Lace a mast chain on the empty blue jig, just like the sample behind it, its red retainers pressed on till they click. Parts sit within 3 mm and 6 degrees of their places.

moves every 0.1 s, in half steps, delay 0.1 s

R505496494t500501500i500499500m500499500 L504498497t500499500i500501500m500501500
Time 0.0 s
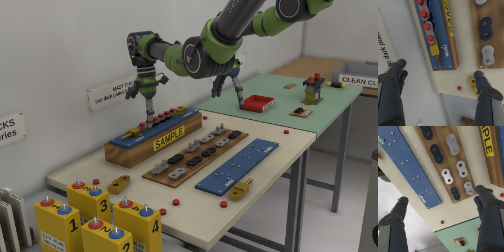C521 R534615605500600500444500583126t500425646i512574647m488574647e581529561 L456615574473588540549548427126t500575645i512426647m488426647e512553493

R499500497502494505500t500509500i500491500m500491500 L505502496498508504500t500491500i500509500m500509500
R491506504507486513500t500512500i500488500m500488500 L508508493494520508500t500488500i500512500m500512500
R482512509512474520500t500511500i500489500m500489500 L510516489487536516500t500489500i500511500m500511500
R474516511517462527500t500510499i500490499m500490499 L514524487481550519500t500489500i500511500m500511500
R469518511518450530500t500511500i500489500m500489500 L517530484477560522500t500489500i500511500m500511500
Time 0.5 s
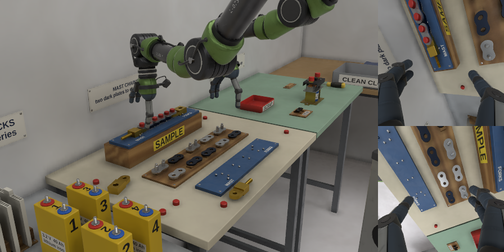C521 R531617606492600504436492577106t500438646i512561647m488561647e582533559 L457617573474588539536547419107t500563646i512439647m488439647e513554492

R469518508520442531500t500511500i500489500m500489500 L518532482473566522500t500489500i500511500m500511500
R472516506518438525500t500512500i500488500m500488500 L518532482471570521500t500489500i500511500m500511500
R478514500518438521500t500511500i500489500m500489500 L517532484468570517500t500489500i500511500m500511500
R481510497519436516500t500511500i500489500m500489500 L518532482468570515500t500489500i500511500m500511500
R486510493518436514500t500511500i500488500m500488500 L518532482467570512500t500489500i500511500m500511500
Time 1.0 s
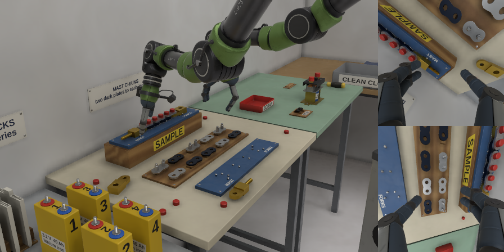C521 R524621608469595508414469540072t500455646i512544647m488544647e586543552 L461624569479592532484529406074t500546646i512455647m488455647e517555493

R489508490517434511500t500512500i500488500m500488500 L518532482468572510500t500489500i500512500m500512500
R495508488517434507500t500501500i500499500m500499500 L515532483469572507500t500499500i500501500m500501500
R500510487515434501500t500511498i500492499m500492499 L515532483470572505500t500490498i500508499m500508499
R503510486516434499500t500505500i500496500m500496500 L517532484472572501500t500495500i500505500m500505500
R507508486515434497500t500511498i500491499m500491499 L517532484473574500500t500495500
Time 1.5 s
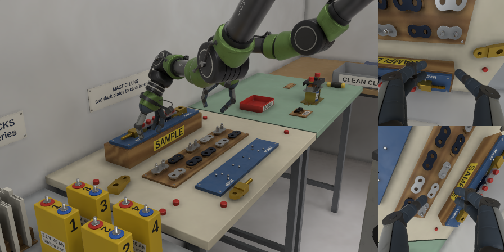C521 R521623606461592502408462490048t500468645i512533647m488533647e590551546 L464632566488597519435506425050t500534645i512467647m488467647e520556493

R512510486515434492500t500521494i500482496m500482496 L515532483476574499500t500492499i500507499m500507499
R515508488515436488500t500498500i500499500m500499500 L516532481479576498500t500480494i500515496m500515496
R520508488516436486500t500493502i500505501m500505501 L516532481481576497500t500501500i500499500m500499500
R523506490515436483500i500509502m500509502 L518532482484576496500i500496501m500496501
R527506491515436481500 L518534482487578495500
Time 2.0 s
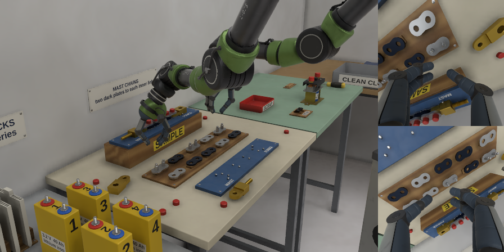C521 R524626604469595494423472443037t500472645i512527646m488527646e593556541 L468640562497600505404498472030t500523644i512476645m488476645e523560490

R530506495516436479500 L518534482490578497500
R531506496516438474500t500499500 L516534481494578499500
R532502499516442474500 L516532481498574499500i500499500m500499500
R531500500514448473500 L515530483500568500500
R526498502511456479500 L512524486500556500500
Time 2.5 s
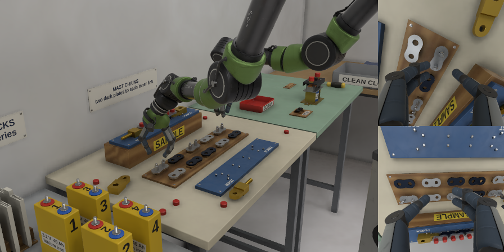C521 R531627603489599495455491411043t500470646i512529647m488529647e596560536 L471647559500600500404500530043t500531645i512471646m488471646e526565481

R519498503509468482500 L510518489502544501500
R512498502506480489500 L506510492502528501500
hold
hold
hold
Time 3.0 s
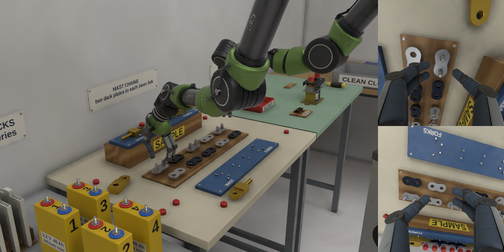C521 R534627604500600499473500404043t500469645i512529647m488529647e597561534 L473651557500600500415500553043t500531645i512471646m488471646e528568475

hold
hold
R504498497
L504496497
R504496497
R504496497
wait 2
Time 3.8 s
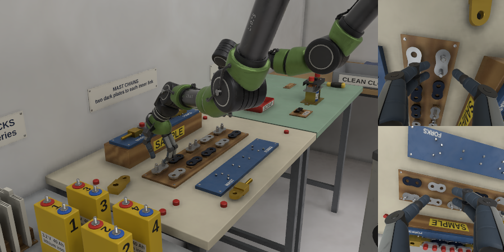C521 R534627604500600499472500404043t500469645i512529647m488529647e598562534 L473650557500600500415500553043t500531645i512471646m488471646e528569475

hold
R499504484502492501500 L501520498500504500500
R496510469502484501500 L499540497498508499500
R495520448502476501500 L499550497
R493524435502470501500 L501544498500504500500
R491528426500466500500 L501532498
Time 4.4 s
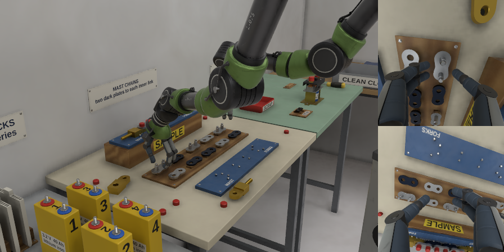C521 R534628600500600500480500402043t500469645i512529647m488529647e600564531 L472656557500600499417501556043t500531645i512471646m488471646e527567477

R491528421500464500500 L503520499t500496500i500504500m500504500
R490528420500462500500 L501510498t500488500i500512500m500512500
R491530418500462500500
R490530420499462502500 Lt500488500i500512500m500512500
R490530420499462502500 Lt500498499i500501499m500501499
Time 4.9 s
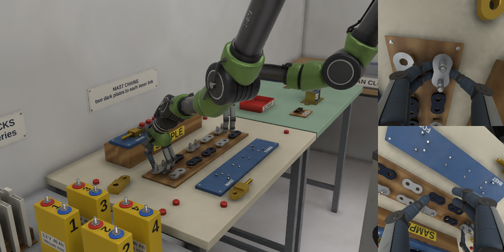C521 R531635583500600501507501400043t500469645i512529647m488529647e607570521 L472661557500600500417500556029t500524646i512478647m488478647e525566480

R490530420499462502500 Lt500494497i500504498m500504498
R490530420500462500500 L504500497t500490496i500507497m500507497
R490530420500464500500 L503490499t500489496m500508497
R491528421500464500500 L505476496t500489496i500509497m500509497
R491526426499466502500 L516466486500502500500
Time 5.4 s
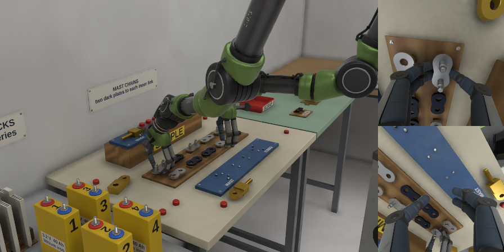C521 R529642566500600501535501406043t500469645i512529647m488529647e613573513 L472661557500600500417500556028t500523645i512478647m488478647e525566480

R494524434499468502500 L533462472500506500500
R494518447499476502500 L559466447500510500500
R497514462500482500500 L579472431500512500500
L595480416500514500500
R501502489 L602484411500516500500
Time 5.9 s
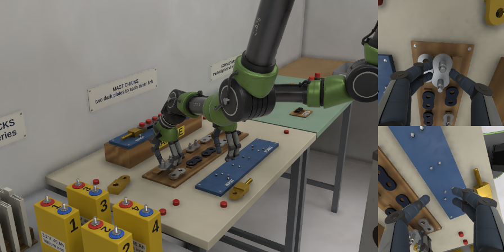C521 R527647553499600501555501416043t500469645i512529647m488529647e617575509 L481654550500600500420500560027t500522645i512478646m488478646e534573466

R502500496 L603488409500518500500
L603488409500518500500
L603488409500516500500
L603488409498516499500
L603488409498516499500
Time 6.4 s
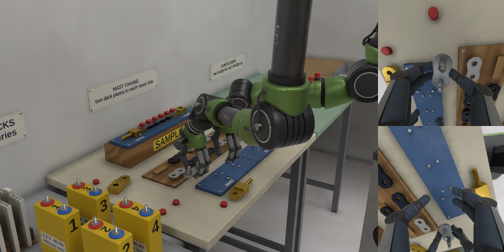C521 R527647551500600500556500417043t500469645i512529647m488529647e617575509 L503651530499600500428499570027t500522645i512478646m488478646e548577439

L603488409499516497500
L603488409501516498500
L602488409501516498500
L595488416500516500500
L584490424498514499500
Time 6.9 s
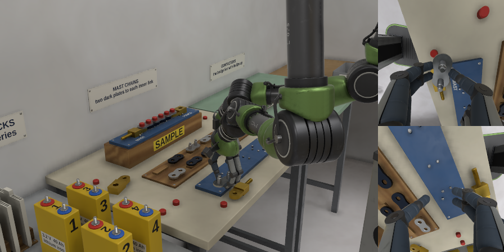C521 R527647551500600500556500417043t500469645i512529647m488529647e617575509 L525649510500600500437500578027t500522645i512478646m488478646e552574414

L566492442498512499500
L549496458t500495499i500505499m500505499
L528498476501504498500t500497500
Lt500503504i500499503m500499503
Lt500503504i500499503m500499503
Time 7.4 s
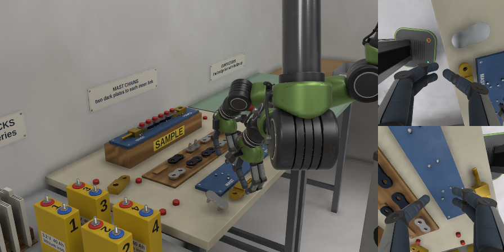C521 R526647551500600500556500417043t500469645i512529647m488529647e617575509 L539647498500600500444500583007t500511642i512488644m488487644e545569401

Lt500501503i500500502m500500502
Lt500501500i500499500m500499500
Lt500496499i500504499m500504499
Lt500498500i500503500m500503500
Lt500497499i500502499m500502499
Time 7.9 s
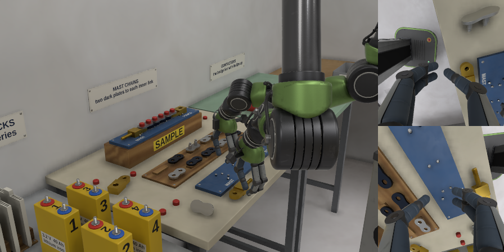C521 R527647551500600500556500417043t500469645i512529647m488529647e617575509 L539647498500600500444500583010t500513645i512487646m488487646e545569400

Lt500498499i500501499m500501499
Lt500504500i500496500m500496500
Lt500514501i500487501m500487501
Lt500519501i500482501m500482501
Lt500515501
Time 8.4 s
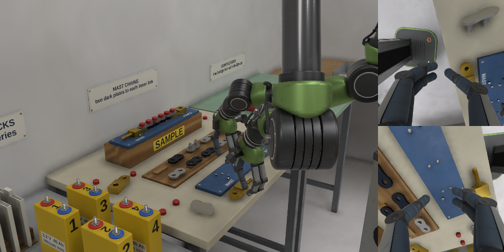C521 R527647551500600500556500417043t500469645i512529647m488529647e617575509 L539647498500600500444500583020t500519645i512482646m488482646e545569400

hold
hold
hold
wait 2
L483500498499488502500
L461502498501474503500
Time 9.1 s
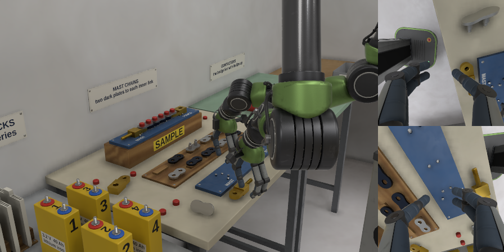C521 R526647551500600500556500417043t500469645i512529647m488529647e617575509 L539647498500600500444500583043t500530646i512471646m488471646e545569400

L435508500501462503500
L419512501500456500500
L414518500500454500500
L419522501500456500500
L440530498499464502500
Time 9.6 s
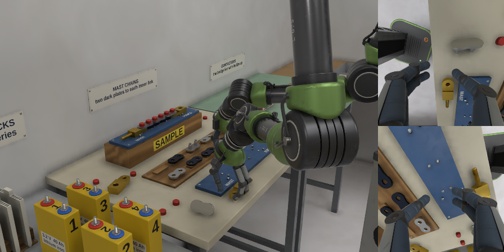C521 R527647551500600500556501417043t500469645i512529647m488529647e617575509 L524650498500600500422500563043t500530646i512471646m488471646e553570405

L460532499499472502500
L480534499
L492532498501492503500
L499526497
L500518496
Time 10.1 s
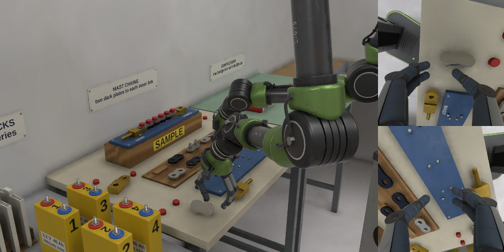C521 R526647551500600500556500417043t500469645i512529647m488529647e617575509 L516657498500600500413500549043t500530646i512471646m488471646e556573411

L499508493
L497502489
L496496487
L494492486
L493492483
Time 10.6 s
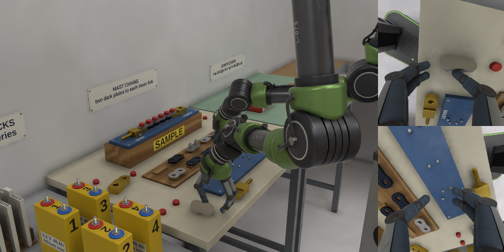C521 R527647551500600500556500417043t500469645i512529647m488529647e617575509 L515659496499600500413499549043t500530646i512471646m488471646e557572411

L493492483
L491494482
L493496483
L491498482
L491500482
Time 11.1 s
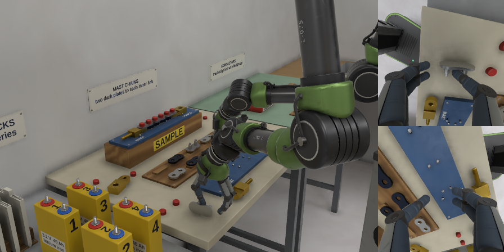C521 R527647551500600500556500417043t500469645i512529647m488529647e617575509 L513658493499600500413499549043t500530646i512471646m488471646e560572409

L491500482
L493500483
L495500484
L494498486
L495492488
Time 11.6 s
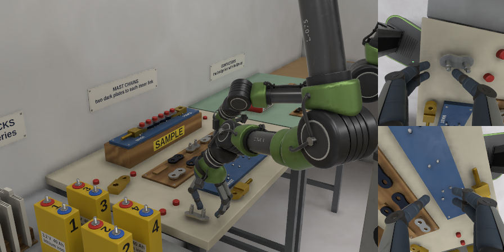C521 R526647551500600500556500417043t500469645i512529647m488529647e617575509 L511658489499600500413499549043t500530646i512471646m488471646e563571408

L497486492
L499476493
L501470494
L500470496
L501476498
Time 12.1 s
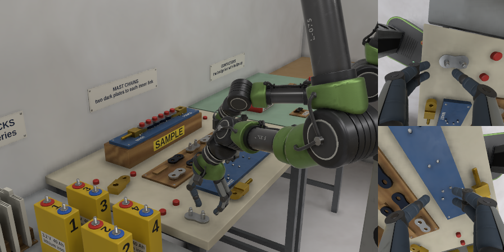C521 R526647551500600500556500417043t500469645i512529647m488529647e617575509 L510654488499600500413499549043t500530646i512471646m488471646e565570407

L501484498
hold
hold
hold
L497500501500486500500
L493500501501470498500
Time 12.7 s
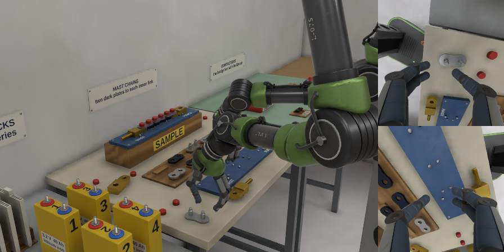C521 R527647551500600500556500417043t500469645i512529647m488529647e617575509 L510651487499600500413499549043t500530646i512471646m488471646e565569406

L487500502501450498500
L485500503500436500500
L483500507500426500500
L480500508499422502500t500495500i500504500m500504500
L478500507500420500500i500505500m500505500
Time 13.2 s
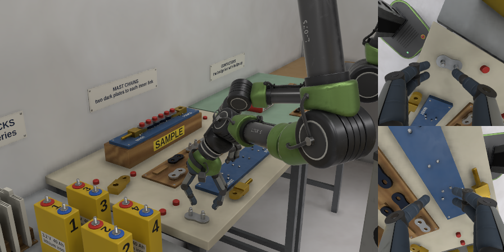C521 R527647551500600500556501417043t500469645i512529647m488529647e617575509 L508652488500600500401500514043t500530646i512471646m488471646e561572411

L479500505498420499500t500494500
L479500505498420499500t500494500i500505500m500505500
L481500506497420501500i500505500m500505500
L481502506499420502500t500499500i500501500m500501500
L481502506500422500500t500495498i500503499m500503499
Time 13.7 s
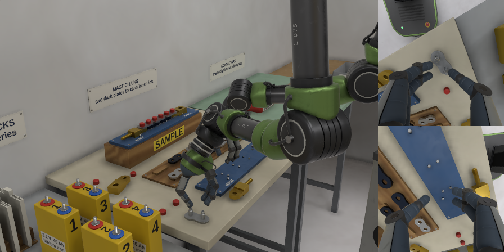C521 R527647551500600500556501417043t500469645i512529647m488529647e617575509 L503652490500600500411500455028t500522646i512477646m488477646e556575423

L481504506500426500500t500499500i500502500m500502500
L482506504498434499500t500496499i500503500m500503500
L487510502498448499500t500494498i500505499m500505499
L493512501500464500500t500502500i500500501m500500501
L497510501500480500500
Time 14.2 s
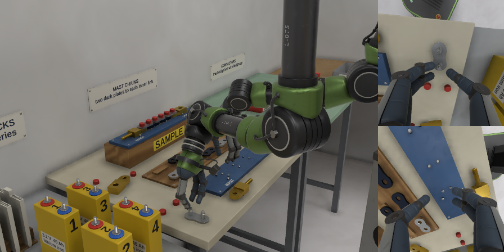C521 R527647551500600500556500417043t500469645i512529647m488529647e617575509 L498653491500600500446500416020t500518644i512481646m488481646e551577434

Li500498501m500498501
Lt500502501
hold
hold
L501504498
L501510498
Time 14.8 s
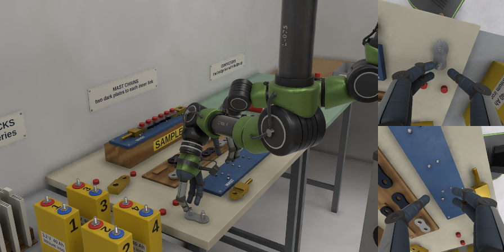C521 R527647551500600500556500417043t500469645i512529647m488529647e617575509 L498655491500600500454500411024t500521645i512480647m488480647e550577436

L501520498
L504526497
L504526497
L503520499t500496500i500505500m500505500
L502514501t500495500i500506500m500506500
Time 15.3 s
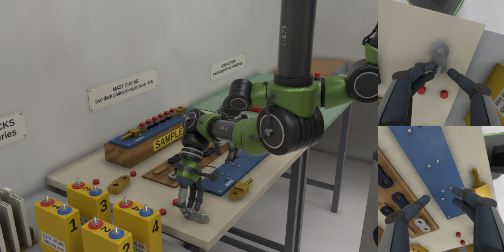C521 R527647551500600500556500417043t500469645i512529647m488529647e617575509 L498660491500600500454500411024t500521645i512480647m488480647e549577437

Lt500495500i500506500m500506500
Lt500495500i500506500m500506500
Lt500495500i500506500m500506500
Lt500495500i500506500m500506500
Lt500495500i500506500m500506500
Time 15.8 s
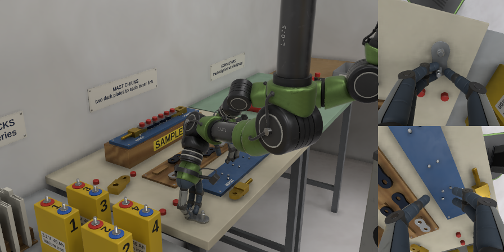C521 R527647551500600500556500417043t500469645i512529647m488529647e617575509 L498661491500600500454500411008t500513646i512489647m488489647e549577437

Lt500495500i500506499m500506499
L501500498t500497499i500503499m500503499
Lt500494497i500505497m500505497
Lt500490495i500508496m500508496
L503494499t500490495i500508496m500508496
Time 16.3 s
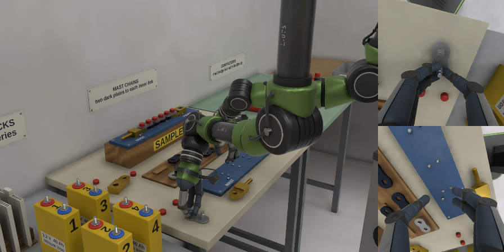C521 R527647551500600500556500417043t500469645i512529647m488529647e617575509 L498661491500600500454500411001t500511645i512492647m488492647e549577437

L503486499t500490495i500509496m500509496
L503480499
L503478499t500491496
L503478499m500507497
L503478499
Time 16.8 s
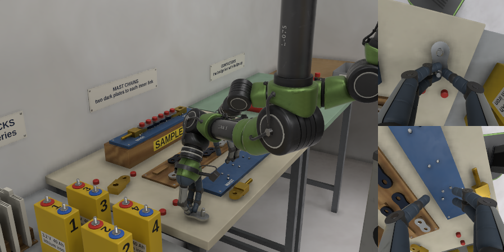C521 R526647551500600500556500417043t500469645i512529647m488529647e617575509 L498658491500600500454500411000t500509644i512493646m488494646e550577436

L501478498
L501478498
L501478498
L503480499
L503484499
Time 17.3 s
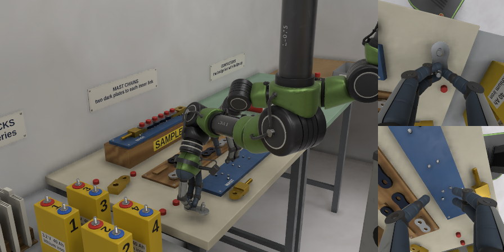C521 R527647551500600500556500417043t500469645i512529647m488529647e617575509 L498654491500600500454500411000t500509644i512493646m488494646e550577435

hold
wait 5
L500500500
hold
hold
hold
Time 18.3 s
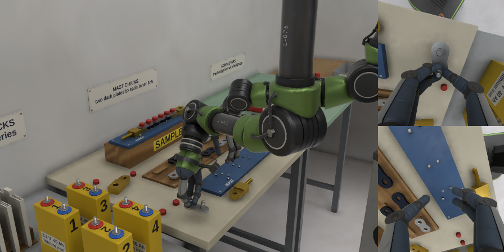C521 R527647551500600500556500417043t500469645i512529647m488529647e617575509 L498653491500600500454500411000t500509644i512493646m488494646e550577435

hold
B504496504
B510488510
L504498502 B518479518
B525471525
B532464531
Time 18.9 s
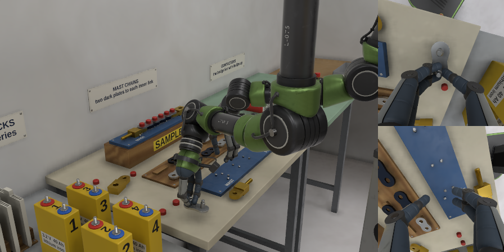C521 R525647554500600501558501419043t500469645i512529647m488529647e617575515 L498653493500600500456501410000t500509644i512493646m488494646e552577440

B538458536
B542454540
B545452544
B546451545
B546451545
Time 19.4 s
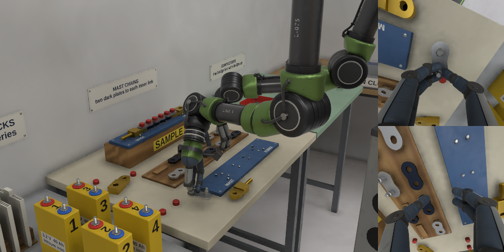C521 R519647573499600500569501427043t500469645i512529647m488529647e615575546 L500653509500600500469500405000t500509644i512493646m488494646e561577462

B544452543
B542454541
B538458537
B532464532
B526471526
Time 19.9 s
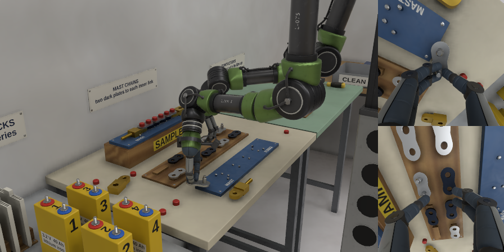C521 R508647592499600500579500439043t500469645i512529647m488529647e607575580 L499653525500600500484500401000t500509644i512493646m488494646e567577488

B519478519
B512487512
hold
hold
hold
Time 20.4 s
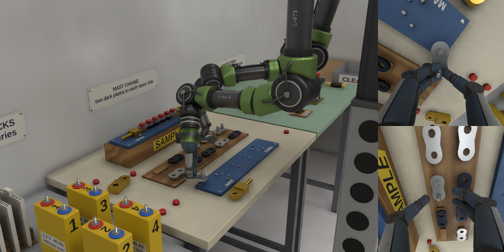C521 R502648599499600500583500444043t500469645i512529647m488529647e602575593 L498653532500600500490500400000t500509644i512493646m488494646e568577499

hold
hold
hold
hold
hold
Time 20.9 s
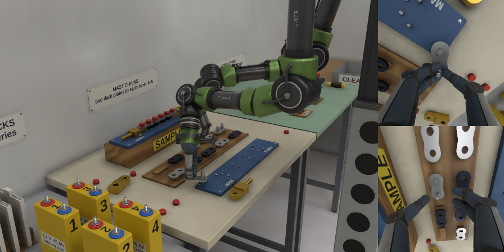C521 R502647598500600500583500444043t500469645i512529647m488529647e602575592 L498653531500600500490500400000t500509644i512493646m488494646e568577499

hold
L504498497500502500500
L509498505500510500500
L514498512500522500500
L524498519500536500500
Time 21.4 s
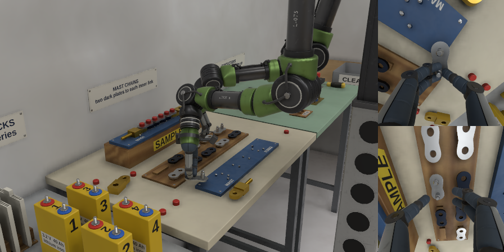C521 R503647598499600500583501444043t500469645i512529647m488529647e602575592 L499653531500600500488500401000t500509644i512493646m488494646e568577499

L531498523500548500500
L536498526500554500500
L536498526500558500500
L538498527500560500500
L537498528500560500500
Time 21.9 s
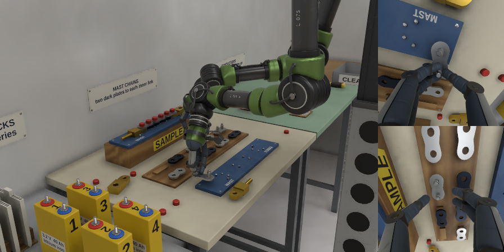C521 R502647598500600500583500444043t500469645i512529647m488529647e602575592 L504653536500600499456500410000t500509644i512493646m488494646e572577493

L538498527500560500500
L537498528498558499500
L538498527498558499500
L537498528498558499500
L537498528499560497500
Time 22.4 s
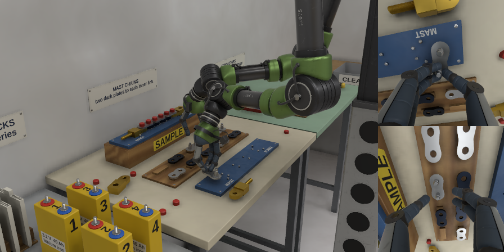C521 R502647598500600500583500444043t500469645i512529647m488529647e602575592 L512653542500600498421499439000t500509644i512493646m488494646e575575486

L537500528497560496500
L537500528497560496500
L538498527497558496500
L537498528499558497500
L537498528499558497500
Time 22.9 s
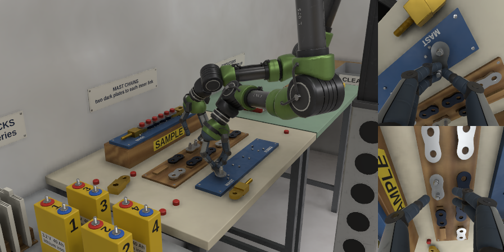C521 R502647598500600500583500444043t500469645i512529647m488529647e602575592 L520653548501600496402500480000t500509644i512493646m488494646e574574480

L538500527499560497500
L538498527498560495500
L537498528498560495500
L535498527500558496500
L535498525500554496500
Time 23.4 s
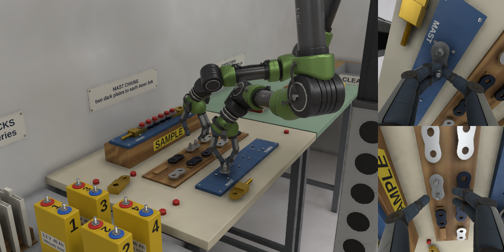C521 R502647598500600500583500444043t500469645i512529647m488529647e602575592 L528653554501600494403503525000t500509644i512493646m488494646e573573476

L532498521502548496500
L527498518502538496500
L518498514501528498500
L512498508
hold
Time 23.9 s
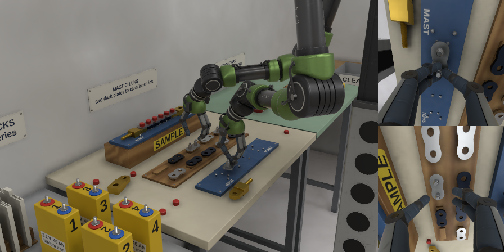C521 R502647598500600500583500444043t500469645i512529647m488529647e602575592 L534653559502600493418505556000t500509644i512493646m488494646e572573474

hold
hold
L502502501498502499500
L501508503
L501512503498502499500
L502516501
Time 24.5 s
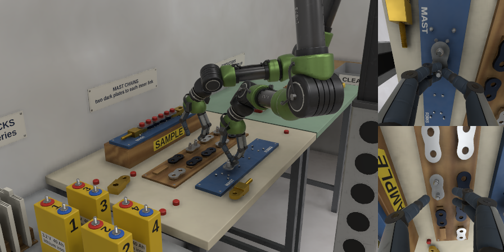C521 R502647598500600500583501444043t500469645i512529647m488529647e602575592 L534654560502600493420506559000t500509644i512493646m488494646e572573474

L503516499
L503514499
L503512499
L502510501
L502508501
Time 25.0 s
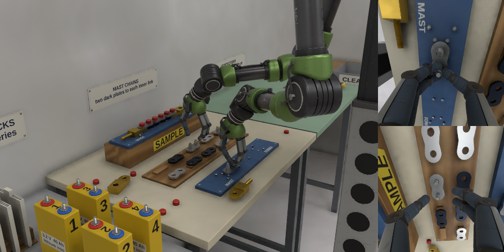C521 R502647598500600500583500444043t500469645i512529647m488529647e602575592 L534657560502600492420506559000t500509644i512493646m488494646e571573475

L501506498
Lt500496498i500503498m500502498
L503502499t500505500i500494500m500493500
L503502499t500512501i500488500m500487501
Lt500513501i500487500m500486501
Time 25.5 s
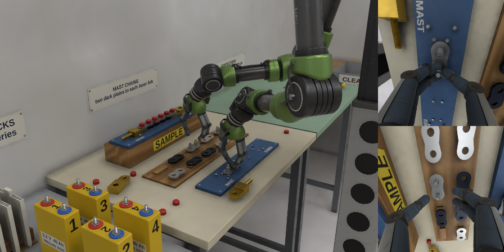C521 R503647598499600500583500444043t500469645i512529647m488529647e602575592 L534659560502600492420506559000t500509644i512492646m488493645e571573476

Lt500513502i500488500m500487501
Lt500506501i500495500m500490500
L502486501t500501501i500499501m500492501
L503470499m500495501
L503458499i500501500m500501501
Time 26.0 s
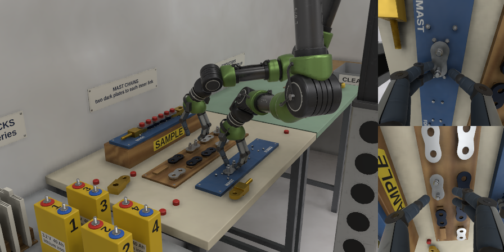C521 R502647598500600500583500444043t500469645i512529647m488529647e602575592 L534658560502600492420506559028t500523645i512479646m488477646e571573476

L503456499502500501500t500499500m500504500
L503458499508500502500m500505500
L503462499516500504500
hold
L501488498508500502500
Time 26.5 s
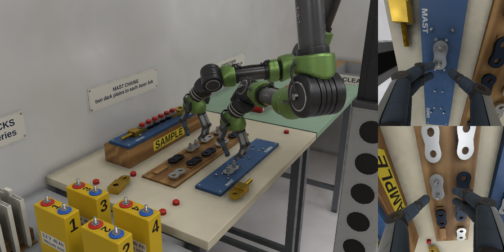C521 R503647598500600500583500444043t500469645i512529647m488529647e602575592 L534650560501600496420503560025t500522646i512480646m488479647e573572471

hold
hold
hold
R498510504 L488502505499500502500
R495520509 L470504509
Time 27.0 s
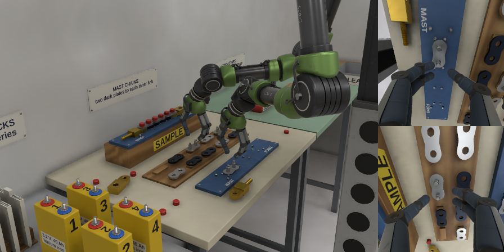C521 R502648598500600500583500444043t500469645i512529647m488529647e602575592 L534648560500600500420500560025t500521646i512480646m488480647e574571470

R493526510 L449506516501498503500
R495526509 L434508522t500504500i500496500m500496500
R497528505 L424510526t500509500i500491500m500490500
R501534503 L418510527500498500500m500491500
R502538501 L415510528
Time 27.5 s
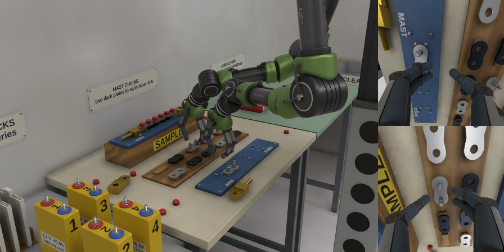C521 R501654600500600500583500444043t500469645i512529647m488529647e599574593 L521650564500600500419500559035t500527646i512475646m488475647e575574478

R503538499 L415510528499498502500
R503530499 L415510528499498502500
R503520499t500504500i500496500m500496500 L416510526
R502510501t500512500i500488500m500488500 L416508526500496500500
R500504500t500512500i500488500m500488500 L418508527
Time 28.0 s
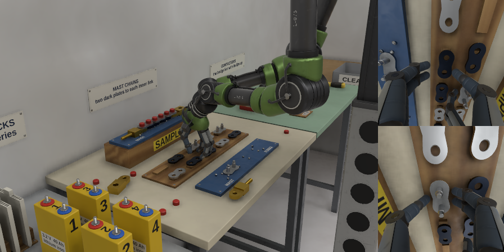C521 R501661600500600500583500444039t500471646i512528647m488528647e596573593 L502653570500600500418500558043t500530646i512471646m488471647e570577493

Rt500512500i500488500m500488500 L424508526
Rt500502499i500498499m500499499 L432510523501498503500
R503502499t500506497i500495498m500496498 L449512516
R503500499t500511495i500492496m500493496 L465512511
R503490499m500492497
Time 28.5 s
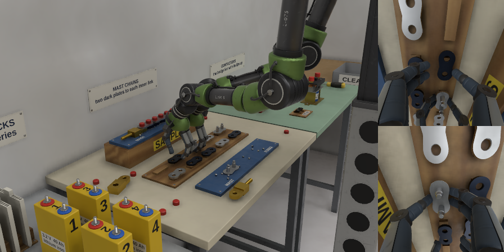C521 R501661600500600500583500444028t500477646i512523647m488522647e596573593 L487655575500600500417500556043t500530646i512471646m488471647e561577505

R506478497t500511496i500490497m500491497 L495502502
R519466490
R537464476
R564474459
R583484444
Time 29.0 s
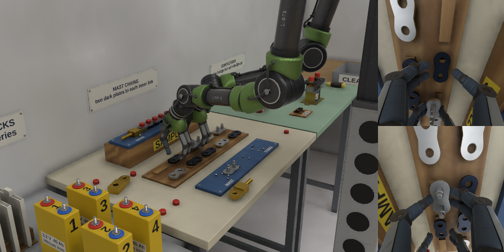C521 R504656597499600500583501444027t500478645i512522647m488522646e601574592 L485656576499600500417499556043t500530646i512471646m488471647e559577506

R600492433
R607496429
R610498427
R609500428
R602502434
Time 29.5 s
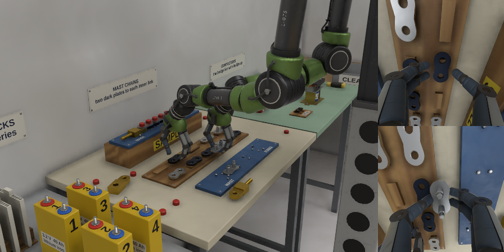C521 R526654582499600500583501444027t500478645i512522647m488522646e621577593 L485656576499600500417499556043t500530646i512471646m488471647e559577507

R589506441
R569508455
R549510467
R528508481
hold
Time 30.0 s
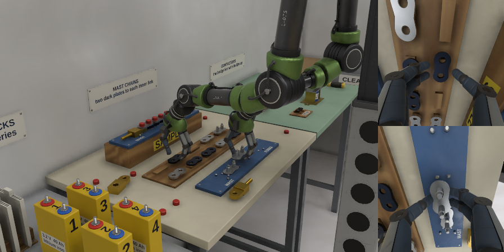C521 R542656572499600500583501444027t500478645i512522647m488522646e632577597 L485656576499600500417499556043t500530646i512471646m488471647e559577507

hold
hold
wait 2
R503504499 L502512501
R504512497498498499500 L504524502
R504514497 L504528502
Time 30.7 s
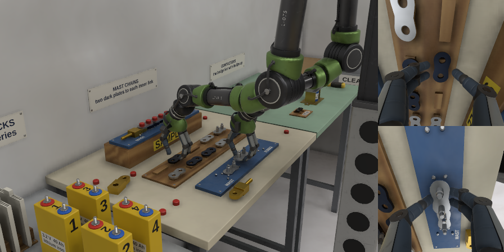C521 R543657571500600500583500444027t500478645i512522647m488522646e633577598 L485657576499600500417499556043t500530646i512471646m488471647e559577507

R503512499 L503522499t500495500i500504500m500505500
R502506501 Lt500487500i500512500m500513500
R502506501t500508498i500492498m500493498 L503506499t500487500
R501504498t500503499i500497499m500498499 Lt500487500i500512500m500513500
Rt500499500i500501500m500501500 Lt500497498i500501499m500503499
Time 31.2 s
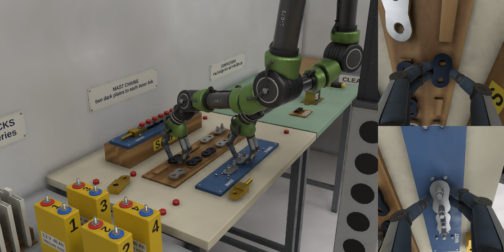C521 R543659571500600499583500445027t500478645i512522647m488522646e632577597 L485661576499600500417499556029t500523646i512477647m488477647e558577508

Rt500498500i500502500m500502500 Lt500492496i500504497m500505497
R500500500t500497500i500504500m500503500 Lt500488494i500508496m500508496
Rt500496500i500505500m500504500 Lm500509497
Rt500494500i500506500m500505500
Rt500494500i500506500m500504500 L503500499500500500500i500509498
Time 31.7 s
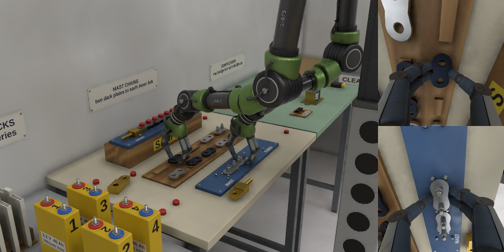C521 R543660571500600499583500445034t500475645i512526646m488525647e632577597 L485661576499600500417499556027t500521645i512477646m488477646e558577508

Rt500494500
Ri500503500
Ri500502500m500501500
Rt500501500i500501500
R503498499t500506499i500496499m500497499
R503486499t500510498i500492499m500493499 L501490498
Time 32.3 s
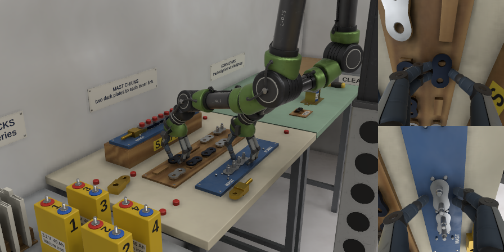C521 R543660571500600499583500445045t500467645i512531646m488529646e632577597 L485661576500600500417500556027t500521645i512477646m488477646e558577508

R502472501t500511498i500491499m500492499 L503476499
R501456507t500497501i500501501m500503501 L508462497
R499446520 L521456495
R492448550i500505501 L547458488
R484456582 L567462483500498500500
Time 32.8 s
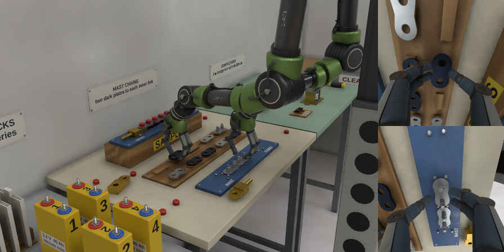C521 R543654572500600499583500445037t500472645i512527646m488527646e634577598 L487656576499600500417500556027t500521645i512477647m488477647e560577506

R479474611 L586472477
R475486622 L596480476
R474496628502502501500 L599488475
R473498630 L599494475501498498500
R473500630 L599496475
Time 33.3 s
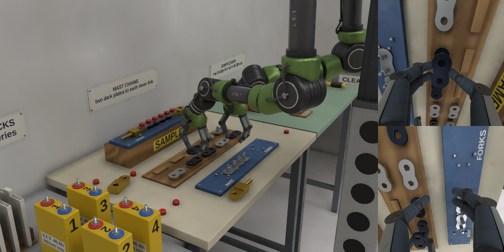C521 R538648595500600499583499445042t500470645i512529647m488529647e637577595 L504650571499600500417499555027t500521645i512477647m488477647e570577494

R473500630 L601498474
R473502630 L601498476500498500500
R474502628 L599500475
R476504620 L592502475
R480506607 L581504479
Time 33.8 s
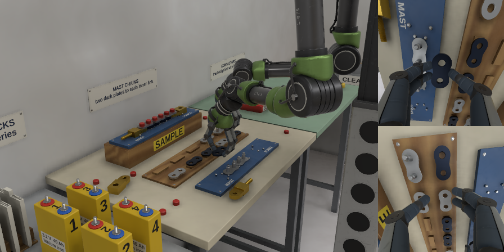C521 R532648623500600499583499444042t500470645i512529647m488529647e629577593 L526650566499600500416499554027t500521645i512477647m488477647e573574479

R484510582 L560510484
R489512555 L540514489
R496510529 L522512493
hold
R501500503 Lt500490497i500510497
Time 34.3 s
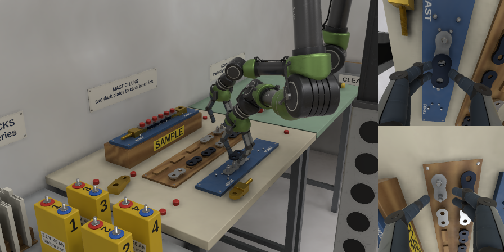C521 R529651640500600499583499444042t500470645i512529647m488529647e620577596 L538652563499600500416499554027t500521645i512477647m488477647e569572472

hold
hold
hold
hold
R503520499 L499506502500496500500
R505538498502500501500 L498512504
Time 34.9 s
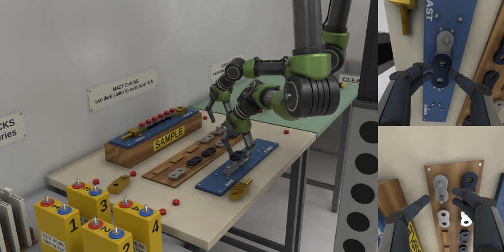C521 R529651641500600500583500444042t500470645i512529647m488529647e620577596 L538652563500600500416500554027t500521645i512477646m488477647e569572472

R505550498 L499520502
R503544499 L500526500
R503532499 L501530498
R503520499t500504500i500496500m500495500 L501532498t500493498i500508498m500508498
R503510499t500512500i500488500m500488500 L503524499t500498499i500503499m500503499
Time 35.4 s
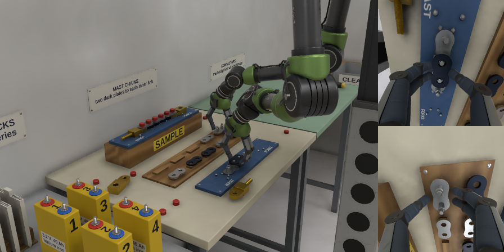C521 R529659641500600500583500444042t500470645i512529647m488529647e619577597 L538657563500600500415500552027t500521645i512477646m488477647e569573474

R503504499i500488500m500488500 L503514499t500501500i500499500m500499500
Rt500512500i500488500m500487500 Lt500502500i500498500m500498500
R503502499t500502499i500498499m500498499 L501500498t500502500i500496500m500496500
Rt500506497i500496498m500495498 L501490498t500504500i500495500m500495500
R500502500t500511495i500493496m500493496 L500476500t500507500i500493500m500493500
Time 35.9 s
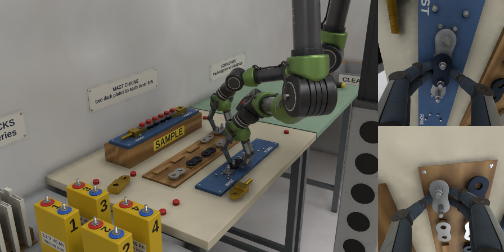C521 R529660641500600500583500444028t500476647i512521648m488521648e618577597 L538660563500600500415500553031t500524645i512476646m488476646e569573475

R500490500t500512496i500492497m500492497 L499462502i500496500m500496500
R502478496i500491497m500490497 L496456507t500503500
R508466484 L485454519
R518464466 L472454537
R530474439 L457464552500502500500
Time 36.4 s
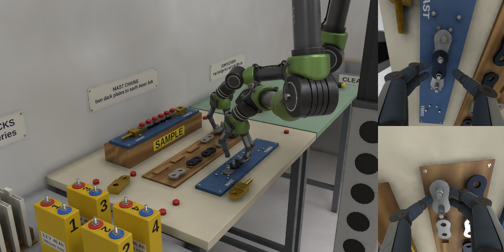C521 R529658640500600500583500444027t500477645i512522647m488522647e620577596 L537653564500600500415500553043t500531645i512470646m488470646e569573474

R540486415 L448478561
R550496395 L444490565500504500500
R554498388 L444498565
R553498385 L445504566
R554498384 L446512564500502500500
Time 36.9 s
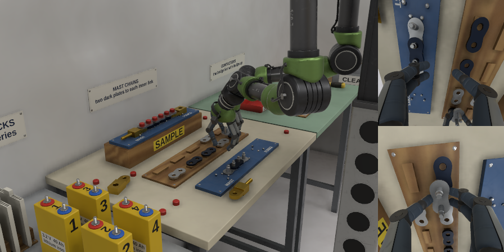C521 R538655622500600501583501444027t500477645i512522647m488522647e633577592 L526648577500600500416500554043t500531645i512470646m488470646e568576488

R554500384 L453522557
R555500386 L461532545499502502500
R550502395 L476534528
R544504406 L488530514502502501500
R534508425 L497518505
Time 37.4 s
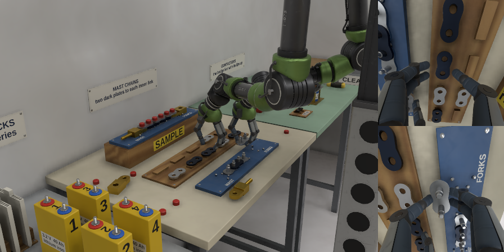C521 R549655598499600501583501444027t500477645i512522647m488522647e646575596 L516654589500600499417501555043t500531645i512470646m488470646e563577502

R526508446
R516506470 L501502498
hold
hold
R501500498
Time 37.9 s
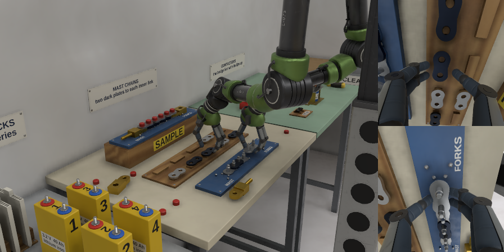C521 R554657587499600501583501444027t500477645i512522647m488522647e647575601 L515656590500600500417500556043t500531645i512470646m488470646e563577504

hold
R501500498 L503500499
R501506498 L504512497
R502512496 L504524497499502502500
R502514496 L502526496
R502510496 L501520498t500496500i500504500m500504500
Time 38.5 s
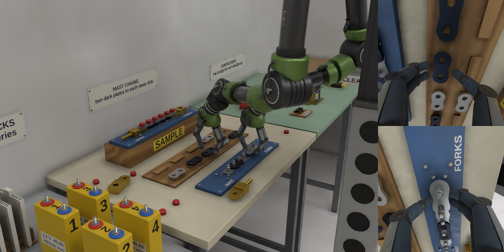C521 R554658587500600500583500444027t500477645i512522647m488522647e647575601 L515658590500600500417500556043t500531645i512470646m488470646e563577504

R501508498 L501512498t500488500i500512500m500512500
R501506498t500508497i500493498m500493498
R501504498t500503499i500498499m500498499 Lt500488500i500512500m500512500
Rt500499500i500501500m500501500 Lt500498499i500501499m500501499
Rt500498500i500503500m500503500 Lt500494497i500504498m500503498
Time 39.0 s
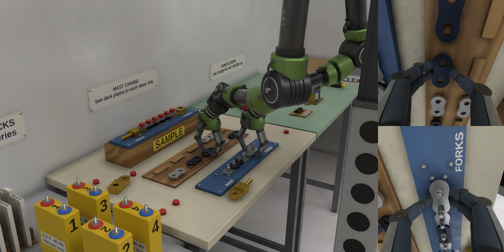C521 R554660586500600500583500444028t500477645i512522646m488521646e646575600 L515661590499600500417500556028t500523646i512478647m488478647e562577505

Rt500497500i500504500m500504500 L501504498t500490496i500507497m500506497
Rt500496500i500505500m500505500 Lt500488496i500508498m500508498
Rt500493500i500507500m500508500 Li500509498
Rt500493500i500507500m500508500 Lt500490497
Ri500506501m500507501
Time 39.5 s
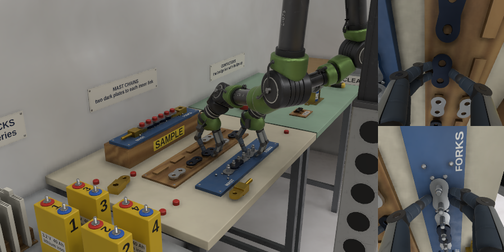C521 R554660586500600500583500444037t500472645i512526646m488526646e646575600 L515661590499600500417500556027t500522645i512477646m488477646e562577505

Rt500497500i500505501m500505501
Ri500503501m500503501
Rt500505500i500498500m500498500
Rt500509498i500493499m500494499 L501500498
R501490498t500512497i500491498m500491498 L501490498
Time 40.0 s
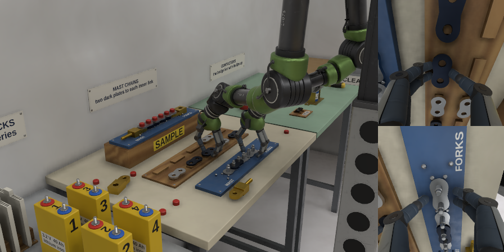C521 R554660586500600500583500444044t500469645i512530646m488530646e646575600 L515661589500600500417500556027t500522645i512478646m488477646e562577505

R500476500500500500500t500498500i500501500m500500501 L501478498
R498456508t500494502i500504501m500503501 L505462496
R496444521t500493502 L514454487500498500500
R489446551 L528454467
R483456581 L542460450500498500500
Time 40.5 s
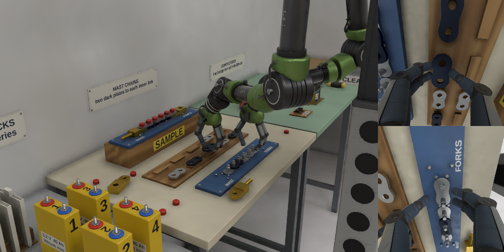C521 R553653589500600500583500444042t500470645i512529646m488529647e648574600 L516655588500600500417500556027t500522645i512478647m488477647e563578502

R475472609 L554470436500498500500
R470488622 L560482428500496500500
R468498627 L565492423500496500500
R468508627 L565498423500496500500
R472518619 L559500429
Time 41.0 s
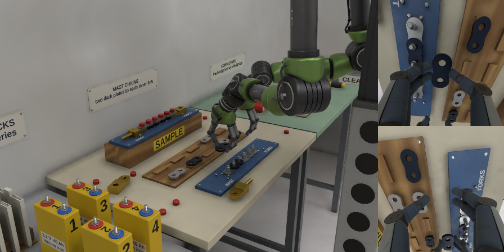C521 R547648613500600499583499444042t500469645i512529647m488529647e647575591 L528650574499600500416499554027t500522645i512478647m488477647e569576486

R476528603 L553504437500496500500
R484536570 L539510455
R490536542 L527516469
R498526517
hold
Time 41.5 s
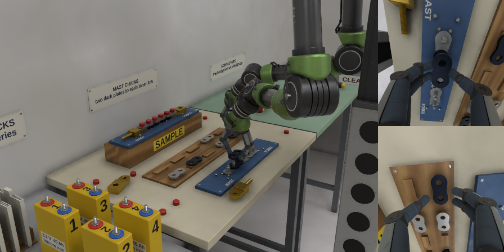C521 R543655630500600500583500444042t500469645i512529647m488529647e635577590 L538652563499600500415499552027t500522645i512478647m488477647e569573473

hold
L503500499
R501500498
R500502500
R502514501 L500504500501502498500
R504526500 L499512502501504498500
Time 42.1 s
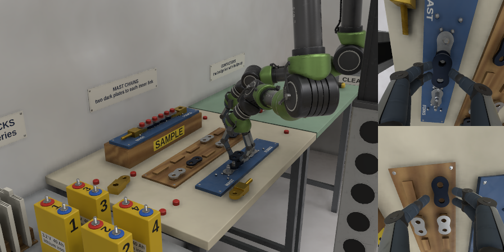C521 R543656631500600500583500444042t500469645i512529647m488529647e635577590 L538652563499600500415499552027t500522645i512478647m488477647e569572472

R504528500 L499518502
R504522500t500504500i500496500m500496500 L502524501
R502512501t500512500i500488500m500488500 L503526499
Rm500488500 L503528499t500493498i500507498m500507498
Rt500512500i500488500m500488500 L503520499t500498499i500502499m500502499
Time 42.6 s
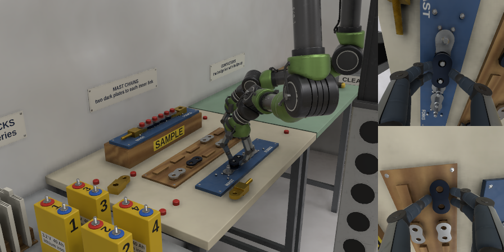C521 R543661631500600500583500444030t500476645i512523647m488523647e634577590 L538657563500600500416500554028t500522645i512478647m488477647e569573474

Rt500501499i500498499m500499499 L502512501t500501500i500499500m500499500
Rt500506497i500496498m500496498 L500504500t500502500i500497500m500497500
Rt500510496i500493497m500493497 L500500500t500503500i500496500m500496500
R500492500t500511496i500492497m500492497 L501488498t500504500i500495500m500495500
R501478498i500491498m500491498 L501474498t500506500i500495500m500495500
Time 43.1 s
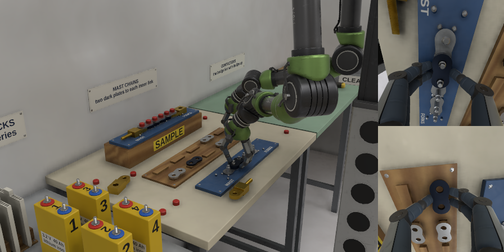C521 R543661631500600500583500444028t500478645i512522647m488522647e634577590 L538659563500600500416500554034t500525645i512475647m488474647e569573474

R501462489 L497462501m500497500
R504454475 L490456502500502500500
R507454447i500491497m500491497 L470456505
R510462420 L450460510500504500500
R512472398 L429470515
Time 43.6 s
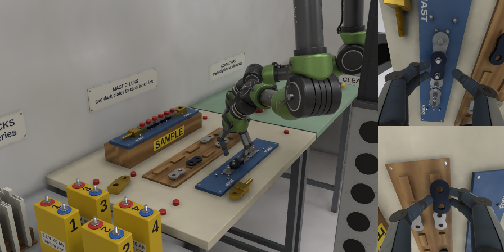C521 R544653625500600500583500444027t500478645i512522647m488522647e637577589 L535651563500600500416500554043t500530645i512470647m488471647e570573473

R512482389500502500500 L418482518500504500500
R512490387 L411494519499504502500
R512496385 L410500521499504502500
R511498384 L411506519499504502500
R512500385 L415512517500504500500
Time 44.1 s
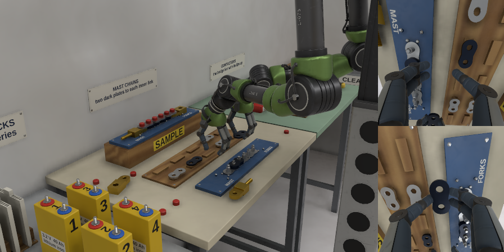C521 R546650601500600501582501443027t500478645i512522646m488522646e645575594 L517649568500600500418501557043t500531645i512470647m488471647e574575483

R511500393 L425522515500504500500
R511502404 L437530512502504501500
R508510428 L461534507
R505516451 L480530503
L495520502
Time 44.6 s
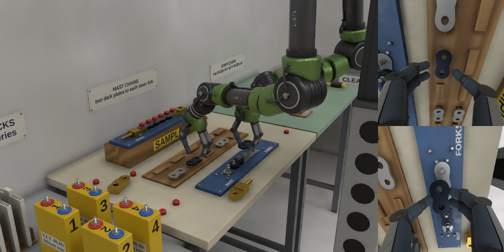C521 R548651581500600501582501443027t500478645i512522646m488522646e642576600 L502654571501600500419501559043t500531645i512470647m488471647e569577495

R503506490 L500508500499500502500
hold
hold
hold
hold
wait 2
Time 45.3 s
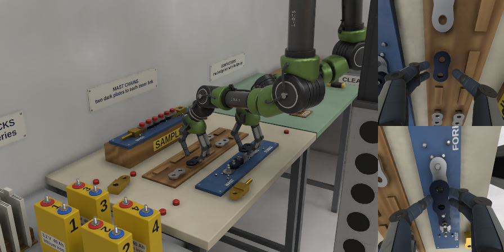C521 R548653579500600500582500443027t500478645i512522646m488522646e641576600 L502656571500600500419500559043t500531645i512470647m488471647e568577496

R500500500
hold
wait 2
R504504497 L501514498
R505510496499498502500 L501526498502498501500
R505518496 L501530498
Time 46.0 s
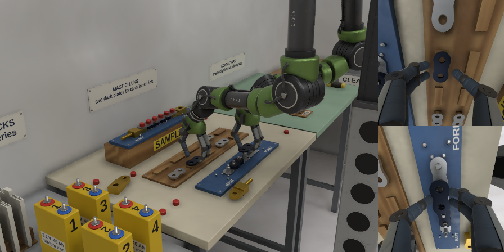C521 R548653579500600500582500443027t500478645i512522646m488522646e640576600 L502657571500600500419500559043t500531645i512470647m488471647e568577496

R504524497500498500500 L501520498t500496500i500504500m500504500
R503530499 L501512498t500488500i500512500m500512500
R503530499t500507498i500493498m500494498 Li500512500m500512500
R501524498t500503500i500498500m500498500 Lt500488500i500512500m500512500
Rt500499500i500501500m500501500 Lt500499499i500501499m500502499
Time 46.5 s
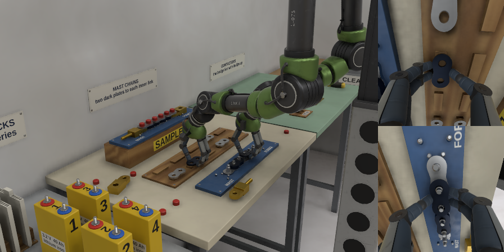C521 R549659578500600500583500444027t500477645i512522646m488522646e639576600 L502661571500600500419500559029t500523646i512477647m488478647e568577497

Rt500498500i500502500m500503500 Lt500494497i500504498m500505498
R500500500t500497500i500504500m500504500 L500504500t500490496i500507497m500508497
R500488500t500496500i500505500m500505500 L500492500t500488496i500508497m500509497
R502474501t500495500i500507500m500507500 L502478501i500509498
R498458504i500505500m500505500 L508464502t500490497
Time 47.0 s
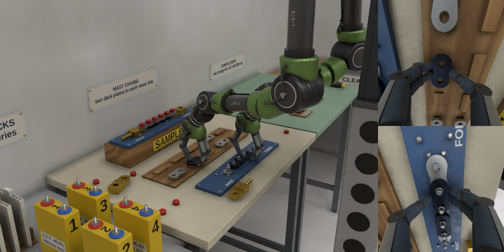C521 R549659578500600500583500444036t500473645i512526646m488526646e639576600 L502660571500600500419500559028t500522645i512477646m488478647e568577497

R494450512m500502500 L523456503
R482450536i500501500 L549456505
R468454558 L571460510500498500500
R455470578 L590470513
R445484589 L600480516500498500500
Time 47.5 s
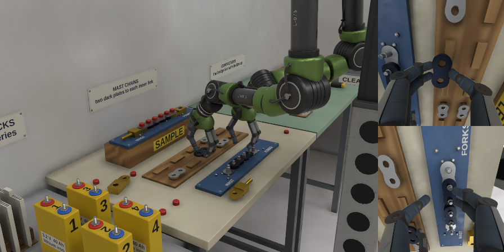C521 R544649585500600500583500444043t500470645i512530646m488530646e641576599 L510652572500600500419499558027t500522645i512477647m488478647e570577492

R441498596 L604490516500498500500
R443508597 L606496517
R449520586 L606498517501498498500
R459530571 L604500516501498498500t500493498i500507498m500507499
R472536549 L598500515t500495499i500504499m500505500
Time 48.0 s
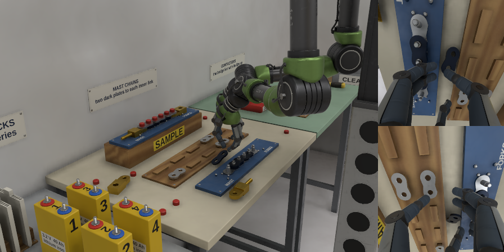C521 R532650605500600499583500444043t500470645i512530646m488530646e633577594 L533650576499600500418499557011t500513642i512485645m488486644e568576484

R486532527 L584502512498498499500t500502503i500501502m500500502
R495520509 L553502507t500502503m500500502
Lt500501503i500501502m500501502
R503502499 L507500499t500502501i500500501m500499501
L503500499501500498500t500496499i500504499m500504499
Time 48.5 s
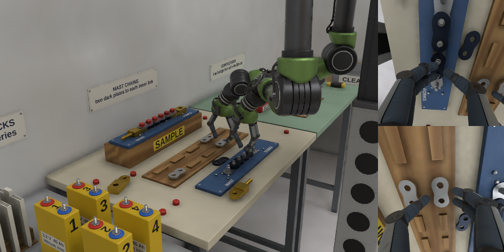C521 R529656610500600500583500444043t500470645i512530646m488530646e627577594 L546650578499600500417499556008t500513645i512487647m488488647e564576484

Lt500499500i500501500m500501500
Lt500495498i500504498m500504498
R501498498 L499498497t500505500i500496500m500495500
R500492491500508500500 L489498483500494500500t500514501i500487501m500487501
R500484482500518500500 L474498464500486500500i500487501m500486501
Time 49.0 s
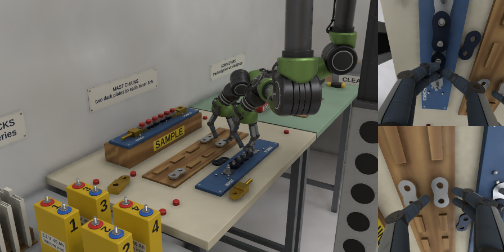C521 R529656610500600500583500444043t500470645i512530646m488530646e627577594 L546650578500600500417500556008t500512644i512488646m488488646e564576484

R498482470500532500500 L453498439500478500500
R497484458500544500500t500496500i500503500m500504500 L436498419500472500500t500504500m500496500
R496488451500552500500t500491500i500508500m500508500 L424498407499468502500
R496492446502556501500m500508500 L421498400499464502500
R496494446500558500500 L419498399499462502500
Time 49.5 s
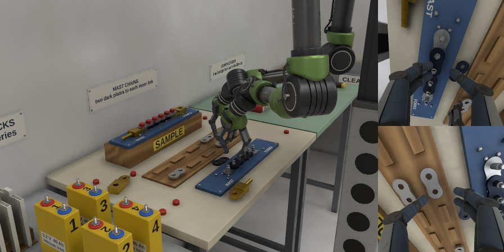C521 R529653603500600500564500423052t500464645i512534647m488534647e625578594 L533650563500600500408500540032t500525646i512476647m488476647e569574476

R496496446500558500500 L419500399499462502500
R495498448500558500500 L418498401499464502500
R496500446500556500500 L418498401499464502500
R496500446500556500500 L419500399499464502500
R496500446498558499500 L417500399499462502500
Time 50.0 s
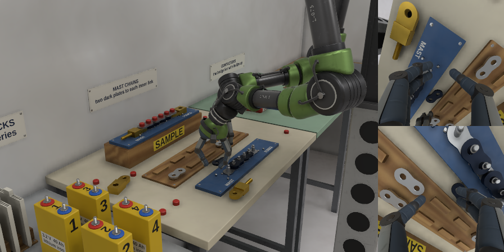C521 R527652591499600501525501403059t500461645i512537646m488538646e615577592 L515650541501600500401501512032t500525645i512476647m488476647e584571474

R496502446498558499500 L417500400499462502500
R495504448500558500500 L415498399499462502500
R496506451501552498500 L415500399498464504500
R498506456500548500500 L417500399498464504500
R500510466498538499500 L417504400497464501500
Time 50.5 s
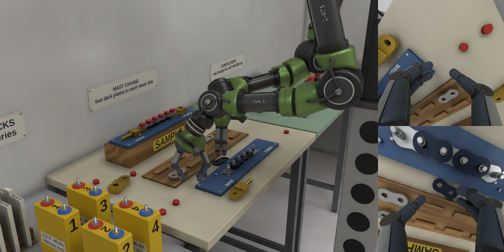C521 R526653579500600501483501402059t500461645i512537646m488538646e604575587 L497650519500600501401500484032t500525645i512476647m488476647e592572489

R501512476498526499500 L418510401497464501500
R500510487498514499500 L424518408497466501500
R501506494500506500500 L433526420499470502500
L453532444499478502500
R502498501 L473534466
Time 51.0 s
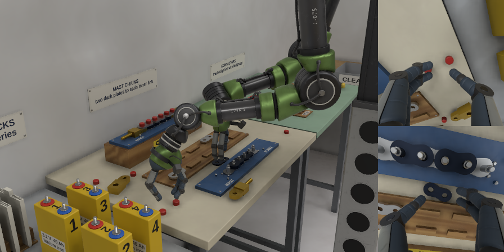C521 R526656575500600500467500405059t500461645i512537646m488538646e598573585 L480654499500600501408500460032t500525645i512476647m488476647e581576501

L490526484497494501500
R504498502
L501502498
hold
hold
R503498495487500504500
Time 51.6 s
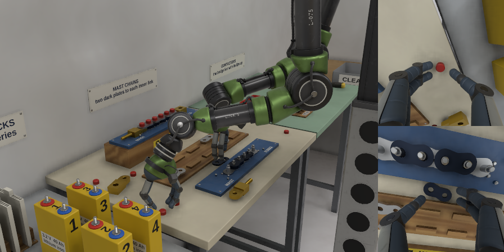C521 R526655575500600501467501405059t500461645i512537646m488538646e598573585 L478658496500600500410500456032t500525645i512476647m488476647e576577502

R505500491470500509500
R506508489461500514500
R507516490461500514500
R505522491472500510500
R503522495
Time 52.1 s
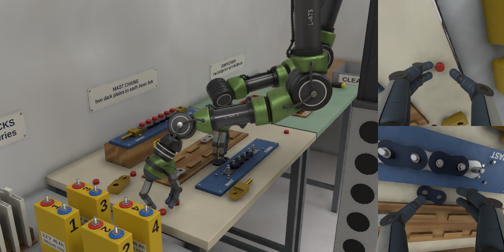C521 R526657573494598482468481407059t500461645i512537646m488538646e604575588 L478658496500600500410500456032t500525645i512476647m488476647e576577502

R501518498
R500514500
R502508501
R504504502
R509504509
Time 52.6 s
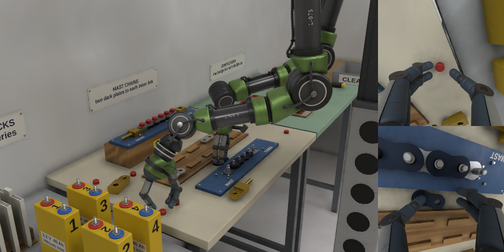C521 R526660572492597475469474409059t500461645i512537646m488538646e605575589 L478658496500600500410500456032t500525645i512476647m488476647e576577502

R515504519
R520504531t500498501
R524502540
R531502548t500496501
R536504552t500494501
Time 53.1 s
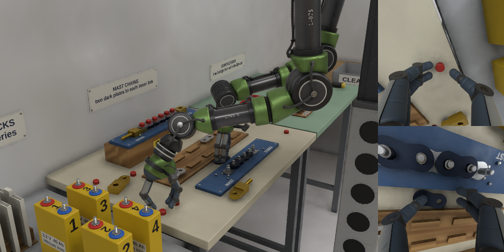C521 R528660576491597476469474409056t500464645i512537646m488538646e608576590 L478659496500600500410500456032t500525645i512476647m488476647e576577502

R539504554
R541504555t500493500
R542504553
R542504553t500493500 L502498501
R542504553t500494501
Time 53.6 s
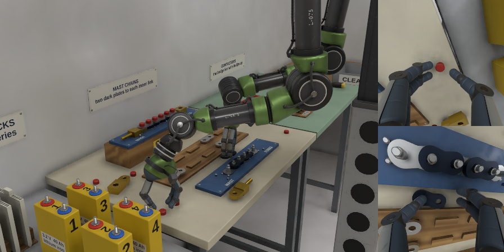C521 R535660588491597476469474409058t500462645i512537646m488538646e617577593 L478658496500600500410500456032t500525645i512476647m488476647e576577502

R541504555t500494501
R541504555t500494501
R542504553
R540504552
R542506553
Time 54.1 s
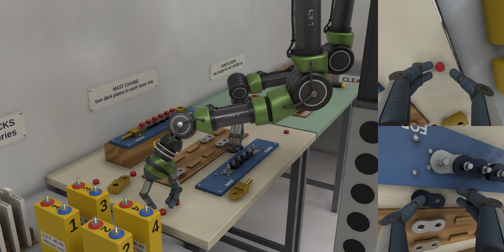C521 R543660599491597476469474409060t500461646i512537646m488538646e625577594 L478658496500600500410500456032t500525645i512476647m488476647e576577502

R540506552
R542506553
R542506553
R541506555
R542506553
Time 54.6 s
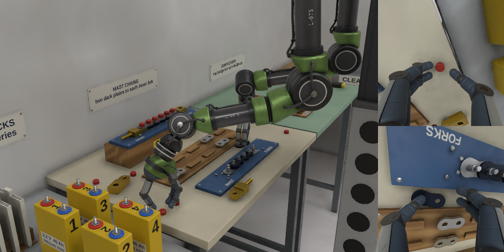C521 R550660610491597476469474409059t500461646i512537646m488538646e631577593 L478658496500600500410500456032t500525645i512476647m488476647e576577502

R540506552
R545504548
R549504545
R546506537
R542506528t500495500
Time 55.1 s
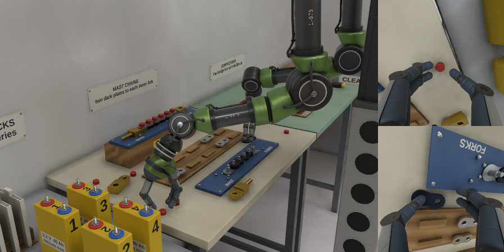C521 R559660621491597476469474409060t500461646i512537646m488538646e635577590 L478658496500600500410500456032t500525645i512476647m488476647e576577502

R538506522
R536506521
R536504521
R536504521
R536504518
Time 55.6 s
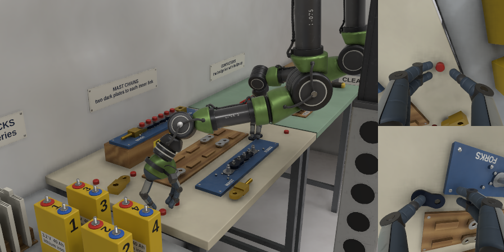C521 R566660627491597476469474408060t500460645i512537646m488538646e639576587 L478658496500600500410500456032t500525645i512476647m488476647e576577502

R532504517
R524504510
R513504505501502498500t500496500
R507494499512500495500
R504480497525500491500t500497500
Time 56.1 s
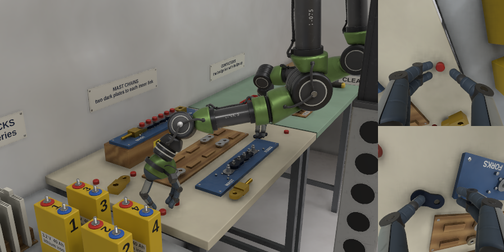C521 R571660630491597476469475409061t500459645i512537646m488538646e640576584 L478658496500600500410500456032t500525645i512476647m488476647e576577502

R500468496536500487500
R500462496538498488500t500503500
R499470497527488491500t500504500
R501482503513474496500
R500490509504456500500
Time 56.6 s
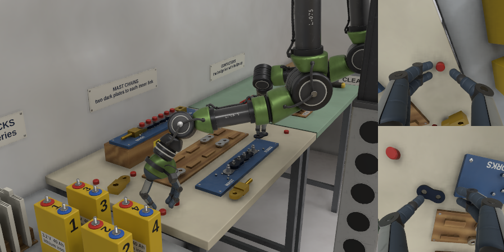C521 R571655630499600498469498405062t500459645i512537646m488538646e645575587 L478658496500600499410500456032t500525645i512476647m488476647e576577502

R501490512500442500500
R500490513500434500500
R500488513500430500500
R500488513499428502500
R500488513501428503500
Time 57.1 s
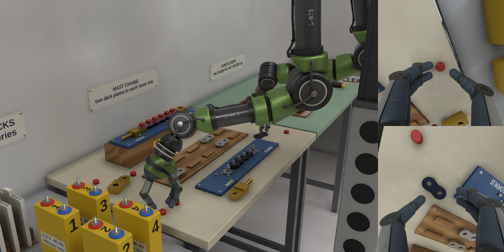C521 R571653633501600499511499401060t500460645i512537646m488538646e649574584 L478658496500600499410500456032t500525645i512476647m488476647e576577502

R500490513502434501500
R501490512502440501500
R500492509500454500500
R501494507500466500500
R501496503502480501500
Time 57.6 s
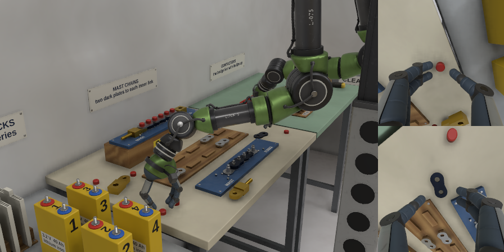C521 R571650635500600500556499417060t500461645i512537646m488538646e651572578 L478658496500600499410500456032t500525645i512476647m488476647e576577502

R502498501
hold
hold
hold
Rt500498501i500502501m500502501
Rt500490502i500511502m500511502
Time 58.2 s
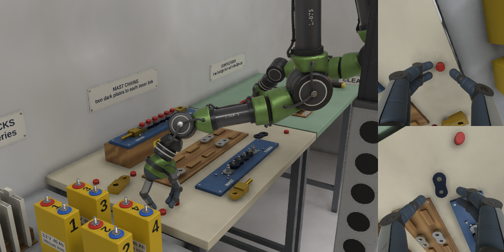C521 R571650636500600500563500422060t500460645i512538646m488538646e652572576 L478658496500600499410500456032t500525645i512476647m488476647e576577502

Rt500479502i500523502m500522502
Rt500473501i500531500m500530500
Rt500475499i500522499m500522499
Rt500483497i500515497m500516497
Rt500492498i500507498
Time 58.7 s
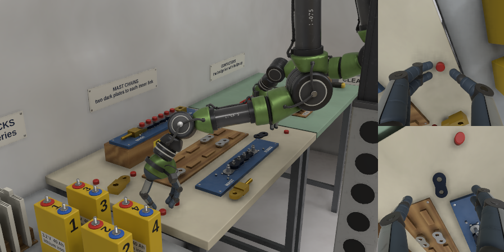C521 R571650636500600500563500422121t500430647i512569648m488568648e652572576 L478658496500600499410500456032t500525645i512476647m488476647e576577502

hold
Rm500502500
Rt500508500i500491500m500491500
Rt500512500i500488500m500487500
Ri500489500
Rt500510499i500489499m500489499
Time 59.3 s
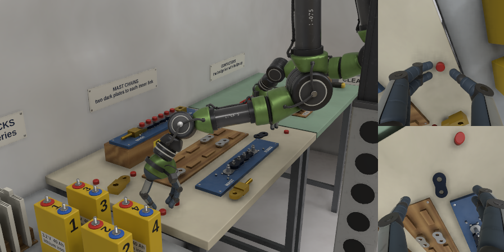C521 R571650636500600500563500422117t500432646i512566647m488565647e652572576 L478658496500600499410500456032t500525645i512476647m488476647e576577502

Rt500511500i500489500m500488500
Rt500511500i500489500m500488500
Rt500511500i500488500m500487499
Rt500511499i500488496m500488494
Rt500511494i500488491m500487489
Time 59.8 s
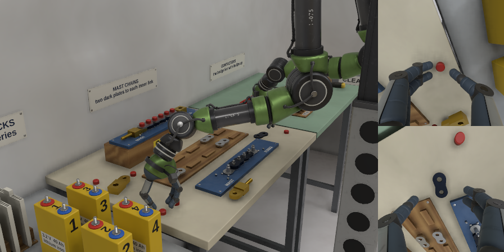C521 R571650636500600500563500422084t500448646i512549647m488548646e652572576 L478658496500600499410500456032t500525645i512476647m488476647e576577502

Rt500512489i500487485m500487486
Rt500513485i500489487m500490489
Rt500511489i500497493m500497494
Rt500504493i500497497m500498498
Rt500500499i500499499
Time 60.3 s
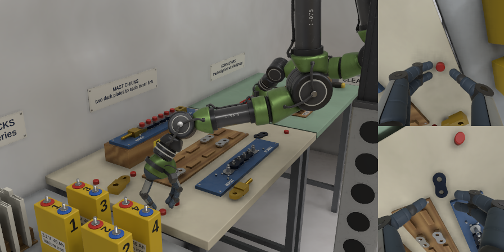C521 R571650636500600500563500422046t500467632i512531631m488530631e652572576 L478658496500600499410500456032t500525645i512476647m488476647e576577502

Rt500501499i500496499m500497500
Rt500501500i500500501m500500501
Rt500504499i500498500m500498500
Rt500501500i500500501m500501500
R502506501498496499500
R502518501498490499500m500501500
R504530502500488500500
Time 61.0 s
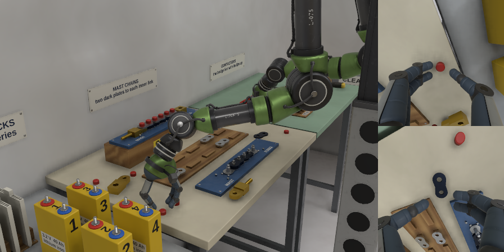C521 R571651636500600500564500423042t500470629i512529631m488529631e651572576 L478658496500600499410500456032t500525645i512476647m488476647e576577502

R505538503500490500500i500500499
R505542503
R505540503
R504530502
hold
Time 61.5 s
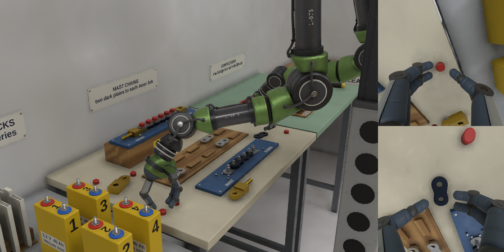C521 R571659637501600500568499426042t500470629i512529630m488529631e649573577 L478658496500600499410500456032t500525645i512476647m488476647e576577502

hold
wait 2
R501504498501500503500
R502510496
R502512496
R503512499
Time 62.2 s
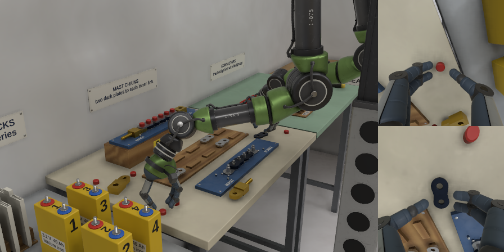C521 R571661637500600500568500426042t500470629i512529630m488529631e649573577 L478658496500600499410500456032t500525645i512476647m488476647e576577502

R502516501
R502524501
R501526498
R501522498
R500514500
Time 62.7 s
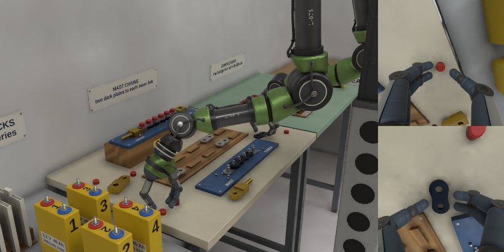C521 R572665636499600500567500426042t500470629i512529630m488529631e647573578 L478658496500600499410500456032t500525645i512476647m488476647e576577502

R500508500
hold
hold
hold
Rt500504501i500496501m500496500
Rm500495500
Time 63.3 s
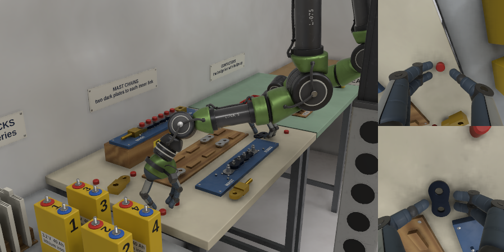C521 R571667637499600500567501426041t500470629i512529630m488529631e647574578 L478658496500600500410500456032t500525645i512476647m488476647e576577502

R503502499t500505500i500495500m500495500
Rt500505500i500495500m500495500
Rt500505500i500494500m500495500
Rt500505500i500495500m500495500
Rt500502501i500499500m500495500
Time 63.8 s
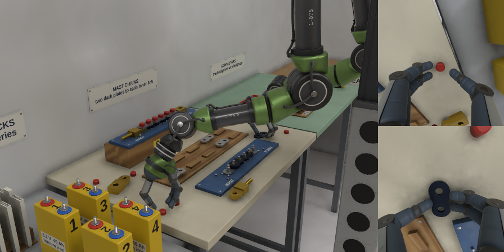C521 R571667637499600500568501426028t500477629i512522631m488522631e647574578 L478658496500600500410500456032t500525645i512476647m488476647e576577502

Rt500502499i500498499m500498499
Rt500503498i500497498
Rt500504498i500496498m500497498
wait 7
R503500499
R503498499
R501496498
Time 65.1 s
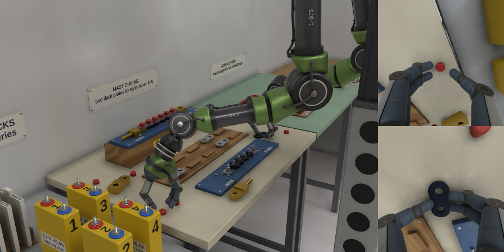C521 R572667637499600500568501426025t500478629i512521630m488521630e647574578 L478658496500600500410500456032t500525645i512476647m488476647e576577502

R501494498
R500490500
R502486501t500503499i500497499m500497499
R502482501t500504499i500497499
R503478499t500505498i500496499m500497499
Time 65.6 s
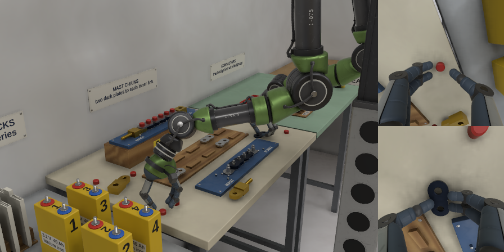C521 R572666636499600500568500426023t500480628i512520630m488520630e647573578 L478658496500600499410500456032t500525645i512476647m488476647e576577502

R501478498m500496499
R501476498t500506497i500495498
R500480500t500507497m500495498
R502482501i500494498m500494498
Rt500508496i500493497
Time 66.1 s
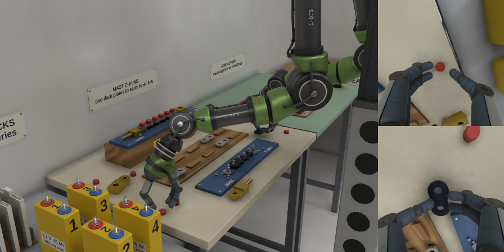C521 R572661636499600500568500426023t500480629i512520631m488520631e649573577 L478658496500600499410500456032t500525645i512476647m488476647e576577502

hold
hold
hold
R495478488
R490458472500498500500
R477448441500494500500i500494497
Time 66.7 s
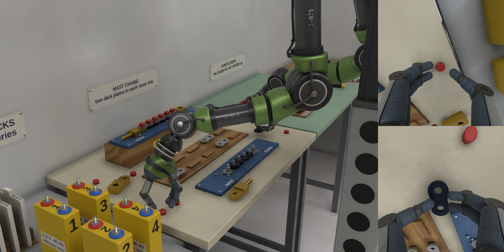C521 R571659636499600500567500426023t500480629i512520631m488520631e649573576 L478658496500600499410500456032t500525645i512476647m488476647e576577502

R469454412500490500500t500507496
R459468388500486500500i500494498
R454480377500484500500
R451490373500484500500
R450496370498484499500
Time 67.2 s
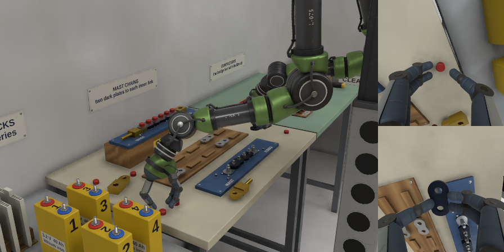C521 R564650617500600501573501432023t500480629i512520631m488520631e658571586 L478658496500600500410500456032t500525645i512476647m488476647e576577502

R450498370497486501500
R450500370497486501500
R454504379498486499500
R461510392498486499500
R470518419498490499500
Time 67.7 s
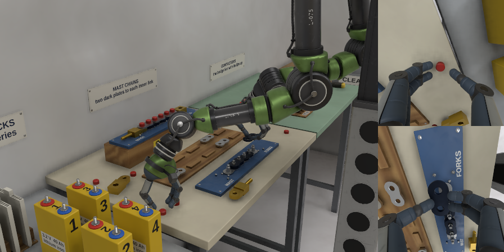C521 R553650590500600501580501440023t500480629i512520631m488520631e649574600 L478658496500600499410500456032t500525645i512476647m488476647e576577502

R480522447
R491518475
R498508490
hold
hold
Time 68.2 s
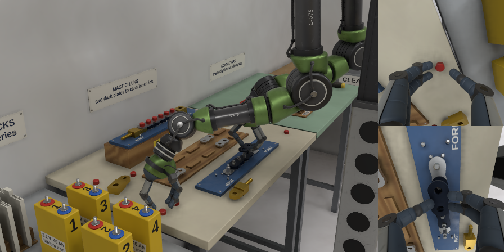C521 R549654578500600500583500444023t500480629i512520631m488520631e640576600 L478658496500600500410500456032t500525645i512476647m488476647e576577502

hold
R503504499
R503510499
R503518499
R503524499
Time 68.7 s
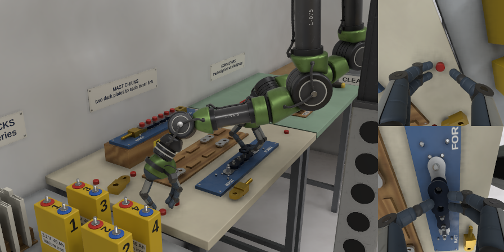C521 R549655578500600500583500444023t500480629i512520631m488520631e641576600 L478658496500600500410500456032t500525645i512476647m488476647e576577502

R501526498
R501526498t500505498i500496498m500496498
Rt500502499i500498499m500499499
R500508500t500499500i500501500m500501500
Rt500498500i500502500m500502500
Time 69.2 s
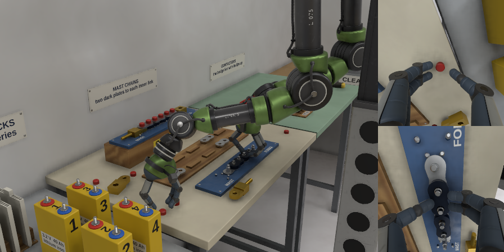C521 R549660578500600500583500444023t500480629i512520631m488520631e639576600 L478658496500600499410500456032t500525645i512476647m488476647e576577502

R502500501t500496500i500504500m500504500
Rt500493500i500507500m500507500
Rt500491501i500509500m500509500
hold
Rm500504500
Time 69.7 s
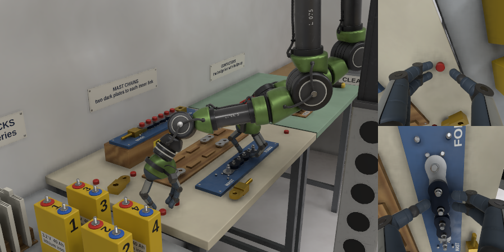C521 R549660578500600500583500444039t500472629i512527631m488528631e639576600 L478658496500600500410500456032t500525645i512476647m488476647e576577502

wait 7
R501498498
R501488498
R501476498
R503458499
R502446501
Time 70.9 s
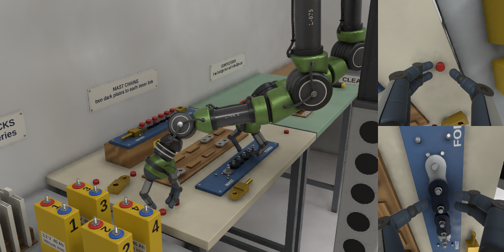C521 R549659578500600500583500444044t500469630i512530631m488530631e639576600 L478658496500600499410500456032t500525645i512476647m488476647e576577502

R502442501
R502450501
R503466499
hold
hold
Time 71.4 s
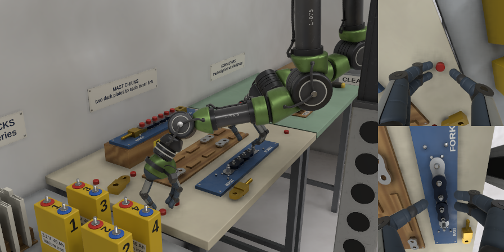C521 R549648578500600500583500444044t500469630i512530631m488530631e642576601 L478658496500600500410500456032t500525645i512476647m488476647e576577502

hold
hold
Rt500494506i500505505m500505505
Rt500480514i500519513m500519513
Rt500466516i500534516m500534516
Rt500466510i500536510m500536510
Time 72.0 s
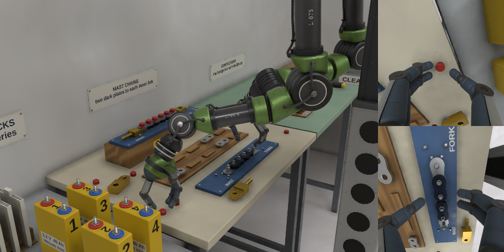C521 R549647578500600500583500444068t500457640i512542641m488542641e642576601 L478658496500600499410500456032t500525645i512476647m488476647e576577502

hold
Rt500487499i500511499m500511499
hold
hold
Rt500504500i500496500m500496500
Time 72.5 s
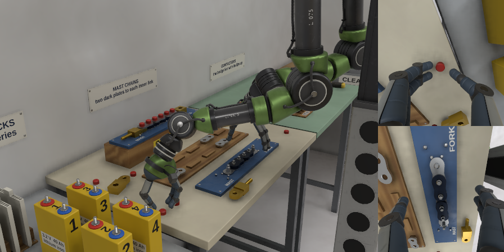C521 R549647578500600500583500444126t500425645i512573647m488573647e642576601 L478658496500600499410500456032t500525645i512476647m488476647e576577502

Rt500512500i500488500m500488500
Rt500512500m500488500
Rt500511500i500489500m500489500
Rt500511500i500489500m500489500
Rt500511500i500489500m500489500
Rt500511500i500489500m500489500
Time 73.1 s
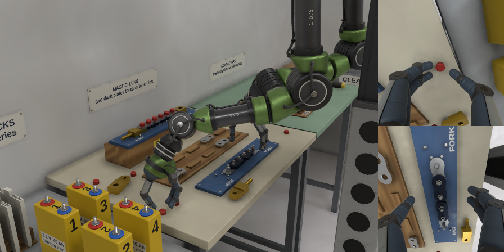C521 R549647578500600500583500444100t500441646i512558647m488557647e642576601 L478658496500600499410500456032t500525645i512476647m488476647e576577502

Rt500511500i500489500m500489500
Rt500511500i500489500m500489500
Rt500511500i500489500m500488500
Rt500511500i500489500m500488500
Rt500512500i500488500m500489500
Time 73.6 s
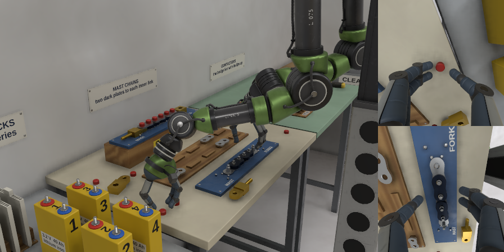C521 R549647578500600500583500444066t500458646i512541647m488541647e642576601 L478658496500600499410500456032t500525645i512476647m488476647e576577502

Rt500503499i500497499m500498499
Rt500503500i500497500m500497500
Rt500503499i500498499m500497499
Rt500508499i500494499m500494499
Rt500501500i500499500m500499500
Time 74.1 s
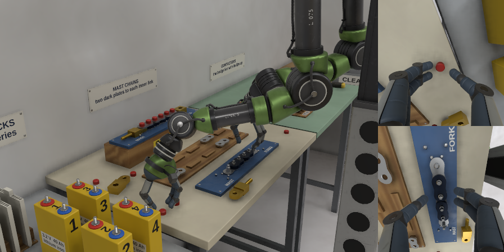C521 R549647578500600500583500444048t500467646i512532647m488532647e642576601 L478658496500600499410500456032t500525645i512476647m488476647e576577502

Rt500504499i500496500m500497500
Rt500499501i500500501m500501501
hold
hold
Rt500499500
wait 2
R490504520
R477508540
R461514566499498502500
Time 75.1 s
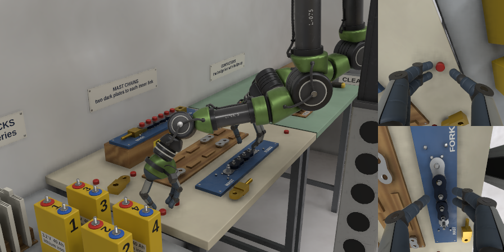C521 R549648579500600500583500444043t500469646i512529647m488530647e642576601 L478658496500600500410500456032t500525645i512476647m488476647e576577502

R452520583
R444522595
R441522600502500501500
R444522595
R449520586
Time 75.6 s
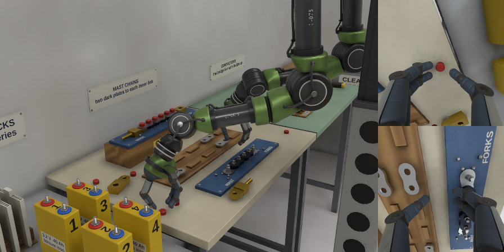C521 R538652596500600499583500444043t500469646i512529647m488530647e636577595 L478658496500600500410500456032t500525645i512476647m488476647e576577502

R461518566
R473514547
R489510526
hold
hold
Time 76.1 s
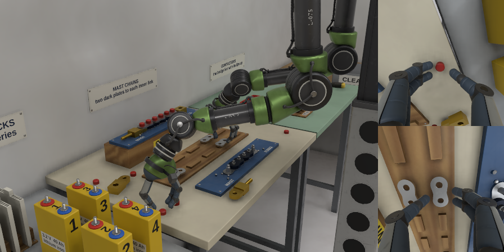C521 R529656610500600500583500444043t500469646i512529647m488530647e627577594 L478658496500600499410500456032t500525645i512476647m488476647e576577502

hold
R501512498 L503512499
R502526496 L503526499500502500500
R504528497 L503528499
R503522499t500504500i500495500m500495500 L501522498t500496500i500504500m500504500
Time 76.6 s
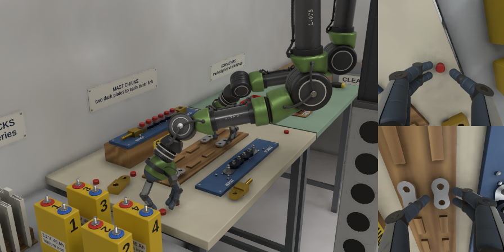C521 R529658610500600500583500444043t500469646i512529647m488530647e627577594 L478660496500600500410500456032t500525645i512476647m488476647e576577502

Rt500512500i500487500m500488500 L501512498t500495500i500505500m500505500
R502504501t500512500i500487500m500488500 L503506499t500495500i500505500m500505500
R503502499t500512500i500487500m500487500 Lt500495500i500505500m500505500
Rt500502499i500497499m500498499 Lt500495500i500505500m500505500
Rt500506498i500496498m500496498 Lt500495500i500505500m500505500
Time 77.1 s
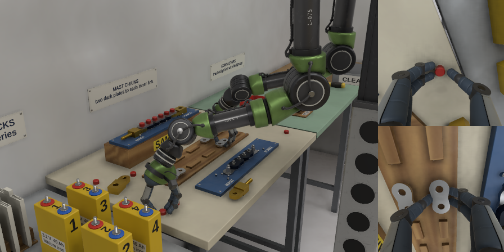C521 R529661610499600500583500444028t500477647i512522648m488522648e626577594 L478663496500600500410500457022t500520645i512481647m488481647e575577502

R500502500t500510496i500494497m500494497 Lt500495500i500505500m500505500
R502492501t500511496i500493497 Lt500495500i500505500m500505500
R503478499t500510496 L504502500t500501500i500502500m500499500
R503466495t500509497m500493498 L504494500t500497499i500502499m500502499
R505460487m500492497 L505480503t500493497i500504498m500505498
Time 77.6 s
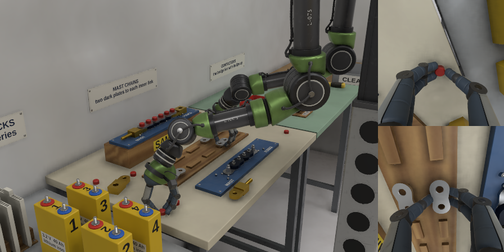C521 R530660610500600500583500444027t500478645i512522647m488522647e626578594 L478663496499600499410499457014t500516646i512486647m488485647e575577502

R513460471 L512464511t500490496i500506497m500507497
R519462454 L522450523
R525468439 L535432536i500506498m500507498
R527478431 L547418549
R528486424 L552406556502504501500
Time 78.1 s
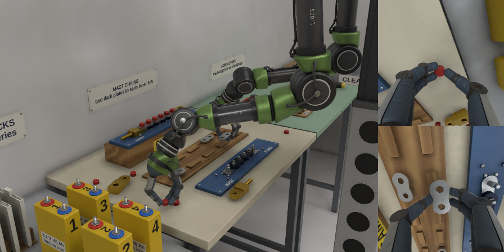C521 R532652603499600500583501444027t500478645i512522647m488522647e631577594 L481655499500600499410500457012t500514645i512486646m488485646e580576501

R528492424 L555402560503508499500
R528496424 L555400560501514498500
R528498424500502500500 L555400560501518498500
R527500422 L556400561501524498500
R528500424 L555400560501528498500
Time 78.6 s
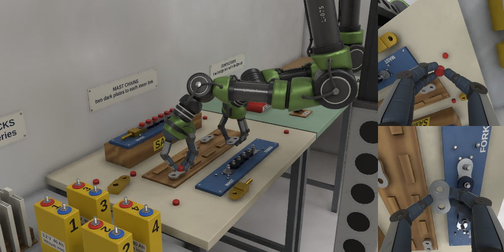C521 R538650587499600500583501444027t500478645i512522647m488522647e635577596 L492634512499600500407499463012t500514645i512486646m488485647e591573494

R525502430 L552406556501528498500
R523504438 L547416549501528498500
R517510455 L538436540501522498500
R510514472 L526454527500518500500
R506512488 L514474516
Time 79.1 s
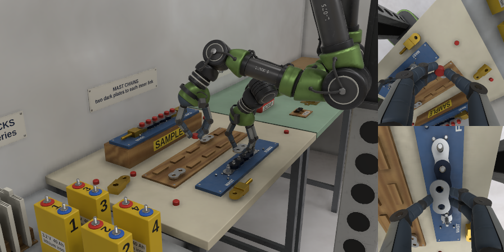C521 R543651572499600501583501444027t500478645i512522647m488522647e634577598 L503614524500600500402500482012t500514645i512486646m488485647e594571484

hold
L504496502
hold
hold
R501504498t500509497i500491497
R499510497498500499500t500510496i500490497m500491497
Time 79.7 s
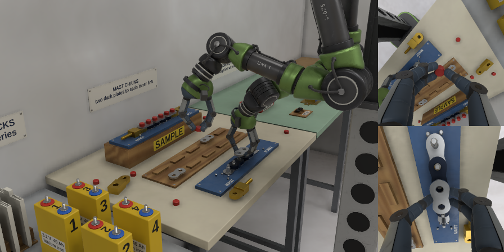C521 R543652571499600500583501444027t500478645i512522647m488522647e634577598 L504611526500600500401500486012t500514645i512486646m488485647e594570483

R499516497
R500518500
R502520501t500510497 Lt500493498i500507498m500508497
R502520501t500508498i500493498m500493498
R502514501t500503499i500498499m500498499
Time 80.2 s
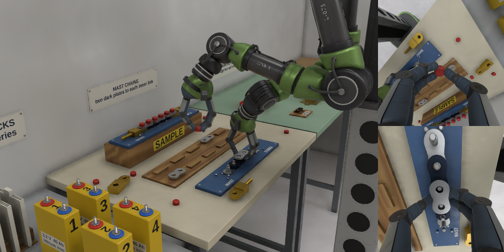C521 R543656570500600500583500444027t500478645i512522647m488522646e632577597 L504611526500600500401500486012t500514645i512486646m488485647e594570483

R500508500t500499500i500501500m500501500
R500504500t500498500i500502500m500502500
R501498498t500497500i500503500m500503500
R501488498t500496500i500504500m500504500
R501474498t500495500i500505500m500505500
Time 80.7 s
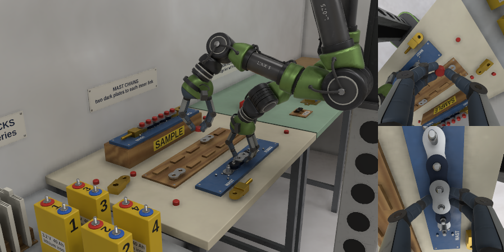C521 R543658570500600500583500444032t500475645i512524647m488524647e632577597 L504611526500600500401500486012t500515645i512487646m488486646e594570483

R500464487
R499462468
R495468436
R491478410t500499501m500501500
R487488390
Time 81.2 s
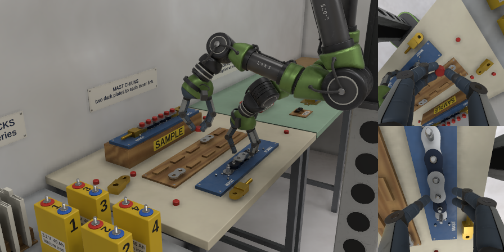C521 R543651566500600500583500444041t500470645i512529647m488529647e631577597 L505611526500600500401500486012t500515645i512487646m488486646e594570483

R487496383
R487500378
R488504381
R490508389
R492514403
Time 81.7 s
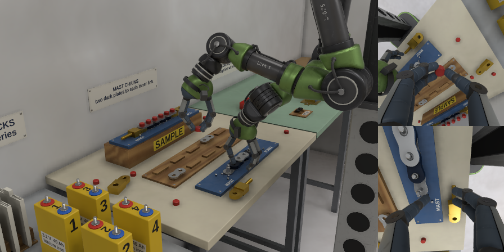C521 R540650540500600500583500444043t500469646i512529647m488529647e617577587 L504611526500600500401500486012t500515645i512487646m488486646e594570483

R494520429
R497522453
R500516478
R500508491
hold
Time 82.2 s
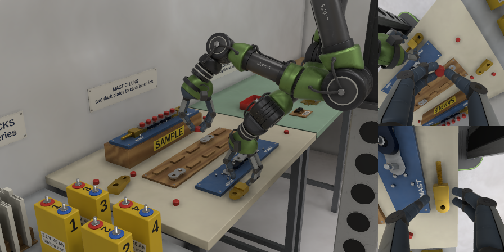C521 R538654525500600500583500444043t500469646i512529647m488529647e609574576 L504611526500600500401500486012t500515645i512487646m488486646e594570483

hold
hold
hold
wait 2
R503500504
hold
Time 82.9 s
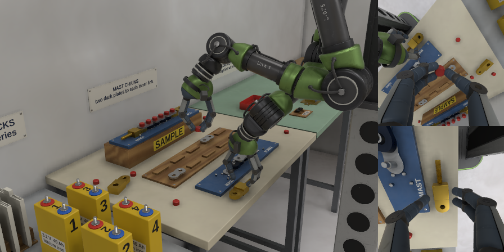C521 R538655525500600500583500444043t500469646i512529647m488529647e609574576 L504611526500600500401500486012t500515645i512487646m488486646e594570483

hold
R502498501
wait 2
R500518496
R499532493502500501500
R499530493
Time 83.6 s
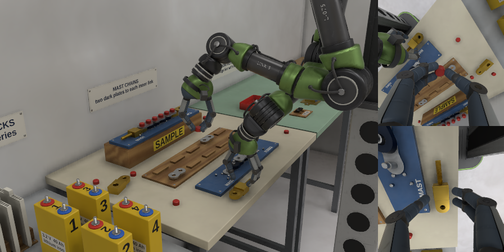C521 R538655525500600500583500444043t500469646i512529647m488529647e609574576 L504611526500600500401500486012t500515645i512487646m488486646e594570483

R500516496
hold
R502500501
hold
hold
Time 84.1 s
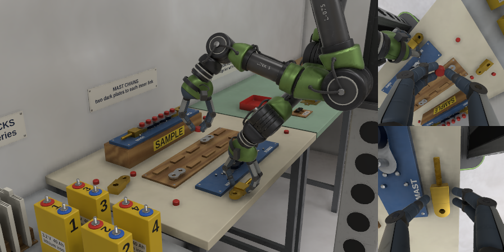C521 R538659524500600501583501444043t500469646i512529647m488529647e607574574 L504611526500600500401500486012t500515645i512487646m488486646e594570483

R502504501
R501508503498500499500t500505500i500496500m500496500
R502508501t500513500i500488500m500488500
R502506501t500513500i500488500m500488500
Rt500504500i500487500m500488500
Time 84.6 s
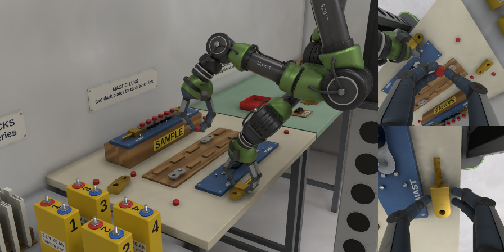C521 R537660524500600500583500444035t500474646i512525647m488526647e607573574 L504611526500600500401500486012t500515645i512487646m488486646e594570483

Rt500511495i500492497m500493497
Rt500522490i500485494m500486494
Rt500532485i500480491m500481492
Rt500530487
R504498502t500528488i500479492m500480493
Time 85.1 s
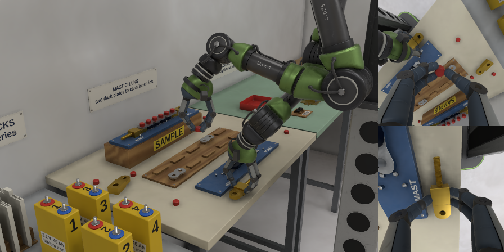C521 R537661524500600500583500444030t500476645i512523647m488523646e606573574 L504611526500600500401500486012t500515645i512487646m488486646e594570483

R504488502 L504498502
R505478503
R505474507498510504500
R511476514497522505500
R517480524496536507500
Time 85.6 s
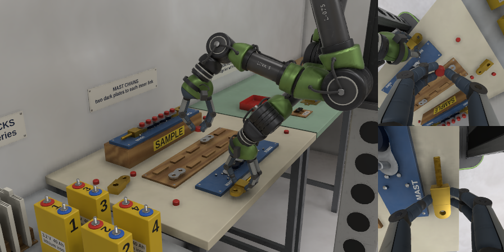C521 R538658525500600499581500441030t500476645i512523647m488523647e608574575 L504611526500600500401500486012t500515645i512487646m488486646e594570483

R523482530494546508500
R526486536492554507500
R528488537492558507500
R529490540492560507500
R527490539490560506500 L504500502
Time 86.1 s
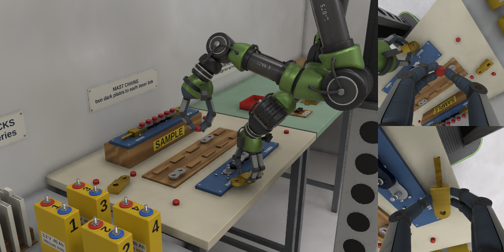C521 R543655532493600495554500416030t500476645i512523647m488523647e612576580 L504611526500600500401500486012t500515645i512487646m488486646e594570483

R529490540491560504500 L506504505500504500500
R527490539489560503500 L511510513501506498500
R529492540489560503500 L517516520501510498500
R529492540487560502500 L523522525500512500500
R529492540487560502500 L526526527500514500500
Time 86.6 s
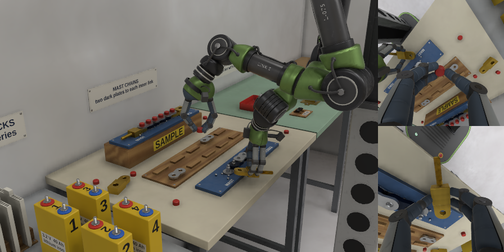C521 R548654540487599492511493401030t500476645i512523647m488523647e617577586 L506613528501600500400501490012t500515645i512487646m488486646e593570481

R527492539488560501500 L530526529502516501500
R527492539487560500500 L529526531502516501500
R528492537487560500500 L529526531502516501500
R530492538487560500500 L529528531500514500500
R529494540486558497500 L529528531500514500500
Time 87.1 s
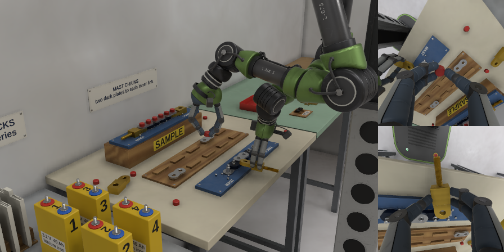C521 R554652549481598489466483408030t500476645i512523647m488523647e623577592 L512619535500600500400500502012t500515645i512487646m488486646e592569475

R529494540487558495500 L527528530500516500500
R529494540487558495500 L527528530501516498500
R527492539487560495500 L527528530501516498500
R527492539487560495500 L529526531500516500500
R527492539488560494500 L529526531500516500500
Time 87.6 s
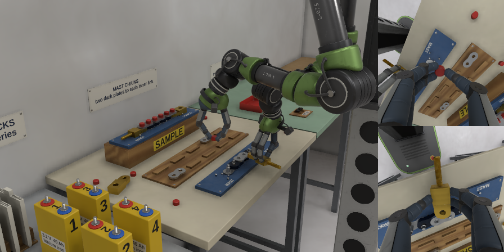C521 R560651557479597488429477434030t500476645i512523647m488523647e630577597 L518626541501600500401501514012t500515645i512487646m488486646e588569471

R528492537488558494500 L527528530502514501500
R528492537488558492500i500478491m500479492 L527528530502514501500
R528492537489558490500 L527528530500516500500
R525492538490560488500 L529528531501516498500
R527494539490560488500 L527528530501516498500
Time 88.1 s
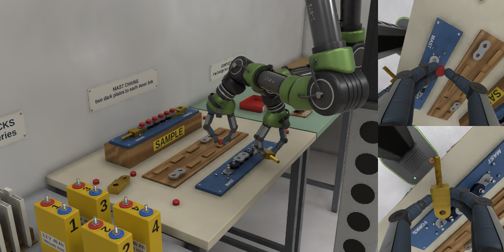C521 R566650565480597489406478474030t500476645i512523647m488523647e638576599 L523632548500600500403500525012t500515645i512487646m488486646e582569468

R525492538493558487500 L527526530500514500500
R528492537494558486500 L527526530500514500500
R526492536497558485500 L527526530500516500500
R526492536498560486500 L527528530501516498500
R526494536498560486500 L527528530502516501500
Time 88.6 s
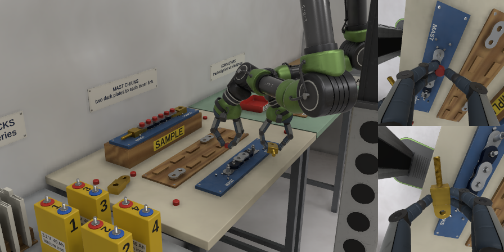C521 R571649574486599492403488519030t500476645i512523647m488523647e645575598 L529638555500600500407500536012t500515645i512487646m488486646e577570469

R526494536501558485500 L527528530502516501500
R525492535501558485500 L528528528500514500500
R525492535503558486500 L528526528501514498500
R521492533505554487500 L527528530500516500500
R520494531505548487500 L527526530500516500500
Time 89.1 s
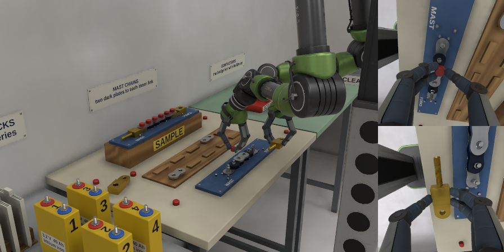C521 R577648582495600497420498560030t500476645i512523647m488523647e650574594 L535644561500600500412500547012t500515645i512487646m488486646e572572471

R518494523505538491500 L525526526500514500500
R512496515504528493500 L522522523501512498500
R507496508 L517516520501510498500
R503496504501506498500 L513512514
Rt500527489 L508506506500504500500
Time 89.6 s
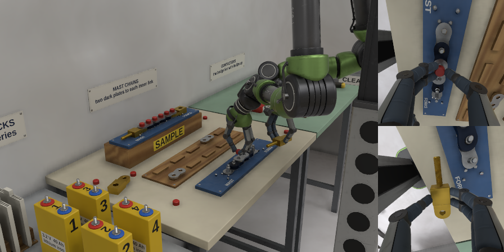C521 R580647586501600500436500577030t500476645i512523647m488523647e652574591 L540649567501600500417501555012t500515645i512487646m488486646e568573474

hold
R501498498 L502500501
hold
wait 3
R499498497
hold
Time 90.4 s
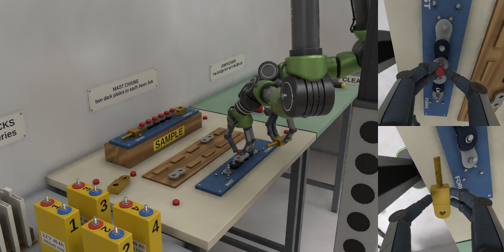C521 R580647586501600500436500577030t500476645i512523647m488523647e652573591 L540650568501600500417501556012t500515645i512487646m488486646e567573475

hold
hold
L499506497501500503500
L497512496
L498516495
L497514496
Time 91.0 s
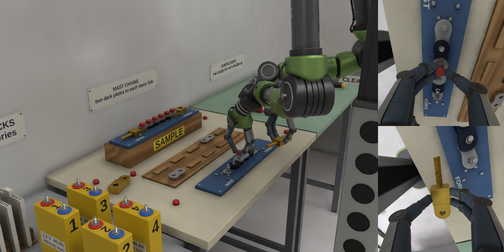C521 R580648586501600500436500577030t500476645i512523647m488523647e652574591 L540651567500600500417500556012t500515645i512487646m488486646e567573475

L499514497
L500512500t500495498i500505498m500505498
Lt500498499i500502499m500502499
L502504501t500501500i500499500m500499500
L501502498t500502500i500498500m500498500
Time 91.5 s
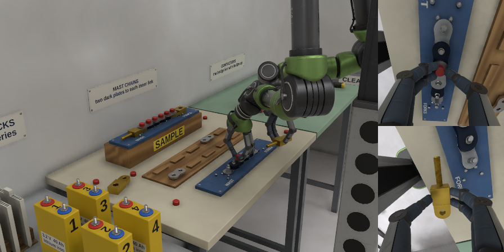C521 R580648586501600500436500577030t500476645i512523647m488523647e652574591 L540654567500600500417500556012t500515645i512487646m488486646e567574475

L501500498t500503500i500497500m500497500
L501488498t500504500i500496500m500495500
L499476497t500506500i500493500m500494500
L490468488500494500500
R499496497 L476468472500488500500
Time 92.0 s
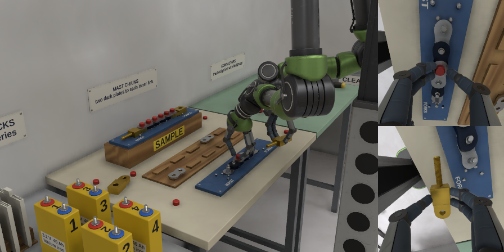C521 R580648586501600500436500577030t500476645i512523647m488523647e652574591 L540652567500600500417500556022t500520645i512482646m488481646e568573475

R485492485502498501500 L455478447500476500500t500501500
R466488471501496503500 L437488427500466500500t500502500i500498500m500498500
R441488453499492502500 L423496415499460502500i500498500
R423490440500488500500 L417498407499458502500
R410492431500486500500 L416500407499456502500m500499500
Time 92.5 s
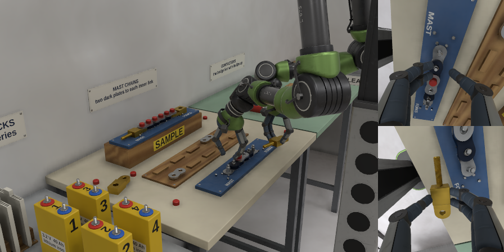C521 R575646582500600500435500576030t500476645i512523647m488523647e648575593 L530648556500600500408500540030t500524645i512477646m488477646e575571470

R405494426500486500500 L414500406499456502500
R404496425499486502500 L414500406499456502500
R404496425497486501500 L415500404499456502500
R404496425498486499500 L416500405499456502500
R405496423500486500500 L416504405499456502500
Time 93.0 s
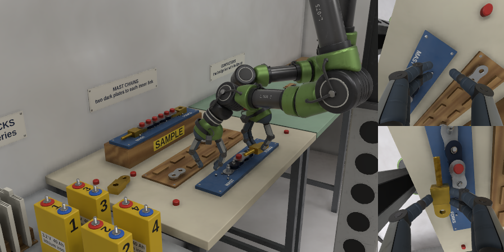C521 R554646566500600501427499568030t500476645i512523647m488523647e625578594 L511648535500600500400500508032t500525645i512476647m488476646e590570478

R403498422500486500500 L416510407497456501500
R404500425499486502500 L416516407497458501500
R410504431499488502500t500526490m500478491 L424528416497462501500
R423508440499490502500 L438538429499468502500
R443512453499492502500 L460542452499478502500
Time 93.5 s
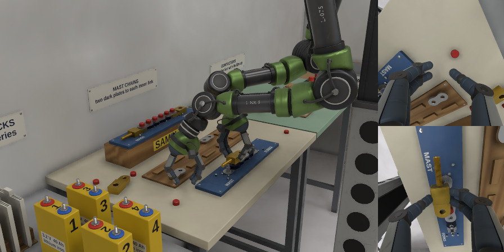C521 R533647550500600501420500560030t500476645i512523647m488523647e599574586 L493651515500600500403500476032t500525645i512476647m488476646e589573494

R465514468 L478538473499488502500
R483510485 L494526490
R496502495499498502500
hold
hold
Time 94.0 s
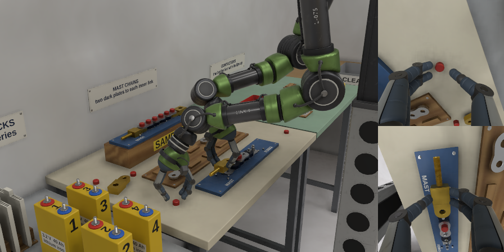C521 R524650543500600500418500557030t500476645i512523646m488523646e588569581 L487659508500600500406500466032t500525645i512476647m488476646e584575498

hold
hold
hold
R503500499499500497500 L502512501
R504504500 L503524499
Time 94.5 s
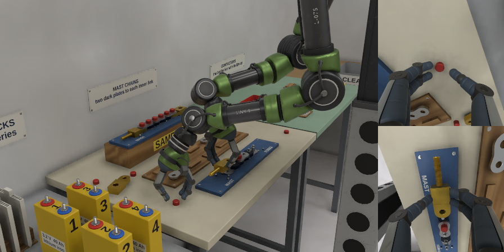C521 R524650543499600500418499557030t500476645i512523646m488523646e588569581 L487659509500600500406500466032t500525645i512476647m488476646e584575498

R504514500 L504526500
R503522499 L504520500t500496500i500504500m500504500
R503530499 L502510501t500495500i500505500m500505500
R502534501t500520493i500483494m500484494 L502506501t500495500
R502526501t500507498i500494498m500494498 Lt500495500i500505500m500505500
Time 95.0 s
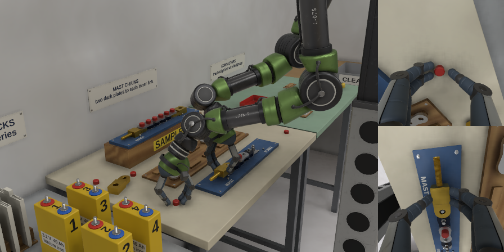C521 R524655543501600500418501557030t500476645i512523646m488523646e586568580 L487663509500600500406499466025t500522645i512479646m488479646e582575498

Rt500499500i500501500m500501500 Lt500495500i500505500m500504500
Rt500498500i500502500m500502500 Lt500495500m500504500
Rt500497500i500503500m500503500 Lt500495500i500504500m500504500
R504488502t500497500i500504500m500504500 Lt500495500i500504500m500504500
R504474502499498502500t500496500i500504500m500504500 L506502501t500500501i500505500m500505500
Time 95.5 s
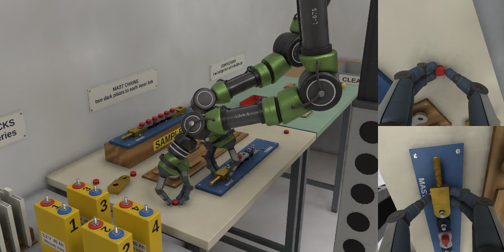C521 R524657543501600500418501557036t500472646i512526647m488526646e584567579 L486663509499600500406499466015t500516646i512484646m488485646e582575498

R503460511500488504500t500498500 L506492501t500498499i500501499m500501499
R501454521500476509500i500502500 L506480501t500495497i500503498m500503498
R499460538502456517500m500501500 L507464504t500490496i500504498m500504498
R498470551501440523500 L512452508500502500500i500505498m500505498
R499482563505428525500 L524444524500510500500t500493497i500506498m500506498
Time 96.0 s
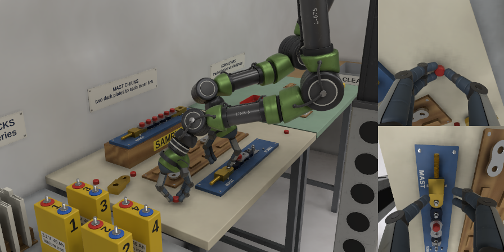C521 R523649547494600499409494541042t500470646i512529647m488529646e589570581 L487659509500600500406500466012t500514645i512485646m488485646e583575498

R499490567508424524500 L538444540500516500500t500494498
R497496571513420523500 L554452557500524500500
R497498571515418519500 L561462565500528500500
R494498571519418512500 L566474573500530500500
R494500571520418506500 L568484573501530498500
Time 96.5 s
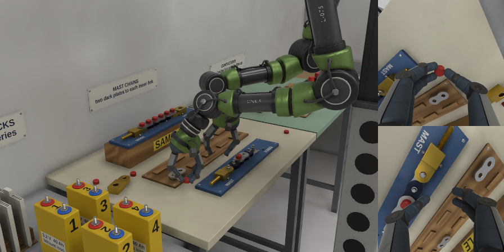C521 R522648562477597497404477483042t500470646i512529647m488529646e598573585 L496649519499600499402499481012t500514645i512485646m488485646e591573491

R494500571521418502500 L570492574501530498500
R493500571520418501500 L569496576501532498500
R493498571521418499500 L569498576500532500500
R494500571522416498500 L569498576502532501500
R494500571522416498500 L569498576503530499500
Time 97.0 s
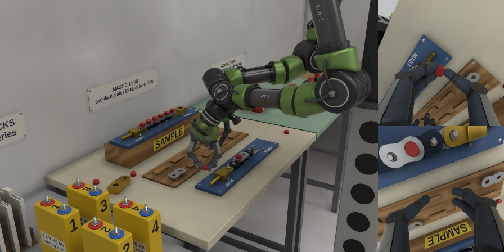C521 R520648578478597497433483427042t500470646i512529647m488529646e602575588 L511647536499600499400499505012t500514645i512485646m488485646e590571478

R493498571520416497500 L571500575501530498500
R494498573519418494500 L570500577501532498500
R492498572517418493500 L570500577501532498500
R494502571515418492500 L569498576501532498500
R493502571515416492500 L569500576501530498500
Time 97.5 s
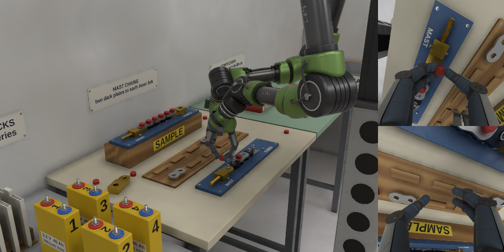C521 R518648594484599498490496401042t500470646i512529647m488529646e608576591 L526647553499600499404499528012t500514645i512485646m488486646e578571471

R494504571514416491500 L569500576501530498500
R493506571512416490500 L569500576501530498500
R493508571510416489500 L563502569501530498500
R494512569510418489500 L556504561500526500500
R493518566507424490500 L544508545502520501500
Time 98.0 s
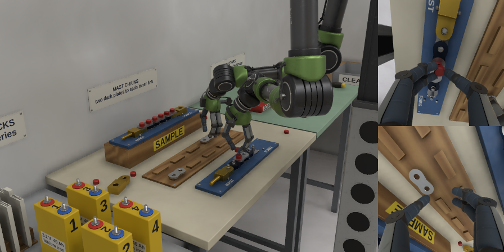C521 R516649609493600498551502414042t500470646i512529647m488529646e613577594 L540648569499600500413500549012t500514645i512485646m488486646e567574476

R495524558505432491500 L532512530500514500500
R496528543504448493500 L517508515
R499532529503464495500 L508504506501502498500
R500522513
R502512505
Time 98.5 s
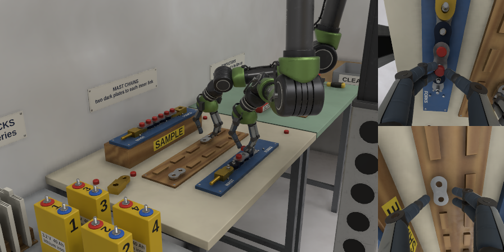C521 R515655620500600500582500443042t500470646i512529647m488529646e612577596 L545650575499600500417500556012t500514645i512485646m488486646e564575481

R502502501
hold
hold
R503512499 L502506501
R504524497 L503514504500502500500
R504526497 L503518504
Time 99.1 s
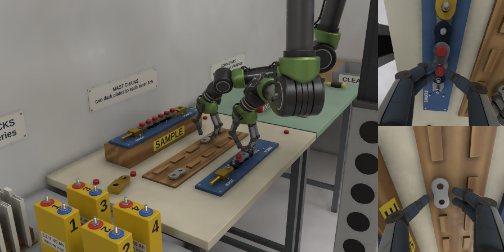C521 R515657620500600500583500444042t500470646i512529647m488529646e611576596 L545650574500600500417500556012t500514645i512485646m488486646e564575481

R501520498t500504500i500496500m500496500 L504516502
Rt500512500i500488500m500488500 L503512499
R503506499t500512500i500488500 L503510499t500496498i500505498m500505498
R503502499t500512500i500488500m500488500 L503508499t500499500i500502500m500502500
Rt500502499i500498499m500499499 Lt500501500i500499500m500499500
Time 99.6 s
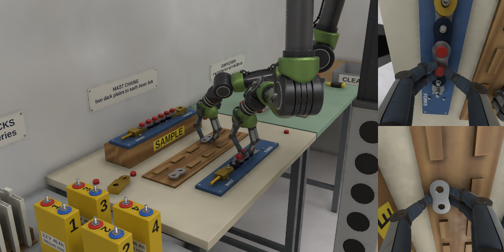C521 R515661620500600500583500444028t500477646i512523647m488523647e610576596 L545653575500600500417500556012t500514645i512485646m488486646e564575482

Rt500505497i500496498m500497498 Lt500502500i500497500m500497500
R503500499t500509496i500494497m500494497 Lt500503500i500496500m500496500
R503490499t500510496 L500488500t500504500i500495500m500495500
R504476497t500509497i500493498 L499474497t500505500m500495500
R504462493 L489462494500498500500t500504500i500497500
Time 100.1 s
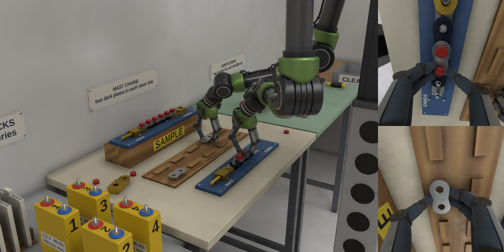C521 R515661620500600500583500444028t500478645i512522647m488522647e610576596 L545654575500600500417500556020t500518645i512481646m488482646e564575482

R506454485 L471458492500496500500t500503500
R509452464 L441466487500494500500
R516454443 L411476481500492500500t500502500i500499500m500499500
R522464423 L391488475499490502500
R525472414 L381494474499488502500
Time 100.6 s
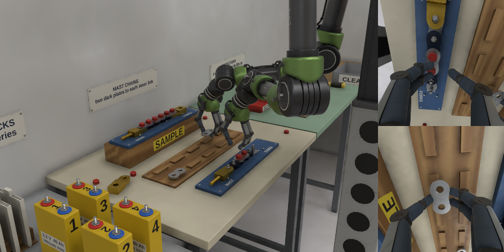C521 R517652615500600500583500444027t500478645i512523647m488522647e615577595 L536646573500600500416500554028t500523645i512478646m488478646e568575480

R527482408 L379498473501488503500
R526488406499500502500 L376498474501488503500
R526494406 L376498474501488503500
R527496404 L376500474499488502500
R527498404 L379500473499488502500
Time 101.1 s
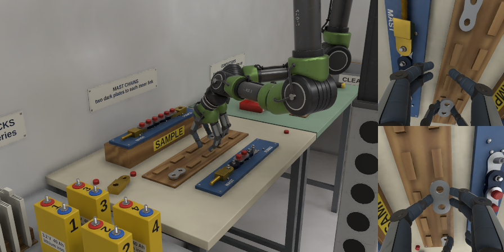C521 R522648595499600500583501444027t500478645i512523647m488522647e622577593 L509646568500600500411500546029t500524645i512478646m488478646e572576489

R527498404 L378500475499488502500
R526500406 L379498473499488502500
R528498407 L376498474499490502500
R528500407 L377500472499490502500
R526500407 L378504475501488503500
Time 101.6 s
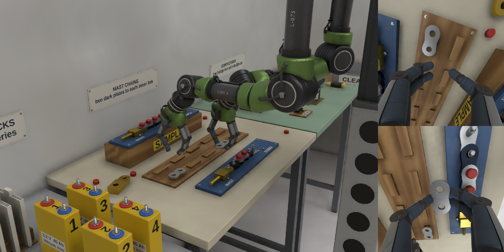C521 R527648575499600500583501444027t500478645i512523647m488522647e623577593 L482646562500600500408500538029t500524645i512478646m488478646e565577501

R525508414 L381512474499488502500
R521514425 L385522474499488502500
R517520446 L399536477499490502500
R510520467 L419548483500492500500
R507516486 L449550489
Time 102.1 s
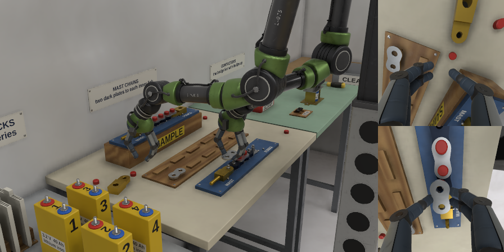C521 R532650557499600500583501444027t500478645i512523647m488522647e620577591 L456650556500600500405500530029t500524645i512478646m488478646e547576511

L476544494501498503500
L495528497
hold
hold
hold
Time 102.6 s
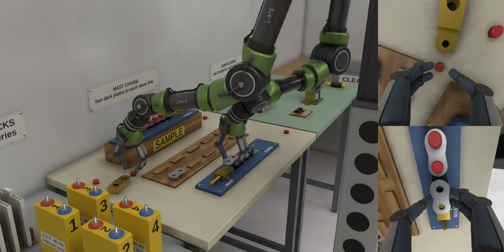C521 R533652555499600500583501444027t500478645i512523647m488522647e619577590 L449658555499600500404499528029t500524645i512478646m488478646e539574514

hold
R501504498 L502512501
R501512498501500498500 L504524502498498499500
R501516498 L504528502
R503518499 L504520502t500497500i500504500m500503500
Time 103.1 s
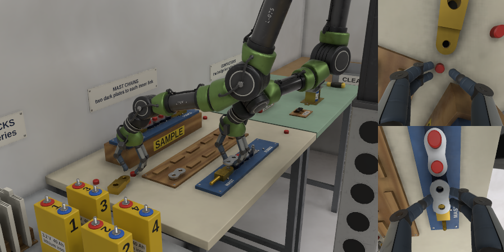C521 R533653555500600500583500444027t500478645i512523647m488522647e619577590 L449660555500600500404500528029t500524645i512478646m488478646e538573514

R502518501 L502510501t500496500m500504500
R503518499t500506498i500494498m500495498 L502504501i500505500m500504500
R502514501t500502500i500498500m500498500 Lt500496500i500504500m500504500
R502508501t500499500i500501500m500501500 Lt500496500i500504500m500504500
Rt500498500i500502500m500502500 Li500504500m500504500
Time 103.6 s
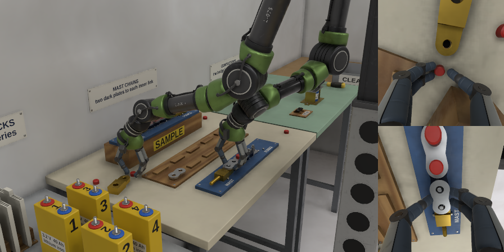C521 R533657555500600500583500444028t500478645i512523647m488523646e617577589 L449663555500600499404500527021t500520645i512482646m488481646e537573515

R500500500t500497500i500503500m500503500 Lt500496500i500504500m500504500
R501488498t500496500i500504500m500504500 Li500504500m500504500
R502472501t500494500i500505500m500505500 L504502497t500501500i500499500m500504500
R503454508 L506492497t500500501i500501500m500499500
R501442521 L506480497t500496499i500502499m500501499
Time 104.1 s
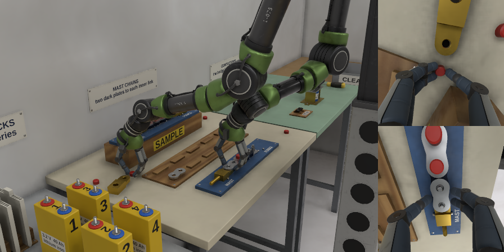C521 R532656555500600500583500444038t500472645i512527647m488527647e617577589 L449663555499600500404500527014t500517645i512486646m488486646e537573515

R495436549500502500500 L510464498500502500500t500492497i500505498m500503498
R491438579500504500500t500504500i500495499m500496500 L516452499t500491496i500507498m500506498
R488452609500506500500t500505500m500495500 L541450499500504500500t500493497
R487466624i500495500 L564452497500506500500i500507498
R487482633502506501500t500503499i500497499 L585462497500510500500m500506498
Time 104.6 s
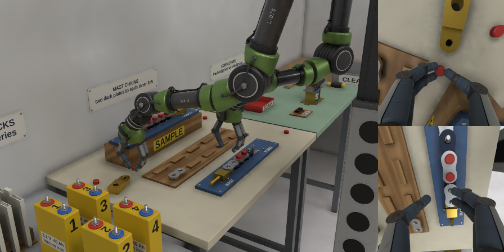C521 R531643567500600500582500442037t500472645i512526646m488527647e623577593 L451656555500600500404500529012t500515644i512486646m488486646e542575513

R484490636502506501500t500501500i500499500 L595472495500510500500
R484496636502506501500 L599482495500512500500
R482498635502506501500 L602488494501512498500
R484500636502506501500 L601494496501512498500
R484500636502506501500 L602498494501510498500
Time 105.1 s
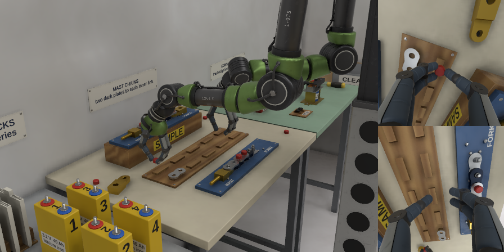C521 R527641596500600500579499439032t500475645i512524646m488524647e626577594 L471650554499600500407500536012t500515644i512486646m488486646e561577504

R484500636502506501500 L602500494500510500500
R484498636502506501500 L602498494500512500500
R484500636502506501500 L602498494500512500500
R482498635502506501500 L602500494500512500500
R484498636502506501500 L602500494501512498500
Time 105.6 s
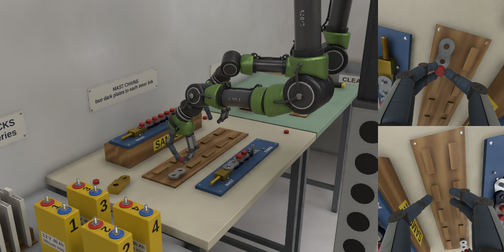C521 R523641626500600499576499435032t500475645i512524646m488524647e620577595 L493650553499600500410500544012t500515644i512486646m488486646e575576492

R484498636502506501500 L602500494501512498500
R484498636502506501500 L602500494501510498500
R485500634502506501500 L602500494500510500500
R485502634502506501500 L595500495500510500500
R485508634503506499500 L585500497500510500500
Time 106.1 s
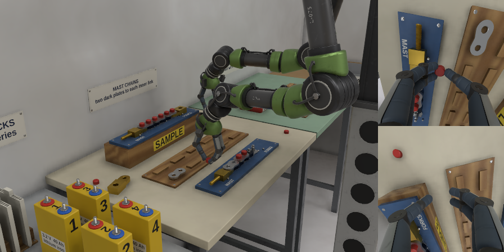C521 R519641656500600499573500432032t500475645i512524646m488524647e607575603 L516650552500600500414500551012t500515644i512486646m488486646e583572477

R484522631503506499500 L567500497501508498500
R484538622502506501500 L548500498
R488558602502506501500 L529500497
R490570576
R496566543
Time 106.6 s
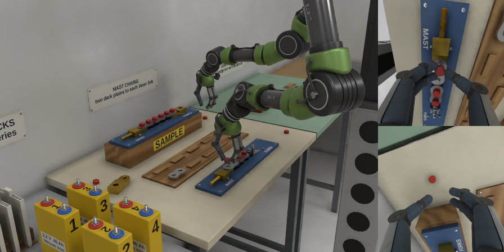C521 R515648684500600500570500429032t500475645i512524646m488524647e592568620 L529650551500600500417500556012t500515644i512486646m488486646e580569467

R500552518
R503532504
L501500498500502500500
hold
hold
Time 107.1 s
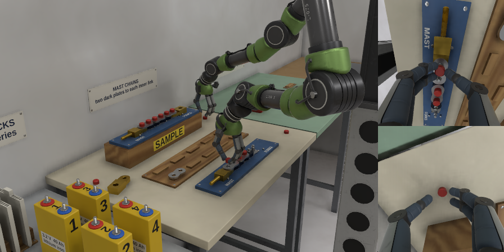C521 R514658690500600500570500428032t500475645i512524646m488524647e585561628 L530650551500600500417500556012t500515644i512486646m488486646e580569467

hold
R505512498 L503506499
R507524499497502501500 L501512498
R507526499 L501516498
R504518500t500504500i500496500m500496500 L501514498
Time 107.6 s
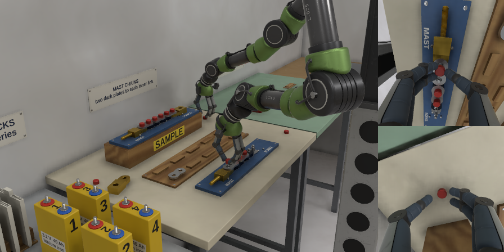C521 R515660690500600500569500428032t500475645i512524646m488524647e584560629 L530651551500600500417500556012t500515644i512486646m488486646e580569467

R503510499500500500500m500495500 L502512501
R503504499t500505500i500496500m500495500 L503510499t500496499i500506498m500504499
Rt500504500i500496500m500495500 L503508499t500499500i500502500m500502500
R504502497t500504500i500496500m500495500 L501506498t500501500i500499500m500499500
Rt500504500i500496500m500495500 Lt500502500i500498500m500498500
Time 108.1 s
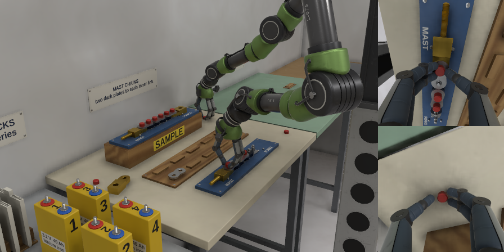C521 R515663691500600500569500428023t500479645i512520646m488519647e581557632 L530654551500600500417500556013t500516645i512486647m488486646e580570468

Rt500504500i500496500m500495500 L500500500t500503500i500496500m500496500
Rt500504500i500496500m500495500 L500488500t500504500i500495500m500495500
Rt500504500i500496500m500495500 L500474500t500505500i500492500m500494500
R505492496t500499500i500495500m500501500 L491464500500498500500i500495500
R506482492t500502499i500499499m500498499 L476464503500496500500
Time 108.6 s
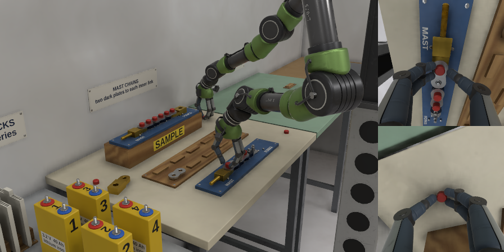C521 R515663691499600500569500428014t500483646i512515647m488514647e581557632 L529652551500600500417500556023t500520645i512481647m488481646e580569468

R508476475500498500500t500505498i500498499m500496498 L452466506500494500500
R513474453t500509497i500497498m500494498 L430468509500494500500t500505500i500496500m500495500
R522476423500496500500i500496498 L414470509499492502500t500511500i500490500m500490500
R528472402500494500500i500495498m500494498 L407476510499492502500m500490500
R529470387500492500500t500507497i500494498m500493497 L404480511499490502500
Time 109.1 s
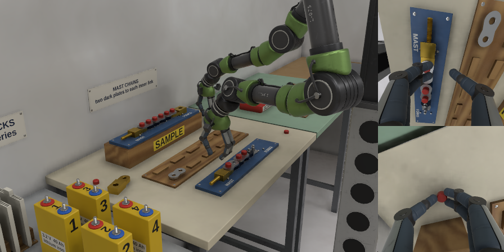C521 R517659684500600500570500428012t500485645i512514646m488514646e590566622 L518645553500600500415500553035t500527645i512475647m488475646e583571475

R532468382500492500500 L401482512502490501500
R531470379500492500500 L401484512502490501500
R534470378500492500500m500493498 L401486512500492500500
R534470378500492500500 L402486515499492502500
R534470378498494499500 L402484515499492502500
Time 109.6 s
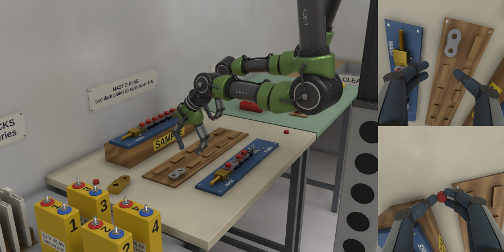C521 R523652659500600500574501433011t500485645i512514646m488513646e609576604 L496642556500600500412500547049t500533645i512468647m488468646e576576491

R533470380498494499500 L403484513499490502500
R531470379498492499500 L403484513499490502500
R533468380498492499500 L403486513500490500500
R533468380500492500500 L403486513500492500500
R533470380500492500500 L401486512500492500500
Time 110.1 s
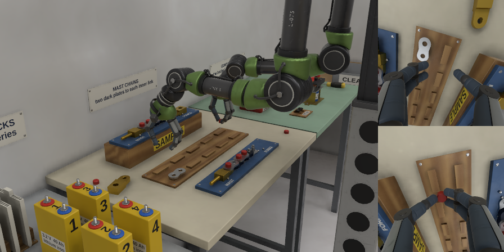C521 R530646632500600500578500437011t500485644i512514646m488513646e625578594 L475639559500600500409500540049t500533645i512468647m488468646e562577503

R533470380497492501500 L403484513499492502500
R533470380497492501500 L410486512501490503500
R532470382498494499500 L422488511501492503500
R531472388498494499500 L438490506
R527476399498494499500 L454490506500496500500
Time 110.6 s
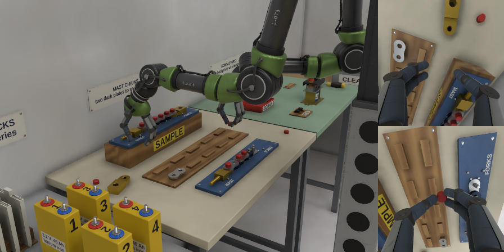C521 R537639606500600500581501441011t500485644i512514646m488513646e638577594 L454636562500600500406500534049t500533645i512468647m488468646e545575513

R523480422 L476494503
R516486443498496499500
R509492469
R506496485
L503498499
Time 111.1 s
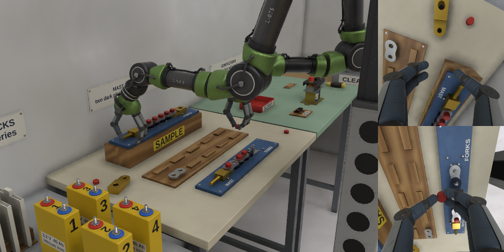C521 R541635590500600500583500444011t500485644i512514646m488513646e641576597 L448635563500600500406500533049t500533645i512468647m488468646e540574515

hold
hold
B500501500
B497509500
B491522499
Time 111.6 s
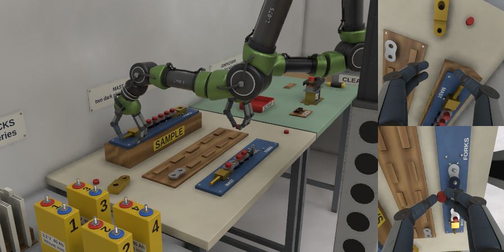C521 R541635589500600499583499444011t500485644i512514646m488513646e641576597 L448635563500600500406500533049t500533645i512468647m488468646e540574515

B486537498
B483547497
B481550497
R497498492502500501500 B482546498
B486536498
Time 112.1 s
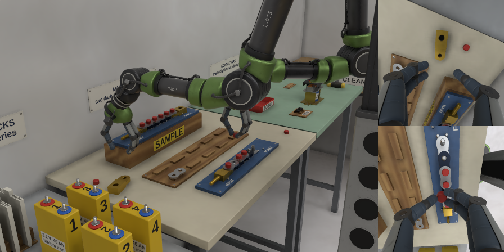C521 R536635566500600500583500444011t500485644i512514646m488513646e636576577 L443635540500600500406500533049t500533645i512468647m488468646e535574496

R505502512 B493521499
hold
hold
hold
hold
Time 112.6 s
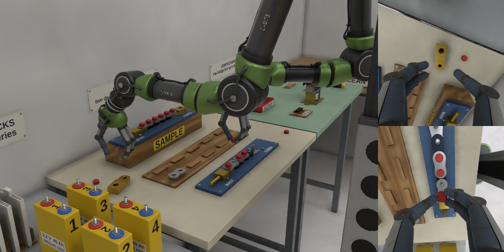C521 R535635561500600499582500443011t500485644i512514646m488513646e635576566 L441635535500600500406500534049t500533645i512468647m488468646e532574486

hold
hold
Rt500506498i500494498m500492497
hold
hold
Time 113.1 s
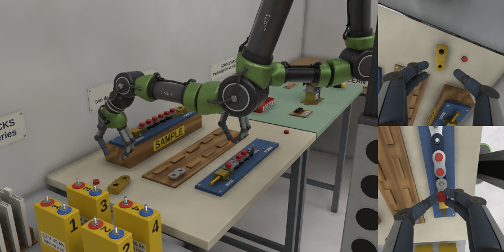C521 R535635559500600500583500443011t500485645i512514646m488513646e634576567 L441635533500600500406500534049t500533645i512468647m488468646e533574486

hold
hold
hold
hold
R501508498e498510499 L501508498e497508501
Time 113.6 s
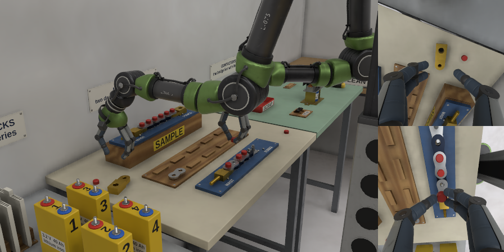C521 R535635560500600500582500443011t500485645i512514646m488513646e634576567 L441635534500600500406500534049t500533645i512468647m488468646e532574486

R501524498e498526499 L501524498e497524501
R502542501e498542499 L502542501e497540501
R502554501e498550499 L502552501e499550502
R502554501e500552500 L502552501e499552502
R503546499e500552500 L503544499e500552500
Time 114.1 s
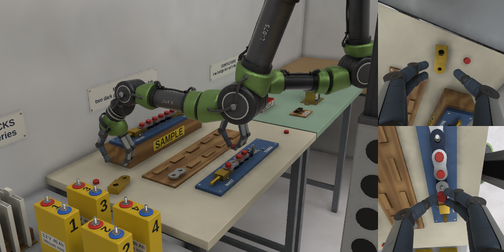C521 R535643560500600500582500443011t500485645i512514646m488513646e634582567 L441643534500600500406500534049t500533645i512468647m488468646e532579486

R503528499e500536500 L503528499e500536500
hold
hold
hold
L502520496
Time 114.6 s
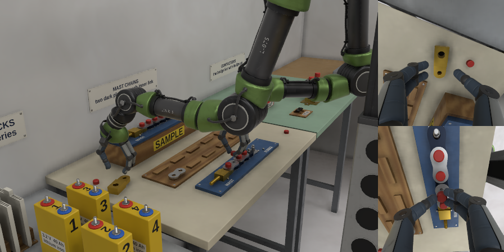C521 R535647560500600500582500443011t500485645i512514646m488513646e634589567 L441648534500600500406500534049t500533645i512468647m488468646e532586486

L503538495
L503536495
hold
hold
hold
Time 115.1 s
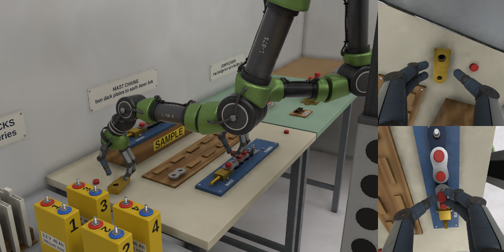C521 R535648560500600500582500443011t500485645i512514646m488513646e634589567 L441653534500600500406500534049t500533645i512468647m488468646e532586486

R503514495 L503512499
R504530493 L503526499
R503532495 L503538499
R504524497 L503538499
R503516499 L503530499
R503512499t500504499i500495499m500494498 L503520499t500497500i500504500m500504500
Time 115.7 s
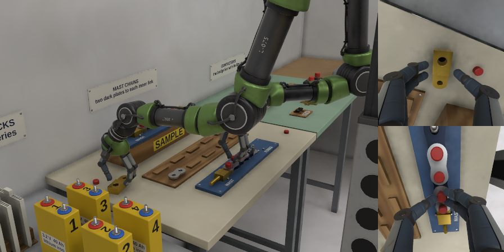C521 R535652559500600500582500443011t500485645i512514646m488513646e634589567 L441659534500600500406500534049t500533645i512468647m488468646e531586486

R503508499t500501499i500498499m500498499 L500510500t500489500i500512500m500512500
Rt500499500i500501500m500501500 L500504500i500512500
R501502498t500498500i500503500m500503500 Lt500489500i500512500m500512500
R500500500t500498500i500504500m500504500 L503500499t500501500i500501499m500502500
R500488500t500496500i500505500m500505500 Lt500491497i500508497m500507498
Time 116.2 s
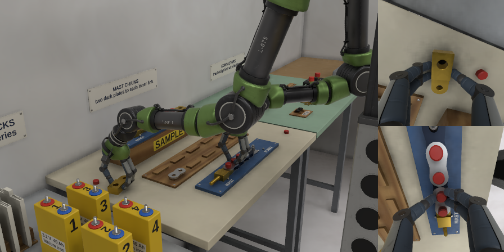C521 R535654559500600500582500443015t500482645i512515646m488514646e634589567 L441662534500600500406500534032t500526646i512476647m488476647e531586486

R504476502t500495500i500506500m500506500 Lt500480492i500516494m500515494
R514470507500504500500m500505500 Lt500472488i500521492m500520492
R528472515500510500500 L500496500
R548476525500518500500 L503486499i500522492m500521492
R564480533500526500500t500496500i500505500m500505500 L504474500501498503500
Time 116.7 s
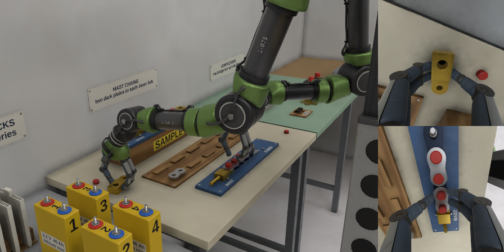C521 R537650560500600500581500442027t500477645i512521646m488521646e636588567 L441662534500600500406500534030t500524644i512477646m488477646e531586486

R575482541500530500500t500492500i500508500m500508500 L510456507501494503500
R581486544500532500500 L519444519503484504500
R583488545501532498500 L539442538505470503500
R583488548503534499500 L556448556508456502500
R582488547503534499500 L569462567510446503500
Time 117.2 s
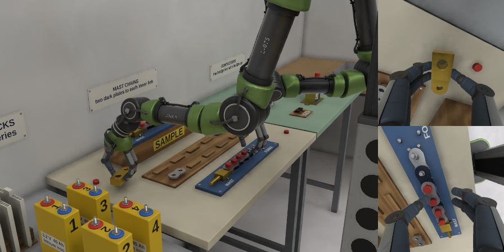C521 R552646569500600499567500426042t500470645i512529646m488529646e649585568 L444654536499600501403498526030t500524644i512477646m488477646e534587486

R583490548500534500500 L575474573510440503500
R583492545500532500500 L577484574512438502500
R583492545500532500500 L576488575512438502500
R581490544503534499500 L577494574513438500500
R581490544501534498500 L578496572513438498500
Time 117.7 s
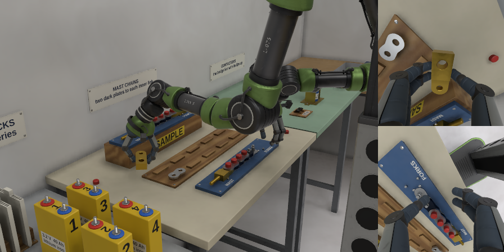C521 R570644579500600499546500411043t500469645i512529646m488529646e664578563 L459649552495600508402496482030t500524644i512477646m488477646e540587489

R583490545501534498500 L579496570513438498500
R581490544500532500500 L578496567513438496500
R575490541502530501500 L579496568513438496500
R567492537502528501500 L580496567513440493500
R553494528501522498500 L580496567513440493500
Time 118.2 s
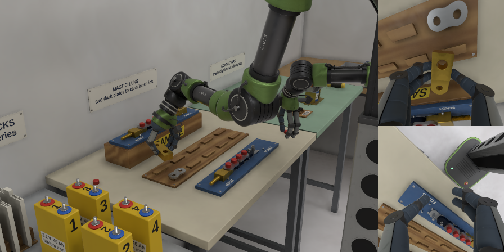C521 R587642590500600500522500403043t500469645i512529646m488529646e672571546 L476649568491599514421501439030t500524644i512477646m488477646e540585497

R539496520501516498500 L582496563511440492500
R521496511 L583496561512438490500
L584496559512438490500
L585496558512438490500
L586496556510440489500
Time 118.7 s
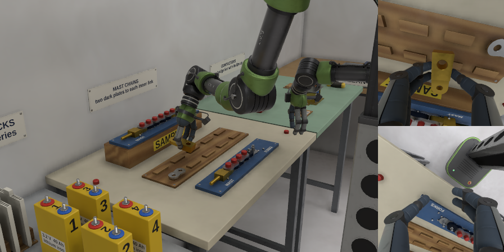C521 R595641594500600500511500401043t500469645i512529646m488529646e669569533 L494648583489598518457512411030t500524644i512477646m488477646e541581509

L587496554511440488500
L588496552509440487500
L590496549509440487500
L591496545507438486500
L597496539506438485500
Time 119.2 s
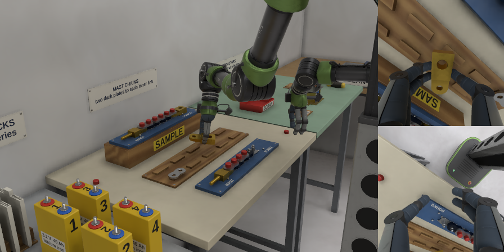C521 R595641594500600500511500401043t500469645i512529646m488529646e669569533 L513649595488597520502520402030t500524644i512477646m488477646e543577519

L602496530502440483500
L605496519498440481500
L609496507494440481500
L614498498490440481500
L613498491487442482500
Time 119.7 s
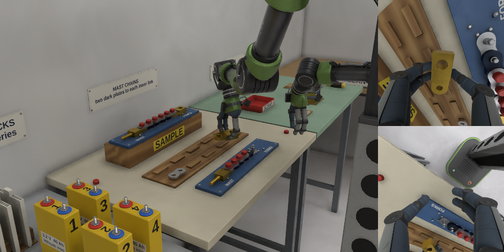C521 R595641594500600500511500401043t500469645i512529646m488529646e670569533 L536649602491598515548517414030t500524644i512477646m488477646e547574525

L608500488486448484500
L596502484485454485500
L574506487488464489500
L554506487491472491500
L531504493
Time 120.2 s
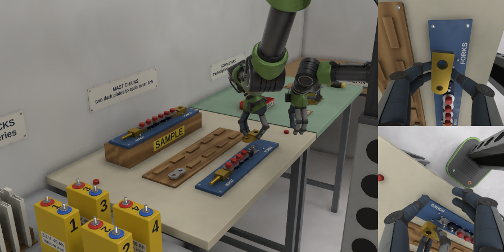C521 R595641594500600500511500401043t500469645i512529646m488529646e669569533 L558650600498600502578502437030t500524644i512477646m488477646e552573526

hold
hold
hold
L499496497500500500500
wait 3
R500498496
hold
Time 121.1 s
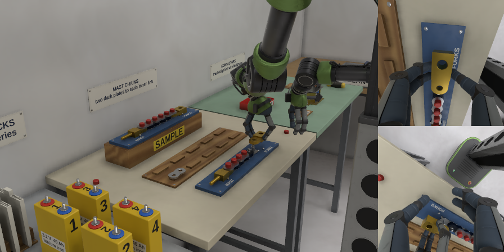C521 R595641594500600500511500401043t500469645i512529646m488529646e669569533 L562650599501600500582499442030t500524644i512477646m488477646e552574526

hold
hold
L499502497502498501500
L498510495
L498520495
L500526496
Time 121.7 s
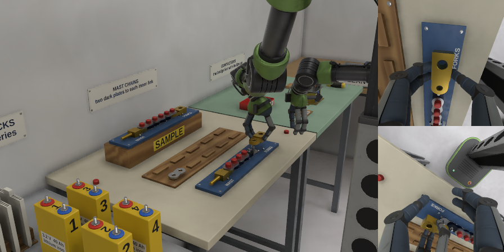C521 R595641594500600500511500401043t500469645i512529646m488529646e670569533 L562651599500600500582500443030t500524644i512477646m488477646e552574525

L499530497
L499532497t500481493i500517495m500517494
L501524498t500493498i500506498m500506498
L501512498500498500500t500501500i500499500m500499500
Lt500502500i500498500m500498500
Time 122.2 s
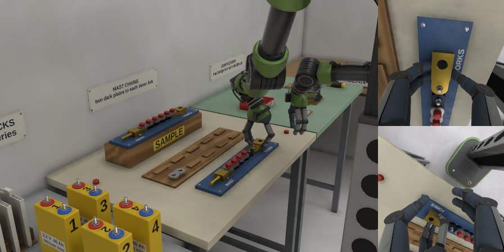C521 R595641594500600500511500401043t500469645i512529646m488529646e670569533 L562658598500600500582500443031t500525644i512477647m488477646e552572528

L501498498t500503500i500497500m500497500
L499486497t500504500i500496500m500496500
L499474497502502501500t500507501i500493500m500493500
L490458493504506505500t500505501
L480448487512512508500
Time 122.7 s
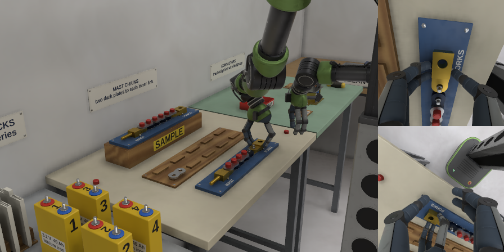C521 R595641594500600500511500401043t500469645i512529646m488529646e670569533 L562657599500600500583500444041t500530645i512472647m488472647e552573527

L455452474524526519500
L431462464534540529500t500496500i500505500m500504500
L411478454539552538500t500495500m500505500
R497498496 L400490450538558544500t500495500i500505500m500505500
R479500489500496500500 L390498447531560548500t500495500i500505500m500505500
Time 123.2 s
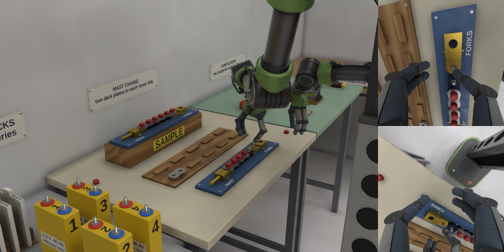C521 R595641594500600500511500401043t500469645i512529646m488529646e670569533 L551648594487597520567523429042t500530645i512471647m488471647e553582510

R456504480500490500500 L382500445522562550500t500497499i500503499m500503499
R429508468500484500500 L376500447507564547500t500488497i500510498m500509498
R408510461500480500500 L372502447496566543500t500496499i500504499m500503499
R392510455500476500500 L369502448485564537500t500489497i500508498m500508498
R384510449500474500500 L369502448478564534500t500505502i500496501m500497501
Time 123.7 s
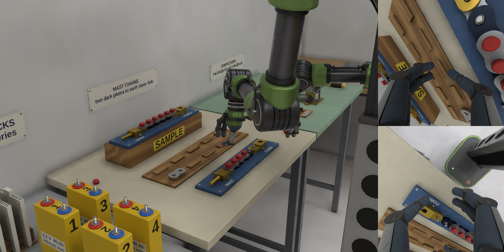C521 R585642589500600500519500402043t500469645i512529646m488529646e670573549 L525647584473586544516549414024t500520644i512480645m488479645e553588489

R382510445499474502500 L368500447474564532500
R382510445499474502500 L368500445471564530500
R383510448499474502500 L368500445470564527500m500498501
R384510449500474500500 L370500446469564525500
R384510449500474500500 L369500448468566522500
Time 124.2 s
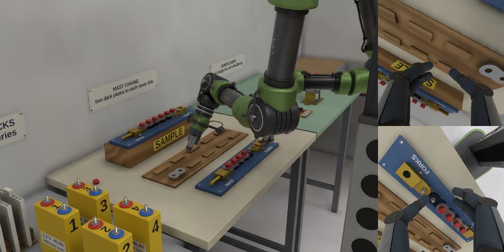C521 R559645579500600500538500407043t500469645i512529646m488529646e652584565 L496647572474587541463531412031t500525646i512476646m488476646e550589485

R385510447500474500500 L368500450468568519500
R385510447499472502500 L368498450466568518500
R385510447499472502500 L368500450465568516500
R384510449499474502500 L369498448465570511500
R384510449500474500500 L368500450467572508500
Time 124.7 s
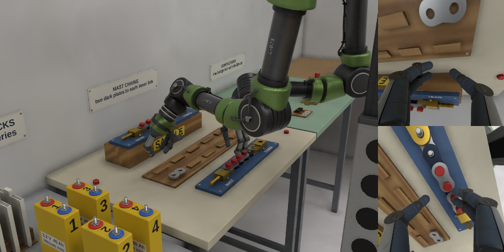C521 R533648567500600500556500417043t500469645i512529646m488529646e629589565 L468647561481593531421504438032t500525646i512476646m488476647e545588486

R384510449500474500500 L368500450467572503500
R384510449499474502500 L367502451468572501500
R384512449499474502500 L367506451468572497500
R388514451499474502500 L372514452471572496500
R397516455499476502500 L386526454474564493500
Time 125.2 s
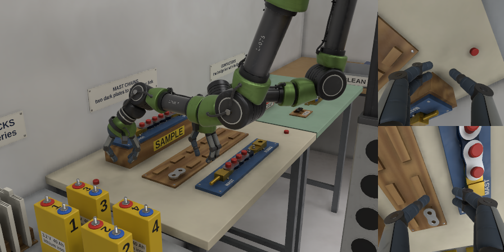C521 R507650556500600500571500430043t500469645i512529646m488529646e604589561 L439648550493599513401494489032t500525646i512476646m488476647e529584492

R410518460499478502500 L405538462479554493500
R432520469499484502500 L437544474487538495500
R455520479499490502500 L467540485492522498500
R479514489499494502500 L490526493
R495506497
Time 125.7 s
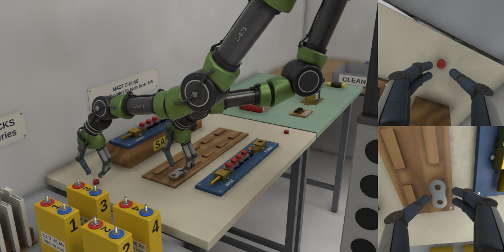C521 R488655548500600500581500441043t500469645i512529646m488529646e586584556 L420657542501600500404501527032t500525646i512476646m488476647e510574498

L504500500
hold
hold
hold
hold
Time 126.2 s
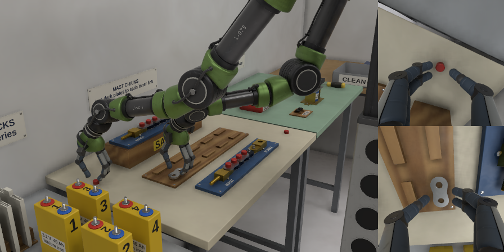C521 R487656548500600500582500442043t500469645i512529646m488529646e585584556 L420658542500600500404500528032t500525646i512476646m488476647e509573498

R504498502
hold
hold
R504498502
hold
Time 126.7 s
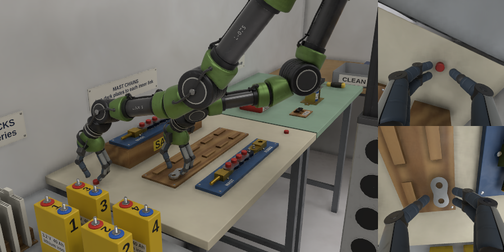C521 R487656548500600500582500442043t500469645i512529646m488529646e585584556 L420658542500600500404500528032t500525646i512476646m488476647e509573498

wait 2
R502512501500498500500 L503510499
R504526502501496498500 L504522500
R503528504 L504526500502502501500
R502520501500498500500t500504500i500496500m500496500 L503520499t500495500i500504500m500504500
R502512501t500511500i500489500m500488500 L503510499m500505500
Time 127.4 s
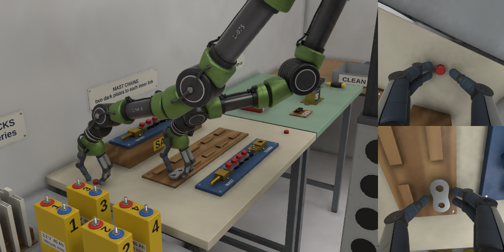C521 R487660548501600500583500444043t500469645i512529646m488529646e584583556 L420662542500600500404500528032t500525646i512476646m488476647e507572499

Rt500511500i500489500 L503504499t500495500i500505500m500505500
Rt500511500i500489500m500488500 Lt500495500i500505500m500505500
Rt500501500i500500499m500499500 Lt500495500i500505500m500505500
Rt500504498i500498498m500497498 Lt500495500i500505500m500505500
R502500501t500508497i500496498m500495498 Lt500495500i500505500m500505500
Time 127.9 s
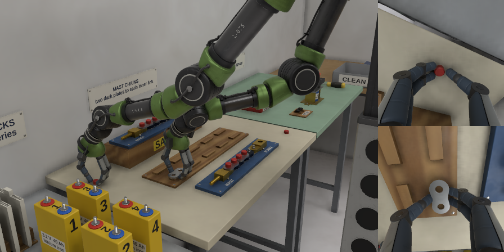C521 R487661548500600500583500444029t500476646i512522647m488522647e584583556 L420663542499600501404499528018t500518646i512483646m488483647e506572499

R502490501t500509497i500494499m500494498 Lt500495500i500505500m500505500
R504476500i500493498m500493498 L507502499t500499500i500501500m500501500
R508462502m500492498 L507492499t500496498i500503499m500503499
R516454508i500493498 L511482501t500492497i500505498m500505498
R535452520 L526478507t500491496i500506497m500506497
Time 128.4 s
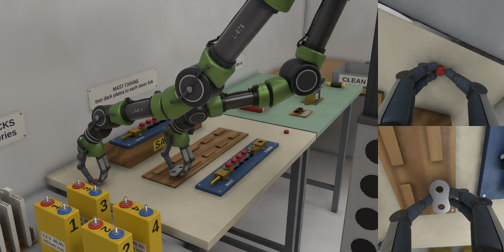C521 R488657549500600500583500444027t500477645i512522646m488522647e585584556 L420663542500600501404500528013t500516646i512485647m488485647e507572499

R554454530 L549478514499504502500m500507497
R572462540 L581482522499508502500t500491497i500507498
R583472545 L602482530500510500500i500507498m500508498
R588482548 L615482535500510500500
R588490548 L618482537500512500500
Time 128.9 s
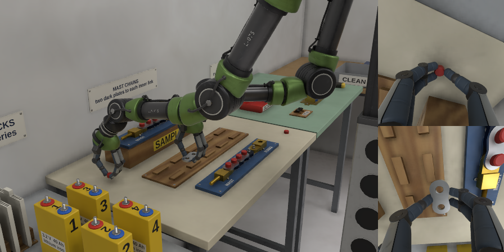C521 R501649556500600500583500444027t500477645i512522646m488522647e599588560 L434658546499600500405499532012t500514645i512486647m488486647e519580495

R585494549 L623482537500512500500
R585498549 L623482537501512498500
R587498550 L623482537501512498500
R588498548 L623482537498512499500
R588498548 L623482537498512499500
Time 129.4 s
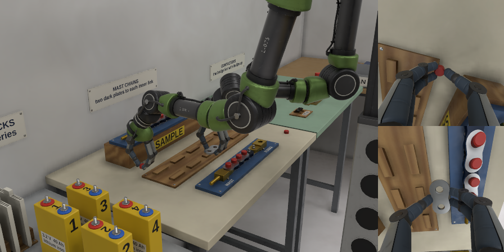C521 R519648567500600500583500444027t500477645i512522646m488522647e618590563 L460655555499600500409499541011t500514645i512486647m488486647e538587489

R587500550 L623482537500512500500
R585500549 L623482537501512498500
R586500547 L623482537501512498500
R586500547 L623482537501512498500
R584502546 L621482536501512498500
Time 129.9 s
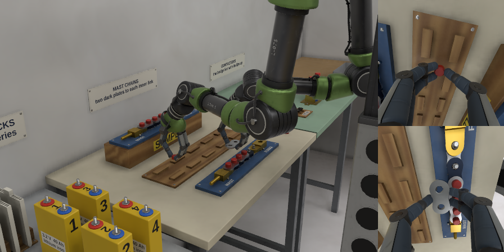C521 R538648578500600500583500444027t500477645i512522646m488522647e637588563 L487651563499600500413499549011t500514645i512486647m488486647e549589482

R579506543 L611482533501512498500
R568512538 L601486527501510498500
R550520526 L578488523500508500500
R528522515 L557492516
R513516505 L532496508
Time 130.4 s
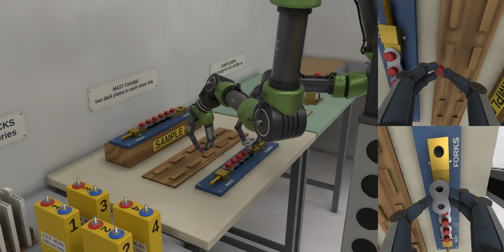C521 R553651586500600500583500444027t500477645i512522646m488522647e650584556 L509648570499600500417499556011t500514645i512486647m488486647e553590479

R506508501 L514498503
hold
L501498498501502498500
hold
hold
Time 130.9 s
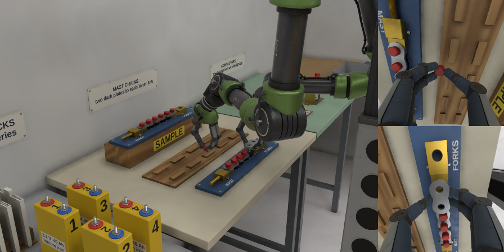C521 R554652587500600500583500444027t500477645i512522646m488522647e651584555 L512647571500600500417499556011t500514645i512486647m488486647e554590479

hold
hold
Lt500493497m500508496
R499498497
hold
hold
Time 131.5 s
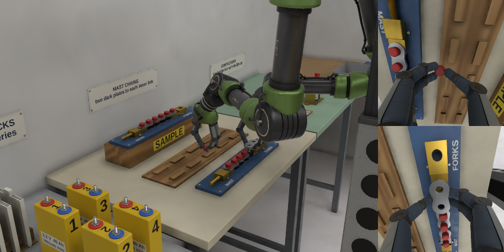C521 R554652587500600500583500444027t500477645i512522646m488522647e651584555 L512647571500600500418500557012t500515645i512486646m488486646e554590478

hold
R502504496 L507500499
R502510496 L513500500498500499500
R502514496 L522500505
R502516496 L528498508
R501518498 L532498508
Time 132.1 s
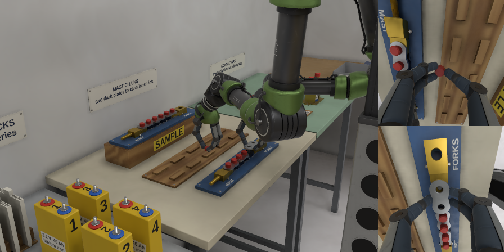C521 R554654586500600500583500444027t500477645i512522646m488522647e651584555 L513647571500600500418500557012t500515645i512486646m488486646e554590479

R503520499t500506498i500495499m500494498 L534500509
R503514499t500502500i500498500m500498500 L534500509
R501508498t500499500i500501500m500501500 L534500509
Rt500498500i500502500m500502500 L534498509
R501498498t500497500i500504500m500503500 L537498508
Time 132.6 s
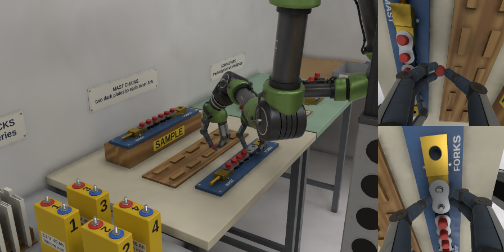C521 R554657586500600500583500444029t500476646i512523647m488522647e650584555 L520647573500600500417500556012t500515645i512486646m488486646e554590479

R501486498t500496500i500504500m500504500 L536500509
R502474501t500495500i500505500m500506500 L536500509
R511466513500510500500 L534500509500498500500
R524466528500524500500 L534498509
R542472549500544500500 L534498509
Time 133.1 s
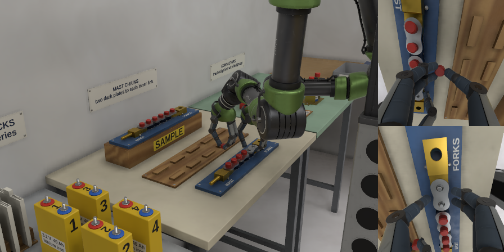C521 R554654587500600500582500443041t500471645i512528647m488528647e651584555 L528648576500600499417500556012t500515645i512486646m488486646e554590480

R555480567500558500500t500504500i500496500m500495500 L536498509
R563486578500568500500t500503499i500498499m500497499 L536498509
R567492584503574499500t500506499i500495499m500495499 L536500509
R570494586503576499500t500501500i500499500m500499500 L534500509
R571496589503576499500t500503500i500498500m500497500 L534500509i500507497m500507498
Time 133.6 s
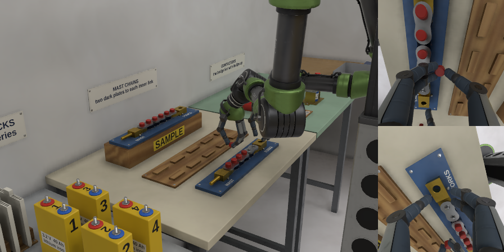C521 R566650601499600499551500414035t500473645i512526646m488526646e651583546 L535647578500600500417500556012t500515645i512486646m488486646e555590482

R571498589501576498500t500500501i500499501m500499501 L534500509
R569500588501576498500t500502500i500499500m500498500 L534500509
R569500588501576498500t500500501m500499500 L534500509
R569502588501576498500 L534500509
R571506589501576498500t500499500 L534502509
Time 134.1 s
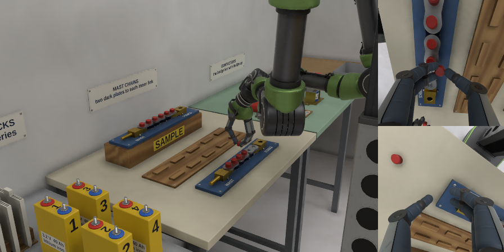C521 R581650621499600499496499400031t500476645i512524646m488524647e639585541 L543648580500600500417500556011t500515645i512486646m488486646e556589484

R569514588501576498500 L534504509
R564522581501570498500 L530504507
R555530572502562496500 L528506508
R539536550502544496500 L521508504
R523534530501526498500 L512508502
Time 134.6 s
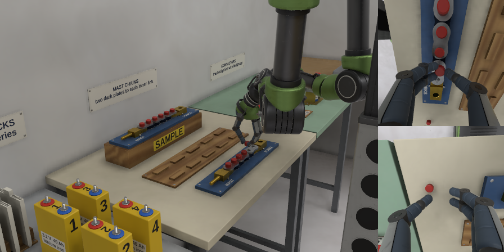C521 R595654639499600499445499417032t500475645i512524646m488524647e626589549 L549649582500600499417500556011t500515645i512486646m488486646e557589487

R512524511
hold
L502500496
R499498497
hold
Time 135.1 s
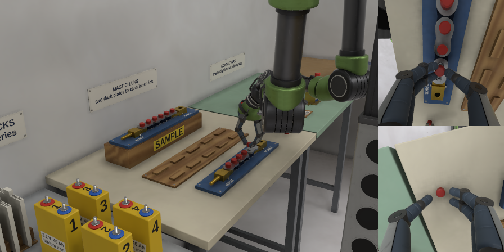C521 R599658643500600500436500424032t500475645i512524646m488524647e623589552 L551650583500600500417500556011t500515645i512486646m488486646e557589487

hold
hold
R504512497 L497504496
R507522499502502501500 L496510495502500501500
R508526497 L497514496
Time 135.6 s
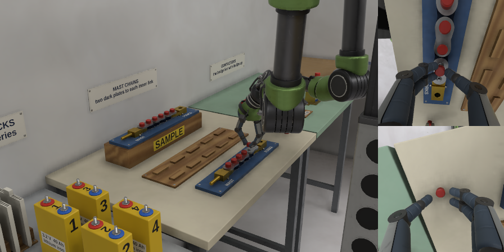C521 R599660643500600500436500423032t500475645i512524646m488524647e623589553 L551650583500600500417500556011t500515645i512486646m488486646e557589488

R505518498t500504500i500497500m500496500 L499514497
R502512496t500505500i500496500m500495500 L501512498
Rt500505500m500495500 L501510498t500494498i500505498m500505498
Rt500505500i500496500m500495500 L501508498t500498499i500502499m500502499
Rt500505500i500496500m500495500 Lt500501500i500499500m500499500
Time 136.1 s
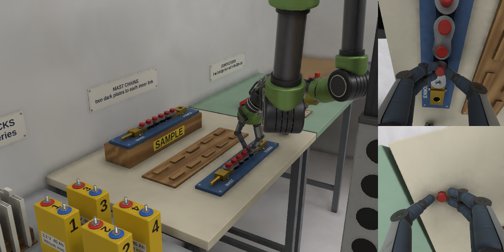C521 R599663643500600501435500424024t500479645i512521646m488519647e623589553 L551653583500600500417500556012t500515645i512486646m488486646e557589487

Rt500505500i500496500m500495500 Lt500502500i500498500m500498500
Rt500505500i500496500m500495500 L499498497t500503500i500497500m500497500
Rt500505500i500496500m500495500 L499486497t500504500i500496500m500496500
R502500496t500499500i500496500m500499500 L500476496t500506500i500494500m500494500
R502492496t500499500i500499501 L497470489
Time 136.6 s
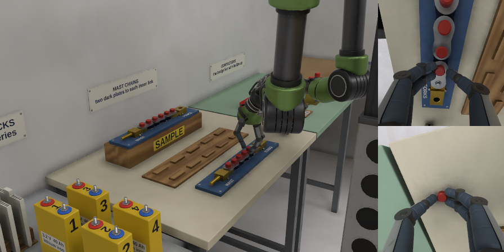C521 R599663644500600501435500424014t500484646i512516646m488514647e623589553 L550653583500600500417500556020t500519645i512482646m488482646e557589487

R499478497500498500500t500504499i500499500m500497499 L490474479
R489460494500492500500t500509497i500497499m500494498 L479480467
R475448487500484500500t500511496i500495497m500493497 L473486452t500496500i500504500m500504500
R456448477500470500500i500494497m500492497 L467490442t500495500m500505500
R440454464500458500500t500508497i500493497 L462492438i500504500
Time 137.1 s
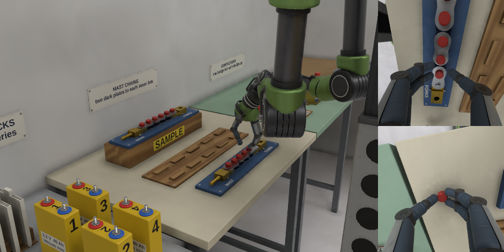C521 R597656643500600500440500420012t500486645i512515646m488514647e624589552 L547648577500600500417500556024t500521645i512480646m488480647e556590482

R431466455500448500500 L461494437t500495500i500504500m500505500
R429476450500444500500 L461498437t500495500i500504500m500505500
R434484445500442500500 L464498439t500495500i500504500m500505500
R437490443499442502500 L463498440t500495500i500504500m500505500
R441494440499442502500 L466498444t500495500i500504500m500505500
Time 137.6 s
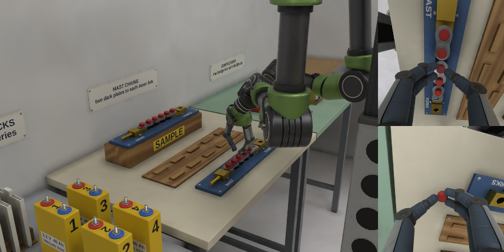C521 R582650633501600501475501403011t500486645i512515646m488514647e630588548 L538647564500600500417500556011t500514645i512486646m488487647e556590469

R445496437499442502500 L470498449t500495500i500504500m500505500
R448498435499442502500 L476500458t500495500i500504500m500505500
R454498433499440502500 L483498471t500495500i500505500m500505500
R456498432499440502500 L490500484i500505500m500504500
R460500430499442502500 Li500505500
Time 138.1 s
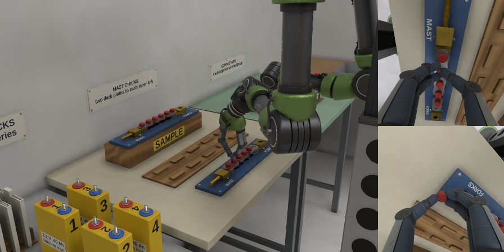C521 R570650619500600500520500402011t500486645i512515646m488514647e638586546 L533647554500600500417500556000t500507645i512492647m488494647e557589459

R461500428499442502500 Lt500498499i500501499m500502499
R463500424499442502500 Lt500494498i500503499m500505498
R463498424499442502500 Lt500491496i500505498m500507497
R466498426499442502500 Lt500494498i500503499m500505498
R469500430499446502500 Lt500499499i500501499m500502499
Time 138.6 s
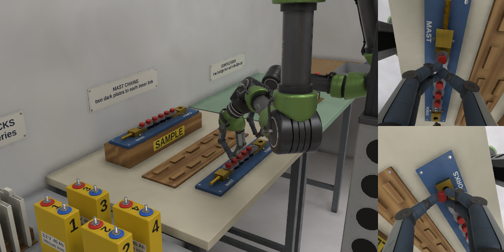C521 R561650603500600500560500420011t500486645i512515646m488514647e647584547 L532647554500600500417500556000t500503645i512495646m488496646e557589458

R474500437499452502500
R479500449499464502500
R485500463500474500500 Lt500497499i500501500m500503499
R490500479500484500500
hold
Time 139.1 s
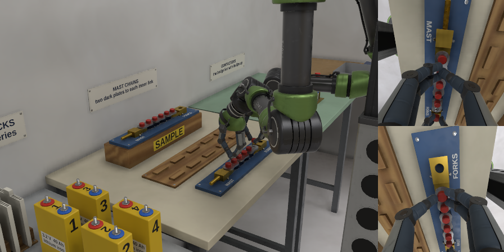C521 R556650591500600501582501442011t500486645i512515646m488514647e651583551 L532647554500600500417500556000t500504645i512494646m488496646e557589458

R499500497497498501500 Lt500498499
hold
hold
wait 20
Rt500507498m500491497
hold
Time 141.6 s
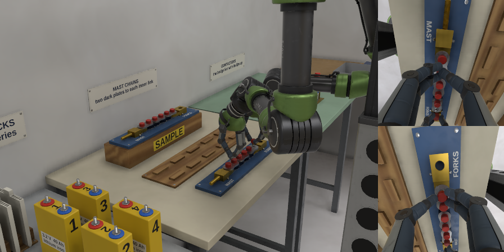C521 R556650591499600499583500444011t500486645i512515646m488514647e651583551 L532647554500600500417500556000t500504645i512494646m488496647e557589458

hold
hold
hold
hold
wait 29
R501506498503500499500 L506498505
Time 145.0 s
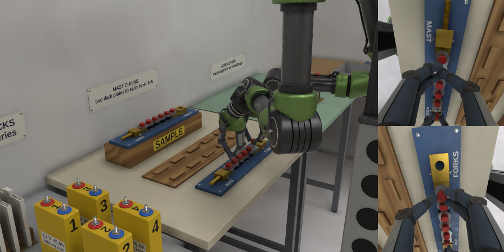C521 R556650591499600499583500444011t500485645i512514646m488513646e651583551 L532647554500600500417500556000t500504645i512494646m488496647e557589458

R502512496 L512500515
R502514496 L518500525
R501514498 L524500533
R500512500 L528500537
R500512500t500506498i500496499m500495498 L530502538
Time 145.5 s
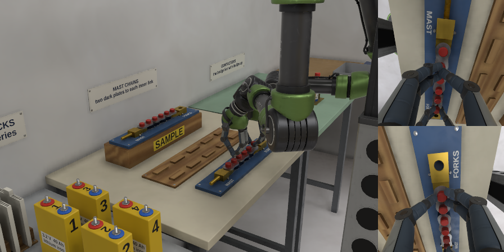C521 R556652591500600501583500444011t500485645i512514646m488513646e651583552 L535647559500600500417500556000t500504645i512494646m488496647e556589462

Rt500502499i500498499m500498499 L526502536
R501506498t500499500i500501500m500501500 L524504533
Rt500498500i500502500m500502500 L518504525
R501498498t500497500i500503500m500503500 L514504516
R501488498t500496500i500504500m500504500 L507502508
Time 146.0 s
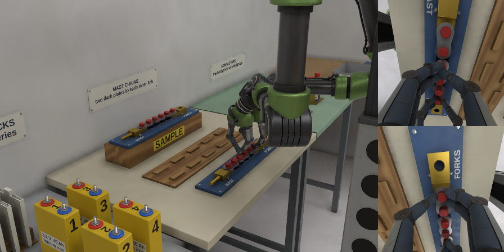C521 R556654591500600501583501444015t500483646i512516646m488515647e651583552 L540648566500600500417500556000t500504645i512494646m488496647e556590469

R501476498t500505500i500497501m500496500
R504470497t500505500
R506472497t500505500 L501500498
R506482497t500505500i500494500m500495500
Rt500505500i500494500m500495500
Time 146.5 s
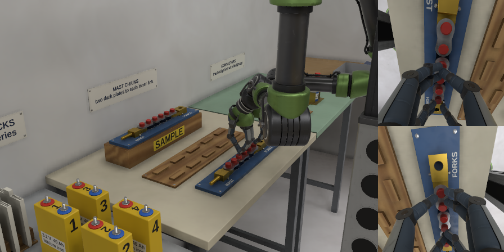C521 R557649590500600501583501444009t500486646i512514647m488512647e652583552 L541649567500600500417500556000t500504645i512494646m488496647e556590471

Rt500505500i500494500m500495500
Rt500506500i500494500m500494500
Rt500501499i500498499m500499499
Rt500505498i500496498m500496498
Rt500508496i500493497m500494497
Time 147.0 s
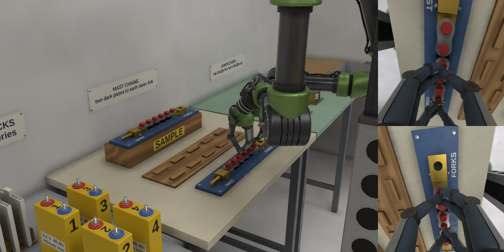C521 R557649590500600501583501444000t500493645i512507647m488506646e652583551 L541649567500600500417500556000t500504645i512494646m488496647e556590471

Rt500509497i500493498m500493498
Rt500507497i500494498
Rt500501500i500499500m500499500
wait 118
L498510499
L496522498498502499500
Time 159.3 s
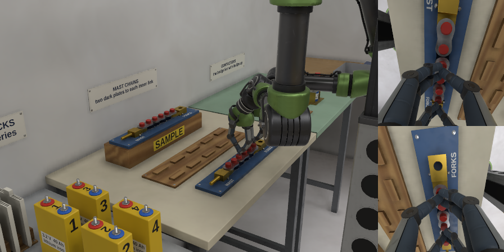C521 R557649590500600501583501444000t500495645i512504646m488504646e652583551 L541649567500600500417500556000t500504645i512494646m488496647e556590471

L496536498
L499542497
L500538496500500500500t500497499i500502499m500504498
R500502500 L500538496t500494498i500505499m500507498
R498510504 Lt500493498i500506499m500507498
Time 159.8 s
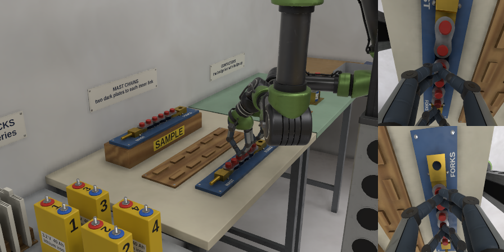C521 R557649590500600501583501444000t500495645i512504646m488504646e652583551 L541652567499600501418499557000t500503644i512494645m488495646e556590471

R498520504498498499500 L500532496
R498534504 L500512496i500505499
R498542504 L497490489
R500536500t500502500i500497499m500497499 L480482465
R502534501t500502500m500495499 L464484443t500494497
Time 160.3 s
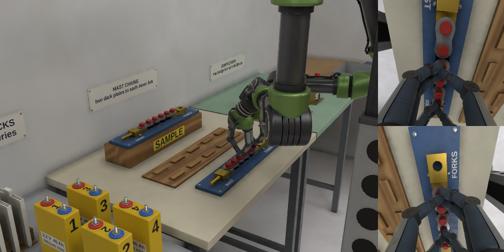C521 R557652590499600500583501444000t500497643i512507646m488506646e652583551 L541651566500600500418500557000t500503644i512495646m488496646e556590471

Ri500495499 L466500448t500496498i500503499m500505498
R502530501 L478516473
R502508501 L489534494
R498486495 L495542504
R480480469 L497538501t500495498i500505498m500507497
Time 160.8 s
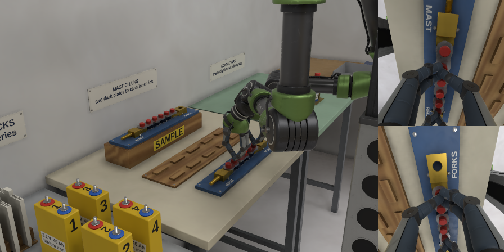C521 R557651590499600500583501444000t500497644i512505646m488505646e652583551 L536652559500600500418500557000t500501643i512494646m488495647e556590463

R462482447 Lt500499501i500507498m500508497
R463498449t500504498i500496498m500496498 L502532496t500499501i500508497m500510496
R478516473t500505498i500495498m500495498 L502526496t500498501i500509496
R492534494t500506497 L502506496
R497542501t500506497i500494498m500494498 L497484492
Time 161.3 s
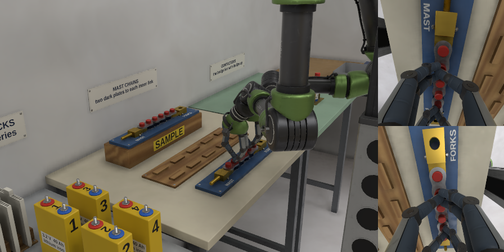C521 R552651582500600500583500444000t500496644i512504646m488504646e651584558 L535652559500600500418500557000t500498641i512491647m488493648e556590464

R502538501t500504498i500495498m500495498 L481478468
Rt500502499i500496499m500496498 L461480446
Rm500496499 L462498451t500501501i500504499m500505498
R502530501 L475516474
R502508501 L489534494t500502501m500504498
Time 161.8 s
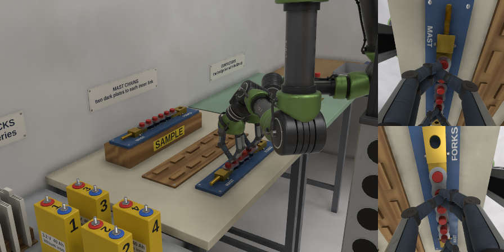C521 R552652582499600501583501444000t500497643i512505645m488504645e650584558 L531650551500600500417500556000t500500643i512493647m488495647e558589457

R499486497 L496544503t500502501i500503499m500503498
R481480472 L499536502t500496499i500508497m500509496
R464480448t500504499 Li500509496
R465498450t500505498i500496498m500496498 Lt500499501
R480516474t500506498i500495498m500495498 L502526496
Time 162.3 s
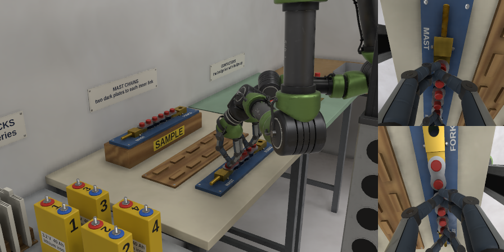C521 R548649576500600500583500445000t500496644i512504646m488504646e649585561 L530652551500600500418500557000t500496641i512491648m488493648e558589457

R494534495t500506497 L502504496
R499542502t500506497m500494497 L502482496
R504536502 L497472489
R504534502i500494498 L487468482
Rm500495499 L477472470t500504502i500502499m500503499
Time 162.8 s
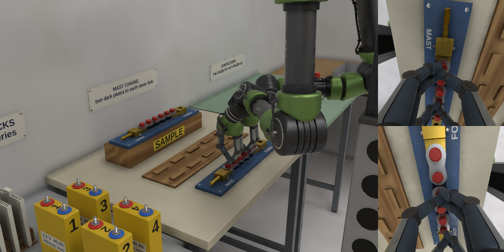C521 R546652574499600500583501444000t500497643i512504645m488503645e647586563 L530649550500600500418500557000t500498643i512494647m488495647e558589456

R504530502 L469470464t500505502m500502499
R504508502 L467468460t500513503i500494500m500494500
R504486505499502497500 L464466457t500526503i500481500m500479500
R513476518499506497500 L465464455t500529502i500472500m500473499
R523470534500512500500 L469462452t500528500i500475500m500475499
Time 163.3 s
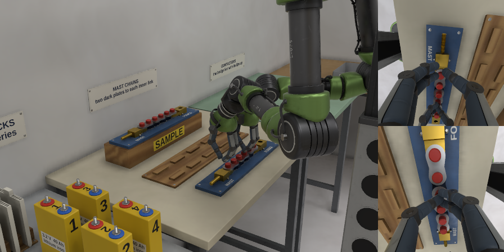C521 R546651575500600500583500444000t500497644i512503646m488503646e647586563 L523642541500600500417500557015t500516646i512484647m488485648e562587450

R539468554500518500500 L472464454m500483499
R551468567500524500500i500496498 L476470458
R558466580500528500500t500496500i500504500m500504500 L481478468
R560466585500528500500t500479502i500519501m500519501 L485484477t500501500
R560464588502530501500t500472502i500525501m500532501 L491492486i500499500
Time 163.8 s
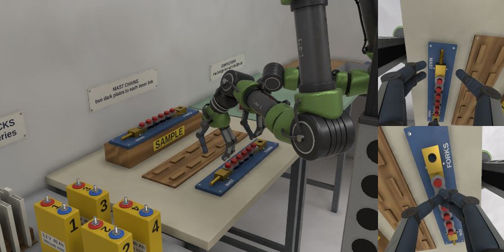C521 R556644588500600499573500432000t500495644i512505646m488505646e651584556 L518636533500600500418500557058t500538646i512464647m488463646e568585445

R559466587503530499500t500471501i500529501m500529501
R555468580503528499500m500519500
R551472571501524498500
R539476556501518498500
R528482542501514498500
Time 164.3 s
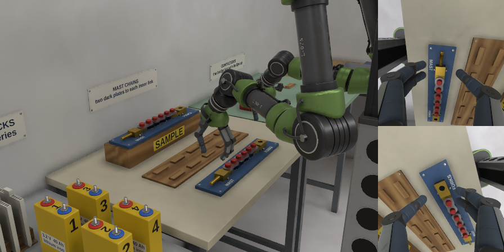C521 R568636606500600499557500418056t500463645i512536647m488536647e649582543 L517635531500600500418500557058t500538646i512463647m488463646e569585444

R515490523t500499500
hold
hold
hold
hold
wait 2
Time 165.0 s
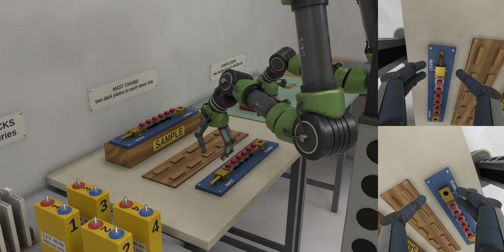C521 R570635610500600500553500415058t500462645i512537647m488537647e646583540 L517635531500600500418500557058t500538646i512463647m488463646e569585444

hold
hold
R503500499
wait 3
R500500500
hold
hold
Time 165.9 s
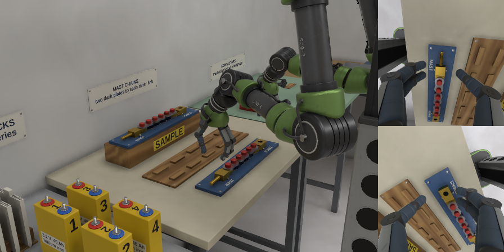C521 R570635610500600500553500415058t500462645i512537647m488537647e646583540 L517635531500600500418500557058t500538646i512463647m488463646e569585444

hold
hold
hold
hold
hold
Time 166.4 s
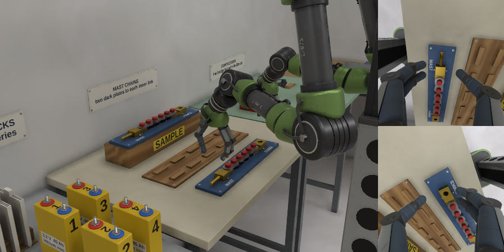C521 R570635610500600500553500415058t500462645i512537647m488537647e646583540 L517635531500600500418500557058t500538646i512463647m488463646e569585444

done
